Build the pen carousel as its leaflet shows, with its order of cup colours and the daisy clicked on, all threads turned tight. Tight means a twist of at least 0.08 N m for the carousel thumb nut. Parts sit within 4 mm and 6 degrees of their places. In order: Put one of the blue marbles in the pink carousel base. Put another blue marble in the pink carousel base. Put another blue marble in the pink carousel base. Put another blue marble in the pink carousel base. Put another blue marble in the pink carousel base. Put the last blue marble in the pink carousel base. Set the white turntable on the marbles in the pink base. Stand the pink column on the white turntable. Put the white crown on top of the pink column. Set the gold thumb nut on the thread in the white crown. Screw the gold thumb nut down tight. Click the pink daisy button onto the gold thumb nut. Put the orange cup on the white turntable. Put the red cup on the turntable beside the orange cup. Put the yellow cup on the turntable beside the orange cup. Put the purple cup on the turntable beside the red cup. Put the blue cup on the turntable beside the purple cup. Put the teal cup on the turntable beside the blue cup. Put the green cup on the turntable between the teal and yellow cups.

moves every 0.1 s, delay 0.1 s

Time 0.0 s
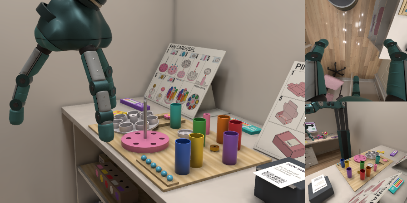C514 R475532367500600500600500508148t500416653i573542653m427542653e442454405

hold
B504500505
B515500518
B531501536
R505502502 B545502553
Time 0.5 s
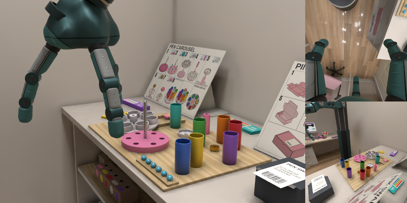C514 R480532370501600500599499511148t500416653i573542653m427542653e445454407

R509503504 B554503564
B558504569
B558504568
B552503560
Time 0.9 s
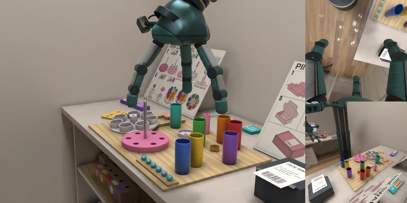C514 R518533400500600500596500530148t500416653i573542653m427542653e472455427

B542502547
B528501533
B513501516
R496499496
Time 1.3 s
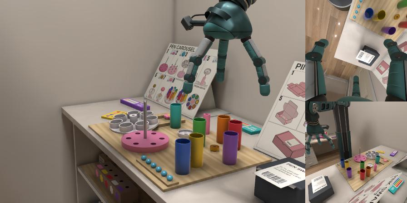C514 R538532424499600500591501541148t500416653i573542653m427542653e493455448

hold
hold
hold
hold
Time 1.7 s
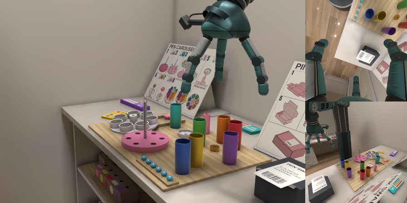C514 R536532422500600500591500541148t500416653i573542653m427542653e493454448

B500500500
R500496500e500496499
R498490498e500491500
R498487498e500488500
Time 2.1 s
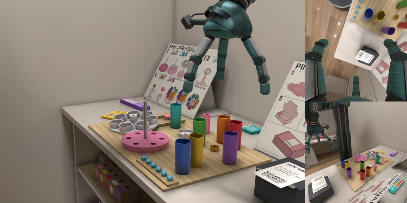C514 R538531423500600500591500541148t500416653i573542653m427542653e493454448

R499492500
hold
hold
hold
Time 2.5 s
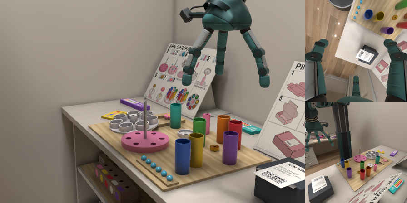C514 R537528422500600500591500541148t500416653i573542653m427542653e493450448

hold
R499501500
R499508503500497500500t500506500i495497500m505497500
R499509504t500512500i490494500m510494500
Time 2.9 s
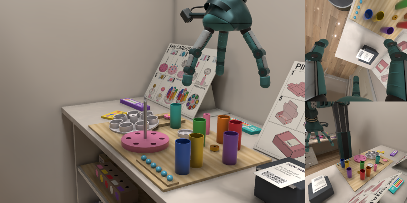C514 R537529422500600500591500541148t500416653i573542653m427542653e493450448

Rt500511500i490494500m510494500
Rt500509500i491495500m509495500
R500500500t500506500i491495500m509495500
Rt500505500i491495500m509495500
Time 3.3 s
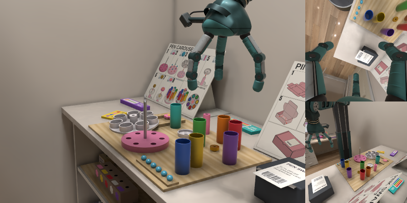C514 R537531423500600500590500544123t500430653i560535653m440535653e493451449

Rt500505500i491495500m509495500
Rt500507500i491495500m509495500
Rt500508500i490495500m509495500
Rt500508500i490494500m510494500
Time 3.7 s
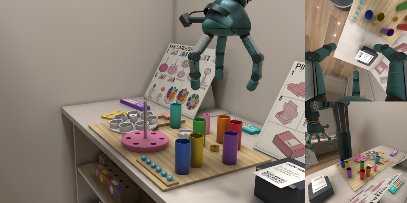C514 R537531423500600500590500544102t500437653i549529653m451529653e493451449

Rt500508500i490494500m510494500
Rt500508500i490494500m510494500
Rt500508500i490494500m510494500
Rt500508500i489494500m511494500
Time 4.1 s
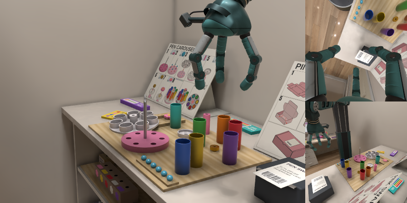C514 R537531423500600500590500544077t500447653i538522653m462522653e493451449

Rt500511500i489494500m511494500
Rt500512500i489493500m511493500
Rt500513500i489493500m511493500
R499501501500499501500t500513499i494497499m506497499
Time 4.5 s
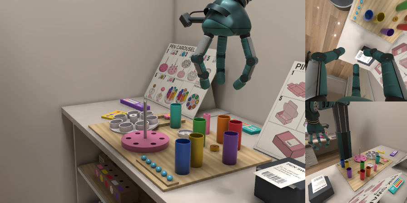C514 R537531423500600500590500544049t500460653i525514653m475515653e493451449

R499502501t500513499i494497499m506497499
Rt500513500
Rt500501500i496497499m504497499
Rt500501500i499500500m501500500
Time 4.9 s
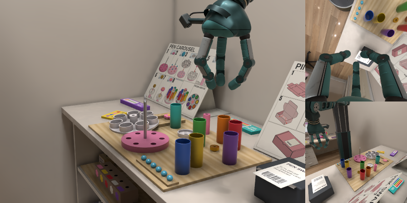C514 R537531424499600500590501544028t500476653i518511652m481511652e493453449

Rt500503500
Rt500506499i497498499m503498499
Rt500501500i500500501m500500501
R501497500500499500500t500501500i499500500m501500500
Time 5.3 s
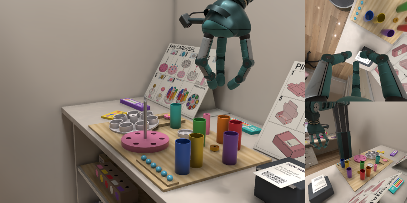C514 R537531424499600500590501544023t500479652i516509652m483510652e493453449

Ri501501501m499501501
hold
Rt500501500
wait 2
R500501502500499500500
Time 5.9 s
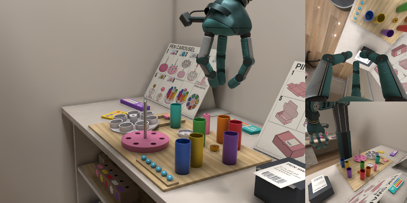C514 R537531424499600500589501545024t500480652i517510653m483510653e493452449

hold
hold
hold
R500493498501500500500
R498487494502500501500
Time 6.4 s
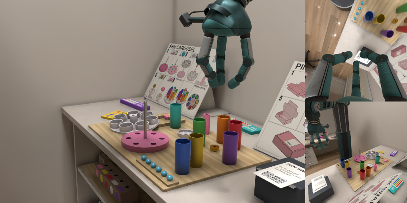C514 R537531424499600500589501546024t500480652i517510653m483510653e493452449

R491489484504503501500
R482496472506506502500
R478499464506509501500
R484501474504507501500
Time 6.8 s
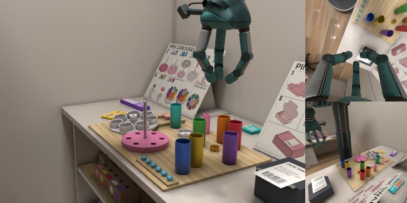C514 R534527418497600505591500542024t500480652i517510653m483510653e492450444

hold
hold
hold
hold
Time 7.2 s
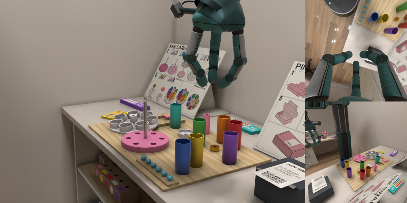C514 R530528411497600509593499537024t500480652i517510653m483510653e489454439

R498506504500498500500
R497508503500497500500
R498504502
hold
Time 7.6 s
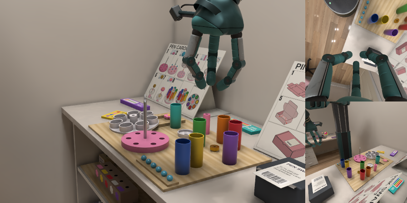C514 R529529413497600509592500539024t500480652i517510653m483510653e490451439

hold
R500500501
hold
R500499500
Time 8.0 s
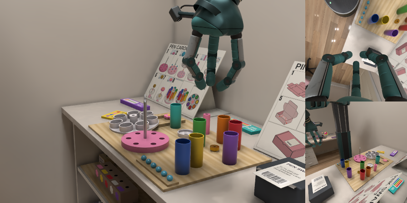C514 R529529413496600509592500539024t500480652i517510653m483510653e490451439

R500493498498499501500
R500487498496497503500
R502488501495495504500
R502494503496496502500
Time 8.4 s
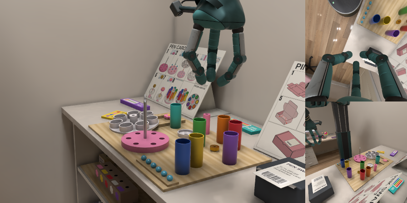C514 R529526412494600505591503542024t500480652i517510653m483510653e491449440

hold
R500500500500499500500
hold
hold
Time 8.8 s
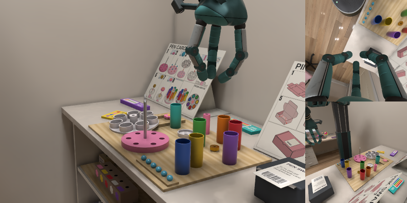C514 R530525413492600503589506544024t500480652i517510653m483510653e491449442

R500502502500499500500
R501502503
hold
hold
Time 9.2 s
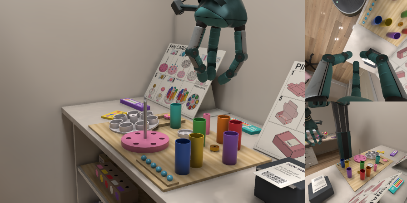C514 R530526413492600503589506545024t500480652i517510653m483510653e491449442

hold
hold
R500500501
R502503503500499500500
R504506505500497500500
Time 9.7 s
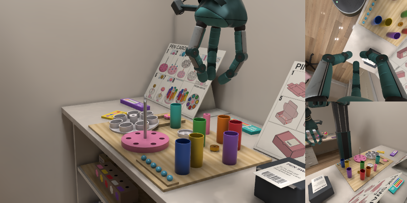C514 R530526413492600503589506545024t500480652i517510653m483510653e491449442

R506510508500495499500
R508513510501494499500
R509515513501492499500
R508519517501491498500e499528513
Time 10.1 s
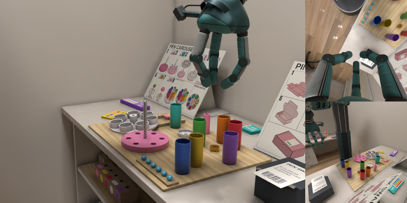C514 R532530416493600503586505551024t500480652i517510653m483510653e491455445

R510520520501489498500e496525515
R508523522501488498500
R506525525501487498500
R504525527501486498500
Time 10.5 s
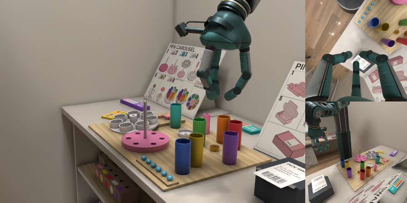C514 R536538424495600503578502563024t500480652i517510653m483510653e490468451

R500526529501485498500
R497525531501485498500
R492524532501484498500
R488522532501483498500
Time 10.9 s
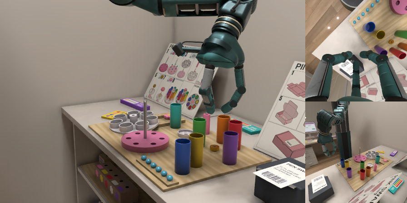C514 R536549436496600504563499578024t500480652i517510653m483510653e484484460

R483521532500483498500
R480519531500484498500
R476517529500484498500
R473514527500484499500
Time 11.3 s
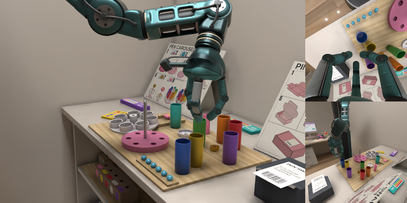C514 R529557449498600504542497590024t500480652i517510653m483510653e472501468

R471511525500484499500
R470508523500485499500
R468506520499486499500
R468503517499487500500
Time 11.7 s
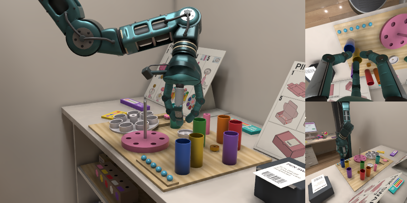C514 R518562459499600503521497598024t500480652i517510653m483510653e456514474

R470501514499488500500
R472500511499490500500
R474500509499491500500
R477499507500492500500
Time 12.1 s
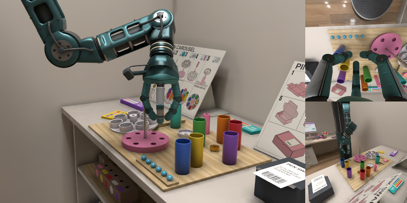C514 R505563465500600501504499600024t500480652i517510653m483510653e442521476

R481498505500493500500
R485498503499495500500
R489498502499496500500
R493499502
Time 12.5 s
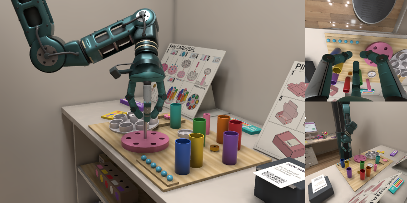C514 R497562467500600500494500600024t500480652i517510653m483510653e433524476

hold
hold
hold
R500514499500507500500
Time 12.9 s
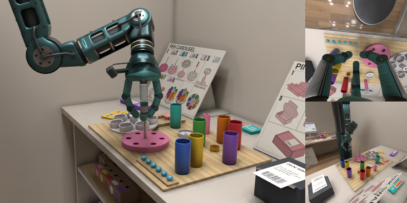C514 R495562468500600500492500600024t500480652i517510653m483510653e431524476

R500529499500514500500
R500538500501518500500
R501538500501519500500
R500534500500520500500
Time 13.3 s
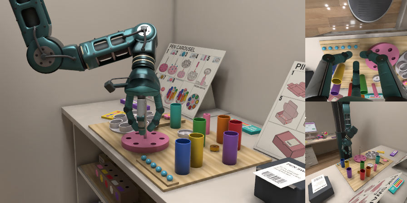C514 R495574468500600500511500599024t500480652i517510653m483510653e432524476

R500528500500520500500
R500523500500516500500
R500518500500512500500
R500510500
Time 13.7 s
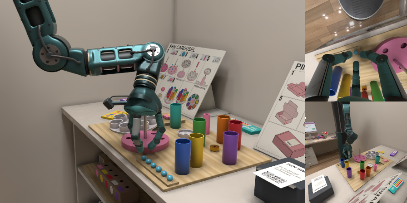C514 R495585468500600500536500593024t500480652i517510653m483510653e435523476

R500504500500502500500
hold
hold
R500508500
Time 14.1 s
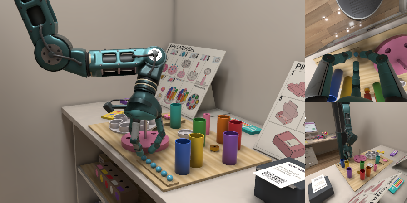C514 R495587468500600500539500592024t500480652i517510653m483510653e437523476

R500515500500501499500t500502500i497498500m503498500
R500515500t500505500i495497500m505497500
R501509500500500500500
Rt500505500i495497500m505497500
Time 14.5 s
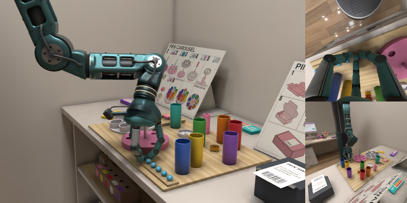C514 R495592468500600500540499592017t500483652i514508653m486508653e437523476

R500503500t500505500i495497500m505497500
Rt500505500i495497499m505497499
Rt500501500i497499499m503499499
Rt500504497i493496496m507496496
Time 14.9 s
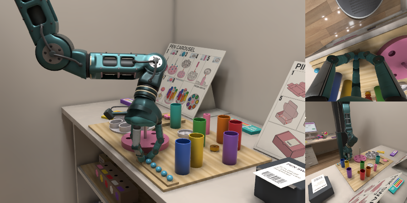C514 R495591468500600501540499592013t500486653i513507654m487507654e438522476

Rt500507496i490494494m511494494
R499502500t500509496i489493494m511493494
R499496500500497500500t500508496
R500491499500494499500
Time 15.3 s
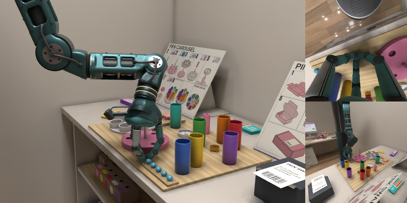C514 R495592468500600501539499592011t500486652i512507653m488507653e438522476

R502492498499491496500
R500498499498488495500
R491499507497486495500
R482496517497486495500
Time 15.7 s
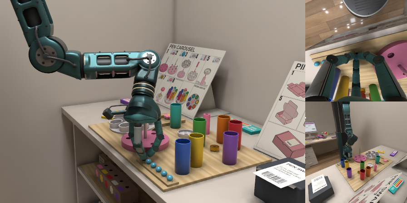C514 R495589467505600499526499597011t500486652i512507653m488507653e433524476

R475493529497486496500
R472491539497485497500
R475491546497485497500
R480492549497487498500
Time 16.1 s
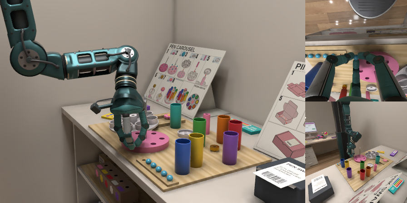C514 R485586480511599496505503600011t500486652i512507653m488507653e420526476

R491492551498489499500
R503492551499491500500
R514494549499494501500
R519497544499497502500
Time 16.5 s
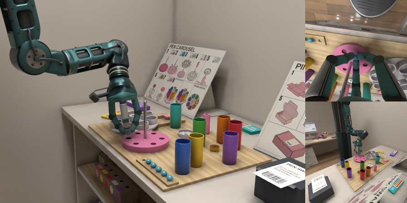C514 R483583501514599495490507599011t500486652i512507653m488507653e420526479

R517502532499499503500
R512506518500500504500
R506505507
hold
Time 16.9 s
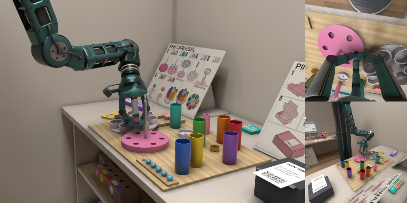C514 R488584512510599493488508599011t500486652i512507653m488507653e431523490

R500500500500500500500
hold
R500500500
R500501500
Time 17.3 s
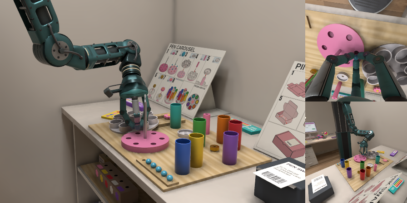C514 R489584513510599493488508599011t500486652i512507653m488507653e432522491

R500506499
R500511499t500506497i493495496m507495496
R500509500t500502499i498498499m503498499
R500505500t500499500i501500500m499500500
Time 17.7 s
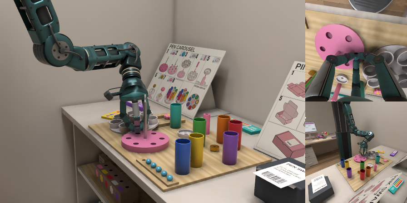C514 R489587512510599493488508599011t500486652i512507653m488507653e432522491

Rt500499500i501501500m499501500
Rt500498500i502501500m498501500
Rt500498500i503501500
Rt500495500i506503500m495503500
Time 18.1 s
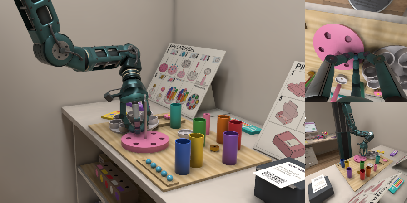C514 R489588512510599493488508599015t500484652i513507653m486508653e432522491

Rt500496500i506504500m496502499
Ri506504500
hold
R499497500500500499500
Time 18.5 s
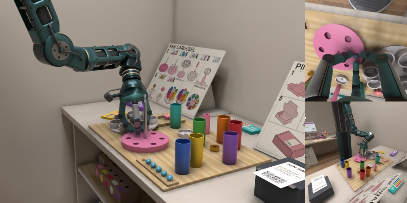C514 R489588512510599493488508599024t500480653i518510652m483510652e432522491

R498490499500500498500
R494487493500500497500i500500501
R486490483501501497500i498499500
R479496471502502498500
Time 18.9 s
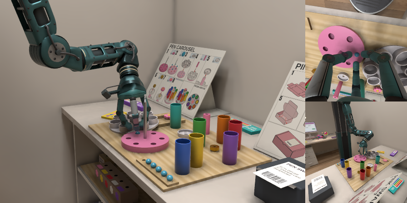C514 R487584511513599493489508599026t500480652i520511653m482510652e430523489

R476499461503505500500i498499500
R481500454503509501500
R492499452503513502500
R505499453503516503500
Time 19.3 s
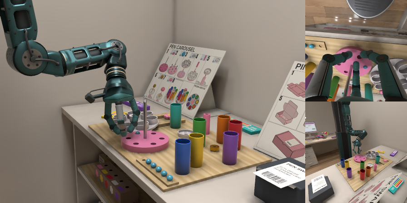C514 R479584494512599497498504600025t500480652i518510653m482510652e418526477

R516498456502517503500
R524498458501518503500
R530499459501518503500
R532500460502517503500
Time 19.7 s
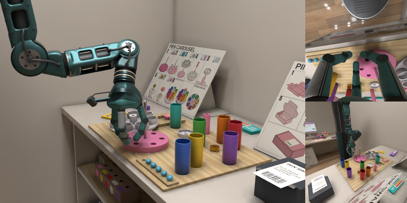C514 R486583476507600498523500597024t500480652i518510653m482510652e420526476

R531501464502516504500
R525504472501514504500
R516509484500510503500
R507511494500506502500
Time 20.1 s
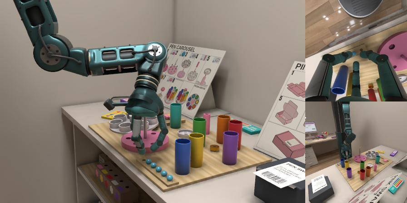C514 R497584463501600500543499590024t500480652i518510653m482510652e437523475

hold
hold
hold
R500500500
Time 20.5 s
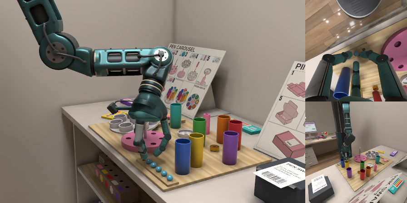C514 R498586462500600500546500589024t500480652i518510653m482510652e441521474

R501505500
R501513500
R500516500t500505500i496497500m504498500
R500512500
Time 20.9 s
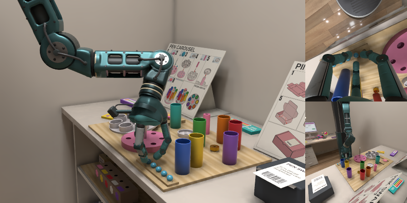C514 R498590462500600500546500589024t500480652i518510653m482510652e441521474

R500507500t500505500i495497500m504498500
Rt500505500i495497500m504498500
Rt500505500m504498500
Rt500501500i495497500m501500500
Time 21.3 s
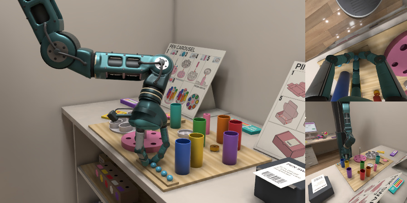C514 R498592462500600500546500589014t500486653i514508653m486508653e442521474

Ri494496499
Ri493496499m500500499
Rt500500499
R500500499499499500500t500503499i496498498m503498499
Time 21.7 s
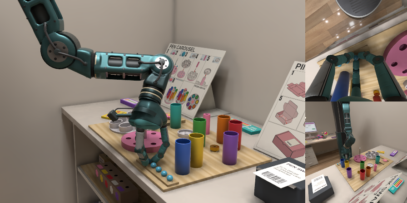C514 R498591462500600500546500589014t500485653i512507654m486508653e442521474

R500494498497496501500t500507497i493496495m507496497
R502490499496492502500t500509496i491495494m510494495
R504491503495487503500t500507497i493496496m508495496
R508492511494484504500
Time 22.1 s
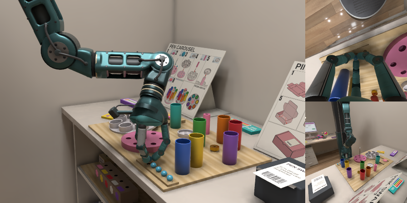C514 R499589462498600497539504592011t500486652i510506653m487508652e441521475

R516488523493483503500
R524483534494483503500i493496496
R527482542495483504500
R524482547495482505500i492496496m508495496
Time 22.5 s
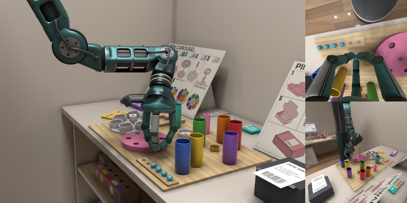C514 R506583472495599487515514598011t500486653i510506653m487508652e446519480

R518484551495482505500m508495496
R509489553495482505500t500507497m508494496
R500494553496482504500i492495496m509494496
R489500551496482504500
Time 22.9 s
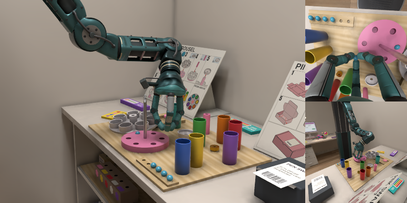C514 R512578493493597477488522597011t500486653i510506653m487508652e455512493

R480507548496482504500i491495495m509494495
R477512540496484503500m509494495
R482515526496488501500m509494495
R489513513497493499500
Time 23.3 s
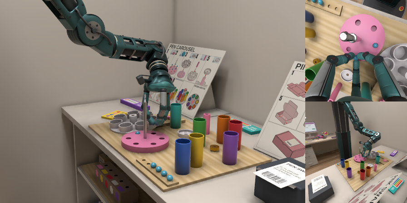C514 R504581511495595470464527590011t500486653i510506653m487507653e452509504

R496508505499497499500t500508496m509493494
Ri490495495m510493494
Rm510493494
R500499499m510493494
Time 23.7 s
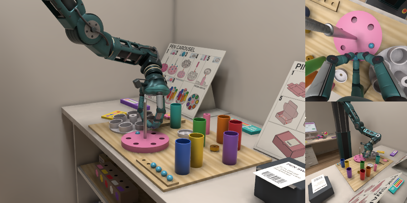C514 R502584513497595467461529587010t500487652i510506653m487507652e451509507

Rm509493494
Rm509493494
R500503500m510493494
R500509500m510493495
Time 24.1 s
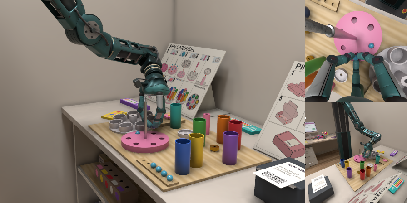C514 R502584513497595468461529587010t500487652i510506653m487507652e451509507

R500511500t500505498i495497497m505496497
R500507500t500501500i499500500m501500500
R500503500t500499500i501500500m499500500
Rt500498500i501501500m499501500
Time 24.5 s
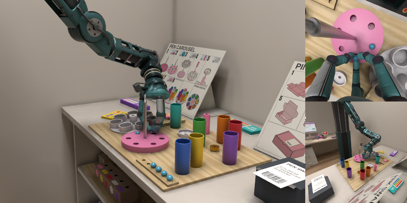C514 R502587513497595468461529587012t500486653i511506653m486508653e452507508

Rt500498499i502501499m498501499
Rt500497500i502501500m498501500
Rt500495500i506504500m495503500
Rt500496500m497502500
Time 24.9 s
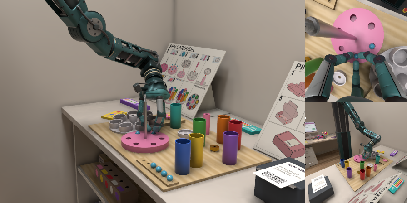C514 R502587513497595468461529587017t500483653i513507653m484509652e453507508

hold
R500496500m499501501
R501488499500501500500
R507484492502504499500
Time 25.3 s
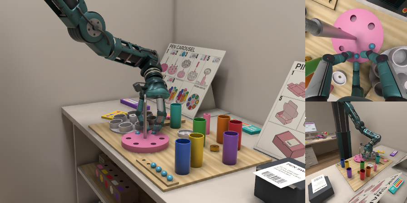C514 R502586513497595468461529587025t500480652i518510653m482511652e452508508

R516485481504508497500m501500500
R524489469505512496500
R526492460506514496500
R521495453507516496500
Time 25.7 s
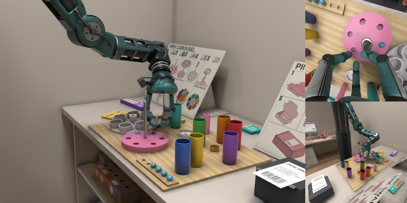C514 R509580504497596474474525593025t500480652i518510653m482510653e453510502

R511498449508516496500
R499500448507516496500
R489502448507516496500
R483504449507516496500
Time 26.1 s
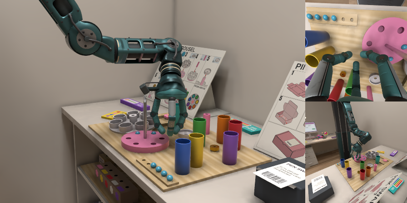C514 R513580484497599485497515599025t500480652i518510653m482510653e453514489

R479505450506517497500
R479506453506516498500
R481507456506515499500
R485509466505512499500
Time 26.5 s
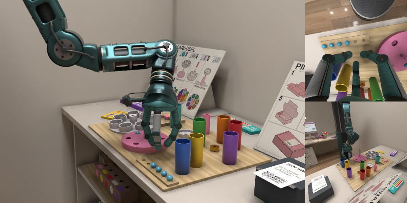C514 R505582464499600496520504598025t500480652i518510653m482510653e444520477

R491513480503507499500
R496512492501503500500
R498507498500501500500
R500501500
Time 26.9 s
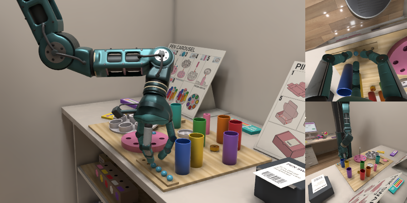C514 R502586456500600500530500596025t500480652i518510653m482510653e441521473

hold
hold
R500508500
R500516500t500503500i496498500m503498500
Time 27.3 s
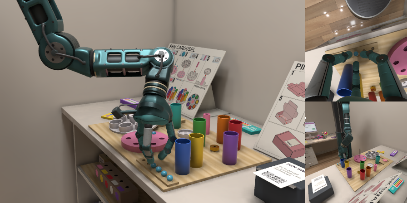C514 R502587456500600500530500595025t500480652i518510653m482510653e441521473

R500516500t500505500i495497500m505497500
R501509500t500505500i494497499
Rt500505500i494497499m505497500
R500502500t500505500m505497500
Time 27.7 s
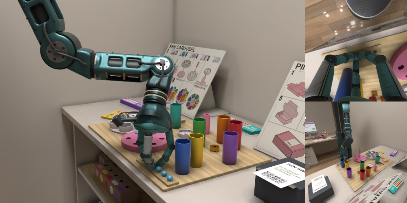C514 R502592456500600500530500596016t500484652i514508653m486508653e442521473

Rt500501500i495497500m501500500
Rt500503498i496498498m504497497
Rt500506496i492495495m508495495
Rt500509496i491495494m510494494
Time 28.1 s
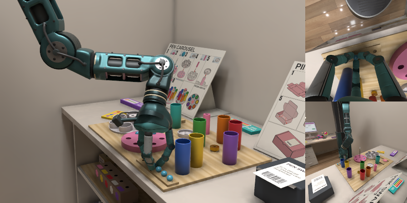C514 R502592456500600500530500596012t500485653i512507653m487507653e442521473

R500500500
R498494502500498499500t500507497
R494488506501496497500
R485487519502491496500
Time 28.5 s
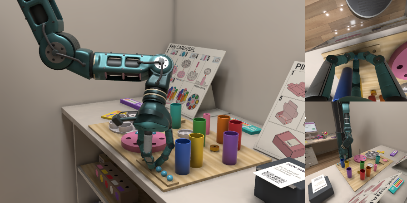C514 R501590457501600500528499596011t500486652i511507652m488507652e441521473

R477490533502486496500
R471493543501483496500
R470495548501482497500
R472496551501483497500
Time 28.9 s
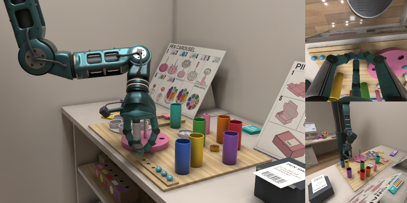C514 R492586470507600503508497600011t500486652i511507652m488507652e427525475

R476496552501485497500
R480495553500487497500
R485495552500488497500
R494495543501489497500
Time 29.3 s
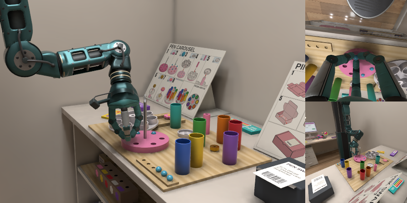C514 R482584492510599504487497599011t500486652i511507652m488507652e416526475

R502497530501490498500
R505500513500493500500
R504504500499496501500
hold
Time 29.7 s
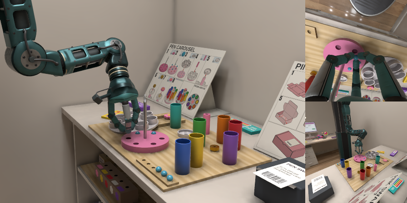C514 R482584502512599505475498597011t500486652i511507652m488507652e417526477

hold
R500500499
hold
R500501500
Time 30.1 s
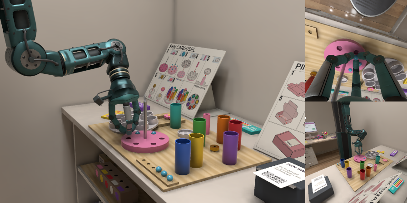C514 R482584501511599505474498597011t500486652i511507652m488507652e417526477

R500506500
R500511500t500506497i494496496m506495496
R500510500t500502499i498499499m502498499
R500505500t500499500i501500500m499500500
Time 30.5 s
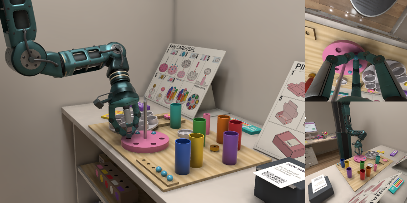C514 R482587501511599505474498597011t500486652i512507652m488507652e417526477

Rt500499500m499501500
Rt500498500i501501500m498501500
R500500500t500498500i502501500m498501500
Rt500496500i505503500m496502500
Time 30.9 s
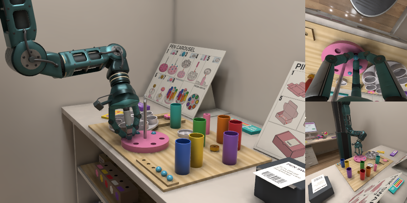C514 R482588501511599505475498597015t500484653i513507652m486508652e417526477

hold
hold
R500493500499497500500t500499500
R500486498499494500500i502501501
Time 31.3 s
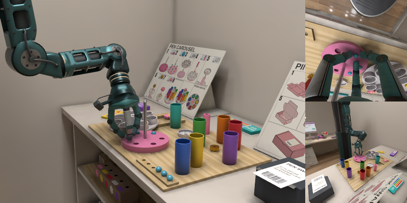C514 R482588501511599505474498597023t500480653i517510652m483510652e417526477

R500485492498489500500
R501488483498484501500
R504491471498481501500
R507493460498481501500
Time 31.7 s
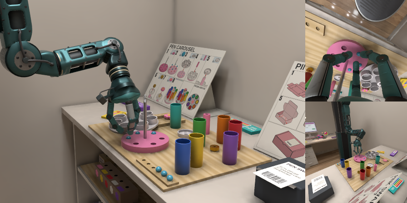C514 R483582496510599505457500590024t500480653i518510653m482510652e414526475

R513495453497481501500
R518497451497480501500
R523500451497480501500
R527502451497481501500
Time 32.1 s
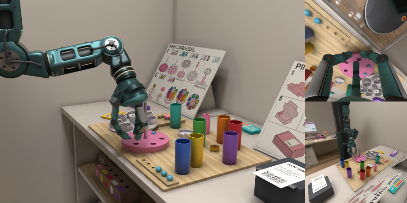C514 R488580477506600504434501575024t500480653i518510653m482510652e409526472

R529504452497481502500
R528505454497481502500
R525506459498481502500
R521506466498481502500
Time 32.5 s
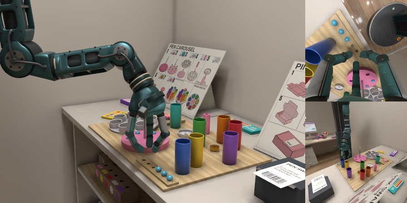C514 R500582458503600502416501554024t500480653i518510653m482510652e416526473

R514510478498484501500
R507512489498489501500
R501509497499494501500
R500503500
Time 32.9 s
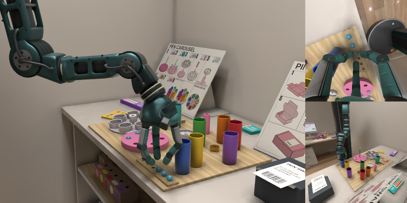C514 R505586450500600500407500537024t500480653i518510653m482510652e424526470

hold
hold
R500509500
R500516501t500503500i497498500m502499500
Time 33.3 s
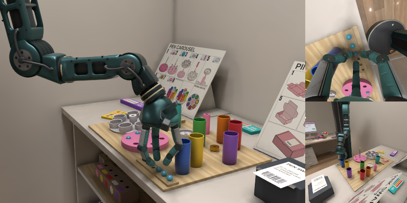C514 R505587450500600500407500536024t500480653i518510653m482510652e424526470

R500516501t500505500i495497500m504497500
R500509500500500499500t500505500
R500504500t500505500i495497500m505497500
Rt500505500i495497500m505497500
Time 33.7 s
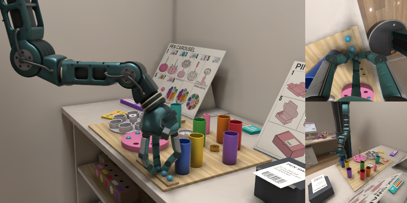C514 R505592450500600500407500536016t500485653i514508653m486508653e424525470

Rt500500499i495497500m505497500
Ri494496499m500500499
Rt500504498i496498498m503498498
Rt500508498i493496496m507496496
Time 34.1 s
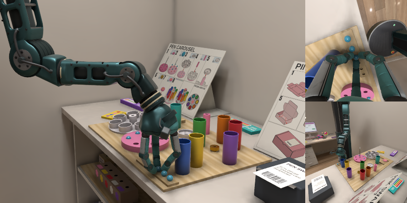C514 R505591450500600500407501536013t500485652i513507654m487507653e424525470

R501502501500501500500t500511496i489494493m512493494
R501496501500503500500i489493494m512493494
R500491500501506501500
R499492497501509502500t500509496
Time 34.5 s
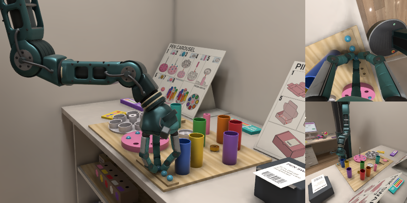C514 R505591450500600500408500538011t500487653i512507653m488507653e424526470

R498496497501511502500
R492498509500511502500
R488497524500510501500
R489495540500507501500
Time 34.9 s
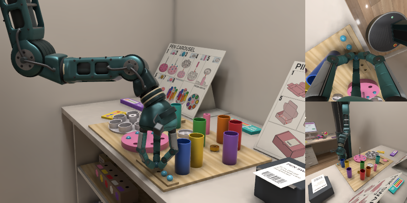C514 R503589452497600501414497552011t500487653i512507653m488507653e425525471

R495493550501505501500
R501493554501503502500
R507493554501502503500
R510493553501501504500
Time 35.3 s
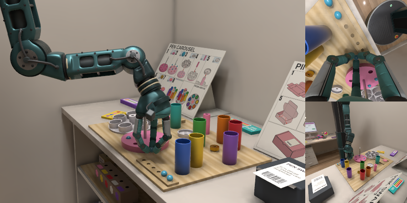C514 R501586472496600501418496557011t500487653i512507653m488507653e423526474

R513493552501501504500
R514493550500500505500
R515494546499499505500
R512499533
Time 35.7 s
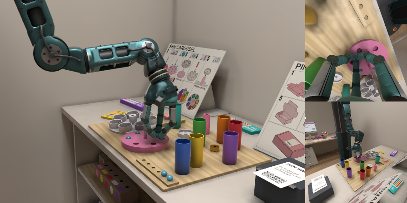C514 R506583493490599501419491558011t500487653i512507653m488507653e433523480

R507505520499500501500
R503505508
hold
hold
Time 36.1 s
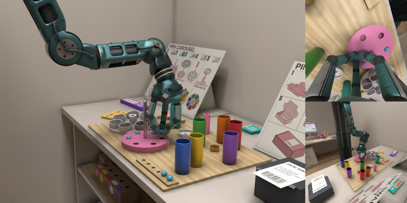C514 R509584501488599499419491558011t500487653i512507653m488507653e440521485

hold
R500507500
R500512500501500501500t500507497i492495496m508494496
R500510499t500502499i497498499m503498499
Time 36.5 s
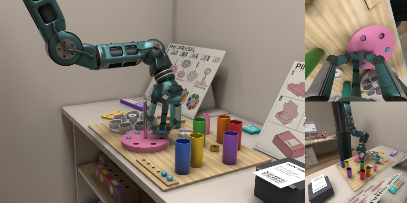C514 R508586501488599500419490558011t500487653i512507653m488507653e440521485

R500504499t500499500i501500500m499500500
Rt500499500i501501500
Rt500498500i502501499m499501499
Rt500497500i502501499m498501499
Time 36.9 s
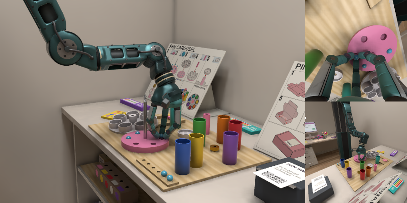C514 R508588501488599501419489558014t500486653i514508653m487508653e441520485

Rt500494500i504503500m495503500
Rt500493500i504502500m496503500
Rt500493500
hold
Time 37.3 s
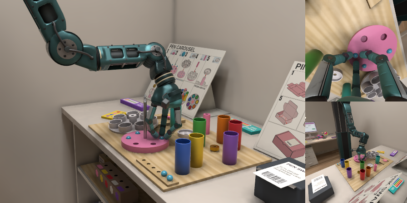C514 R508588501488599501419490558023t500481652i517510653m483510653e441520485

Rt500496501
hold
Rt500498501
hold
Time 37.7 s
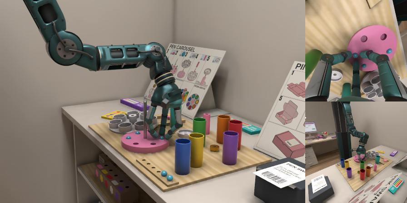C514 R508588501488599501419490558026t500478652i518510653m482510653e441520485

Rt500499501
hold
Rt500500501
hold
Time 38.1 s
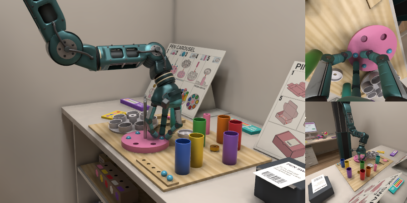C514 R508588501488599501419490558026t500478652i518510653m482510653e441520485

hold
hold
hold
hold
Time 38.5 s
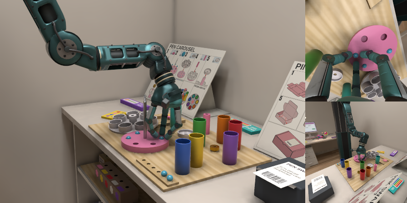C514 R508588501488599500419490558025t500479653i518510653m482510653e441520485

hold
R500493498500502500500t500499501
R499486494500505499500
R497484481500511499500t500501500
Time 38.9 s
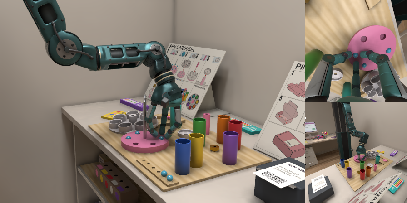C514 R508586500488599501420490559026t500478653i518510653m482510653e441521485

R495487468499516499500t500501499
R493490458499519499500
R493492454498520499500
R493493453498520500500
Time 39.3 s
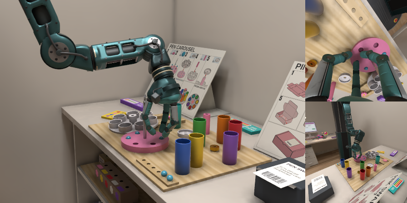C514 R506581487490599503435492576025t500479652i518510653m482510653e438522481

R493494455498520500500
R493495458498519500500
R494495460497519500500
R494496462497520500500
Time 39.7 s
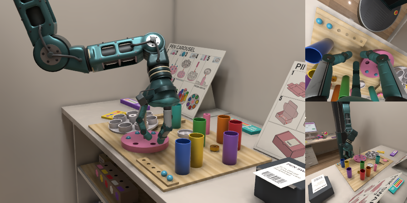C514 R504578468491600503459494591025t500479652i518510653m482510653e436523476

R495497465497520499500
R496498468498520499500
R497498471498520499500
R498499474498520499500
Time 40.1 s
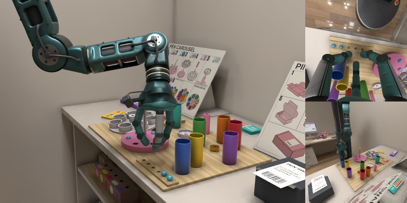C514 R502577454493600502487497599025t500479652i518510653m482510653e437523473

R499500477498519498500
R500501482498519498500
R502502486498520499500
R505505490498520499500
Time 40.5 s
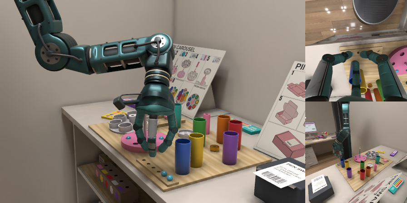C514 R502577445497600501515499599025t500479652i518510653m482510653e440522470

R507507494499520498500
R510509498499520498500
R512512501499519498500
R510516504500515499500
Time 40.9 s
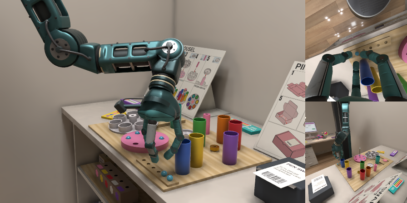C514 R505581443499600500543500590025t500479652i518510653m482510653e447519468

R507518504500511499500
R504513502500506500500
hold
hold
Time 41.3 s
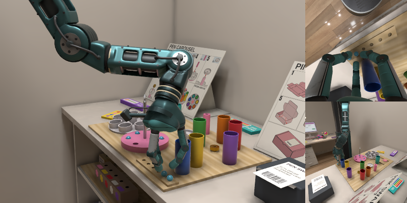C514 R508586444500600500555500584025t500479652i518510653m482510653e453515467

hold
R500509500
R501516501500500499500t500503500i497498500m503498500
R501515501t500505500i495497500m505497500
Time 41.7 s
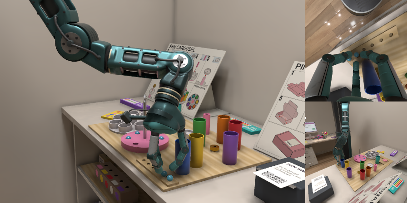C514 R508589444500600500555500584025t500479652i518510653m482510653e454515467

R501509500t500505500
R500504500t500505500i495497500m505497500
Rt500505500i495497500m505497500
Rt500501500m505497500
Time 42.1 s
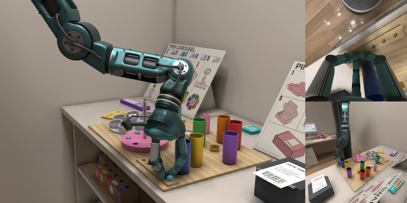C514 R508592444501600500555499584014t500485653i514508653m487508653e455514467

Rt500502499i497498498m503498498
Rt500505497i493496496m507496496
Rt500509495i489494493m510494493
hold
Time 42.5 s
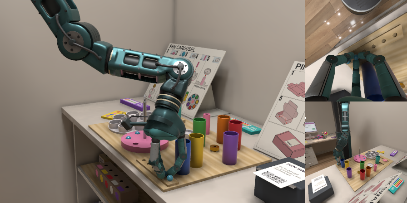C514 R509592444501600500555499584012t500486652i513507653m488507653e455514467

hold
Rt500507497i490494495
Ri491494495
hold
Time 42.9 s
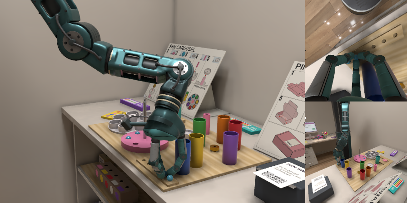C514 R508592444501600500555499584011t500486652i512507652m489507652e455514467

R499500499
R499494499502501499500
R499489499504502498500
R501492496505501495500
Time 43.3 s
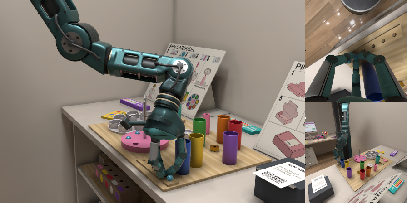C514 R508590444502600502555497583011t500486652i512507652m489506652e454515467

R500499495506500493500
R492499502505498493500
R484493513504495493500
R475489524502490495500
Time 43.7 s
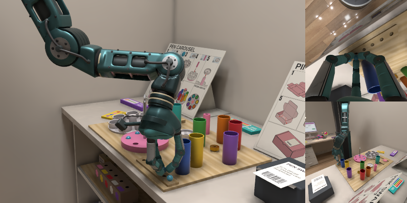C514 R507589444510599509554487583011t500486652i512507652m489506652e448518466

R472487533500485496500
R474486540498483497500
R479486544497482497500
R483487546497483498500
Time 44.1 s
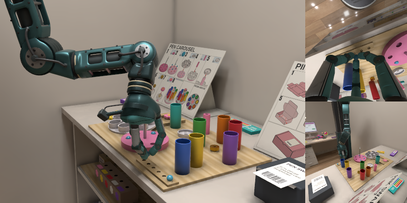C514 R496583458514598511535485593011t500486652i512507652m489506652e430524471

R486488548498484499500
R489488549498485499500
R491490549498486498500t500508496i491493495m509494495
R493492543498489498500i491493495m509494495
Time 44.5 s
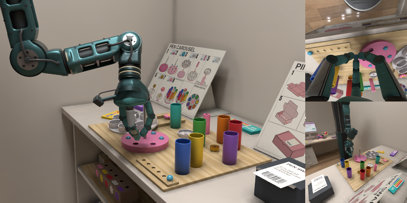C514 R490578478514599510512488599011t500486652i512507652m489506652e421526475

R494495533499491499500i491493495m508494495
R497498519i491493495m508494495
R499500507500498500500i491493495m508494495
Ri491493495m509494495
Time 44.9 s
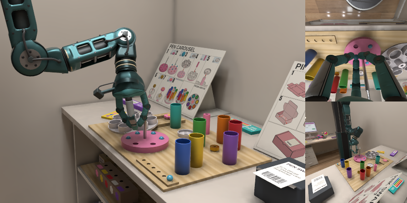C514 R488576490515598509502490600011t500486652i512507652m489507652e420526476

Ri491493495m509494495
R500500499501500500500i491493495m508494496
R500505500i491493495m508494496e499505500
R500513500i491493495m509493495e500513500
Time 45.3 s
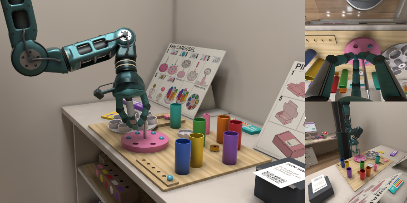C514 R488576490515598510501490599011t500486652i512507652m489507652e420526476

R500519500i491493495m509493495e500520500
R500519500i491493495m509493495e500520500
R500514500i491493495m508493495e500515500
Ri491493495m508493495
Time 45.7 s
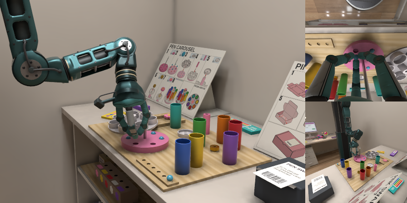C514 R488584490514598510501490599011t500486652i512507652m489506652e420533476

Ri491493495m508493495
Ri491493495m508493495
Ri491493495m508493495
Ri491493495m508493495
R500502500i491493495m508493495
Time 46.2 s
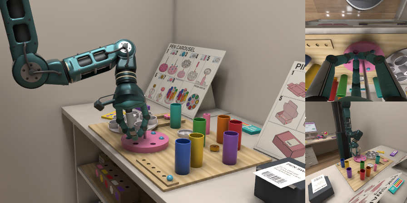C514 R488584490515598510501490599011t500486652i512507652m489507652e420534476

R500507499i491492495m508493495
R500511499499500500500t500505498i494495497m506495497
R500509500t500501499i499499499m501499499
R500504500t500499500i501500500m499500500
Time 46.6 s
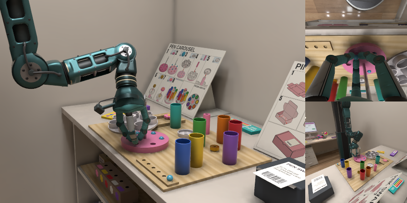C514 R488587489514599509501490600011t500486652i512507653m489507653e419534476

Rt500499500i501501500m499501500
Rt500498500i502501500m498501500
Rt500497500i502501500m498501500
Rt500495500i504503500m495503500
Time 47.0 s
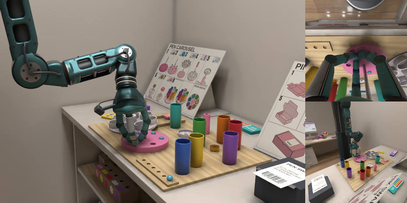C514 R488588489515598509501490600015t500484652i514508653m487508653e419534476

Rt500494500m496502500
Rt500494501
Ri502501500
Rt500497501i502501500
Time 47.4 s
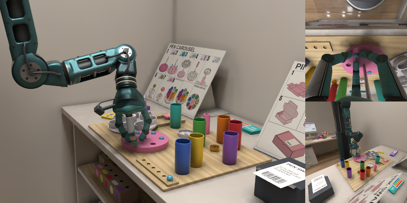C514 R488588489515599509501490600024t500479652i517510652m483510653e419534476

Rt500497501i501500500
hold
hold
R500501500
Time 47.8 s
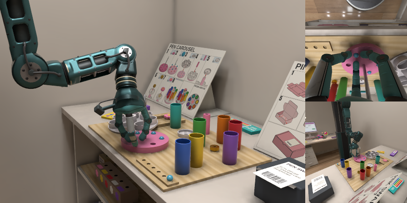C514 R488588489515599509501491600025t500478652i518510652m483510653e419534476

hold
hold
hold
hold
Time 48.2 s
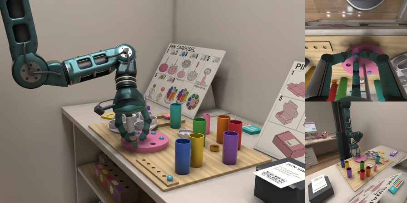C514 R488588489515599509501491600025t500478652i518510652m483510653e419534476

Rt500498502
hold
Rt500499502
hold
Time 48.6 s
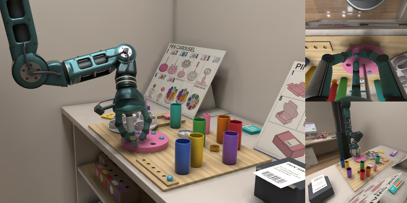C514 R488588489515599509501491600025t500479653i518510652m483510653e419534476

Rt500498501
hold
hold
hold
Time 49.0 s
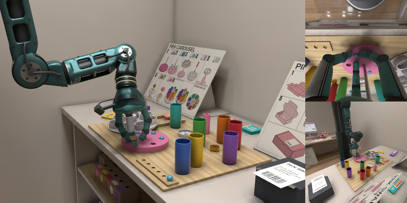C514 R488588489515599509501491600025t500480653i518510652m483510653e419534476

hold
hold
Rt500497500
hold
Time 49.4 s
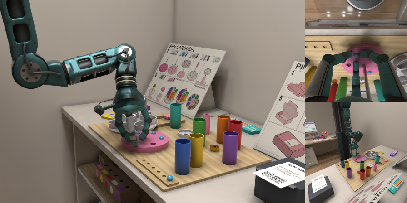C514 R488588489515599509501491600025t500480653i518510652m483510653e419534476

R500500499t500496500
R500492498t500497501
R502485492500501501500
R507485478500502501500t500502500
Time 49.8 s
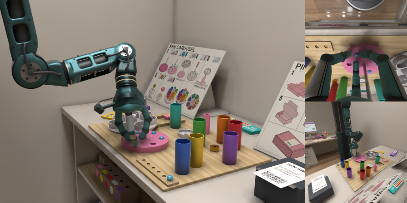C514 R488586489514599509501491600027t500476653i518510652m483510653e419534476

R511489462500502502500t500503500
R514493451499503502500
R516494446499503502500
R516495444499503502500
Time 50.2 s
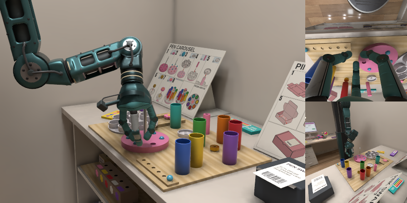C514 R493581473512599508505491599025t500479653i518510652m483510653e422534475

R516495444498504502500
R518496445498504502500
R521498448497503503500
R528503456496503505500
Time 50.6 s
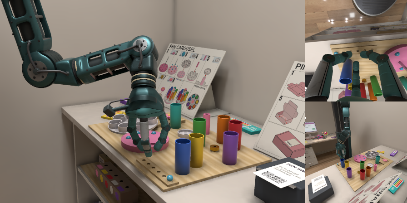C514 R500580450509599507510492599025t500479653i518510652m483510653e431533471

R531509468495502506500
R525516483495501505500
R515519494496500504500
R506512500
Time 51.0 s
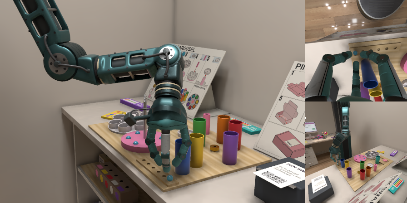C514 R511585438501600501513499599025t500479653i518510652m483510653e446527467

hold
R499500501
hold
R500503500
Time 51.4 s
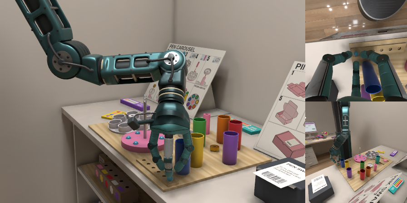C514 R511586438500600500513500599025t500479653i518510652m483510653e449526467

R501510500
R500516500t500504500i497498500m504498500
R500514500500499500500t500506500i496498500m505497500
R500509500t500506500i496498500
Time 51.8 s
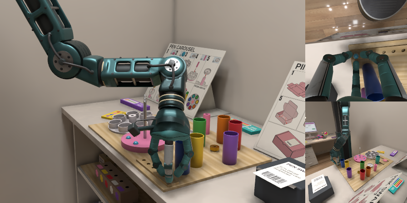C514 R511591438500600500513500599022t500481653i517510652m484509653e449526467

R500504500500500500500t500506499i496498500m505497499
Rt500506500i496498500m505497500
R500503501t500506499i496498500m501499499
Rt500502499i498499499m503498499
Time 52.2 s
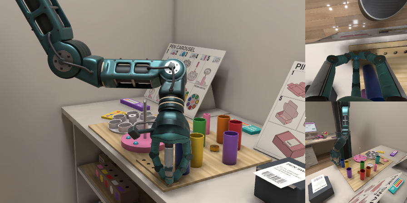C514 R512592438500600499512500599013t500486654i513508653m487507653e449526467

Rt500505496i494496496m507496495
Rt500508495i490494494m511493494
hold
hold
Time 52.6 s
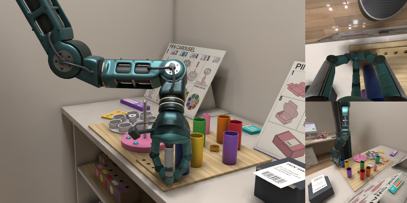C514 R512592438500600499512500599011t500487652i512507652m488507652e449526467

hold
hold
R499489501
R499474502501501500500
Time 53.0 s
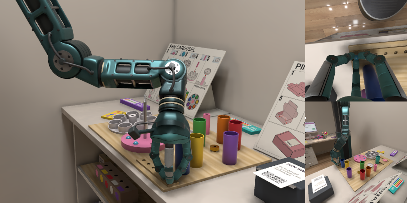C514 R512592438500600500512500599011t500487652i512507652m488507652e449526467

R498460507501501499500
R495457515501500499500
R492466527502497500500
R491479538502494501500
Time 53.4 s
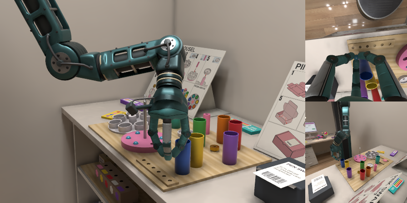C514 R510576442502600501513499599011t500487652i512507652m488507652e447527468

R490494547502493502500
R490505551502492503500
R491512552502492503500
R492514551502493503500
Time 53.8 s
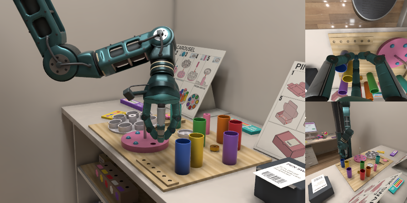C514 R506575462498600503502497600011t500487652i512507652m488507652e443529474

R493516550503493502500
R494517549503494502500
R495516543503495503500
R496513534503495503500
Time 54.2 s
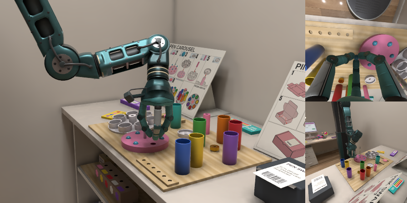C514 R503581482495600506493494600011t500487652i512507652m488507652e441529480

R498509520502496503500
R500505508501497502500
R501502501500499501500
hold
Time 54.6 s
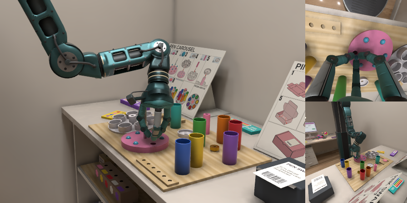C514 R502585490491599507488492599011t500487652i512507652m488507652e442528483

hold
hold
R499506500500500501500
R499511500t500505498i493496496m507496496
R500510499t500502499i498499499m503499499
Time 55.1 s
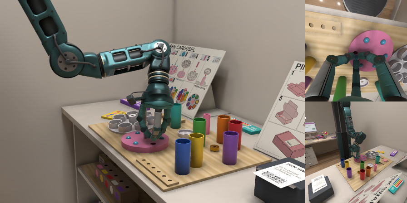C514 R502585489490599507489492599011t500487652i512507652m488507652e443528483

Rt500499500i501500500m499500500
R500501500t500499500i501501500m499501500
Rt500498500i501501500m498501500
R500501500t500497500i502501500
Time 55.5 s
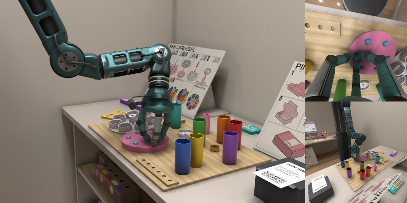C514 R502588489490599507489492599014t500486652i514508652m487508653e443528483

Rt500494500i504502500m496502500
Rt500493500i503502500
Rt500493501m495503500
hold
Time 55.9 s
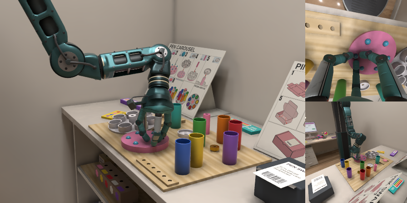C514 R502588489490599507489492599020t500482652i517510652m485509652e443528483

R501494500501498500500t500496501
R503482500502495499500m499500500
R511472503502491498500t500494500i505503500m496503500
R522468507502486498500t500496500
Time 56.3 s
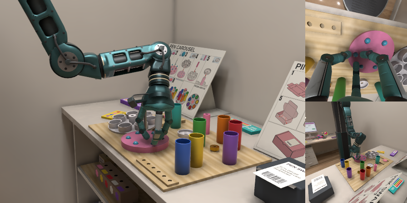C514 R502585489490599508485491599027t500477652i518510652m481511652e442528483

R529470516502483498500t500498500
R529476525501483497500
R519485535501484495500
R503492544501484494500
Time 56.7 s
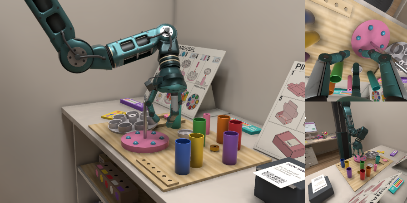C514 R512573495492599508464489593036t500473652i522513652m477513652e449525486

R487497549500483493500
R476501548500483493500
R469504545500483494500
R467506542500483494500
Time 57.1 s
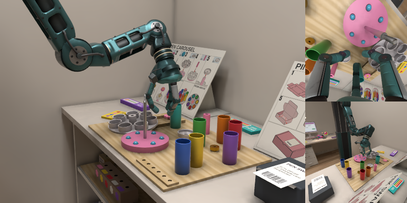C514 R509571514499600507442494582036t500474652i522513652m477513652e444526492

R465507541499483495500
R463508540499483495500
R463508537499483496500
R465510534498484497500
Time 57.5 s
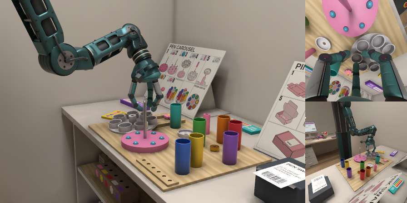C514 R495574531505600506424500565036t500474652i522513652m477513652e433529494

R473512526498487497500
R483515515499492498500
R493512506500496500500
R499506502
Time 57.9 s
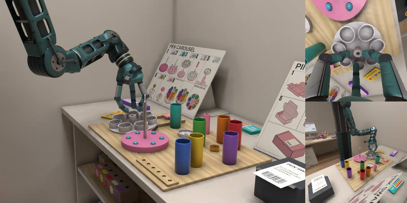C514 R483579542509600504414506550036t500474652i522513652m477513652e426531494

hold
hold
hold
R499501499
R498503498500500499500
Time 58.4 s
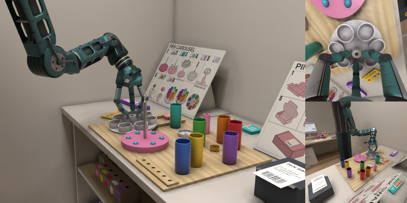C514 R483580542508600505413505549036t500474652i522513652m477513652e426531494

R498508499
R500511500t500503500i498499500m502499500
R500511500t500505500i496498500m504498500
R501508500
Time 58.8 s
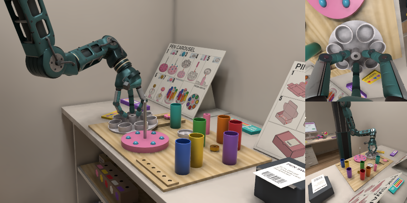C514 R483583542509599505413506549035t500474652i522513652m477513652e425531493

R500504500t500505500i496497500m504498500
Rt500505500i496497500m504498500
Rt500502500i496497500m504498500
Ri499499500m501500500
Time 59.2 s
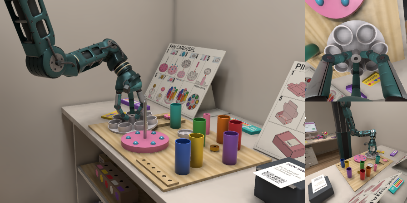C514 R483585542509599505413506549025t500480653i518510653m482510653e425531493

Rt500508496i489494494m510494495
Rt500517492i480488488m520489488
R500498500t500522488i473485482m526485482
R501485500500500501500m525485483
R501469498500499501500
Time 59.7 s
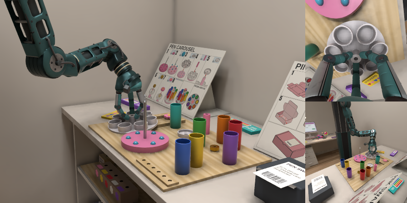C514 R483585542509599505413506549021t500482652i516509652m483510652e425531493

R503455494499498501500i475486483
R505448487499497501500
R507445482499495501500
R508447477498494501500
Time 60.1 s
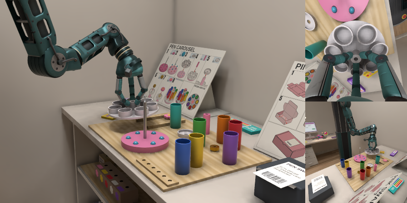C514 R484569540507600504412505547020t500482652i516509652m483510652e427531494

R510452471497495502500
R511457465497496503500
R512467457498496503500
R513477451498496503500
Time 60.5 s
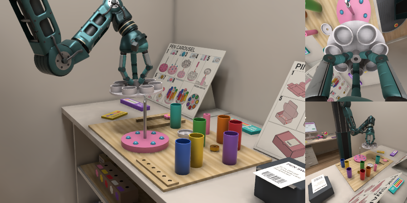C514 R488549528505600502408503540020t500482652i516509652m483510652e432529494

R514488447498495502500
R514495449499495502500
R510503461500495501500
R506508476500496501500
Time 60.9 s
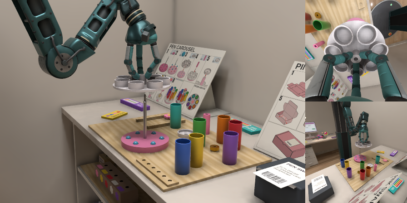C514 R493543507501600500406501534020t500482652i516509652m483510652e435530488

R503509489499497500500
R501505497
hold
hold
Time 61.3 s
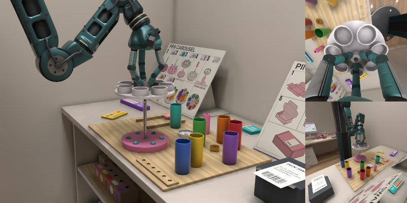C514 R495546501500600500404500529020t500482652i516509652m483510652e434531484

R500500500
hold
hold
R500502499
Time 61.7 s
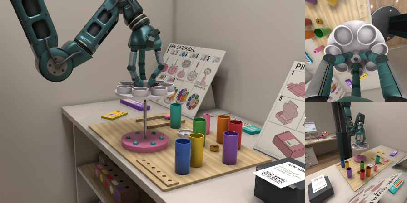C514 R495546501500600500404500530020t500482652i516509652m483510652e433531484

R500505499501499500500
R500509499
R500512499
R500514499
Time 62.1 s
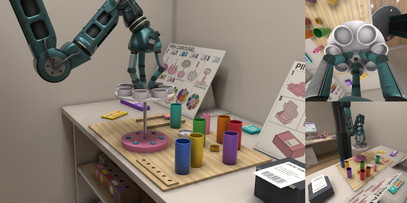C514 R495548501500600501404500529020t500482652i516509652m483510652e432532483

R499515500
R500516501
R500520501
R500527500
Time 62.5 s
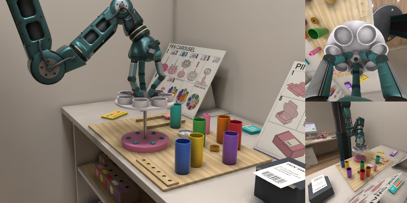C514 R495555501500600501404500529020t500482652i516509652m483510652e428533481

R499535500
R499540500500500499500
R499540500
R500534500
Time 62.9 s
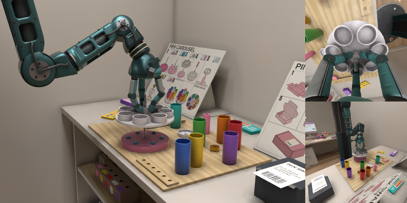C514 R495568501500600501404500529020t500482652i516509652m483510652e423534478

R500527500t500515493i481489489m520488488
R500517500t500505498i493496497m507496497
R500509500t500499500i501500500m499500500
Rt500499500
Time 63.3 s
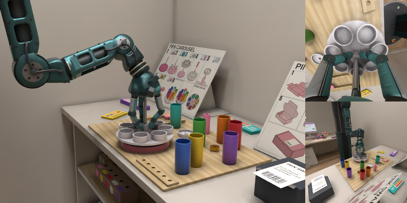C514 R495580501501600501404501529021t500481652i516509652m483510652e420534477

Rt500499500i501501500m499501500
Rt500498499i501501499m499501499
Rt500495499i504502499m496502499
R499502499t500495500i505503500m496502500
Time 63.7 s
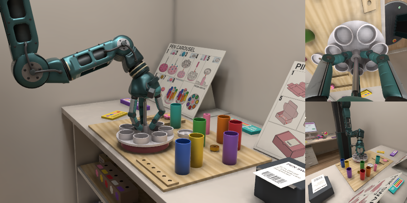C514 R496580501501600501404501529026t500479652i518511652m481511652e420534477

hold
Ri502501501
R499499500
R499487500
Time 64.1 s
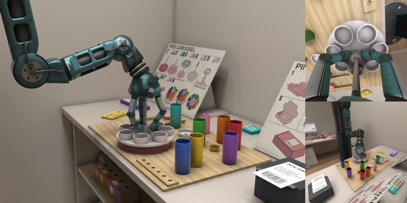C514 R496580501502600501404501529035t500475652i523513652m478513652e419534477

R499474500
R500462500t500504499i493496497m506496498
R500455500500499501500t500501500i499499499m501499500
R502448501t500505498i492495497m507496497
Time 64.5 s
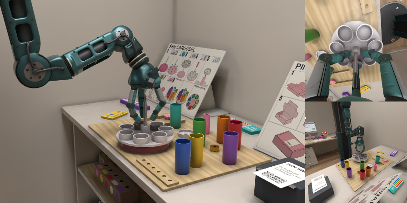C514 R495571501501600501404501529034t500475652i522513652m478513652e421534478

R504448502500498501500t500499501i502501501m498501501
R508456504500497501500
R514470507500496501500
R525489512500495501500
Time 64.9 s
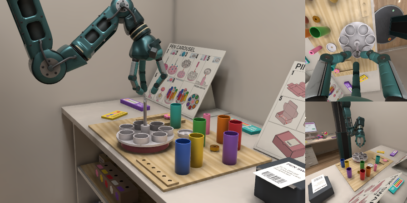C514 R497551501501600501403500526029t500476652i519511651m480511652e431532482

R535506517500495501500
R543517521500495500500
R547521522500496500500
R548524523500496500500
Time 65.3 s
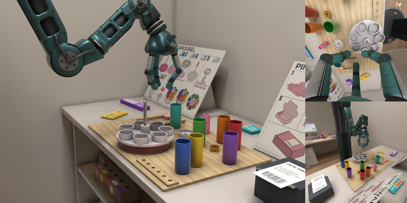C514 R510551508499600501402499519032t500476653i521512652m479512652e442528487

R548525523500497499500
R548526523500497498500
R547526522
R544525520500498499500
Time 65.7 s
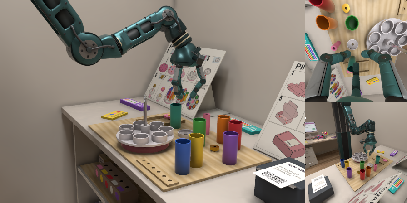C514 R529561518499600500401499514032t500476653i521512652m479512652e455520493

R540524518500498499500
R528522513501497498500
R516521507501497498500
R506514503
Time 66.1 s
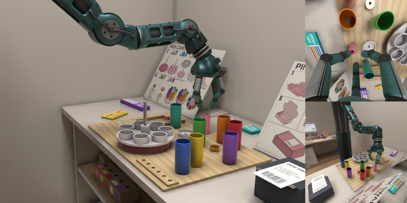C514 R545570525499600500401499511032t500476653i521512652m479512652e468508499

R502505501
hold
hold
R500512500
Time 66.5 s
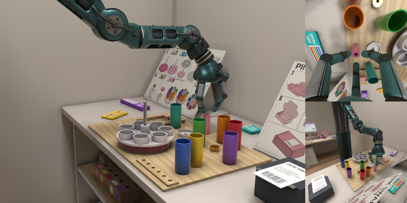C514 R547574526500600500400500509032t500476653i521512652m479512652e470505500

R500522500t500503500i498499500m502499500
R500520500t500505500i497498500m504498500
R501510500t500505500
Rt500505500i496498500m504498500
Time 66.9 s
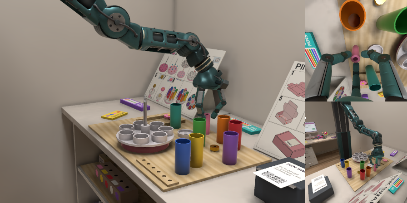C514 R547580526500600500400500509029t500478653i520511652m480511652e472503501

R499501500t500505500i496498500m504498500
Rt500505500m504498500
Rt500500499i501500500m502499500
Rt500506497i493496496m507496496
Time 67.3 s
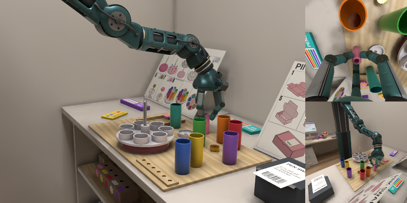C514 R547581526500600500400500509020t500483653i517510653m484509653e472503501

Rt500512494i485491492m514492492
R500499500
R500491499
R497482498
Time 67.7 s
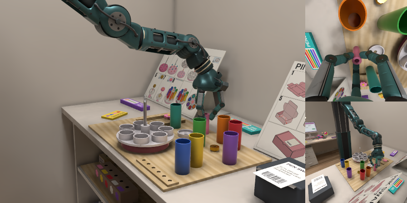C514 R547581526500600500400500509018t500484652i516509652m485508652e472503501

R488476494m513493493
R478474491i485491492
R470471487t500513494i483490491m515492492
R465468485t500514493i481489489m517491490
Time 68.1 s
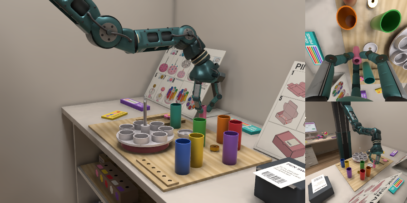C514 R542572524500600500400500509017t500484652i516509652m485508652e465512497

R461467483t500515492m518490489
R460467482i480488488m518490489
R459467481
R459467480
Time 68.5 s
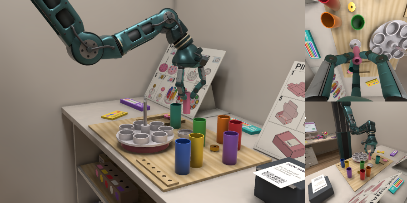C514 R527559517501600500400501509017t500485652i516509652m486508651e452522492

R459469480
R459470480
R459472480
R460474480
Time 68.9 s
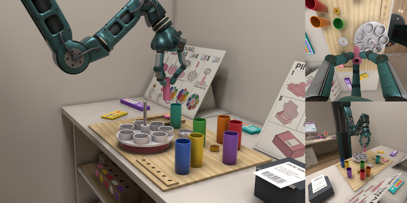C514 R510546509501600501400501509017t500485652i516509652m486508651e443527488

R466482483
R476493488
R488501493
R496504498
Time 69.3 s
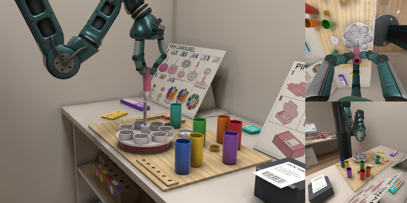C514 R496538502501600500400501509017t500485652i516509652m486508651e438530485

R500503500m518491490
Rm518491490
Rm518491490
Rm518491490
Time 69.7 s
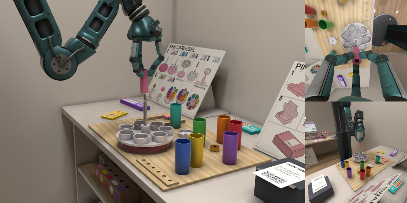C514 R495540501500600500400500509017t500485652i516509652m486508651e436530484

Rm518491490
R501501501499500501500m518491490
R503503502498500502500m518491490
R503507502m518491490
R501512501m518492490
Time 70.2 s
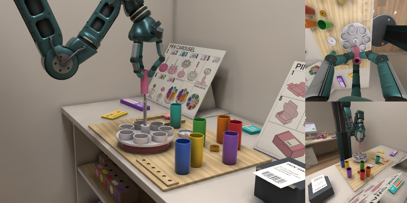C514 R496540501498600498400498509017t500485652i516509652m486508651e437530485

R500514500i480488488m518492490
R500515499i480488488m518492490
R500516499i480488488m518492490
R500519500i480488488m518492490
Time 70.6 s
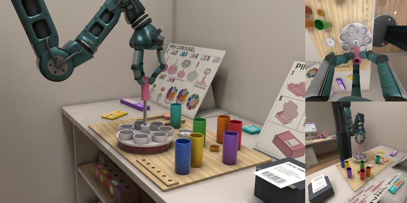C514 R496546501498600498400498509017t500485652i516509652m486508651e434531483

R500525500i480488488m518492490
R500531500i480488488m518492490
R499534500i480488488m518492490
R499531500t501514493i481488488m518492490
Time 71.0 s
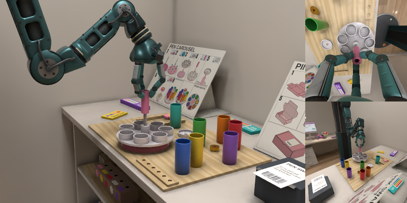C514 R496557501498600498400498509017t500485652i516509652m486508651e429533481

R500523500t500507497i490494495m509496496
R500513500t500499500i500500501m500500501
R500506500i501500500m499500500
Rt500499500i501501500m499501500
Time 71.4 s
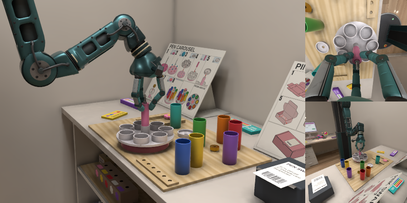C514 R496566501498600498400498509019t500483652i517510652m485509652e424534479

Rt500498499i501501499m498501499
Rt500497499i502501499m497502499
Rt500493500i505503500m495503500
Ri504502501
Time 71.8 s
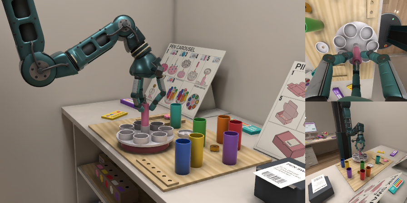C514 R496566501498600498400498509024t500481651i519511652m482510651e424534478

Ri502501501
R500492500m499501501
R500481500t500498501i501500500m498501501
R503471500500498500500t500493501i505503500m494504501
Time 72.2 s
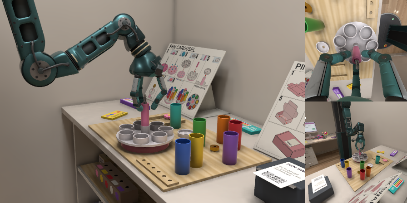C514 R496564501498600498400498509033t500476652i522513653m479512652e424534479

R506468501500495500500t500488500i510506500m489506500
R513476503500494500500t500485500i513507500m487508500
R520492505500493500500
R528509509500493500500
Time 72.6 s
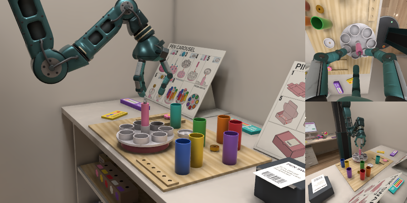C514 R499553502499600498400499503058t500462653i532518653m468519653e431532481

R533523514501492500500
R534531518501493500500
R533535520501494499500
R531537522500495499500
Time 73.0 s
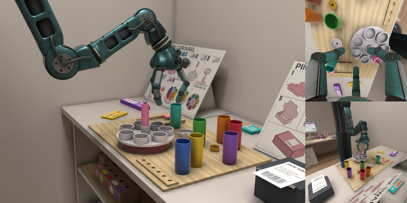C514 R512563508498600499400498492066t500459653i536521653m464521653e438530484

R530538523500495499500
R528538522501495498500
R526537521502495498500
R520533516501496498500
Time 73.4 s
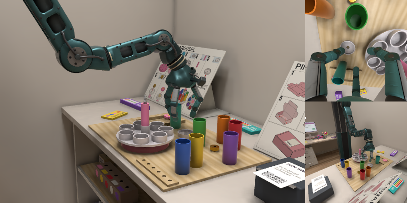C514 R524578517499600499401499485066t500459653i536521653m464521653e446526488

R512527510501497499500
R504519505501498499500
hold
hold
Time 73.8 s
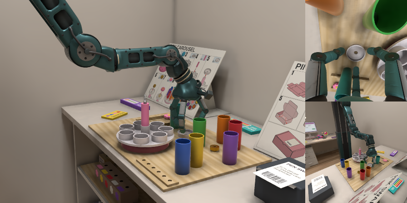C514 R529588521500600500402499481066t500459653i536521653m464521653e452522491

R500500500
hold
hold
R500505500
R500512500t500501500i499500500m501500500
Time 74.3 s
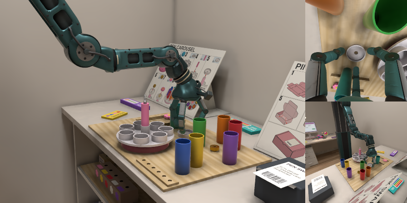C514 R529588521500600500402500481066t500459653i536521653m464521653e452523491

R500514500t500506500i495497500m505497500
R500510500
R500505500t500506500i495497500m505497500
R500502500t500506500i495497500m505497500
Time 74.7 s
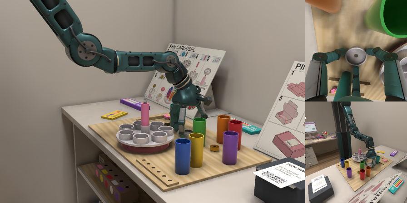C514 R529593521500600500402500481058t500463653i532519653m467519653e453522491

Rt500501500i499499500m501499500
Rt500507498i491495497m509495497
Rt500513495i483490493m517490493
Rt500518494i478487491m522487491
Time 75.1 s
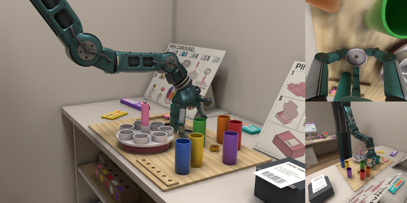C514 R529593521500600500402500481053t500465653i530518652m470518653e453522491

Rt500517494
R500492499
R499480499500501500500
R493467495500502500500i480489492
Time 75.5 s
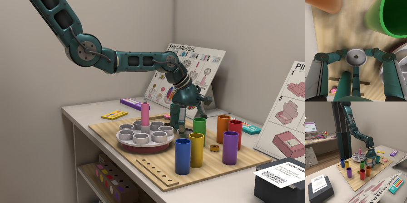C514 R529591521500600500402500481052t500466652i529517652m470517652e452522491

R485459491500504500500
R479455487500506500500
R475455485500507500500
R473457484500507501500
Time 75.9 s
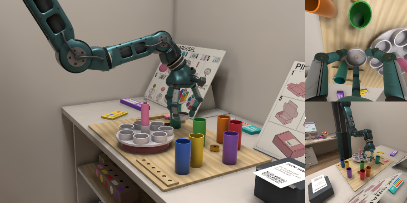C514 R523574517501600500401501488052t500466652i529517652m470517652e446526488

R472459484500507501500
R470461483500508501500
R467463482499508501500
R464469481499508501500
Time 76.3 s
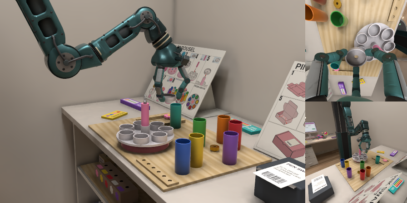C514 R511558510501600501400501498052t500466652i529517652m470517652e439529485

R462478480499507501500
R467489482500506501500
R478500488500504501500
R489505494
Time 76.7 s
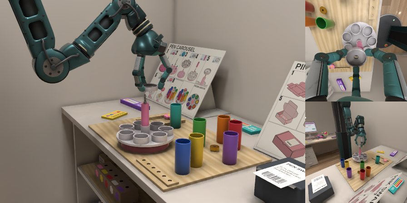C514 R497550502501600501400501508052t500466652i529517652m470517652e432532482

R496506498499501501500
hold
R500502500
hold
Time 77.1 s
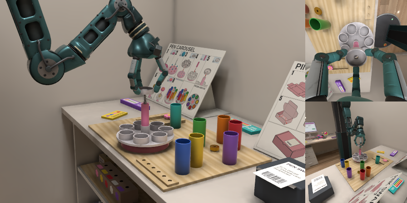C514 R495552501500600500400500509052t500466652i529517652m470517652e429533481

hold
R501501500
R501504500
R501508500
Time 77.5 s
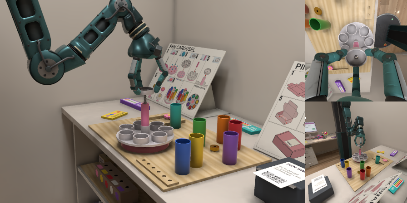C514 R495552501500600500400500509052t500466652i529517652m470517652e429533481

R500512499
R500513499
R499513500501500500500
R500511500
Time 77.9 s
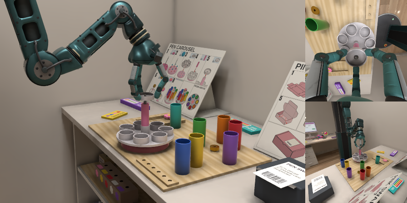C514 R496557501500600500400500509052t500466652i529517652m470517652e427533480

R500509500t500513496i485491495m516491494
R500506500t500504499i495497499m506497499
R500503501t500499500i501500500m499500500
Rt500499500
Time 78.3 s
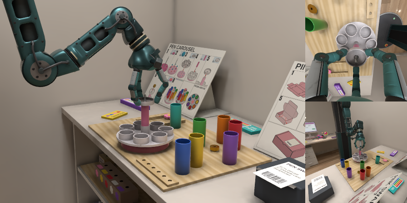C514 R496560501500600501400500509053t500466652i530517652m470518652e425534479

R500501500t500498500i501501500m499501500
Rt500498500i502501500m498501500
Rt500495500i504502500m495503500
Ri504502500
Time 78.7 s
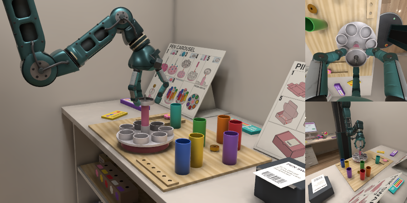C514 R496560501500600501400500509058t500463653i532519652m468519652e425534479

Rm497502500
R500498500
R501490500
R505483499500502500500t500504500i497498500m503498500
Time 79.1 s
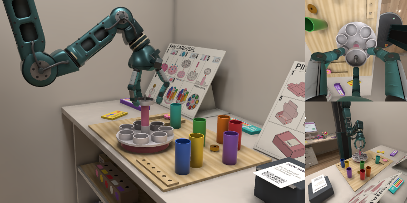C514 R495560501500600501400500509066t500459653i535520652m464521652e425534479

R518484496500506500500t500509500i492495500m508495500
R533490492500509500500t500512500i490494500m510494500
R547497488500512500500t500511500i490494500m510494500
R554502487500514500500t500504499i496498499m504497499
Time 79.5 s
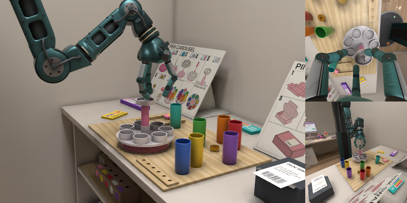C514 R505554499500600501402500518047t500469653i528516652m472516653e433532481

R556507486500515500500t500509497i489494496m511493496
R555512486500516499500t500501500i499500500m501500500
R554516486499517499500t500506499i493496498m507496498
R551520487499516499500t500497502i503502502m498501502
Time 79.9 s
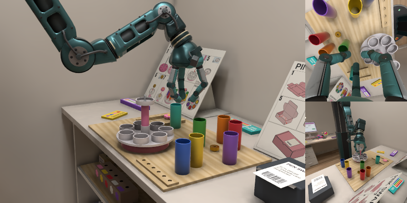C514 R527558493499600501408499539032t500476651i521512651m479512651e450525484

R546526488500514499500t500498501
R538534490500510499500
R525544493500503499500
R513551496500497499500
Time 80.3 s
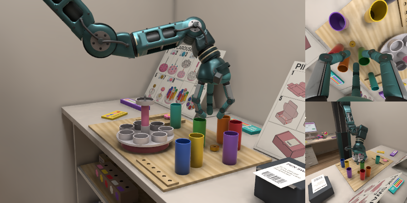C514 R545570489499600500416499554035t500474652i523513652m478513652e465515485

R505548499500495499500
R501538501500495499500
R500521501
hold
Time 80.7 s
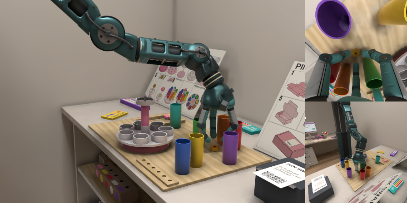C514 R547587488499600500413499549036t500474652i523513652m478513652e470510484

hold
hold
R500508501
R500515501500500499500t500503500i498499500m502499500
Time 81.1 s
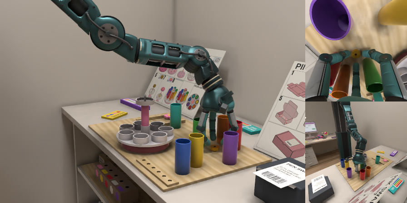C514 R547588488500600500413500549036t500474652i523513652m478513652e470510484

R500514501t500505500i496498500m504498500
R500509500t500505500
Rt500505500i496498500m504498500
Rt500505500i496498500m504498500
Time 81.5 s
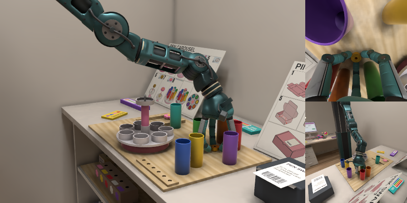C514 R548593488500600500413500549028t500479652i520511652m481511652e473508485

R499500500t500505500i496498500m504498500
Rt500503499i497498499m504498499
Rt500508496i489494494m511494494
Rt500514492i482490489m518490489
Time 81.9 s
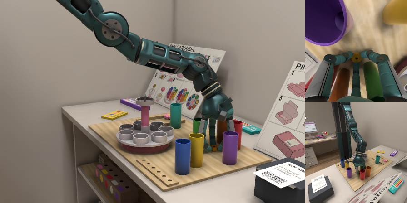C514 R547593488501600500413500549024t500481653i518511653m483510653e473508485

Rt500516492i480488488m520488488
R500495500e501494500
R500487500e501486500
R500480500m518490489e501480500
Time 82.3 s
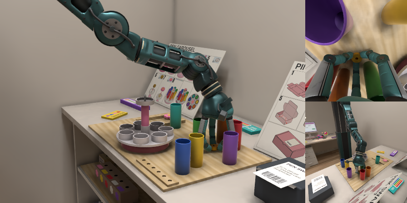C514 R547592488500600500413500549021t500483652i518510652m484509652e473507485

R500480500e500480500
R500486500e500486500
Re500494500
hold
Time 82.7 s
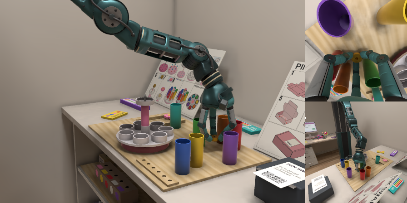C514 R547585488501600500413500549021t500483652i518510652m484509651e473500485

hold
hold
hold
R500485499500499500500
R498470499500497500500
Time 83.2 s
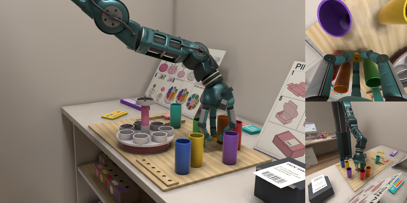C514 R548585488500600500413500549021t500483652i518510652m484509651e473500485

R490462501500494500500
R481463503500492501500
R472465507500489501500
R462468510500485500500
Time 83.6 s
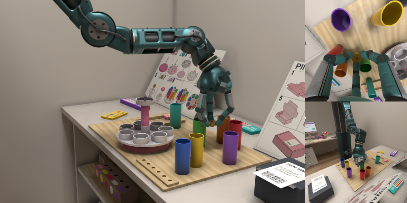C514 R544572489500600500410500543021t500483652i518510652m484509651e463509483

R453472512500483500500
R449475513500483501500
R448478514500483501500i480488488m518491490
R447480515500483501500
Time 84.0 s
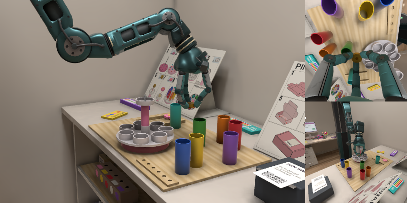C514 R526560493501600500402501522021t500483652i518510652m484509651e446519481

R448481515500483501500
R449481514500484501500m518491490
R455486512500487501500m518491490
R467496509500490501500m518491490
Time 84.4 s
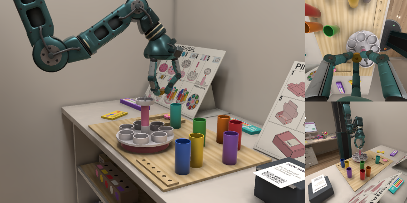C514 R505551499501600500400501498021t500483652i518510652m484509652e431524479

R481503506500494501500m518491490
R493505503500497501500m518491490
Rm518491490
R501502500m518491490
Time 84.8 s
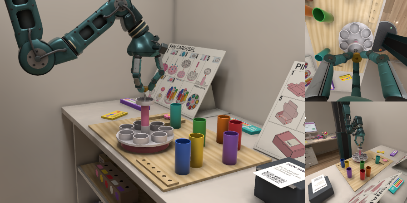C514 R495551501500600500401500488021t500483652i518510652m484509652e424526478

Rm518491490
Ri480488488m518491490
Ri480488488m518491490
Ri480488488m518492490
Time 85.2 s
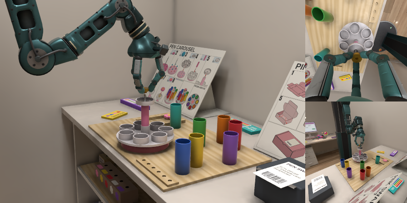C514 R495551501500600500401500488021t500483652i518510652m484509652e424526478

R501501501499500499500i480488488m518492490
R502503501i480488488m518492490
R501503501i480488488m518492490
R500503500i480488488m518492490
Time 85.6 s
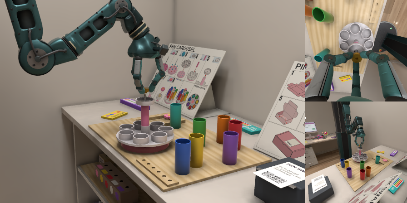C514 R495552501501600499401500488021t500483652i518510652m484509652e424526478

R500503500i480488488m518492490
R500505500i480488488m518492490
R500507500i480488488m519492490
R500508500499500500500i480488488m519492490
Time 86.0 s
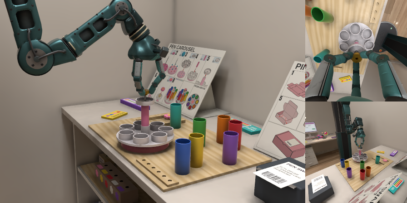C514 R496554501501600499401501488021t500483652i518510652m484509652e423526478

R500508500i480488488m519492490
R500507500i480488488m518492490
R500506500i480488488m519492490
R500504500500510500500i480488488m519492491
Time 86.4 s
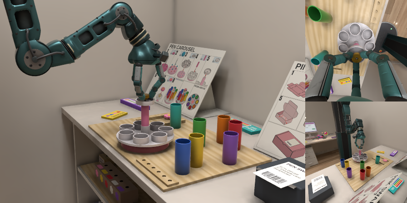C514 R496557501501600498401500488021t500483652i518510652m484509652e422526477

R499502500501532499500i480488488m518492490
R500501500501540499500t500508496i489493494m511496495
R500501500500526500500t500501500i499499500m501499500
Rt500499500i501500500m499500500
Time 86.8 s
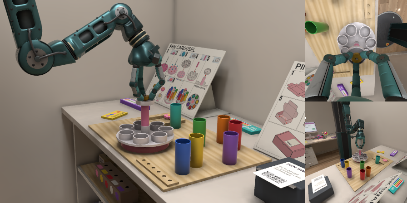C514 R496557501501600499402501521021t500482652i518510652m484509652e423526479

R499500500t500499500i501501500m499501500
Rt500498500i501501500m498501500
Ri502501500
Rt500498500
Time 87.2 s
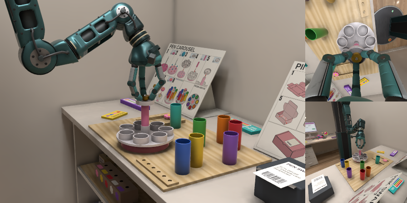C514 R496557501501600498404501528026t500480652i520511652m482510652e424526479

Ri500500499
R499497500
R495496496
R488497489501499500500i500500501
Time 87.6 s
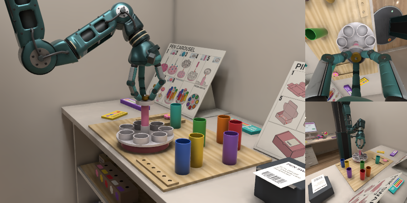C514 R495557501501600498404501528028t500478652i520512651m482511652e424526479

R494500488502498501500
R516500497t500503498m500500499
R523499511501498500500
R505500523t500501499m504498498
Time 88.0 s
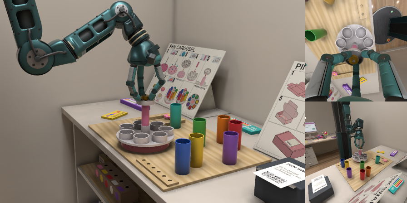C514 R496556499500600500404500526031t500478652i520512653m477513653e423526478

R484501517500498500500
R479500491500498499500t500499501i495497498
R494499476
R516501485500499501500t500503499i499499499m500500501
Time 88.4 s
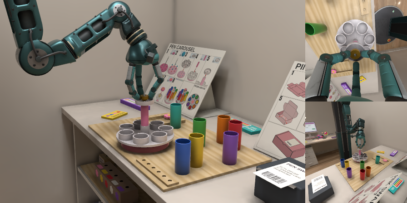C514 R493556501501600500403501523030t500475653i520512652m481511651e422526478

R523500507500498501500t500505499
R504500523t500502499m503498499
R484501517500498500500
R479501491
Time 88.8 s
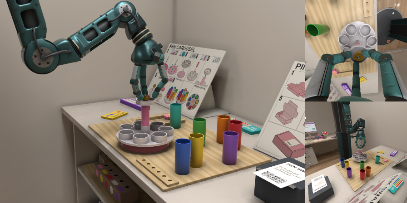C514 R496556503499600500402499521031t500479652i524514653m481511652e426525480

R494500476500498499500t500499500i496498499
R516501486
R522500507500498500500t500504499
R503500522500498500500
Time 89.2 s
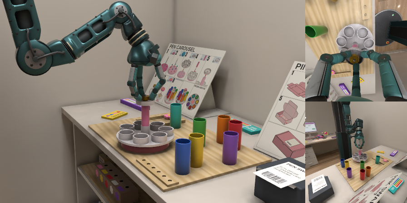C514 R496556499501600501402500519031t500477652i520511652m477513653e423526478

R483501516t500501500
R480500491500498500500
R495499476500498500500
R517501487
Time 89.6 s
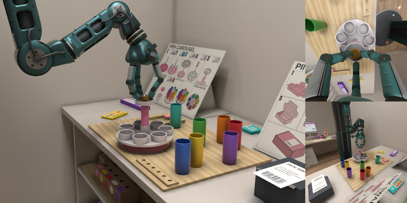C514 R493556501501600500401501515030t500475653i520511652m481511651e421526478

R522501508500499500500t500504499
R502500522500498500500
R482501515500498500500t500501500
R481501490500498500500t500499500
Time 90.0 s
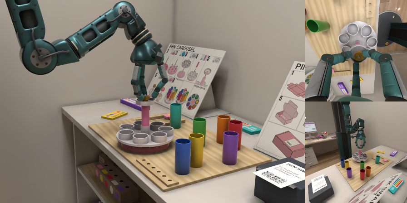C514 R496557503500600500401500513031t500479652i524514653m481511652e425525479

R496500476500498500500
R518501487t500503499
R522501507500499500500
R500501521500498500500t500502499i501500500m503498499
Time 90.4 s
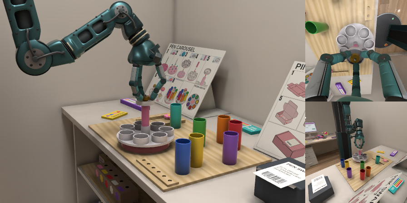C514 R497556500500600500401500511031t500477652i519511652m478513652e423526477

R480501514500498500500
R480500489500498500500t500499500i496497499
R497499477500498500500i496498499
R519500489
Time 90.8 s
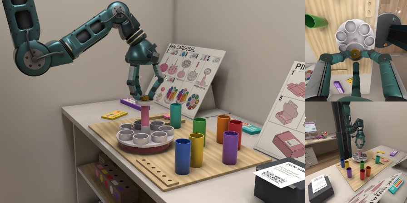C514 R493556500501600500400501508031t500475653i521512652m481511652e421526477

R521501509500499501500t500504499
R499500521500498500500i500500501
R479501513500498500500i499500500
R480501489500498499500
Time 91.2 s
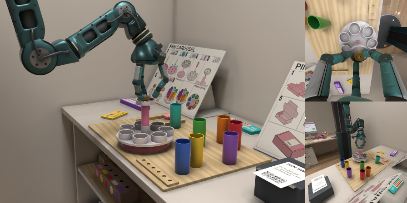C514 R496557503500600500400500505033t500478652i525514654m480511652e425526479

R498500477500498499500i496498498
R519501489
R522501509500499501500
R499500520500498501500
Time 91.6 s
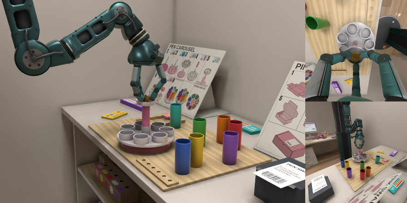C514 R497556500501600501400501503034t500477652i520512652m474515654e422526477

R480501512500498500500i498499500m507496498
R481501487500498499500i494497499
R499499476500498500500i496498499m501500500
R520500490i499499499
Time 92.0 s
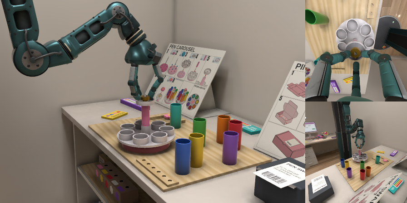C514 R493556500501600500400501500030t500475653i520512652m482511652e420526477

R522501510500499501500
R497501520500498500500i501500500
R478501511m506497498
R481501486500498500500i494497499m502499499
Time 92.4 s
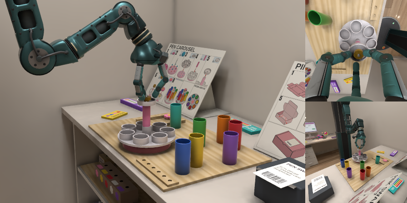C514 R495557503500600501400500497032t500478652i524514653m480512652e424526478

R501499476499498500500
R522501491499498500500i499499500
R522501511
R496500520500498500500
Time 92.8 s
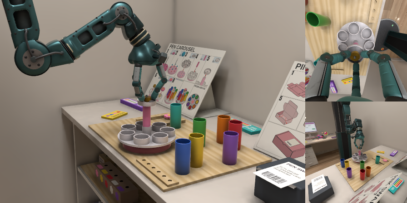C514 R497556500500600500400500494033t500477652i520512652m476514653e422526477

R478500511
R482501486500498500500i494497498
R496500475500498500500
R506501489i499500500
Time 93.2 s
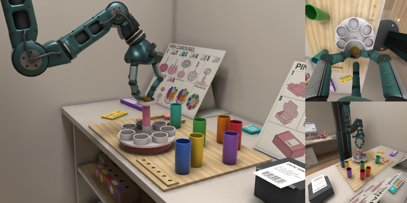C514 R493556500501600500400501492030t500476652i520512652m481511652e420526476

R510502506500499501500
R507503508
Rt500504498
Rt500503499
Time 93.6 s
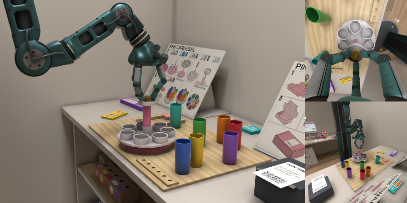C514 R496557501500600500400500490030t500476652i520512652m481511652e422526477

Rt500503499
hold
Rt500504499
Rt500504499
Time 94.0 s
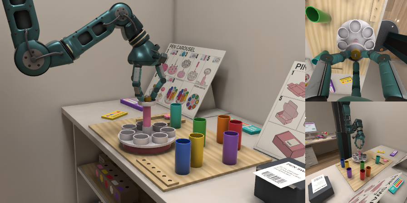C514 R495557501500600500400500491030t500476652i520512653m481511652e422526477

R499493500t500504499
R499486500
R502487497
R505494494t500499500m499500501
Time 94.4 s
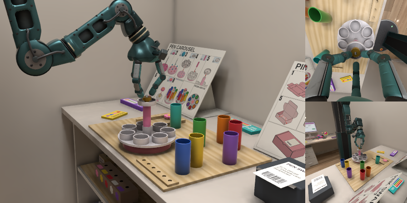C514 R495554501500600500400500490027t500480652i520512653m481511652e423526477

R505504494t500497501
R503512496i501500500m499501501
R496512491
R492505484t500499500
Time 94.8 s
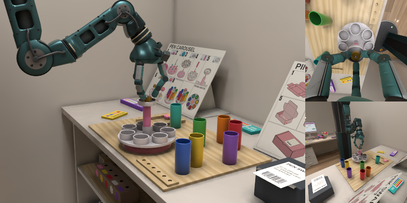C514 R497556499500600500400500490030t500477652i520512653m480512653e423526477

R505501493t500499500
R523500511
R512500523
R486500523
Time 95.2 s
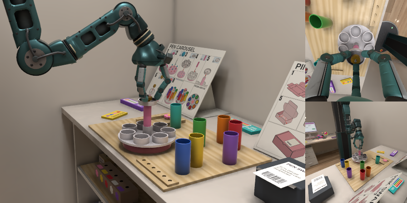C514 R500556499500600500400500490036t500476652i523513653m476514654e424526477

R477501500
R489499475i496497499
R510499479
R526501502t500504499
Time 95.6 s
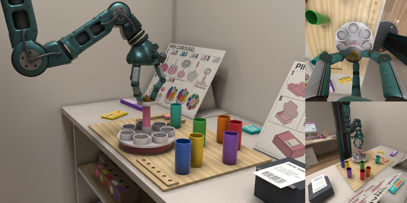C514 R495556496500600500400500491034t500473653i521512653m479512653e420526476

R513500520
R486501522
R476501501m502499499
R488500476
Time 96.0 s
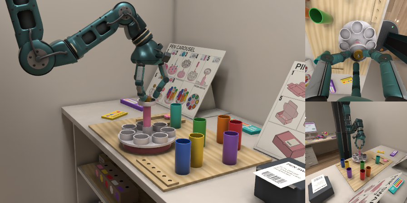C514 R495557502500600500400500490034t500476653i523514654m479512653e423526478

R511499479
R527501502
R513501520
R485501522
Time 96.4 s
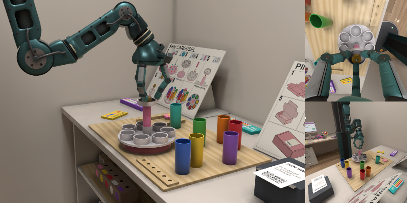C514 R500556499500600501400500490033t500476653i520512653m477513653e424526477

R475501500
R487500475
R511499479
R527501502
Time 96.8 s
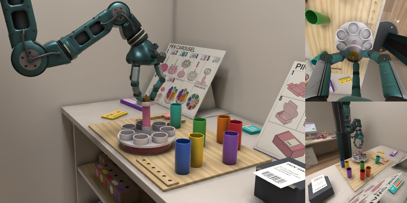C514 R494556496501600500400501491033t500473653i521512653m479512652e420526476

R514501520
R485501522
R475501501
R486500475
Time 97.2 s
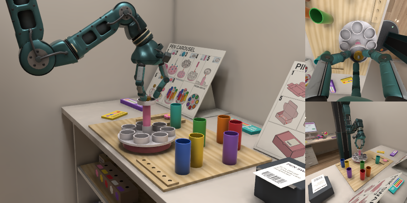C514 R496557502500600500400500490036t500474653i524514654m479512652e424526478

R509500478
R526501503t500508498
R513501521t500507498
R486502523t500505498
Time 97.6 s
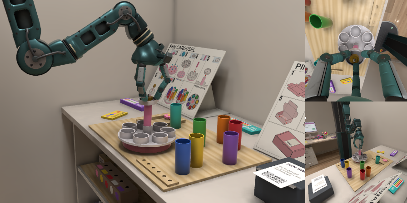C514 R500556499500600501400500490033t500476653i521512653m477513653e424526477

R477502501t500500499
R488500475t500498500
R510499477
R526501500t500502500
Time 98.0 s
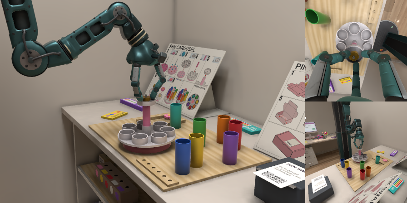C514 R495556497500600500400500490032t500474652i521512653m479512652e420526476

R514500520
R487501523
R478501502m503498499
R488500476i491495497
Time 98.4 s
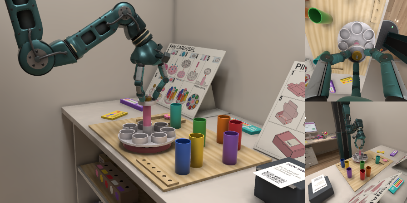C514 R495557502500600500400500490037t500476653i527516655m479512652e423526478

R501500478i493496497
R507501499t500504499i498499499
R509501512t500503499i501500500
R505502508t500501500
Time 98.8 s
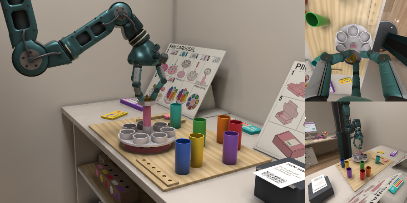C514 R496556498500600500400500490030t500476653i519511652m480512652e421526476

R501502503
Rt500499500
hold
hold
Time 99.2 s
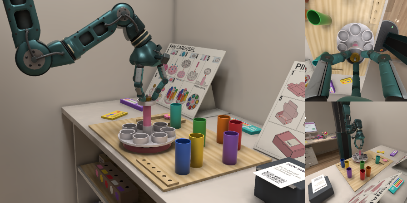C514 R497557500500600500400500491031t500476652i520512652m479512652e422526477

hold
hold
hold
hold
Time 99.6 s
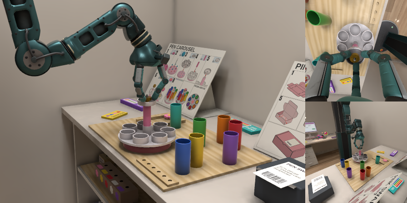C514 R497557499500600500400500491031t500476652i520512652m479512652e422526477

hold
hold
hold
Rm501500500
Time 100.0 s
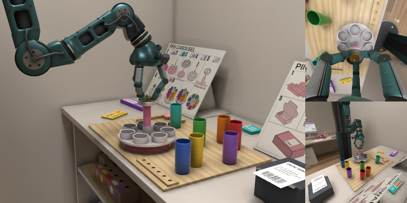C514 R497557499500600500400500491031t500476652i520512652m479512652e422526477

R500500501
R501500503
R501500504t500504500i497498500
R500501503m499500500
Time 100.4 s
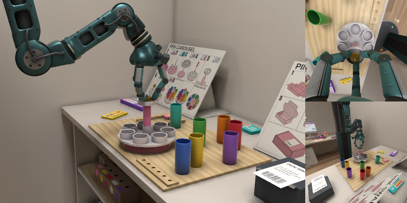C514 R497557500500600500400500491031t500476652i520512652m480512652e422526477

R500502501t500505500i496498500
R499503500t500499500i496498500
R499503500t500501499i499499499m502499499
R499504500t500508497i491495496m510494496
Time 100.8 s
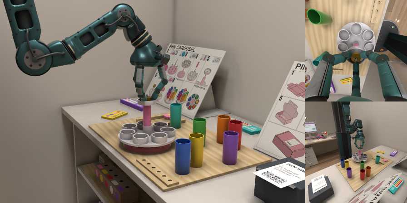C514 R497558500500600500400500491026t500479652i517510652m480512652e423526477

R500505500500506500500t500514494i485491491m516491492
R500504500500521500500t500517492i481489489m518490490
R499503500500534501500t500515493m516490491
R499503501500540501500
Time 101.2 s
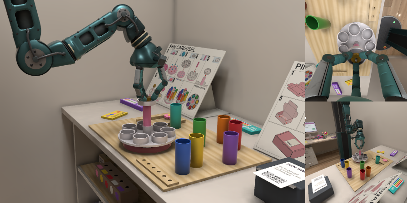C514 R497558500501600500400501509021t500481651i516509651m483510650e423526477

R499503501500542501500
R499503501500542500500i483490490
R500502502500536500500
R501501502499522500500
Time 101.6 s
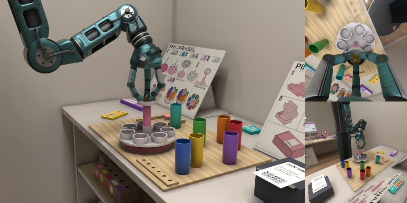C514 R496559500501600501421500561021t500481652i515508651m483510651e427525481

hold
hold
R501502499501513500500
R501501499500523500500t500512495i488493494m511493494
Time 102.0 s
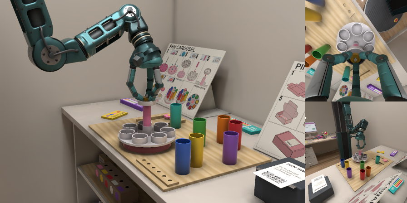C514 R496559501500600500429500570021t500480652i515508651m484509650e430524483

R501501500500519500500t500504498i496497498m504497498
R500500500t500499500i499500500m499500500
R499499500t500497500i500500499
R499499500i500500499m499501500
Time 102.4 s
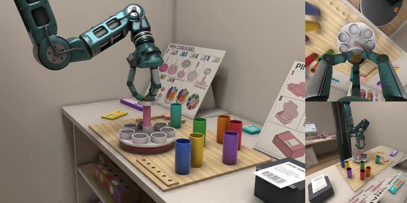C514 R497558500501600500444500583023t500480652i517510651m483510651e432523485

R500499501
hold
Rt500498501
hold
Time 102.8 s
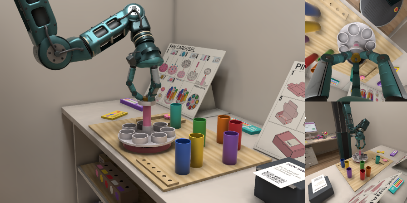C514 R497558500501600500445500583024t500479651i517510651m482510651e433523485

Rt500498501
Rt500498501
Ri499500500
Rt500497501
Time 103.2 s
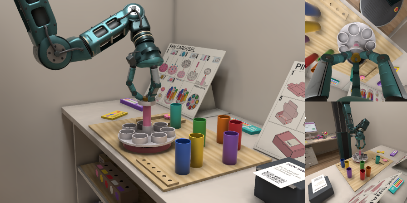C514 R497558500501600500445500583024t500479652i517510651m482510651e433523485

R500494501
R500486502
R505481510500498500500t500493500i506503500m494504500
R511481522500495500500t500489500i512507501m489507501
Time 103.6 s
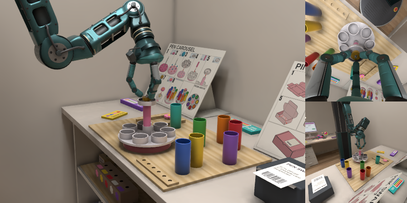C514 R497554501501600500445500583027t500476653i517510651m482511651e434523485

R517482535500494501500t500491500
R521483543500495500500i508505501
R523483547500496500500m497502501
R522482548500497500500
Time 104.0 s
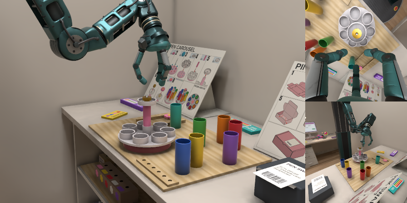C514 R504547516501600500438500579050t500466653i528516652m471517652e442518494

R520481549
R518481549
R516481549
R514480549501502500500
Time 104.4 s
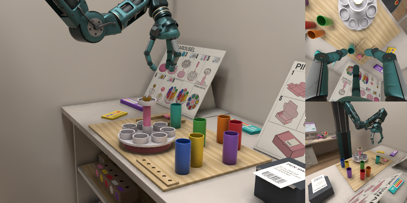C514 R512539536500600499437501578052t500466653i529517652m470517652e453507508

R513479549501503500500
R512478550501504500500
R509480545500504500500
R507483538500504499500
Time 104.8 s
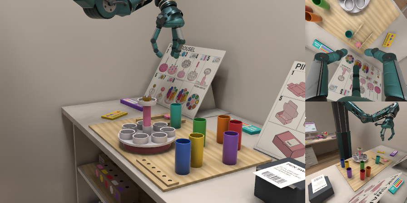C514 R517531557500600500441500580052t500466653i529517652m470517652e461490523

R504489524
R502495510501501500500
hold
R501500499
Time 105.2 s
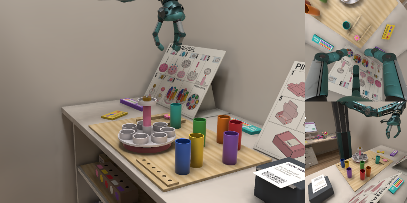C514 R518527565500600500443500582052t500466653i529517652m470517652e464476531

hold
hold
R500502500
R500505500e500505500
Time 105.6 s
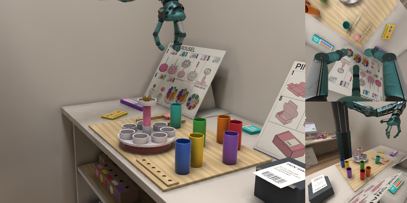C514 R518527565500600500443500582052t500466653i529517652m470517652e464476531

R500510500e500510500
R500515500e500516500
R500519500e500520500
R500524500e499523500
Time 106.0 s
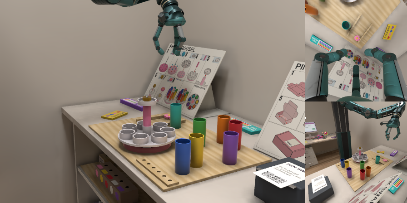C514 R518532565500600500443500582052t500466653i529517652m470517652e464480531

R500528500e499523500
R500527500e500522500
R500523500e500522500
R500521499e500523500
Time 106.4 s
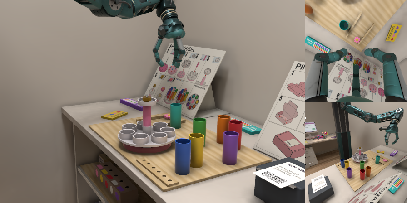C514 R518543565500600500443500582052t500466653i529517652m470517652e464489531

R500521500e500522500
R500522500e500522500
R500523500e500522500
R500522500e500522500
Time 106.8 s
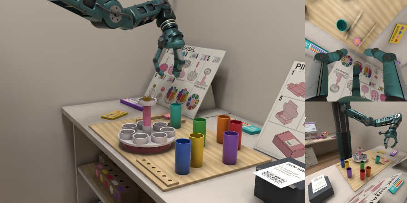C514 R518552565500600500443500582052t500466653i529517652m470517652e464498531

R500522500e500522500
R500521500e500522500
R500521500e500522500
R500522500e500522500
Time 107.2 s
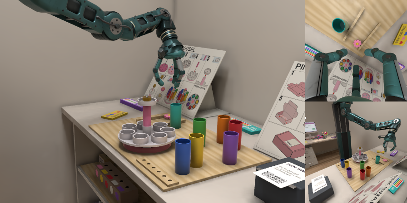C514 R518561565500600500443500582052t500466653i529517652m470517652e464507531

R500522500e500522500
R500522500e500522500
R500521500e500522500
R500522500e500522500
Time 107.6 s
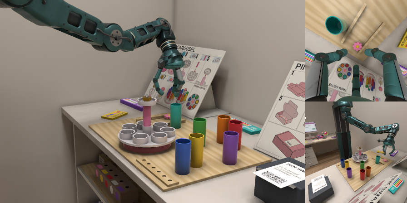C514 R518570565500600500443500582052t500466653i529517652m470517652e464516531

R500522500e500522500
R500522499e500522500
R500520499e500521500
R500519500e500520500
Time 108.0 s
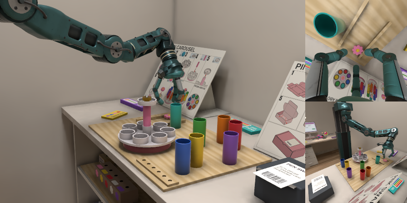C514 R518579565500600500443500582052t500466653i529517652m470517652e464526531

R500518500e500521501
R499515500e500521501
R500510500e500515501
R500505500
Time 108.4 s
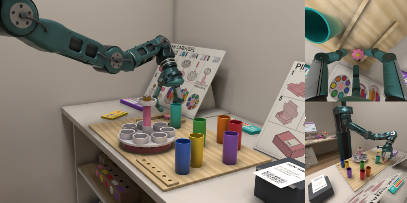C514 R518586565500600500443500582052t500466653i529517652m470517652e464534531

hold
hold
hold
hold
R501510500
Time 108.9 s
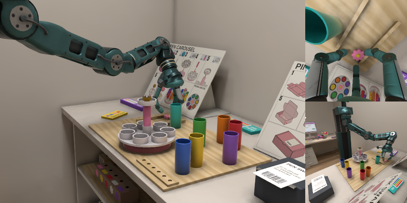C514 R518587565500600500443500582052t500466653i529517652m470517652e464536531

R501518500t500503500i498499500m502499500
R500517500t500505500i496498500m504498500
R500510501t500505500m504498500
R500504500t500505500i497498500m504498500
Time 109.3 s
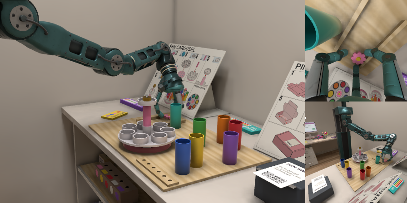C514 R519592565500600500443500582048t500468653i528516652m472516652e464536531

Rt500505500i501500500m499500500
Rt500505500
R500501500499500500500t500505500
Rt500505500
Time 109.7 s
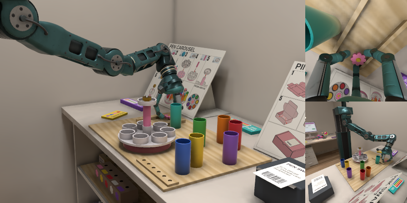C514 R519593565500600500443500582043t500475652i527516652m472516653e464536531

Rt500505500
Rt500505500
R501500500t500505500
R502500498t500505500
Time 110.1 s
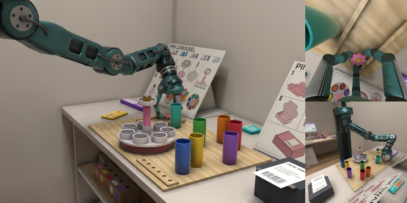C514 R519593565500600499443500582039t500481653i528516652m472516652e464535531

R503500496t500502499i497498499m503498499
R504500495t500505497i491495497m509495497
R503500496t500502499i495497499m505497499
R502500498t500499501i501501500m499501500
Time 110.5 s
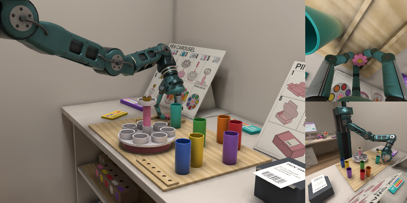C514 R520593564500600500443500582035t500484652i527515652m474515652e465536530

Rt500497501i503501500m497501500
Rt500497501i503502500m497502500
Rt500496500i503502500m497502500
Rt500490500i506503500m494503500
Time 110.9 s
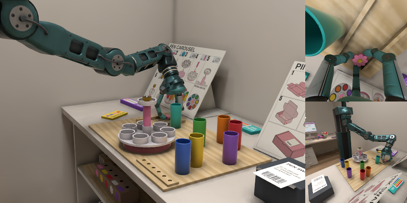C514 R520593564500600500443500582039t500482653i528516652m472516652e465536530

Rt500486499
Ri503502500m497501500
Rt500494500i500500501m501500501
Ri498499500m503498500
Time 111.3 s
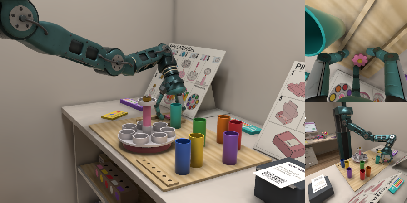C514 R520593564500600500443500582056t500469652i534519652m467519652e465536530

Ri496498500m504498500
Ri496498500m504498500
Ri496498500
hold
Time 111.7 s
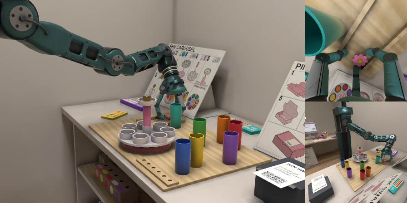C514 R520593564500600500443500582052t500468653i531518652m470517652e465536530

hold
hold
R497500504500505500500
R495500507500509500500t500503500i498499500m503498500
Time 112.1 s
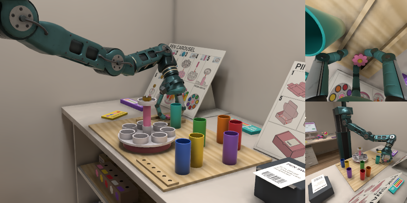C514 R520593564500600500443500582049t500468653i528516652m471517653e465536530

R495500507500507500500t500505500i496498500m505497500
R497500504t500505500
Rt500505500i496498500m505497500
Rt500505500i496498500m505497500
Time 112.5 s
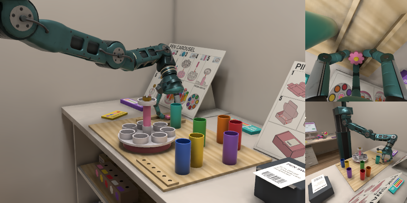C514 R518593566500600499450501587040t500472653i525515652m476514653e465530533

R500500500t500501500i496498500m501500500
Rt500506498i493496498m508496497
Rt500512494i486492493m515491492
Rt500517492i480488489m522488488
hold
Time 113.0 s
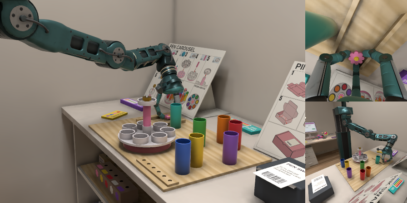C514 R518593566500600500450500587036t500474652i523514652m478513652e465530533

R500499500m520489490
R500495500e500496500
R500488500e500489500
R500481500e500482500
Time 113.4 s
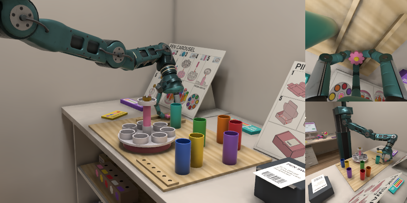C514 R518592566500600499450500587035t500475652i523513652m478513652e465530533

R500476499e500480499
R500473499e500479499
R500474500e500479499
R500478500e500479500
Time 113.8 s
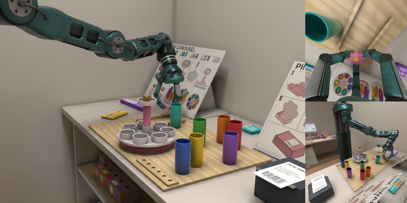C514 R518581566500600500450500587035t500475652i523513652m478513652e465522533

R500480500e500479500
R500480500e500479500
R500480500e500480500
R500481500e500481500
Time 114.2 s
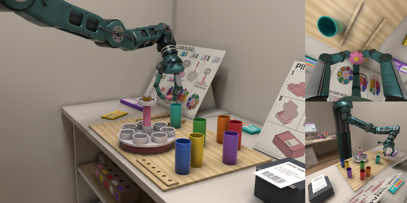C514 R518573566500600500450500587035t500475652i523513652m478513652e465513533

R500482500e500482500
R500482500e500482500
R500481500e500482499
R500482500e500482500
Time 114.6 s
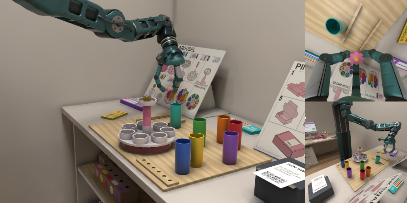C514 R519565566500600500450500587035t500475652i523513652m478513652e465506533

R500483500e500483500
R500484500e500483500
R500483500e500483499
R500483500e500482499
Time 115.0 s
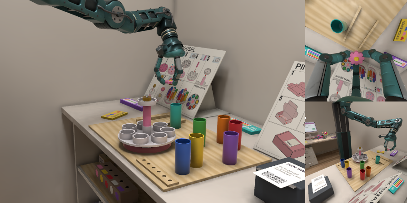C514 R519558566500600500450500587035t500475652i523513652m478513652e465499533

R499486499e500482500
R500491499e500483500
R500497500
hold
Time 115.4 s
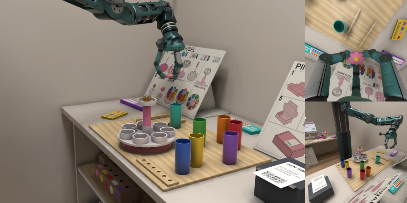C514 R518553566500600499450500587035t500475652i523513652m478513652e465491533

hold
hold
hold
R498498492500497500500
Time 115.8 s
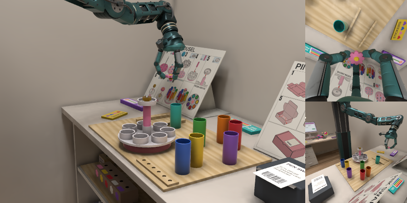C514 R518553566500600499450500587035t500475652i523513652m478513652e466490533

R495498484500493500500
R493499479500492500500
R491497474500489500500
R489497467500485500500
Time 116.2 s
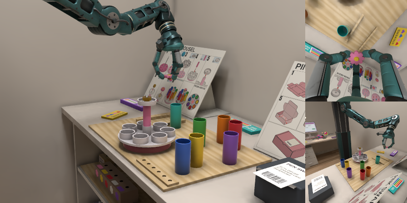C514 R517552560500600500443500582035t500475652i523513652m478513652e462503528

R486497460500483500500
R486495457500482500500
R486495456500480500500
R486495456500480501500
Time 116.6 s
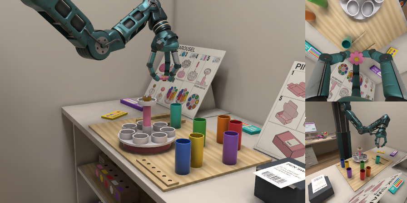C514 R511551544500600500424500565035t500475652i523513652m478513652e456521516

R485496457499480501500t500515494i480488490m519490491
R484496456499480500500
R484496455500480500500
R484496453500481500500
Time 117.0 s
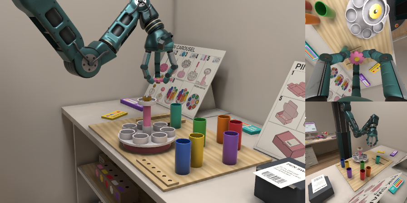C514 R505550525500600500409500541035t500475652i523513652m478513652e449532503

R484497453500481500500
R483498454499480500500
R485500461499481500500
R490505474499483501500
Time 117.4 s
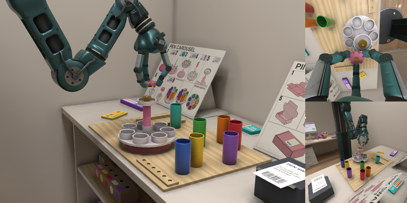C514 R499548506501600500401501514035t500475652i523513652m478513652e442539490

R495508486500488501500
R499507495
R500504499500499500500
hold
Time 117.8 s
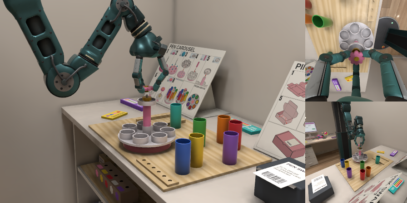C514 R497551501500600500400500500035t500475652i523513652m478513652e438542484

hold
hold
R501501500498502499500
R501503500497504499500
R501504501498504499500
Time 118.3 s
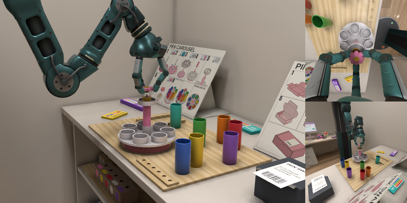C514 R497551501500600499400500501035t500475652i523513652m478513652e438542484

R500503501
R500503500
R500504499i480487489m519490491
R500504499
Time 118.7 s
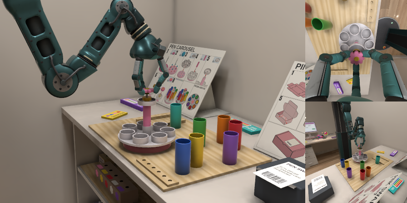C514 R497553501501600497400501504035t500475652i523513652m478513652e437542484

R500504500
hold
hold
hold
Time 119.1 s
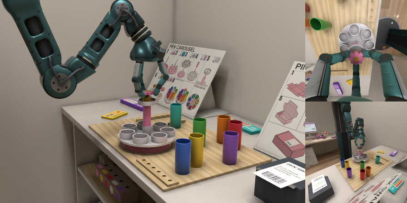C514 R497554501501600497400501504035t500475652i523513652m478513652e436543484

Rt500508497i490493495m510495496
Rt500499500i499500500m501500500
Ri501500500m499500500
Rt500499500i501501500m499501500
Rt500498500i501501500m499501500
Rt500497500i502501500m498501500
Ri502501500m498501500
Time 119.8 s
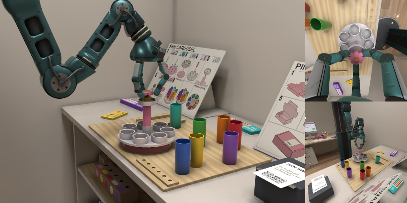C514 R497554501501600497400501504040t500472652i525515652m476514652e436543484

Rt500498500m498501500
Rt500498500m498501500
hold
R500498500
R499494500502500501500
R499491499503500501500t500505500i495497500m505497500
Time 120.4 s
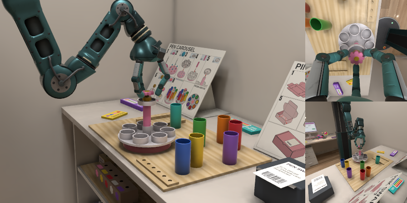C514 R497554501501600497400501504046t500469652i527516652m473515652e436543484

R499491499t500511500i491495500m510494500
R500493499t500512500i490494500m510494500
R500495500t500512500i490494500m510494500
Rt500503499i495497498m505497498
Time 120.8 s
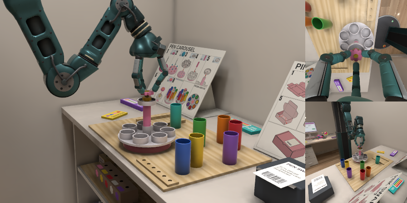C514 R497551501500600500400500504029t500478652i520512653m481511653e438542484

R500500500t500511495i485491492m515491492
R500501500t500502500i498499500m502499500
R500502500t500508497i491495496m509495496
R500503500t500513493i485491490m516491490
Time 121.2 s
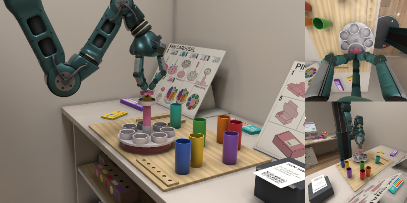C514 R497550501500600500400500504004t500488650i509505648m492505649e438542484

R500505500t500499501i501501501m499501501
R500508500t500498501i500500501m500500501
R500510500t500494504i507504505m493504505
R500513500t500495503m495503503
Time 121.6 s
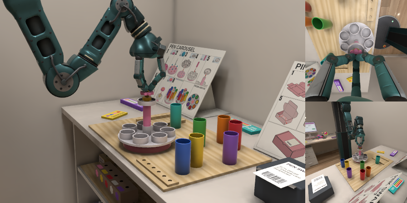C514 R497551501501600500400501504001t500490650i507504648m492504650e437542484

R500516500t500494504i508505506m494503503
R500517500t500493504i510506507m493504504
Rt500492504i511506508m492505504
R501514500t500491505i513507509m491505505
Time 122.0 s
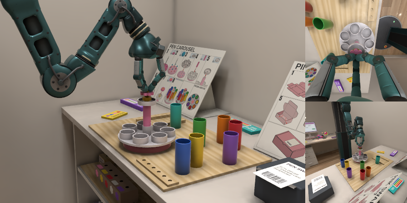C514 R497552501503600501400503504001t500490650i507504648m492505650e436542483

R501508500t500490505i514508509m490506505
R501502500t500486505i519511509m487508505
R500495500t500485504i521512508m487508504
R500493499t500487503i516509505m489507503
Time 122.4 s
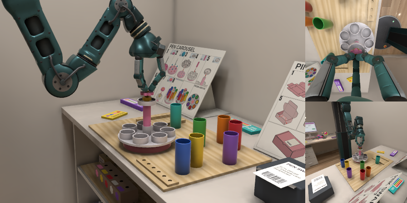C514 R497551501501600500400501504010t500485652i510506651m487507652e438542484

Rt500498500m498501500
Rt500506498i495497498m504497498
R499499500t500508498i491495497m506496498
hold
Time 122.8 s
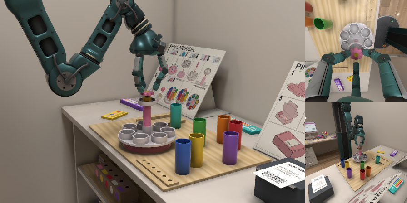C514 R497549500500600500400500504034t500477654i524514656m480512654e439542485

R503498501i495497498
R508494501t500501499
R519496502
R533503503
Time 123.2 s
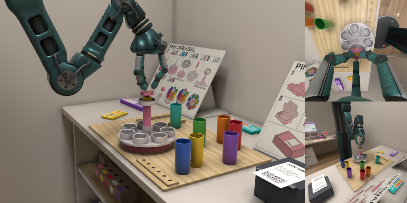C514 R498548501500600500400500504020t500482653i516509653m484509653e441541485

R544511505500499500500
R550516505
R552519505
R552520504
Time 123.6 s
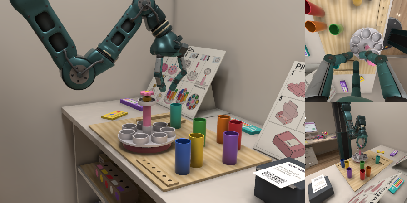C514 R514551503499600500400499504020t500482652i516509653m484509653e450537487

R552520504
R551520505
R550521505500499499500
R547522504
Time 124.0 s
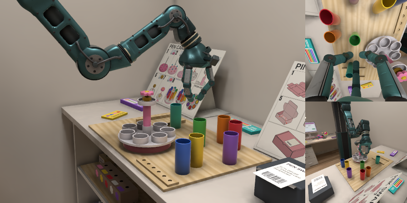C514 R535560505499600500400499503020t500482652i516509653m484509653e461530488

R538521503
R523520501501499498500
R510515500
R502508500
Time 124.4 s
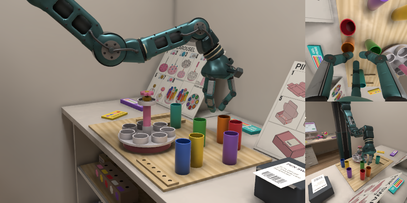C514 R551568506499600500400499502020t500482652i516509653m484509653e471521489

hold
hold
hold
R500510501
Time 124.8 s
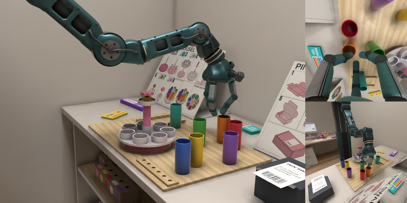C514 R551570506500600500400500502020t500482652i516509653m484509653e470521489

R500519501t500502501i497498500m503498500
R500518500t500504501i495497500m505497500
R500509500t500505500i495497500
R500503500t500506499i495497499m505497499
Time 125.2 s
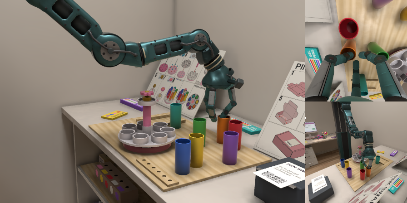C514 R551576506500600500400500502015t500484653i514508653m486508653e470522489

R500501500t500506499i495497499m505497499
Rt500505500i495497500m505497500
Rt500499500m499500500
Rt500504497i494497496m505497496
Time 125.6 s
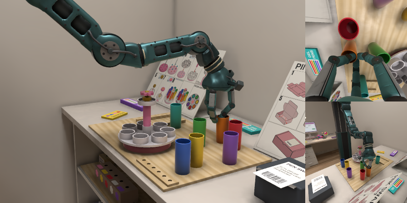C514 R551577506500600500400500502004t500490653i509505653m491505653e470522489

Rt500509494i489494492m511493492
Rt500514493i486492489m516491490
R500494500499501500500t500513493m514492491
R499479499499502500500m512492492
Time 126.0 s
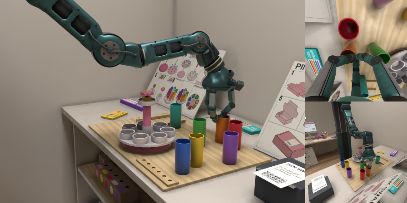C514 R551577506500600500400500502000t500490652i506504651m493504651e470522489

R496463498500503499500
R490453496500505499500
R480452491500506499500
R469458486500506499500
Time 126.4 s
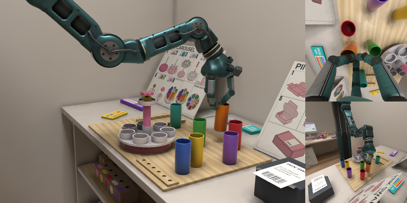C514 R550564505501600500400501506000t500490652i506504651m493504651e469522489

R458469481500506499500i488492491m511492492
R451478480499505500500t500513493i488492491m511492493
R447487479499505500500i488491491m511492493
R446494479499504500500i488491492m511492493
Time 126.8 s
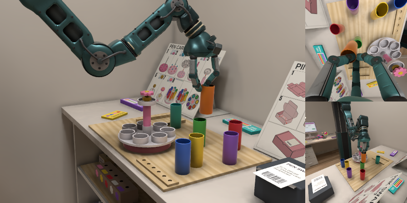C514 R534550499504600500401504514000t500490652i506504651m493504651e462529487

R445499480500504500500i488491492m511492493
R445503481499503500500i488491492m511492493
R444508483499503500500i488491491m511491493
R444512488499503500500i488491491m511491493
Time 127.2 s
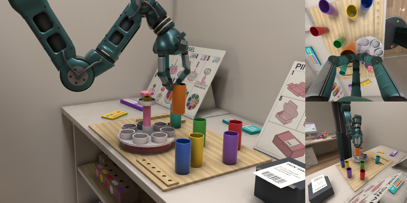C514 R512548490506600499402506520000t500490652i506504651m493504651e447539482

R447515493i488491491m511491493
R455517498500501499500i488491492m510491493
R468520501i488490492m510491493
R484524501500500499500i488490492m510491493
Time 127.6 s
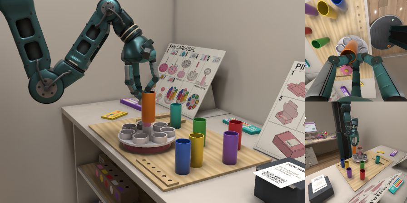C514 R491554486508600498403508523000t500490652i506504651m493504651e426545478

R495522500i488490491m510491493
R500514500i488490491m510491493
R501506500i489490491m510491493
Ri489490491m510491493
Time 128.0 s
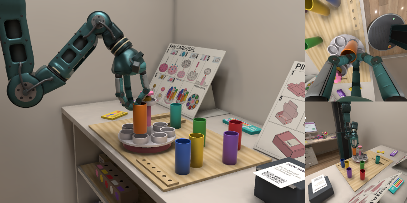C514 R487562487508600498403509523000t500490652i506504652m493504651e416547474

Ri489490491m510490493
Ri489490492m510490493
R500500500i489490492m510490493
R500501500i489489492m510490493
R501503499500500501500i489489491m509490492
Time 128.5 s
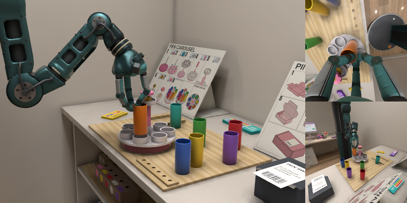C514 R487562487509600498403509523000t500490652i506504651m493504651e416547474

R501505498i489489491m509490492
R500507499500500501500t500514492i489489491m509490493
R499510500i489489491m509490493
R499512501t500513493i490489492m509490494
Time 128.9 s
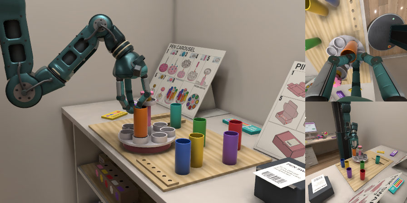C514 R487564486507600498403507523000t500490652i506504651m493504651e415547474

R499512500t500507497i494494496m505494497
R500508500t500501500i499499500m501499500
R500504500t500499500i501500500m499500500
Rt500499499i501501499m499501499
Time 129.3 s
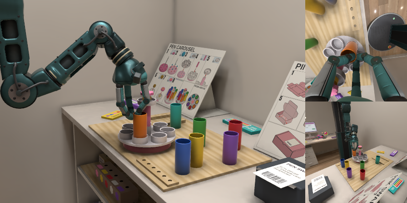C514 R487568486507600498403507523002t500489652i507504652m493504651e412547473

Rt500498499i502501499m498501499
Ri502501500m498501500
Rt500495500i507504501m494503501
hold
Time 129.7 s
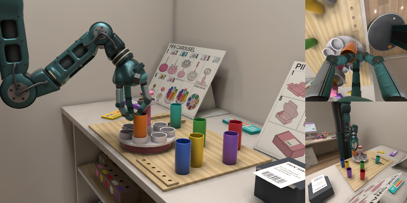C514 R487569486507600498403507523006t500487652i509505651m491505651e412547473

Rm495503501
R501496500
R501486499
R507478496501500501500
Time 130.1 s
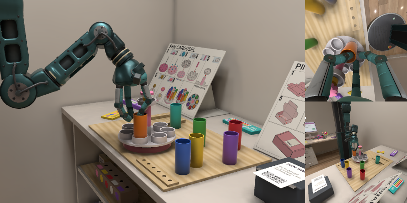C514 R487568486507600498403507523018t500483652i515508652m485508652e413547473

R520475489501500502500
R534478486
R545485489500501502500
R550493495
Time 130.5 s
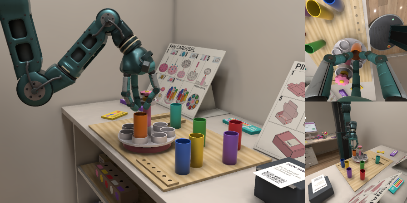C514 R494559483505600499403505523018t500483652i515509652m485509652e425546476

R552500502500501501500
R552505507500501500500
R552507511500502500500
R551508512500502500500
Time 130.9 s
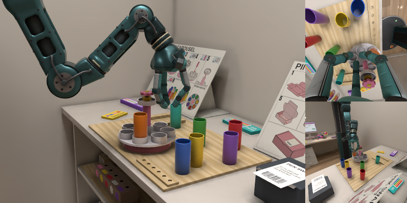C514 R515558483503600499403503524018t500483652i515509652m485509652e444540479

R551509513500502500500
R551511514
R551511514500502500500
R549511514
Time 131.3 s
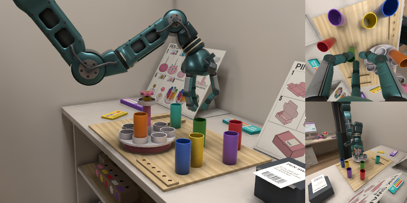C514 R536562488501600499404501527018t500483652i515509652m485509652e459532482

R546511513500502500500
R538513512
R523515508
R510514504500501499500
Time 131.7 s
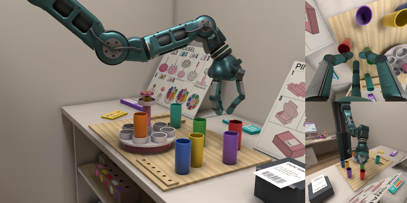C514 R555567493499600499404500529018t500483652i515509652m485509652e474518486

R503509502
R501502501
hold
hold
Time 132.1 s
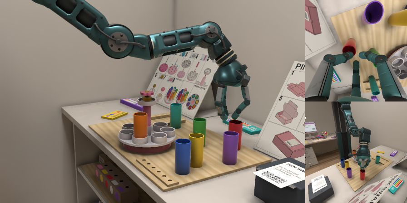C514 R558570494500600499405500530018t500483652i515509652m485509652e476516487

R500510500
R500518501501500500500t500502500i498499500m502499500
R500518500t500504500i496498500m504498500
R500510500
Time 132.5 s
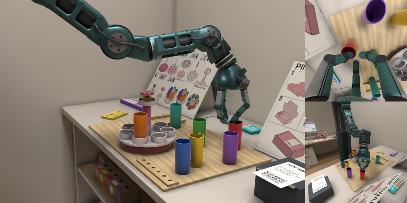C514 R557574494500600500405500530018t500483652i515508652m485509652e476516486

Rt500504500i496498500m504498500
Rt500504500i496498500m504498500
Rt500504500i496498500m504498500
Rt500504500i496497500m504498500
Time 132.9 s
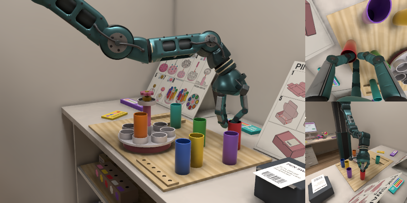C514 R557577494500600500405500530008t500488652i510506653m489506652e476516486

Rt500499500i495497500m502499500
Rt500503498i496497497m504497497
Rt500508496i490494493m510494493
R500496500t500513493i486492489m515491490e501495500
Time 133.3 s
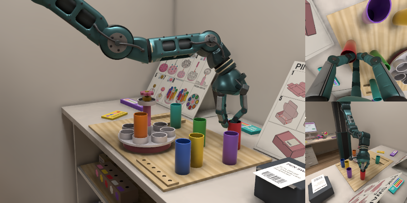C514 R557577494500600500405500530004t500488652i507504653m491505653e476516486

R500489500t500513493e501487500
R500480500i487492491e501479500
R500474500t500511494i490493493m510493493e500476500
R500470500t500509496i492495495m508495495e500476500
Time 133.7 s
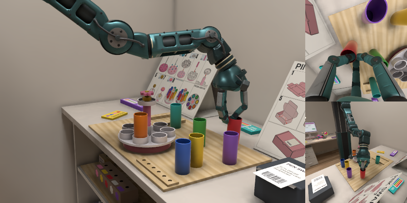C514 R558572494500600500405500530000t500490652i506504651m493504651e476512486

R500472500i492495495m508494495e500477500
R500476500i492494494m508494495e500478500
R500478500t500509495i492494495m508494495e500478500
R500478500i492494495m508494495e500478500
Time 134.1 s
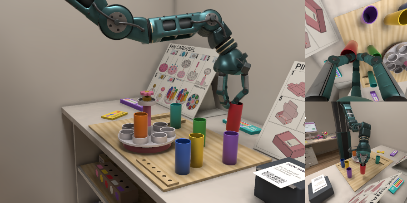C514 R557561494500600500405500530001t500490652i507504651m493504651e476502486

R500480500i492494495m507494495e500478500
R500485500i492494494m507494495e501478500
Ri492494494m507494495
Ri492493495m507494495
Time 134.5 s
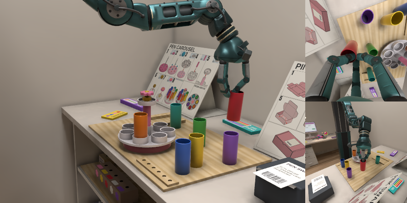C514 R557553494500600500405500530001t500490652i507504652m493504651e476493486

Ri492493495m507493495
Ri493493495m507493495
Ri492493495m507493495
R497498500i493493495m507493495
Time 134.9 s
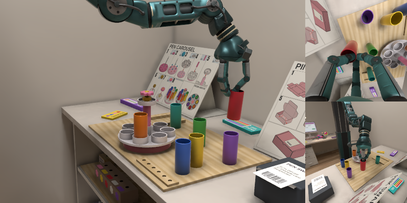C514 R558553494500600500405500530001t500490652i507504652m493504651e476492486

R486495498i493493495m507493495
R473493497i493493495m507493496
R459490495499500500500t500510495i492492494m507492495
R450487494t500511494i490491493m509491494
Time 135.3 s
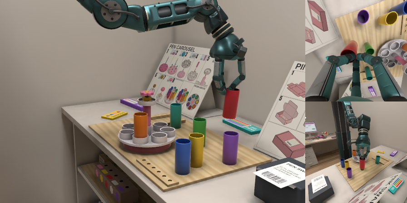C514 R552551494500600500405500530001t500490652i507504652m493504651e471498485

R446486493499500500500t500513493i489490492m511490492
R445487493i488490492m511490492
R446488493499501500500i489490492m511490492
R446489493i489490492m511490492
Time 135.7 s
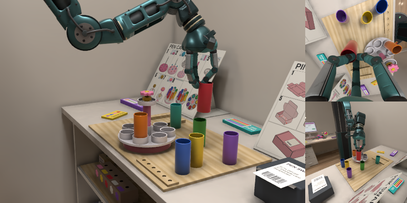C514 R531546491502600499405502530000t500490652i506504651m493504651e453511483

R446489494499502500500i489490491m511490492
R446489495i489490491m510490492
R445490497500503500500i489490491m510490492
R445491499500503500500t500514492i489490492m510490492
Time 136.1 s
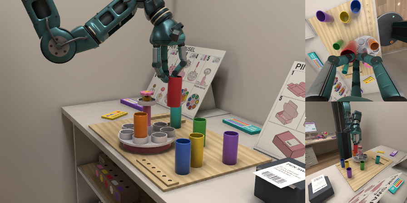C514 R509541488503600498405504532000t500490652i506504651m493504651e436519480

R446496505499503500500i490490492m510490492
R449503511499502500500i490490492m510490492
R457514517499501500500t500513493i490489492m510490493
R467525521499501499500i490489492m510490493
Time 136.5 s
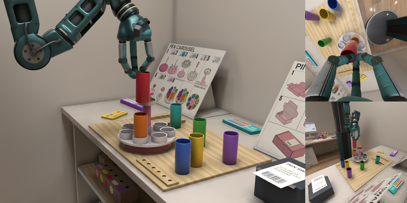C514 R487539489505600497407505535000t500490652i506504651m493504651e419522476

R479537518500500498500t500511494i492491494m507491495
R489544511500500498500t500510495i495493496m505493496
R496540504501500499500t500511494i494492495m506492495
R499531501501500499500t500513493i492491494m507491494
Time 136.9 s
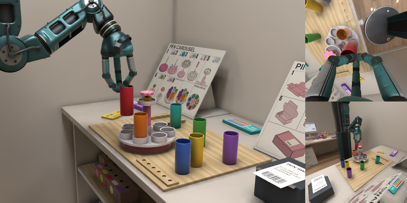C514 R477553496507600496407508536000t500490652i507504651m493504651e407523469

R500518500t500514492i491490493m509490493
R500508501t500515492i490489492m510489493
R500502500t500511494i495492496m504492496
Rt500510495i495492496m504492496
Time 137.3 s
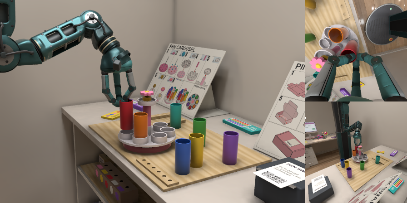C514 R477562496508600497407508536000t500490652i507504651m493504651e404522467

Ri495492496m504492496
Rt500512494i495492496m505492496
R501500500i495492496m505492496
R501502500501500501500t500512493i495492496m505492496
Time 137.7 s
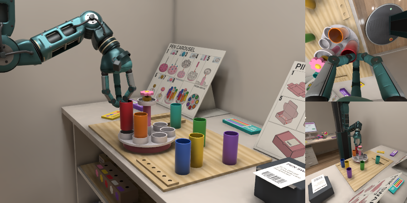C514 R477562496508600497407509536001t500490652i507504652m493504651e404522467

R502505499502500502500i495492496m505492496
R502507499i495492495m504492496
R501509500t500511494i495492496m504492496
R500511500i495492496m504492496
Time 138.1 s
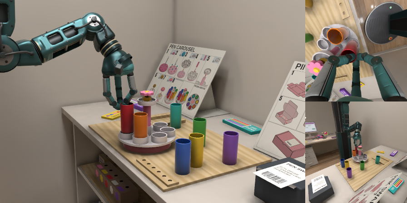C514 R477564496506600499407506536001t500490652i507504652m493504652e404522468

R499513500t500509495i496494497m504494497
R499510500t500503499i499498499m501498499
R500505501t500499500i501500500m499500500
R500502501t500499500i501501500m499501500
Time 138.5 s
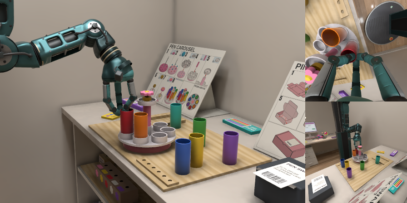C514 R477568496506600499407506536002t500489652i507504652m492504652e403522467

Rt500498500i502501500m498501500
Rt500498499i502501500m498501500
Rt500495499i506504500m494503500
Rt500495500
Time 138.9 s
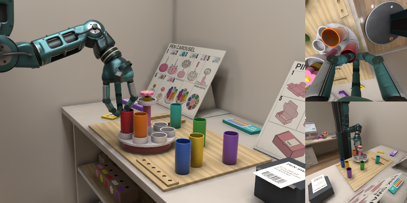C514 R477569497506600499407506536007t500487652i509505652m490506652e403522467

Rt500497501m495503501
R501497499t500499501i503502501
R501488498
R505480494500500501500
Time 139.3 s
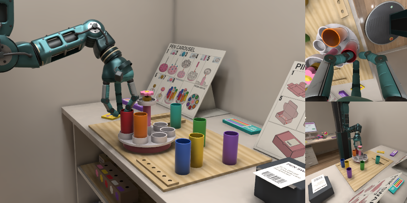C514 R477568496506600499407506536018t500483652i515508652m485509652e403522467

R515478484
R527482475501500501500
R537487469501500501500
R542493467500500501500
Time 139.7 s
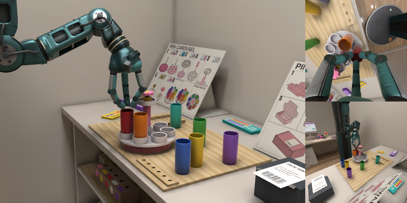C514 R485560489505600500407505536018t500483652i515509653m485509652e406523470

R546498469500500501500
R548503473500500501500
R550506478499500501500
R550509481499500501500
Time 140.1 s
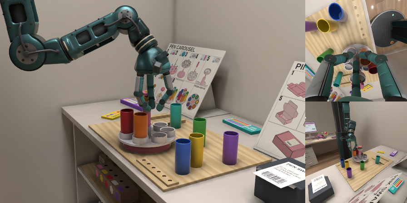C514 R504560477502600501407502536018t500483652i515509653m485509652e421522474

R551510483
R550511484500500501500
R547513485
R540514487
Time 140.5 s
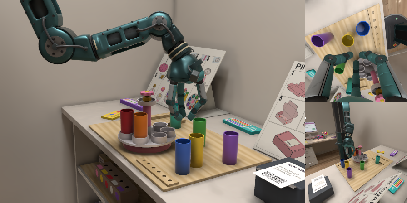C514 R525564470500600500407500536018t500483652i515509653m485509652e441518474

R526516492500500500500
R512515497
R503510500
hold
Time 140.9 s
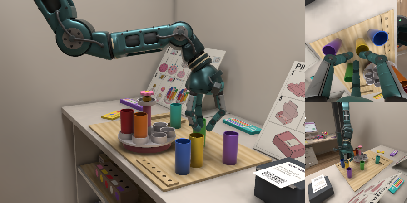C514 R534570467499600500407499536018t500483652i515509653m485509652e452513473

hold
hold
R500510501
R500518501t500503500i497499500m502499500
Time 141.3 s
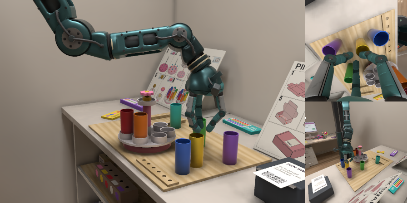C514 R535571467500600500407500536018t500483652i515509653m485509652e452513473

R500517501t500505500i496497500m504498500
R500509500t500505500i495497500
R500504500t500505500i495497500m504497500
Rt500505500i495497500m504497500
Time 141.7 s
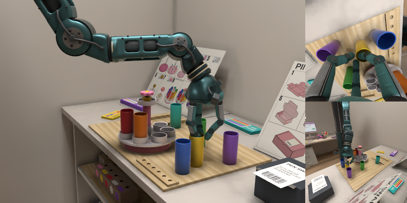C514 R534576467500600500407500536010t500488652i511507653m488507653e452513473

Rt500505500i495497500m504497500
Rt500505500i499499500m505497500
Rt500504497i493496495m506497496
Rt500509494i487492491m512493492
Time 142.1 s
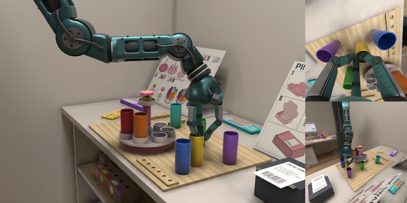C514 R535576467500600500407500536003t500491653i509505654m491505654e452513473

R500499500t500512492i481489487m515491488
R499491501i482490488m514492490
R496482504499501501500m513493491
R488476513t500510494i483490489
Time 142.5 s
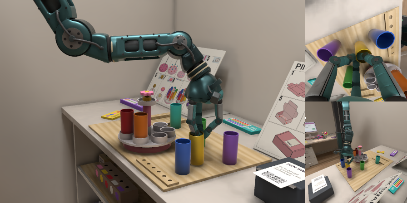C514 R534574467500600500407500536000t500493651i508505652m493504651e452513473

R478475523498502502500m513493492
R470476530498502503500
R467475534498503503500
R466476535499503503500
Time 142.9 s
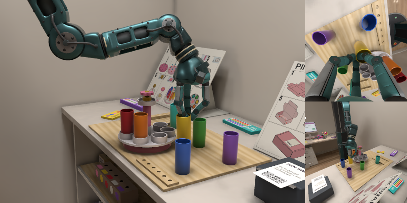C514 R525564477497600497408498539000t500493651i508505652m493504651e446515476

R467478534499502503500
R473486527498502503500
R481495519
R490508511499501502500i483489488m513494492
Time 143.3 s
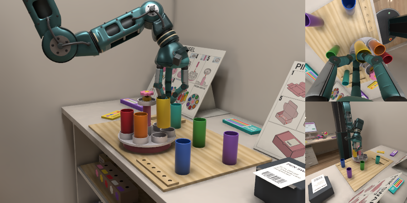C514 R512557489494600495409497542000t500493651i508505652m493504651e439518481

R496517505i483489488m513494492
R500516500i483489488m513494492
R500508499m513494492
Rm513494492
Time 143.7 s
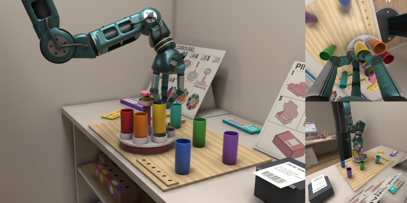C514 R510562491493600495410496542000t500493651i508505652m493504651e437518481

Ri483489488m513494492
R500500500i483489488m513495492
Ri483489488m513495492
R500501500i483489488m513495492
R501503500i483489488m513495492
R500505499i483489488m513495492
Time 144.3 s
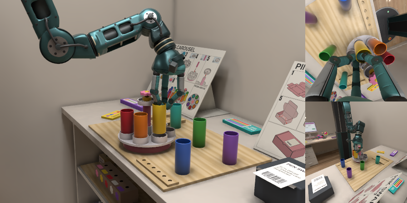C514 R510562491493600495410496542000t500493651i508505652m493504651e437518481

R500507499t501510494i483489488m513495492
R500509499t501510494i483489488m513495492
R500511500t501510495i483489488m513495492
R500512500t501507496i487491491m510496494
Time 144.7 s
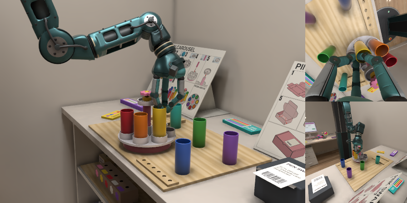C514 R510565490493600495409496542000t500493651i508505652m493504651e437519481

R500509500t500503499i495497498m503499499
R499505499t500499500i501500500m499500500
R500502500t500499500
R500501500t500498499i501501499m499501499
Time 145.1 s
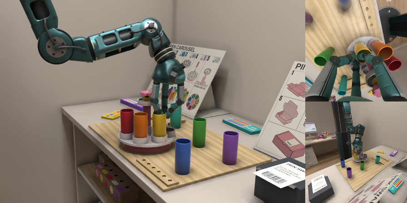C514 R510569490493600495409496542002t500492652i509505653m492504652e436519481

Rt500498500i501501500m498501500
Rt500494500i505503499m494503500
Rt500493501i506503500m493504501
Ri504502500m495503501
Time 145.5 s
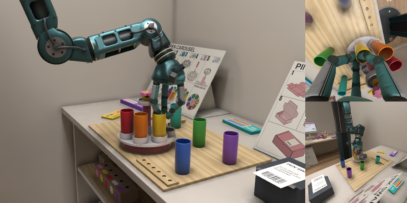C514 R510569490493600495409496542008t500489651i512507653m490506651e436519481

R500497500t500497501
R501488499
R506480497501499500500t500499500
R518481490501497499500
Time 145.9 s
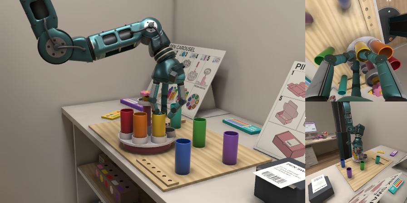C514 R510567490493600495410496542018t500483652i515509652m485508652e436519481

R531487483501496498500
R541496476502496498500
R546503473502496498500
R548507472502496498500
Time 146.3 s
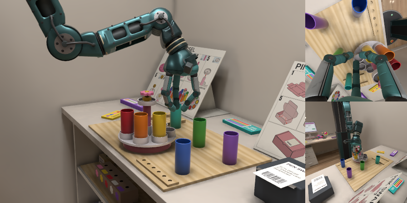C514 R522562484495600496408497538018t500483652i515509652m485508652e445516480

R548509473502496498500
R545510475502496497500
R539511478501496497500
R525514486501497497500
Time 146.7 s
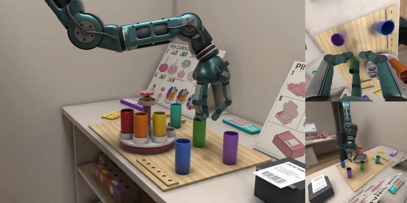C514 R541565473497600499405498533018t500482652i515509652m485508652e460508476

R513515493
R503511498
hold
R499501501
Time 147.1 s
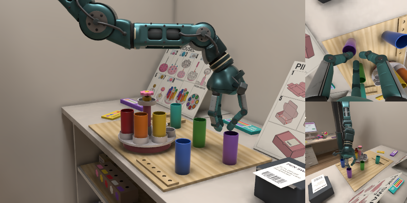C514 R549570469499600500405499530018t500482652i515509652m485508652e467503474

hold
hold
R500510500500499500500
R500518500t500502500i498499500m502499500
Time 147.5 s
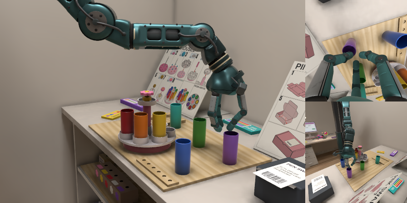C514 R549570469500600500405500530018t500482652i515509652m485508652e467503474

R500517500t500504500i496498500m504498500
R500509500t500504500i496497500
Rt500504500i496497500m504498500
R500501500t500504500i495497500m504498500
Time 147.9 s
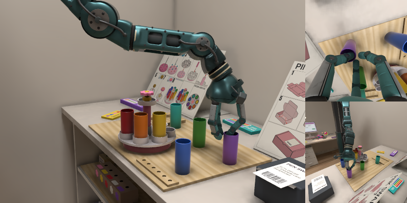C514 R549576469500600500404500529012t500486652i513507653m488507652e468502474

Rt500504500i495497500m504498500
Rt500504500i495497500m504498500
Rt500501500i499499499m501500500
Rt500505497i493496495m507496496
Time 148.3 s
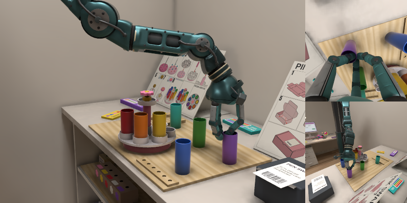C514 R549577469500600500404500529004t500489653i508505653m491505653e468502474

R500498501t500509494i487493491m513493491
R499486501501500499500t500513493i484491489m516491489
R497472503501500498500
R488463510501500497500i486492491m514492491
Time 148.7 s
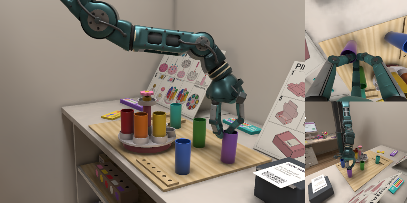C514 R549575470500600501404500529001t500490652i507504651m493504651e467502474

R479460521502499497500
R470465529t500512493
R466471534501499499500
R464479537500498500500
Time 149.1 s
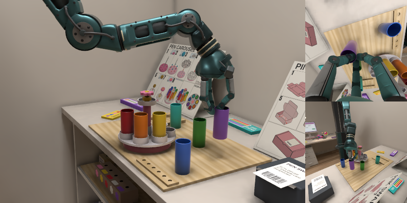C514 R541559477505600503404504529000t500490652i506504651m493504651e456510476

R463483538500497500500
R462487539500496501500
R461490540500496500500
R460492540500495500500
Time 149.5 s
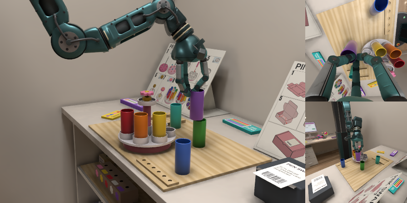C514 R526551492506600503403505525000t500490652i506504651m493504651e445516481

R459495539500493500500
R458497537500492501500
R456500534500491501500i487491491m513491491
R453502528500490500500i487491491m513491491
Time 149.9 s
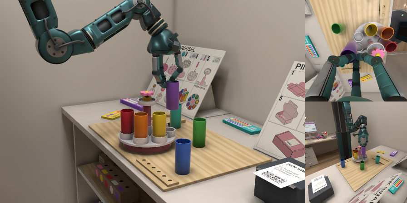C514 R509549508506600503401506516000t500490652i506504651m493504651e433519483

R451505520499490500500i487491491m513491491
R450509504499490500500i487491492m513491491
R453513490499490500500i487491492m513491491
R463515481498493499500t500513493i487491492m513491491
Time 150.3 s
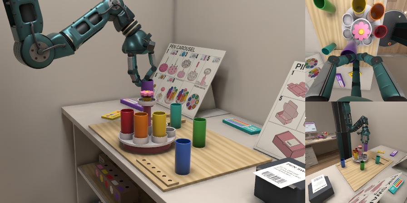C514 R489551516506600502400506502000t500490652i506504651m493504651e420522479

R475516480498496498500i487491491m513490491
R487520487i488491491m513490491
R495522495i488491491m513490491
R500516500i488491491m512490491
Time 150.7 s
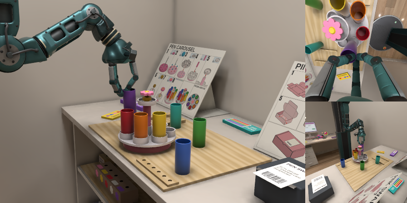C514 R477558508509600501401509494000t500490652i506504652m493504651e406522468

R501508500i488491491m512490491
Ri488491492m512490491
Ri488491492m512490491
R500500500i488491492m512490491
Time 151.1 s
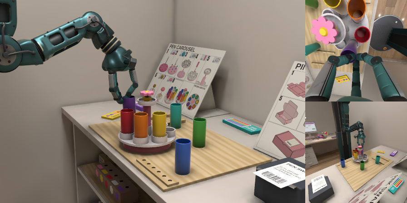C514 R477562508508600500400508495000t500490652i506504651m493504651e405522467

Ri488491492m512490491
Ri488490492m512490491
R501502500500500501500i488490492m512490492
R502504499500500503500i488490492m512490492
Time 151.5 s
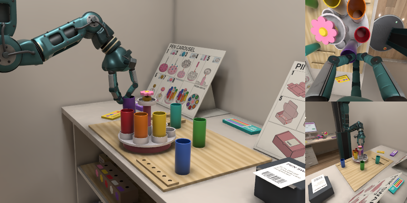C514 R477562508508600501400508495000t500490652i506504652m493504651e405522467

R502506499i488490492m512490492
R501508499i488490492m512489491
R499512500i488490492m512489491
R499513500t500510495i491492494m509492494
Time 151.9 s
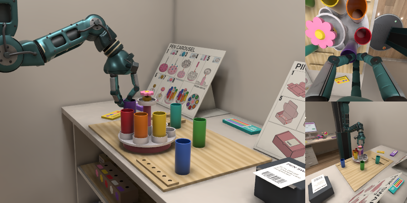C514 R478565508506600501400506495000t500490652i506504652m493504652e405522468

R500510501t500503498i497497498m503497498
Rt500499500i501500500m499500500
R501502500t500499500i501501500m499501500
Rt500499500i502501500m498501500
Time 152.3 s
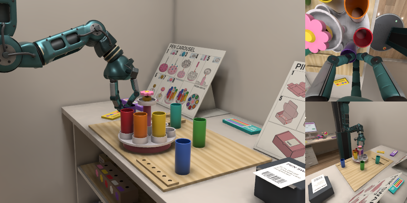C514 R478569508506600501400506495003t500488652i507504652m492505652e405522468

Rt500498500i502501500m498501500
Rt500494500i507504500m494503500
Rt500494500
Rt500497500m495503500
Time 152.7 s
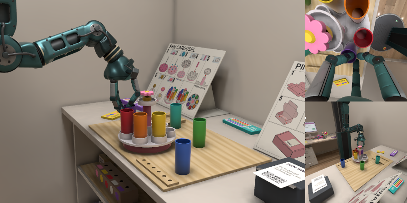C514 R478569508506600501400506495012t500484652i511507652m488507652e405522468

hold
R500498500
R500487499500502501500
R501475497500505501500
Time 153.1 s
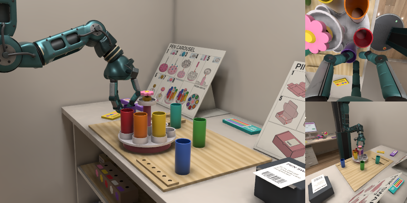C514 R478568508505600500400505495018t500483652i515509652m485509652e405522468

R504468488500508501500
R508470476500510501500
R516478464500511501500
R523488458500511501500
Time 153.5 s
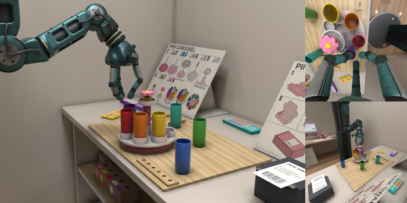C514 R480556501504600500400504507018t500483652i515509652m485509652e407523470

R530498457500509501500
R534505460500508501500
R536509462499507501500
R538511464499507500500
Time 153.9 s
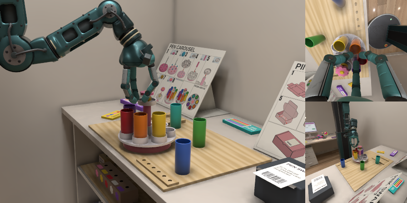C514 R493556484502600501402502520018t500483652i515509652m485509652e413523473

R538512465499506500500
R538513466500506500500
R539513466500506500500
R539513467500506500500
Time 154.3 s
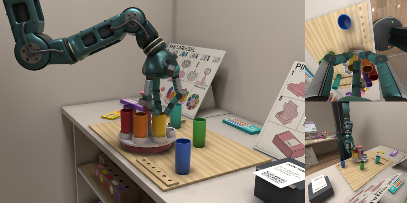C514 R509561470501600501404501528018t500483652i515509652m485509652e426522473

R537514470499505500500
R532515474499505500500
R521515483500504500500
R511515491500502500500
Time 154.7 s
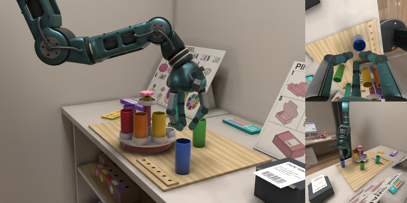C514 R523567458500600500406500535018t500483652i515509652m485509652e440518471

R503510497
hold
hold
R500500501
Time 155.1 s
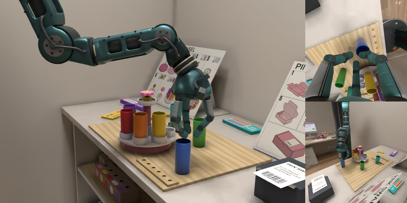C514 R525570457500600500407500536018t500483652i515509652m485509652e443517470

hold
R500505500
R500514500
R499518500t500505500i496498500m503498500
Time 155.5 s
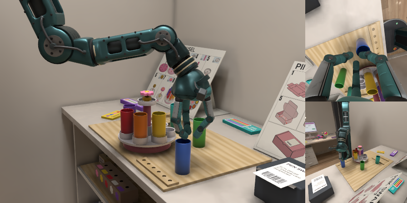C514 R525572457500600500407500536018t500483652i515509652m485509652e443517470

R500513500
R500507500t500505500i496498500
Rt500505500i496498500m503498500
Rt500505500i496498500m503498500
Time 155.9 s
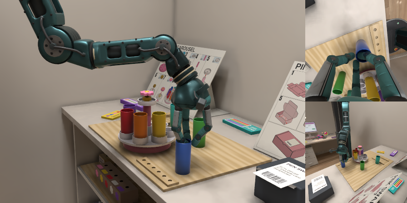C514 R525577457500600500407500536010t500488652i511507652m487507652e443517470

Rt500505500i496498500m503498500
Rt500499500i500500499m504498500
Ri500500499m504498500
Rm504498500
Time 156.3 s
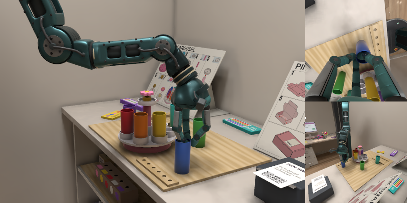C514 R525577457500600500407500536005t500490653i510506653m491505652e442517470

Rm504498500
Rt500502499i498499499m502499499
Rt500507497i492495496m508496495
R500495501500501500500t500510495i488493493m511494492
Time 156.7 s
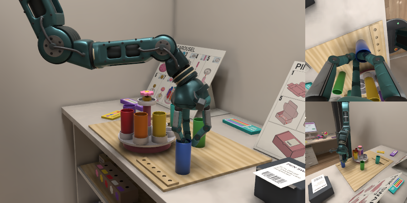C514 R525577457500600500407500536004t500490652i510506652m493504653e442517470

R500487504i488493493
R501481514499501500500
R501480529499502501500t500508496i488493493m511494493
R501481544499502501500
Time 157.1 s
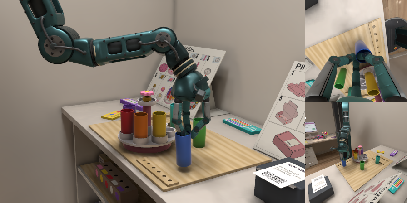C514 R525571460500600499407500538000t500492651i509505652m494503651e442517471

R501482552500502501500
R500483556500502501500t500509495i487493492
R498483556m512493492
R494483556500501502500i487492492
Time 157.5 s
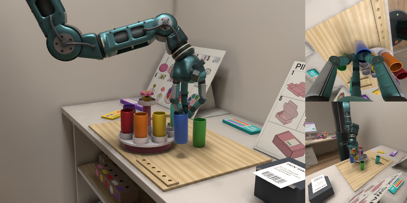C514 R525564482499600499409500540000t500492651i509505652m494503651e444516477

R491484555500501502500
R486486554i486492491
R480489553500502501500t500510495m513493492
R470491548499502501500i485492491
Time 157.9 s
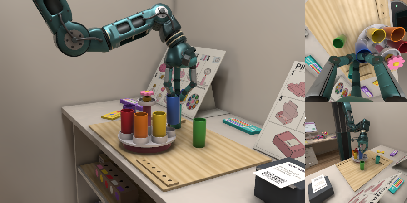C514 R520558504498600498409499542000t500492651i509505652m494503651e446514486

R461493540499502502500m513492491
R457497527499501503500t500510494i485491490m514492491
R461501515499500503500
R472509506498499503500
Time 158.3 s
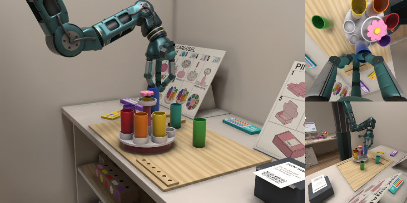C514 R504555519495600496410497544000t500493651i509505652m494503651e440516492

R487517502
R497519500
R501512500500500501500
R501505500
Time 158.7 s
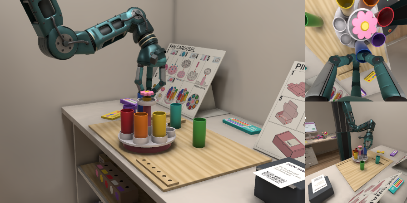C514 R498562520493600495410496543000t500493651i509505652m494503651e435517491

hold
hold
R500500499m513492491
hold
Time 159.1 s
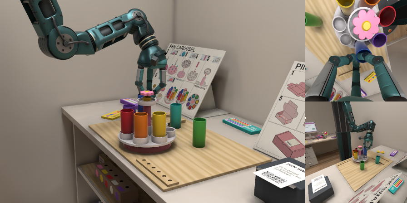C514 R499562520493600495410496543000t500493651i509505652m494503651e435517491

hold
R500502499501500499500m513492491
R499504498502500498500
R499507498
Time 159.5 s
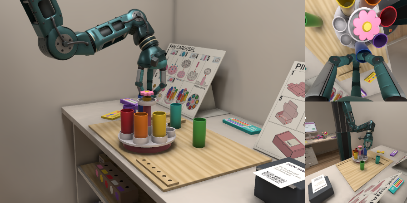C514 R499563519494600496410496543000t500493651i509505652m494503651e435518491

R500508499
R501511500
R501513500t500508496i488494493m510494494
R500510500t500503499i496498498m503498498
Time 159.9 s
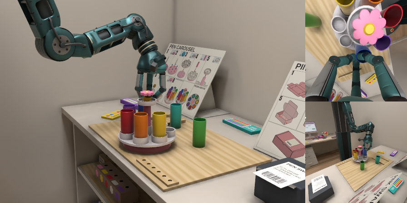C514 R499567519495600496410497543000t500493651i509505652m494503651e434518490

R500506500t500499500i501500500m499500500
Rt500499500m499501500
Rt500498500i501501500m499501500
Rt500498500i502501500m498501500
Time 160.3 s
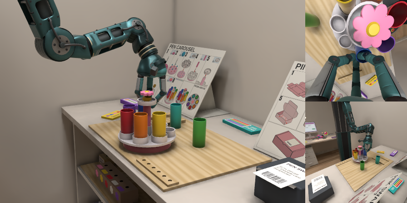C514 R499569519495600497410497543004t500491652i511506652m493504652e434518489

Rt500494500i505503500m493504500
Rt500493500i505503500m493504500
Ri503502500
Rt500497501m497502501
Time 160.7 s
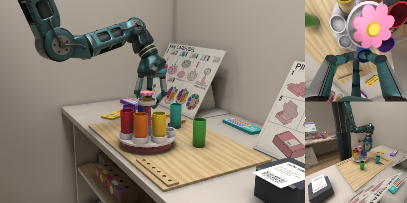C514 R499569519495600497410497543016t500484652i515509652m487508652e433518489

hold
R500498501
R501491501500499500500
R503483503500498500500
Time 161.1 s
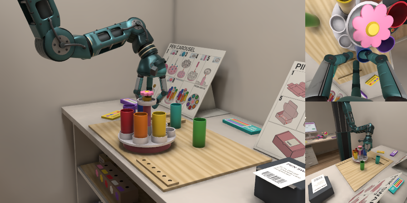C514 R499568519495600496410497543019t500483653i515509652m485509652e433518489

R511482511501497500500
R520487520501495499500
R529494528501494498500
R535501533502494498500
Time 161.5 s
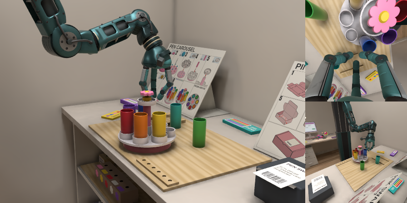C514 R504562525496600497407497538019t500483653i515509652m485509653e438516493

R537506536502495498500
R536508536502496498500
R532509533501497498500
R528510528501498498500
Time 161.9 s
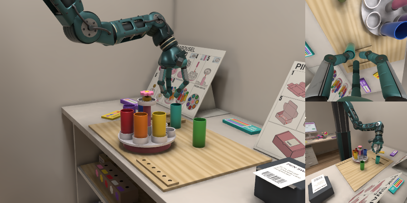C514 R519565540498600499405498531019t500483653i515509652m485509653e450507503

R519513519501498498500
R509514510
R502510502
hold
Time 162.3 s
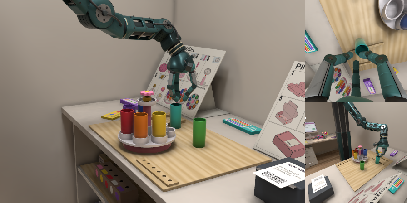C514 R526570546499600499404499529019t500483653i515509652m485509653e459498511

R500501499
hold
hold
R501510500
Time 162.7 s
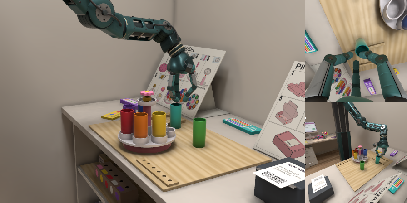C514 R526570546500600500404500529019t500483653i515509652m485509653e459497511

R500518500t500503500i498499500m503499500
R500517500t500505500i496498500m504497500
R500509501t500505500
R500504500t500505500i496498500m505497500
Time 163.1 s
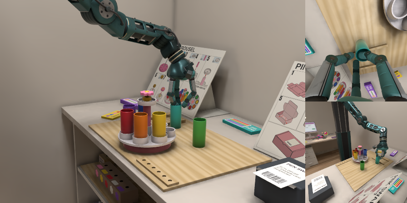C514 R526576546499600500404500529013t500486653i513508652m487507653e461495513

Rt500505500i496498500m505497500
Rt500505500i496498500m505497500
Rt500505500i496498500m505497500
Rt500503499i497498499m503498498
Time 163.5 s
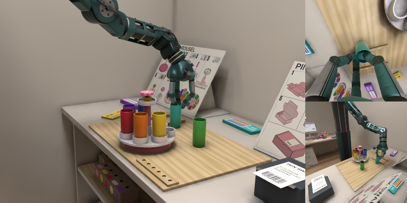C514 R526577546500600500404500529004t500491653i510506653m492505653e462494513

R500500500t500507495i491495494m509495493
R500499500501501500500t500511493i485491490m515491489
R500491499501502500500t500512492i484491489m516491489
R498482495500504500500m514492491
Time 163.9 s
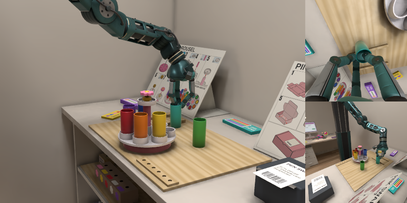C514 R526576546500600501405500530000t500493651i509505652m494503651e461494513

R493475483499508501500t500510494
R487474469499513502500
R483474460499517503500t500509495
R481475456499519504500m513493492
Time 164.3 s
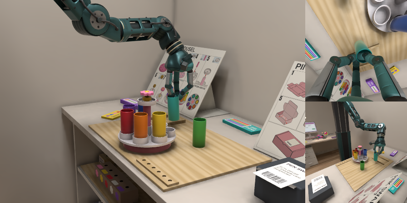C514 R522566538499600500410499543000t500494651i509505652m495503651e456502507

R481476454498519504500
R482480454497518503500
R485487462497516503500
R489496473498512503500
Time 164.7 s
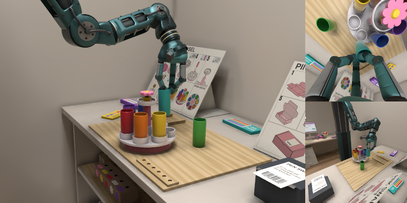C514 R515557519495600499424496565000t500494651i509505652m495503651e450510498

R494508485499507502500m513494492
R498517494i484490489m513494492
R500516499499500501500m513494492
R501509501m513494492
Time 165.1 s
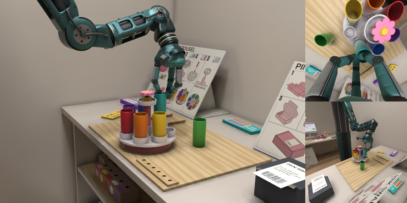C514 R513561514492600499430495571000t500494651i509505652m495503651e448511494

Ri484490489m513495492
R500500500t501509495i484490489m513495492
Rt501509495i484490489m513495492
Rt501509495i484490489m513495492
Rt501509495i484490489m513495492
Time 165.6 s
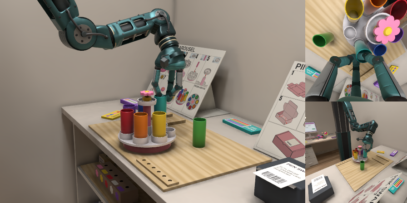C514 R513562514492600498430496571000t500494651i509505652m495503651e449511495

R500502499t501509496i484490489m513495492
R501505498501500499500t501508496i484490489m513495492
R500507498t501509495i484490489m513495492
R500508499t501509495i484490489m513496492
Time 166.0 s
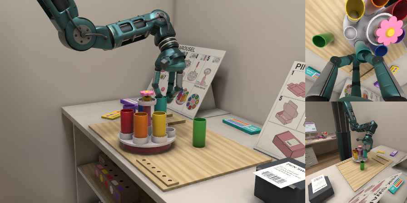C514 R513563514492600499429496571000t500494651i509505652m495503651e448512494

R500511500t501509495i483490489m513496492
R500513500t501506496i487492492m510497494
R500510500t500502499i496497498m503499499
R501506500t500499500i501500500m499500500
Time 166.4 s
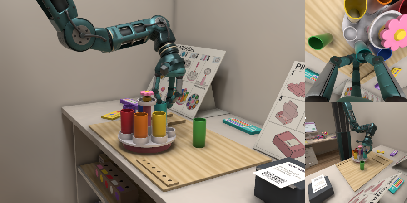C514 R513568514492600499430496571000t500494651i509505652m495503651e448512494

Rt500499500
Rt500498500i501501500m499501500
Rt500498500i501501500m498501500
Rt500494500i505503500m494504500
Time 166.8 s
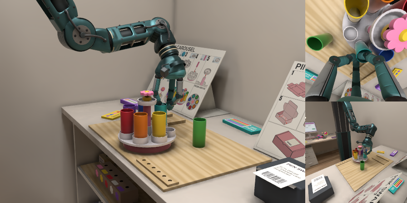C514 R513569514493600499430496571003t500492652i512507653m493504652e448512494

Rt500492500i506504499m493504500
Rt500493501i504503500m494504501
hold
Rt500498501i500500501
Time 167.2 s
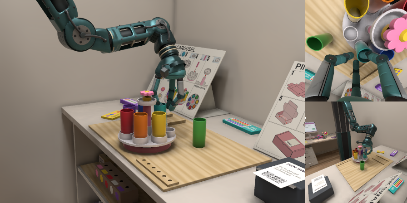C514 R513569514493600499430496571018t500484652i517510652m486508652e448512494

Rt500499500m499501500
hold
R500498500
R501491499
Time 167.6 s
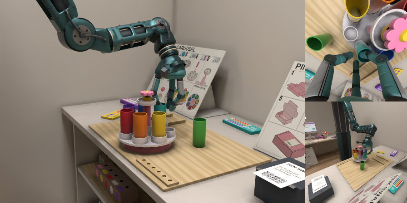C514 R513569514493600499430496571019t500483652i516509653m485509652e448512494

R504483498500499500500
R517482492501497500500i499499500
R530486487501494499500
R541495481501492498500
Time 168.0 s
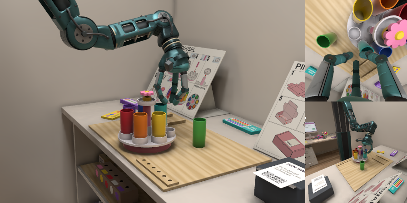C514 R518563511493600499428495569019t500483652i516509653m485509652e450511494

R546505479501491497500
R546511478501491496500
R541513481501492496500
R528516487500494496500
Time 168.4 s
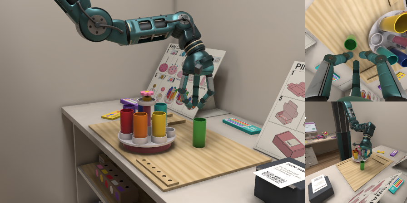C514 R536565503496600500419497559019t500483652i515509653m485509652e460505492

R514517494500496497500
R504512498
hold
R500500500500500499500
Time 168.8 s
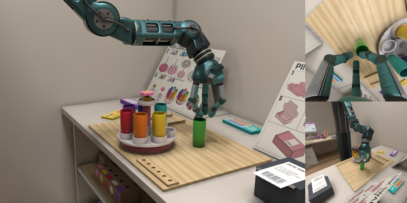C514 R542570501499600500417499555019t500483652i515509653m485509652e466501490

hold
R500502501
R500510501
R500517500500500499500t500502500i497498500m502499500
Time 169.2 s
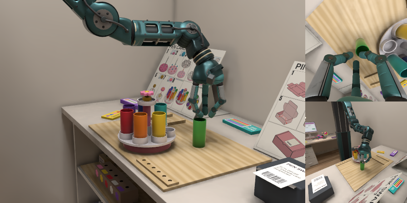C514 R542571501500600500416500555019t500483652i515509653m485509652e465502490

R500516500t500505500i495497500m504498500
R500510500
R500504500t500505500i495497499m504498500
Rt500505500i495497499m504497500
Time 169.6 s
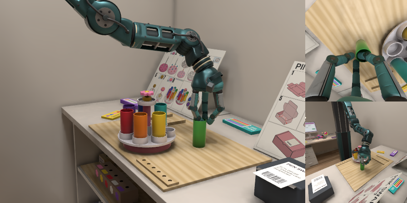C514 R542577501500600500416500555010t500487652i511506653m488507652e467500491

Rt500505500i495497500m504498500
Rt500503500i499500500m505497500
Rt500503498i496498497m504498497
Rt500508495i489494492m510494493
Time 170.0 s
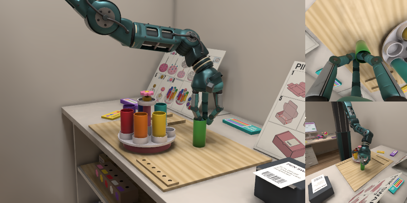C514 R542576501501600500417501555004t500490653i509505653m491505653e467500491

R500499500t500509494i487492491m511494492
R499489500500499501500t500508496i488493493m510494494
R494479501499499501500
R481471502499498502500
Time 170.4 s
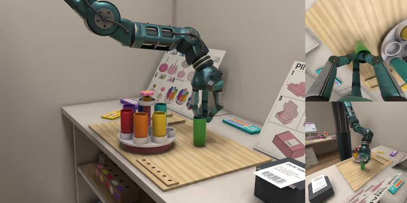C514 R542574501500600500416500554001t500492652i508505652m492504651e466501491

R467467504499498503500t500508496i487492492
R457467504498497503500t500509495i486491491m512494493
R455470504498497504500t500511494i484490490m513493492
R461479503498497504500i483490489m514493491
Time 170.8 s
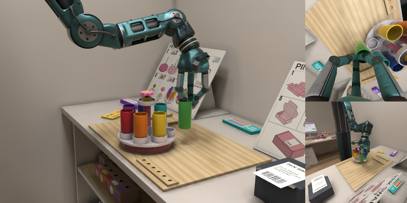C514 R528561502497600498414499552001t500492652i508505652m492504651e455509489

R471489502498497504500m514493491
R484506501m514493491
R495517500
R500516500
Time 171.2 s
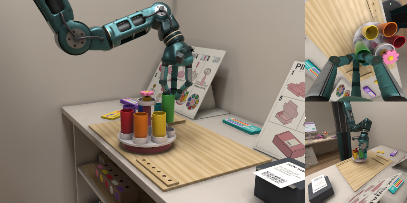C514 R517559503494600495413497549001t500492652i508505652m493504651e447514488

R500508500
R500503500
hold
Rm514493492
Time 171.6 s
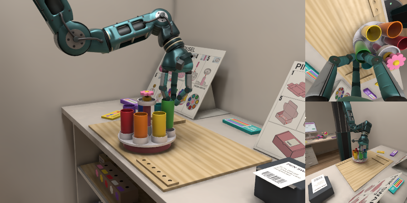C514 R517562503493600495413496549001t500492652i508505652m493504651e446514488

Rm514494492
Rm514494492
R500500499500500498500i483490489m514494492
R499501498500500496500i483489489m514494492
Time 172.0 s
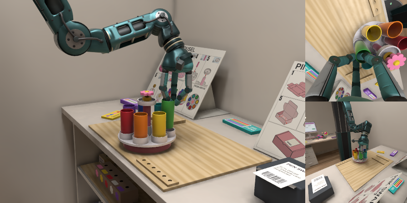C514 R517562503493600496413496549001t500492652i508505652m493504651e446514488

R499502499t501511494i483489489m514494492
R499503500t501511494i484489489m514494492
R500505500t501511494i484490489m514494492
R500509500t501511494i484489489m514494492
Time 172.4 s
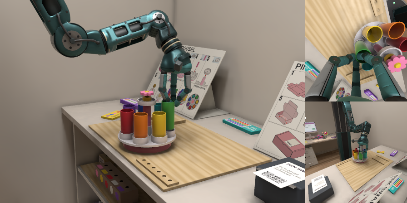C514 R517563502497600496413499549001t500492652i508505652m493504652e444515487

R500511500t501511494i484489489m514494492
R500512500t501508496i487492492m511496494
R500510499t500503498i496497497m504498498
R500506499t500499500i501500500m499500500
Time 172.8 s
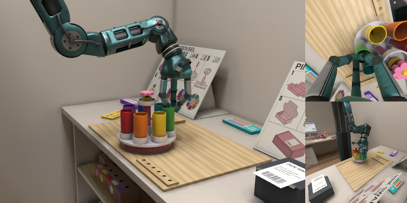C514 R517568502497600495413499549001t500492652i508505652m493504652e444515487

Rt500499500m499501500
Rt500498500i501501500m498501500
Rt500498500i502501500m498501500
Rt500494500i505503500m495503500
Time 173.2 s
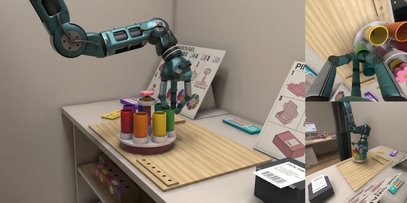C514 R517569502497600496413499549006t500489652i510506653m491505652e444515487

Rt500494500i505503500m495503500
hold
Rm497502501
Rt500499501
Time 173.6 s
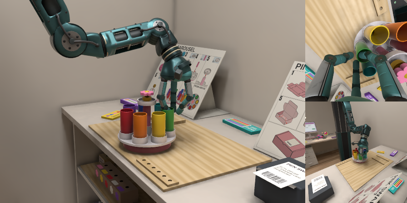C514 R517569502497600496413499549017t500483652i515509652m486508652e444515487

hold
hold
hold
R499496500
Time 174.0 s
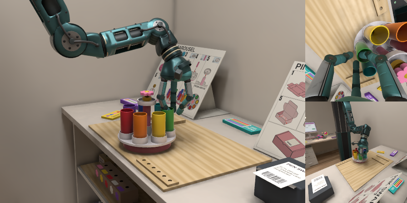C514 R517569502497600496413499549019t500483653i515509653m485509653e444515487

R500491500
R501486500
R502482499t500498500i502501500m498501500
R504479498t500492500i506504500m493504500
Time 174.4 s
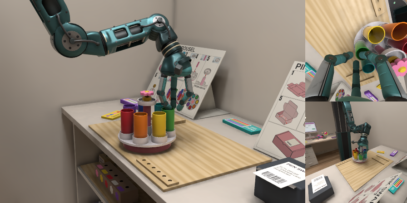C514 R518565502497600496413499549019t500483653i516509653m485509653e444515487

R507478497t500487500i511506500m489506500
R509477497t500483500i514508500m486508500
R510478497t500485500i514508500m487508500
R509479497
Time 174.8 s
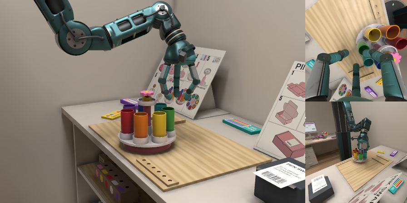C514 R520555501497600496413499549047t500467653i527516653m473516653e447514487

R508482497i505503500
R506486498
R505489498
R503494499
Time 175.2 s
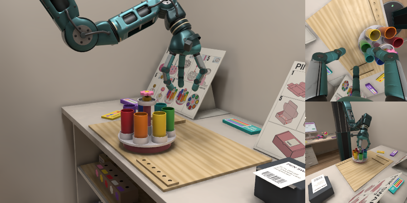C514 R523549500497600496413499549062t500461653i534520653m466519653e451512488

hold
R500500500
hold
hold
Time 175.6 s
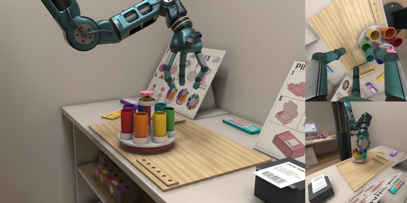C514 R524547500497600496413499549062t500461653i534520653m466519653e452511488

hold
hold
hold
hold
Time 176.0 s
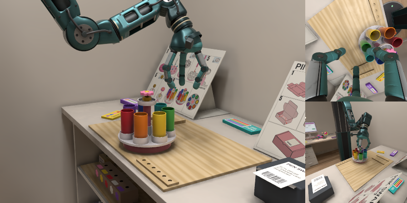C514 R524547500497600496413499549062t500461653i534520653m466519653e452511488

done
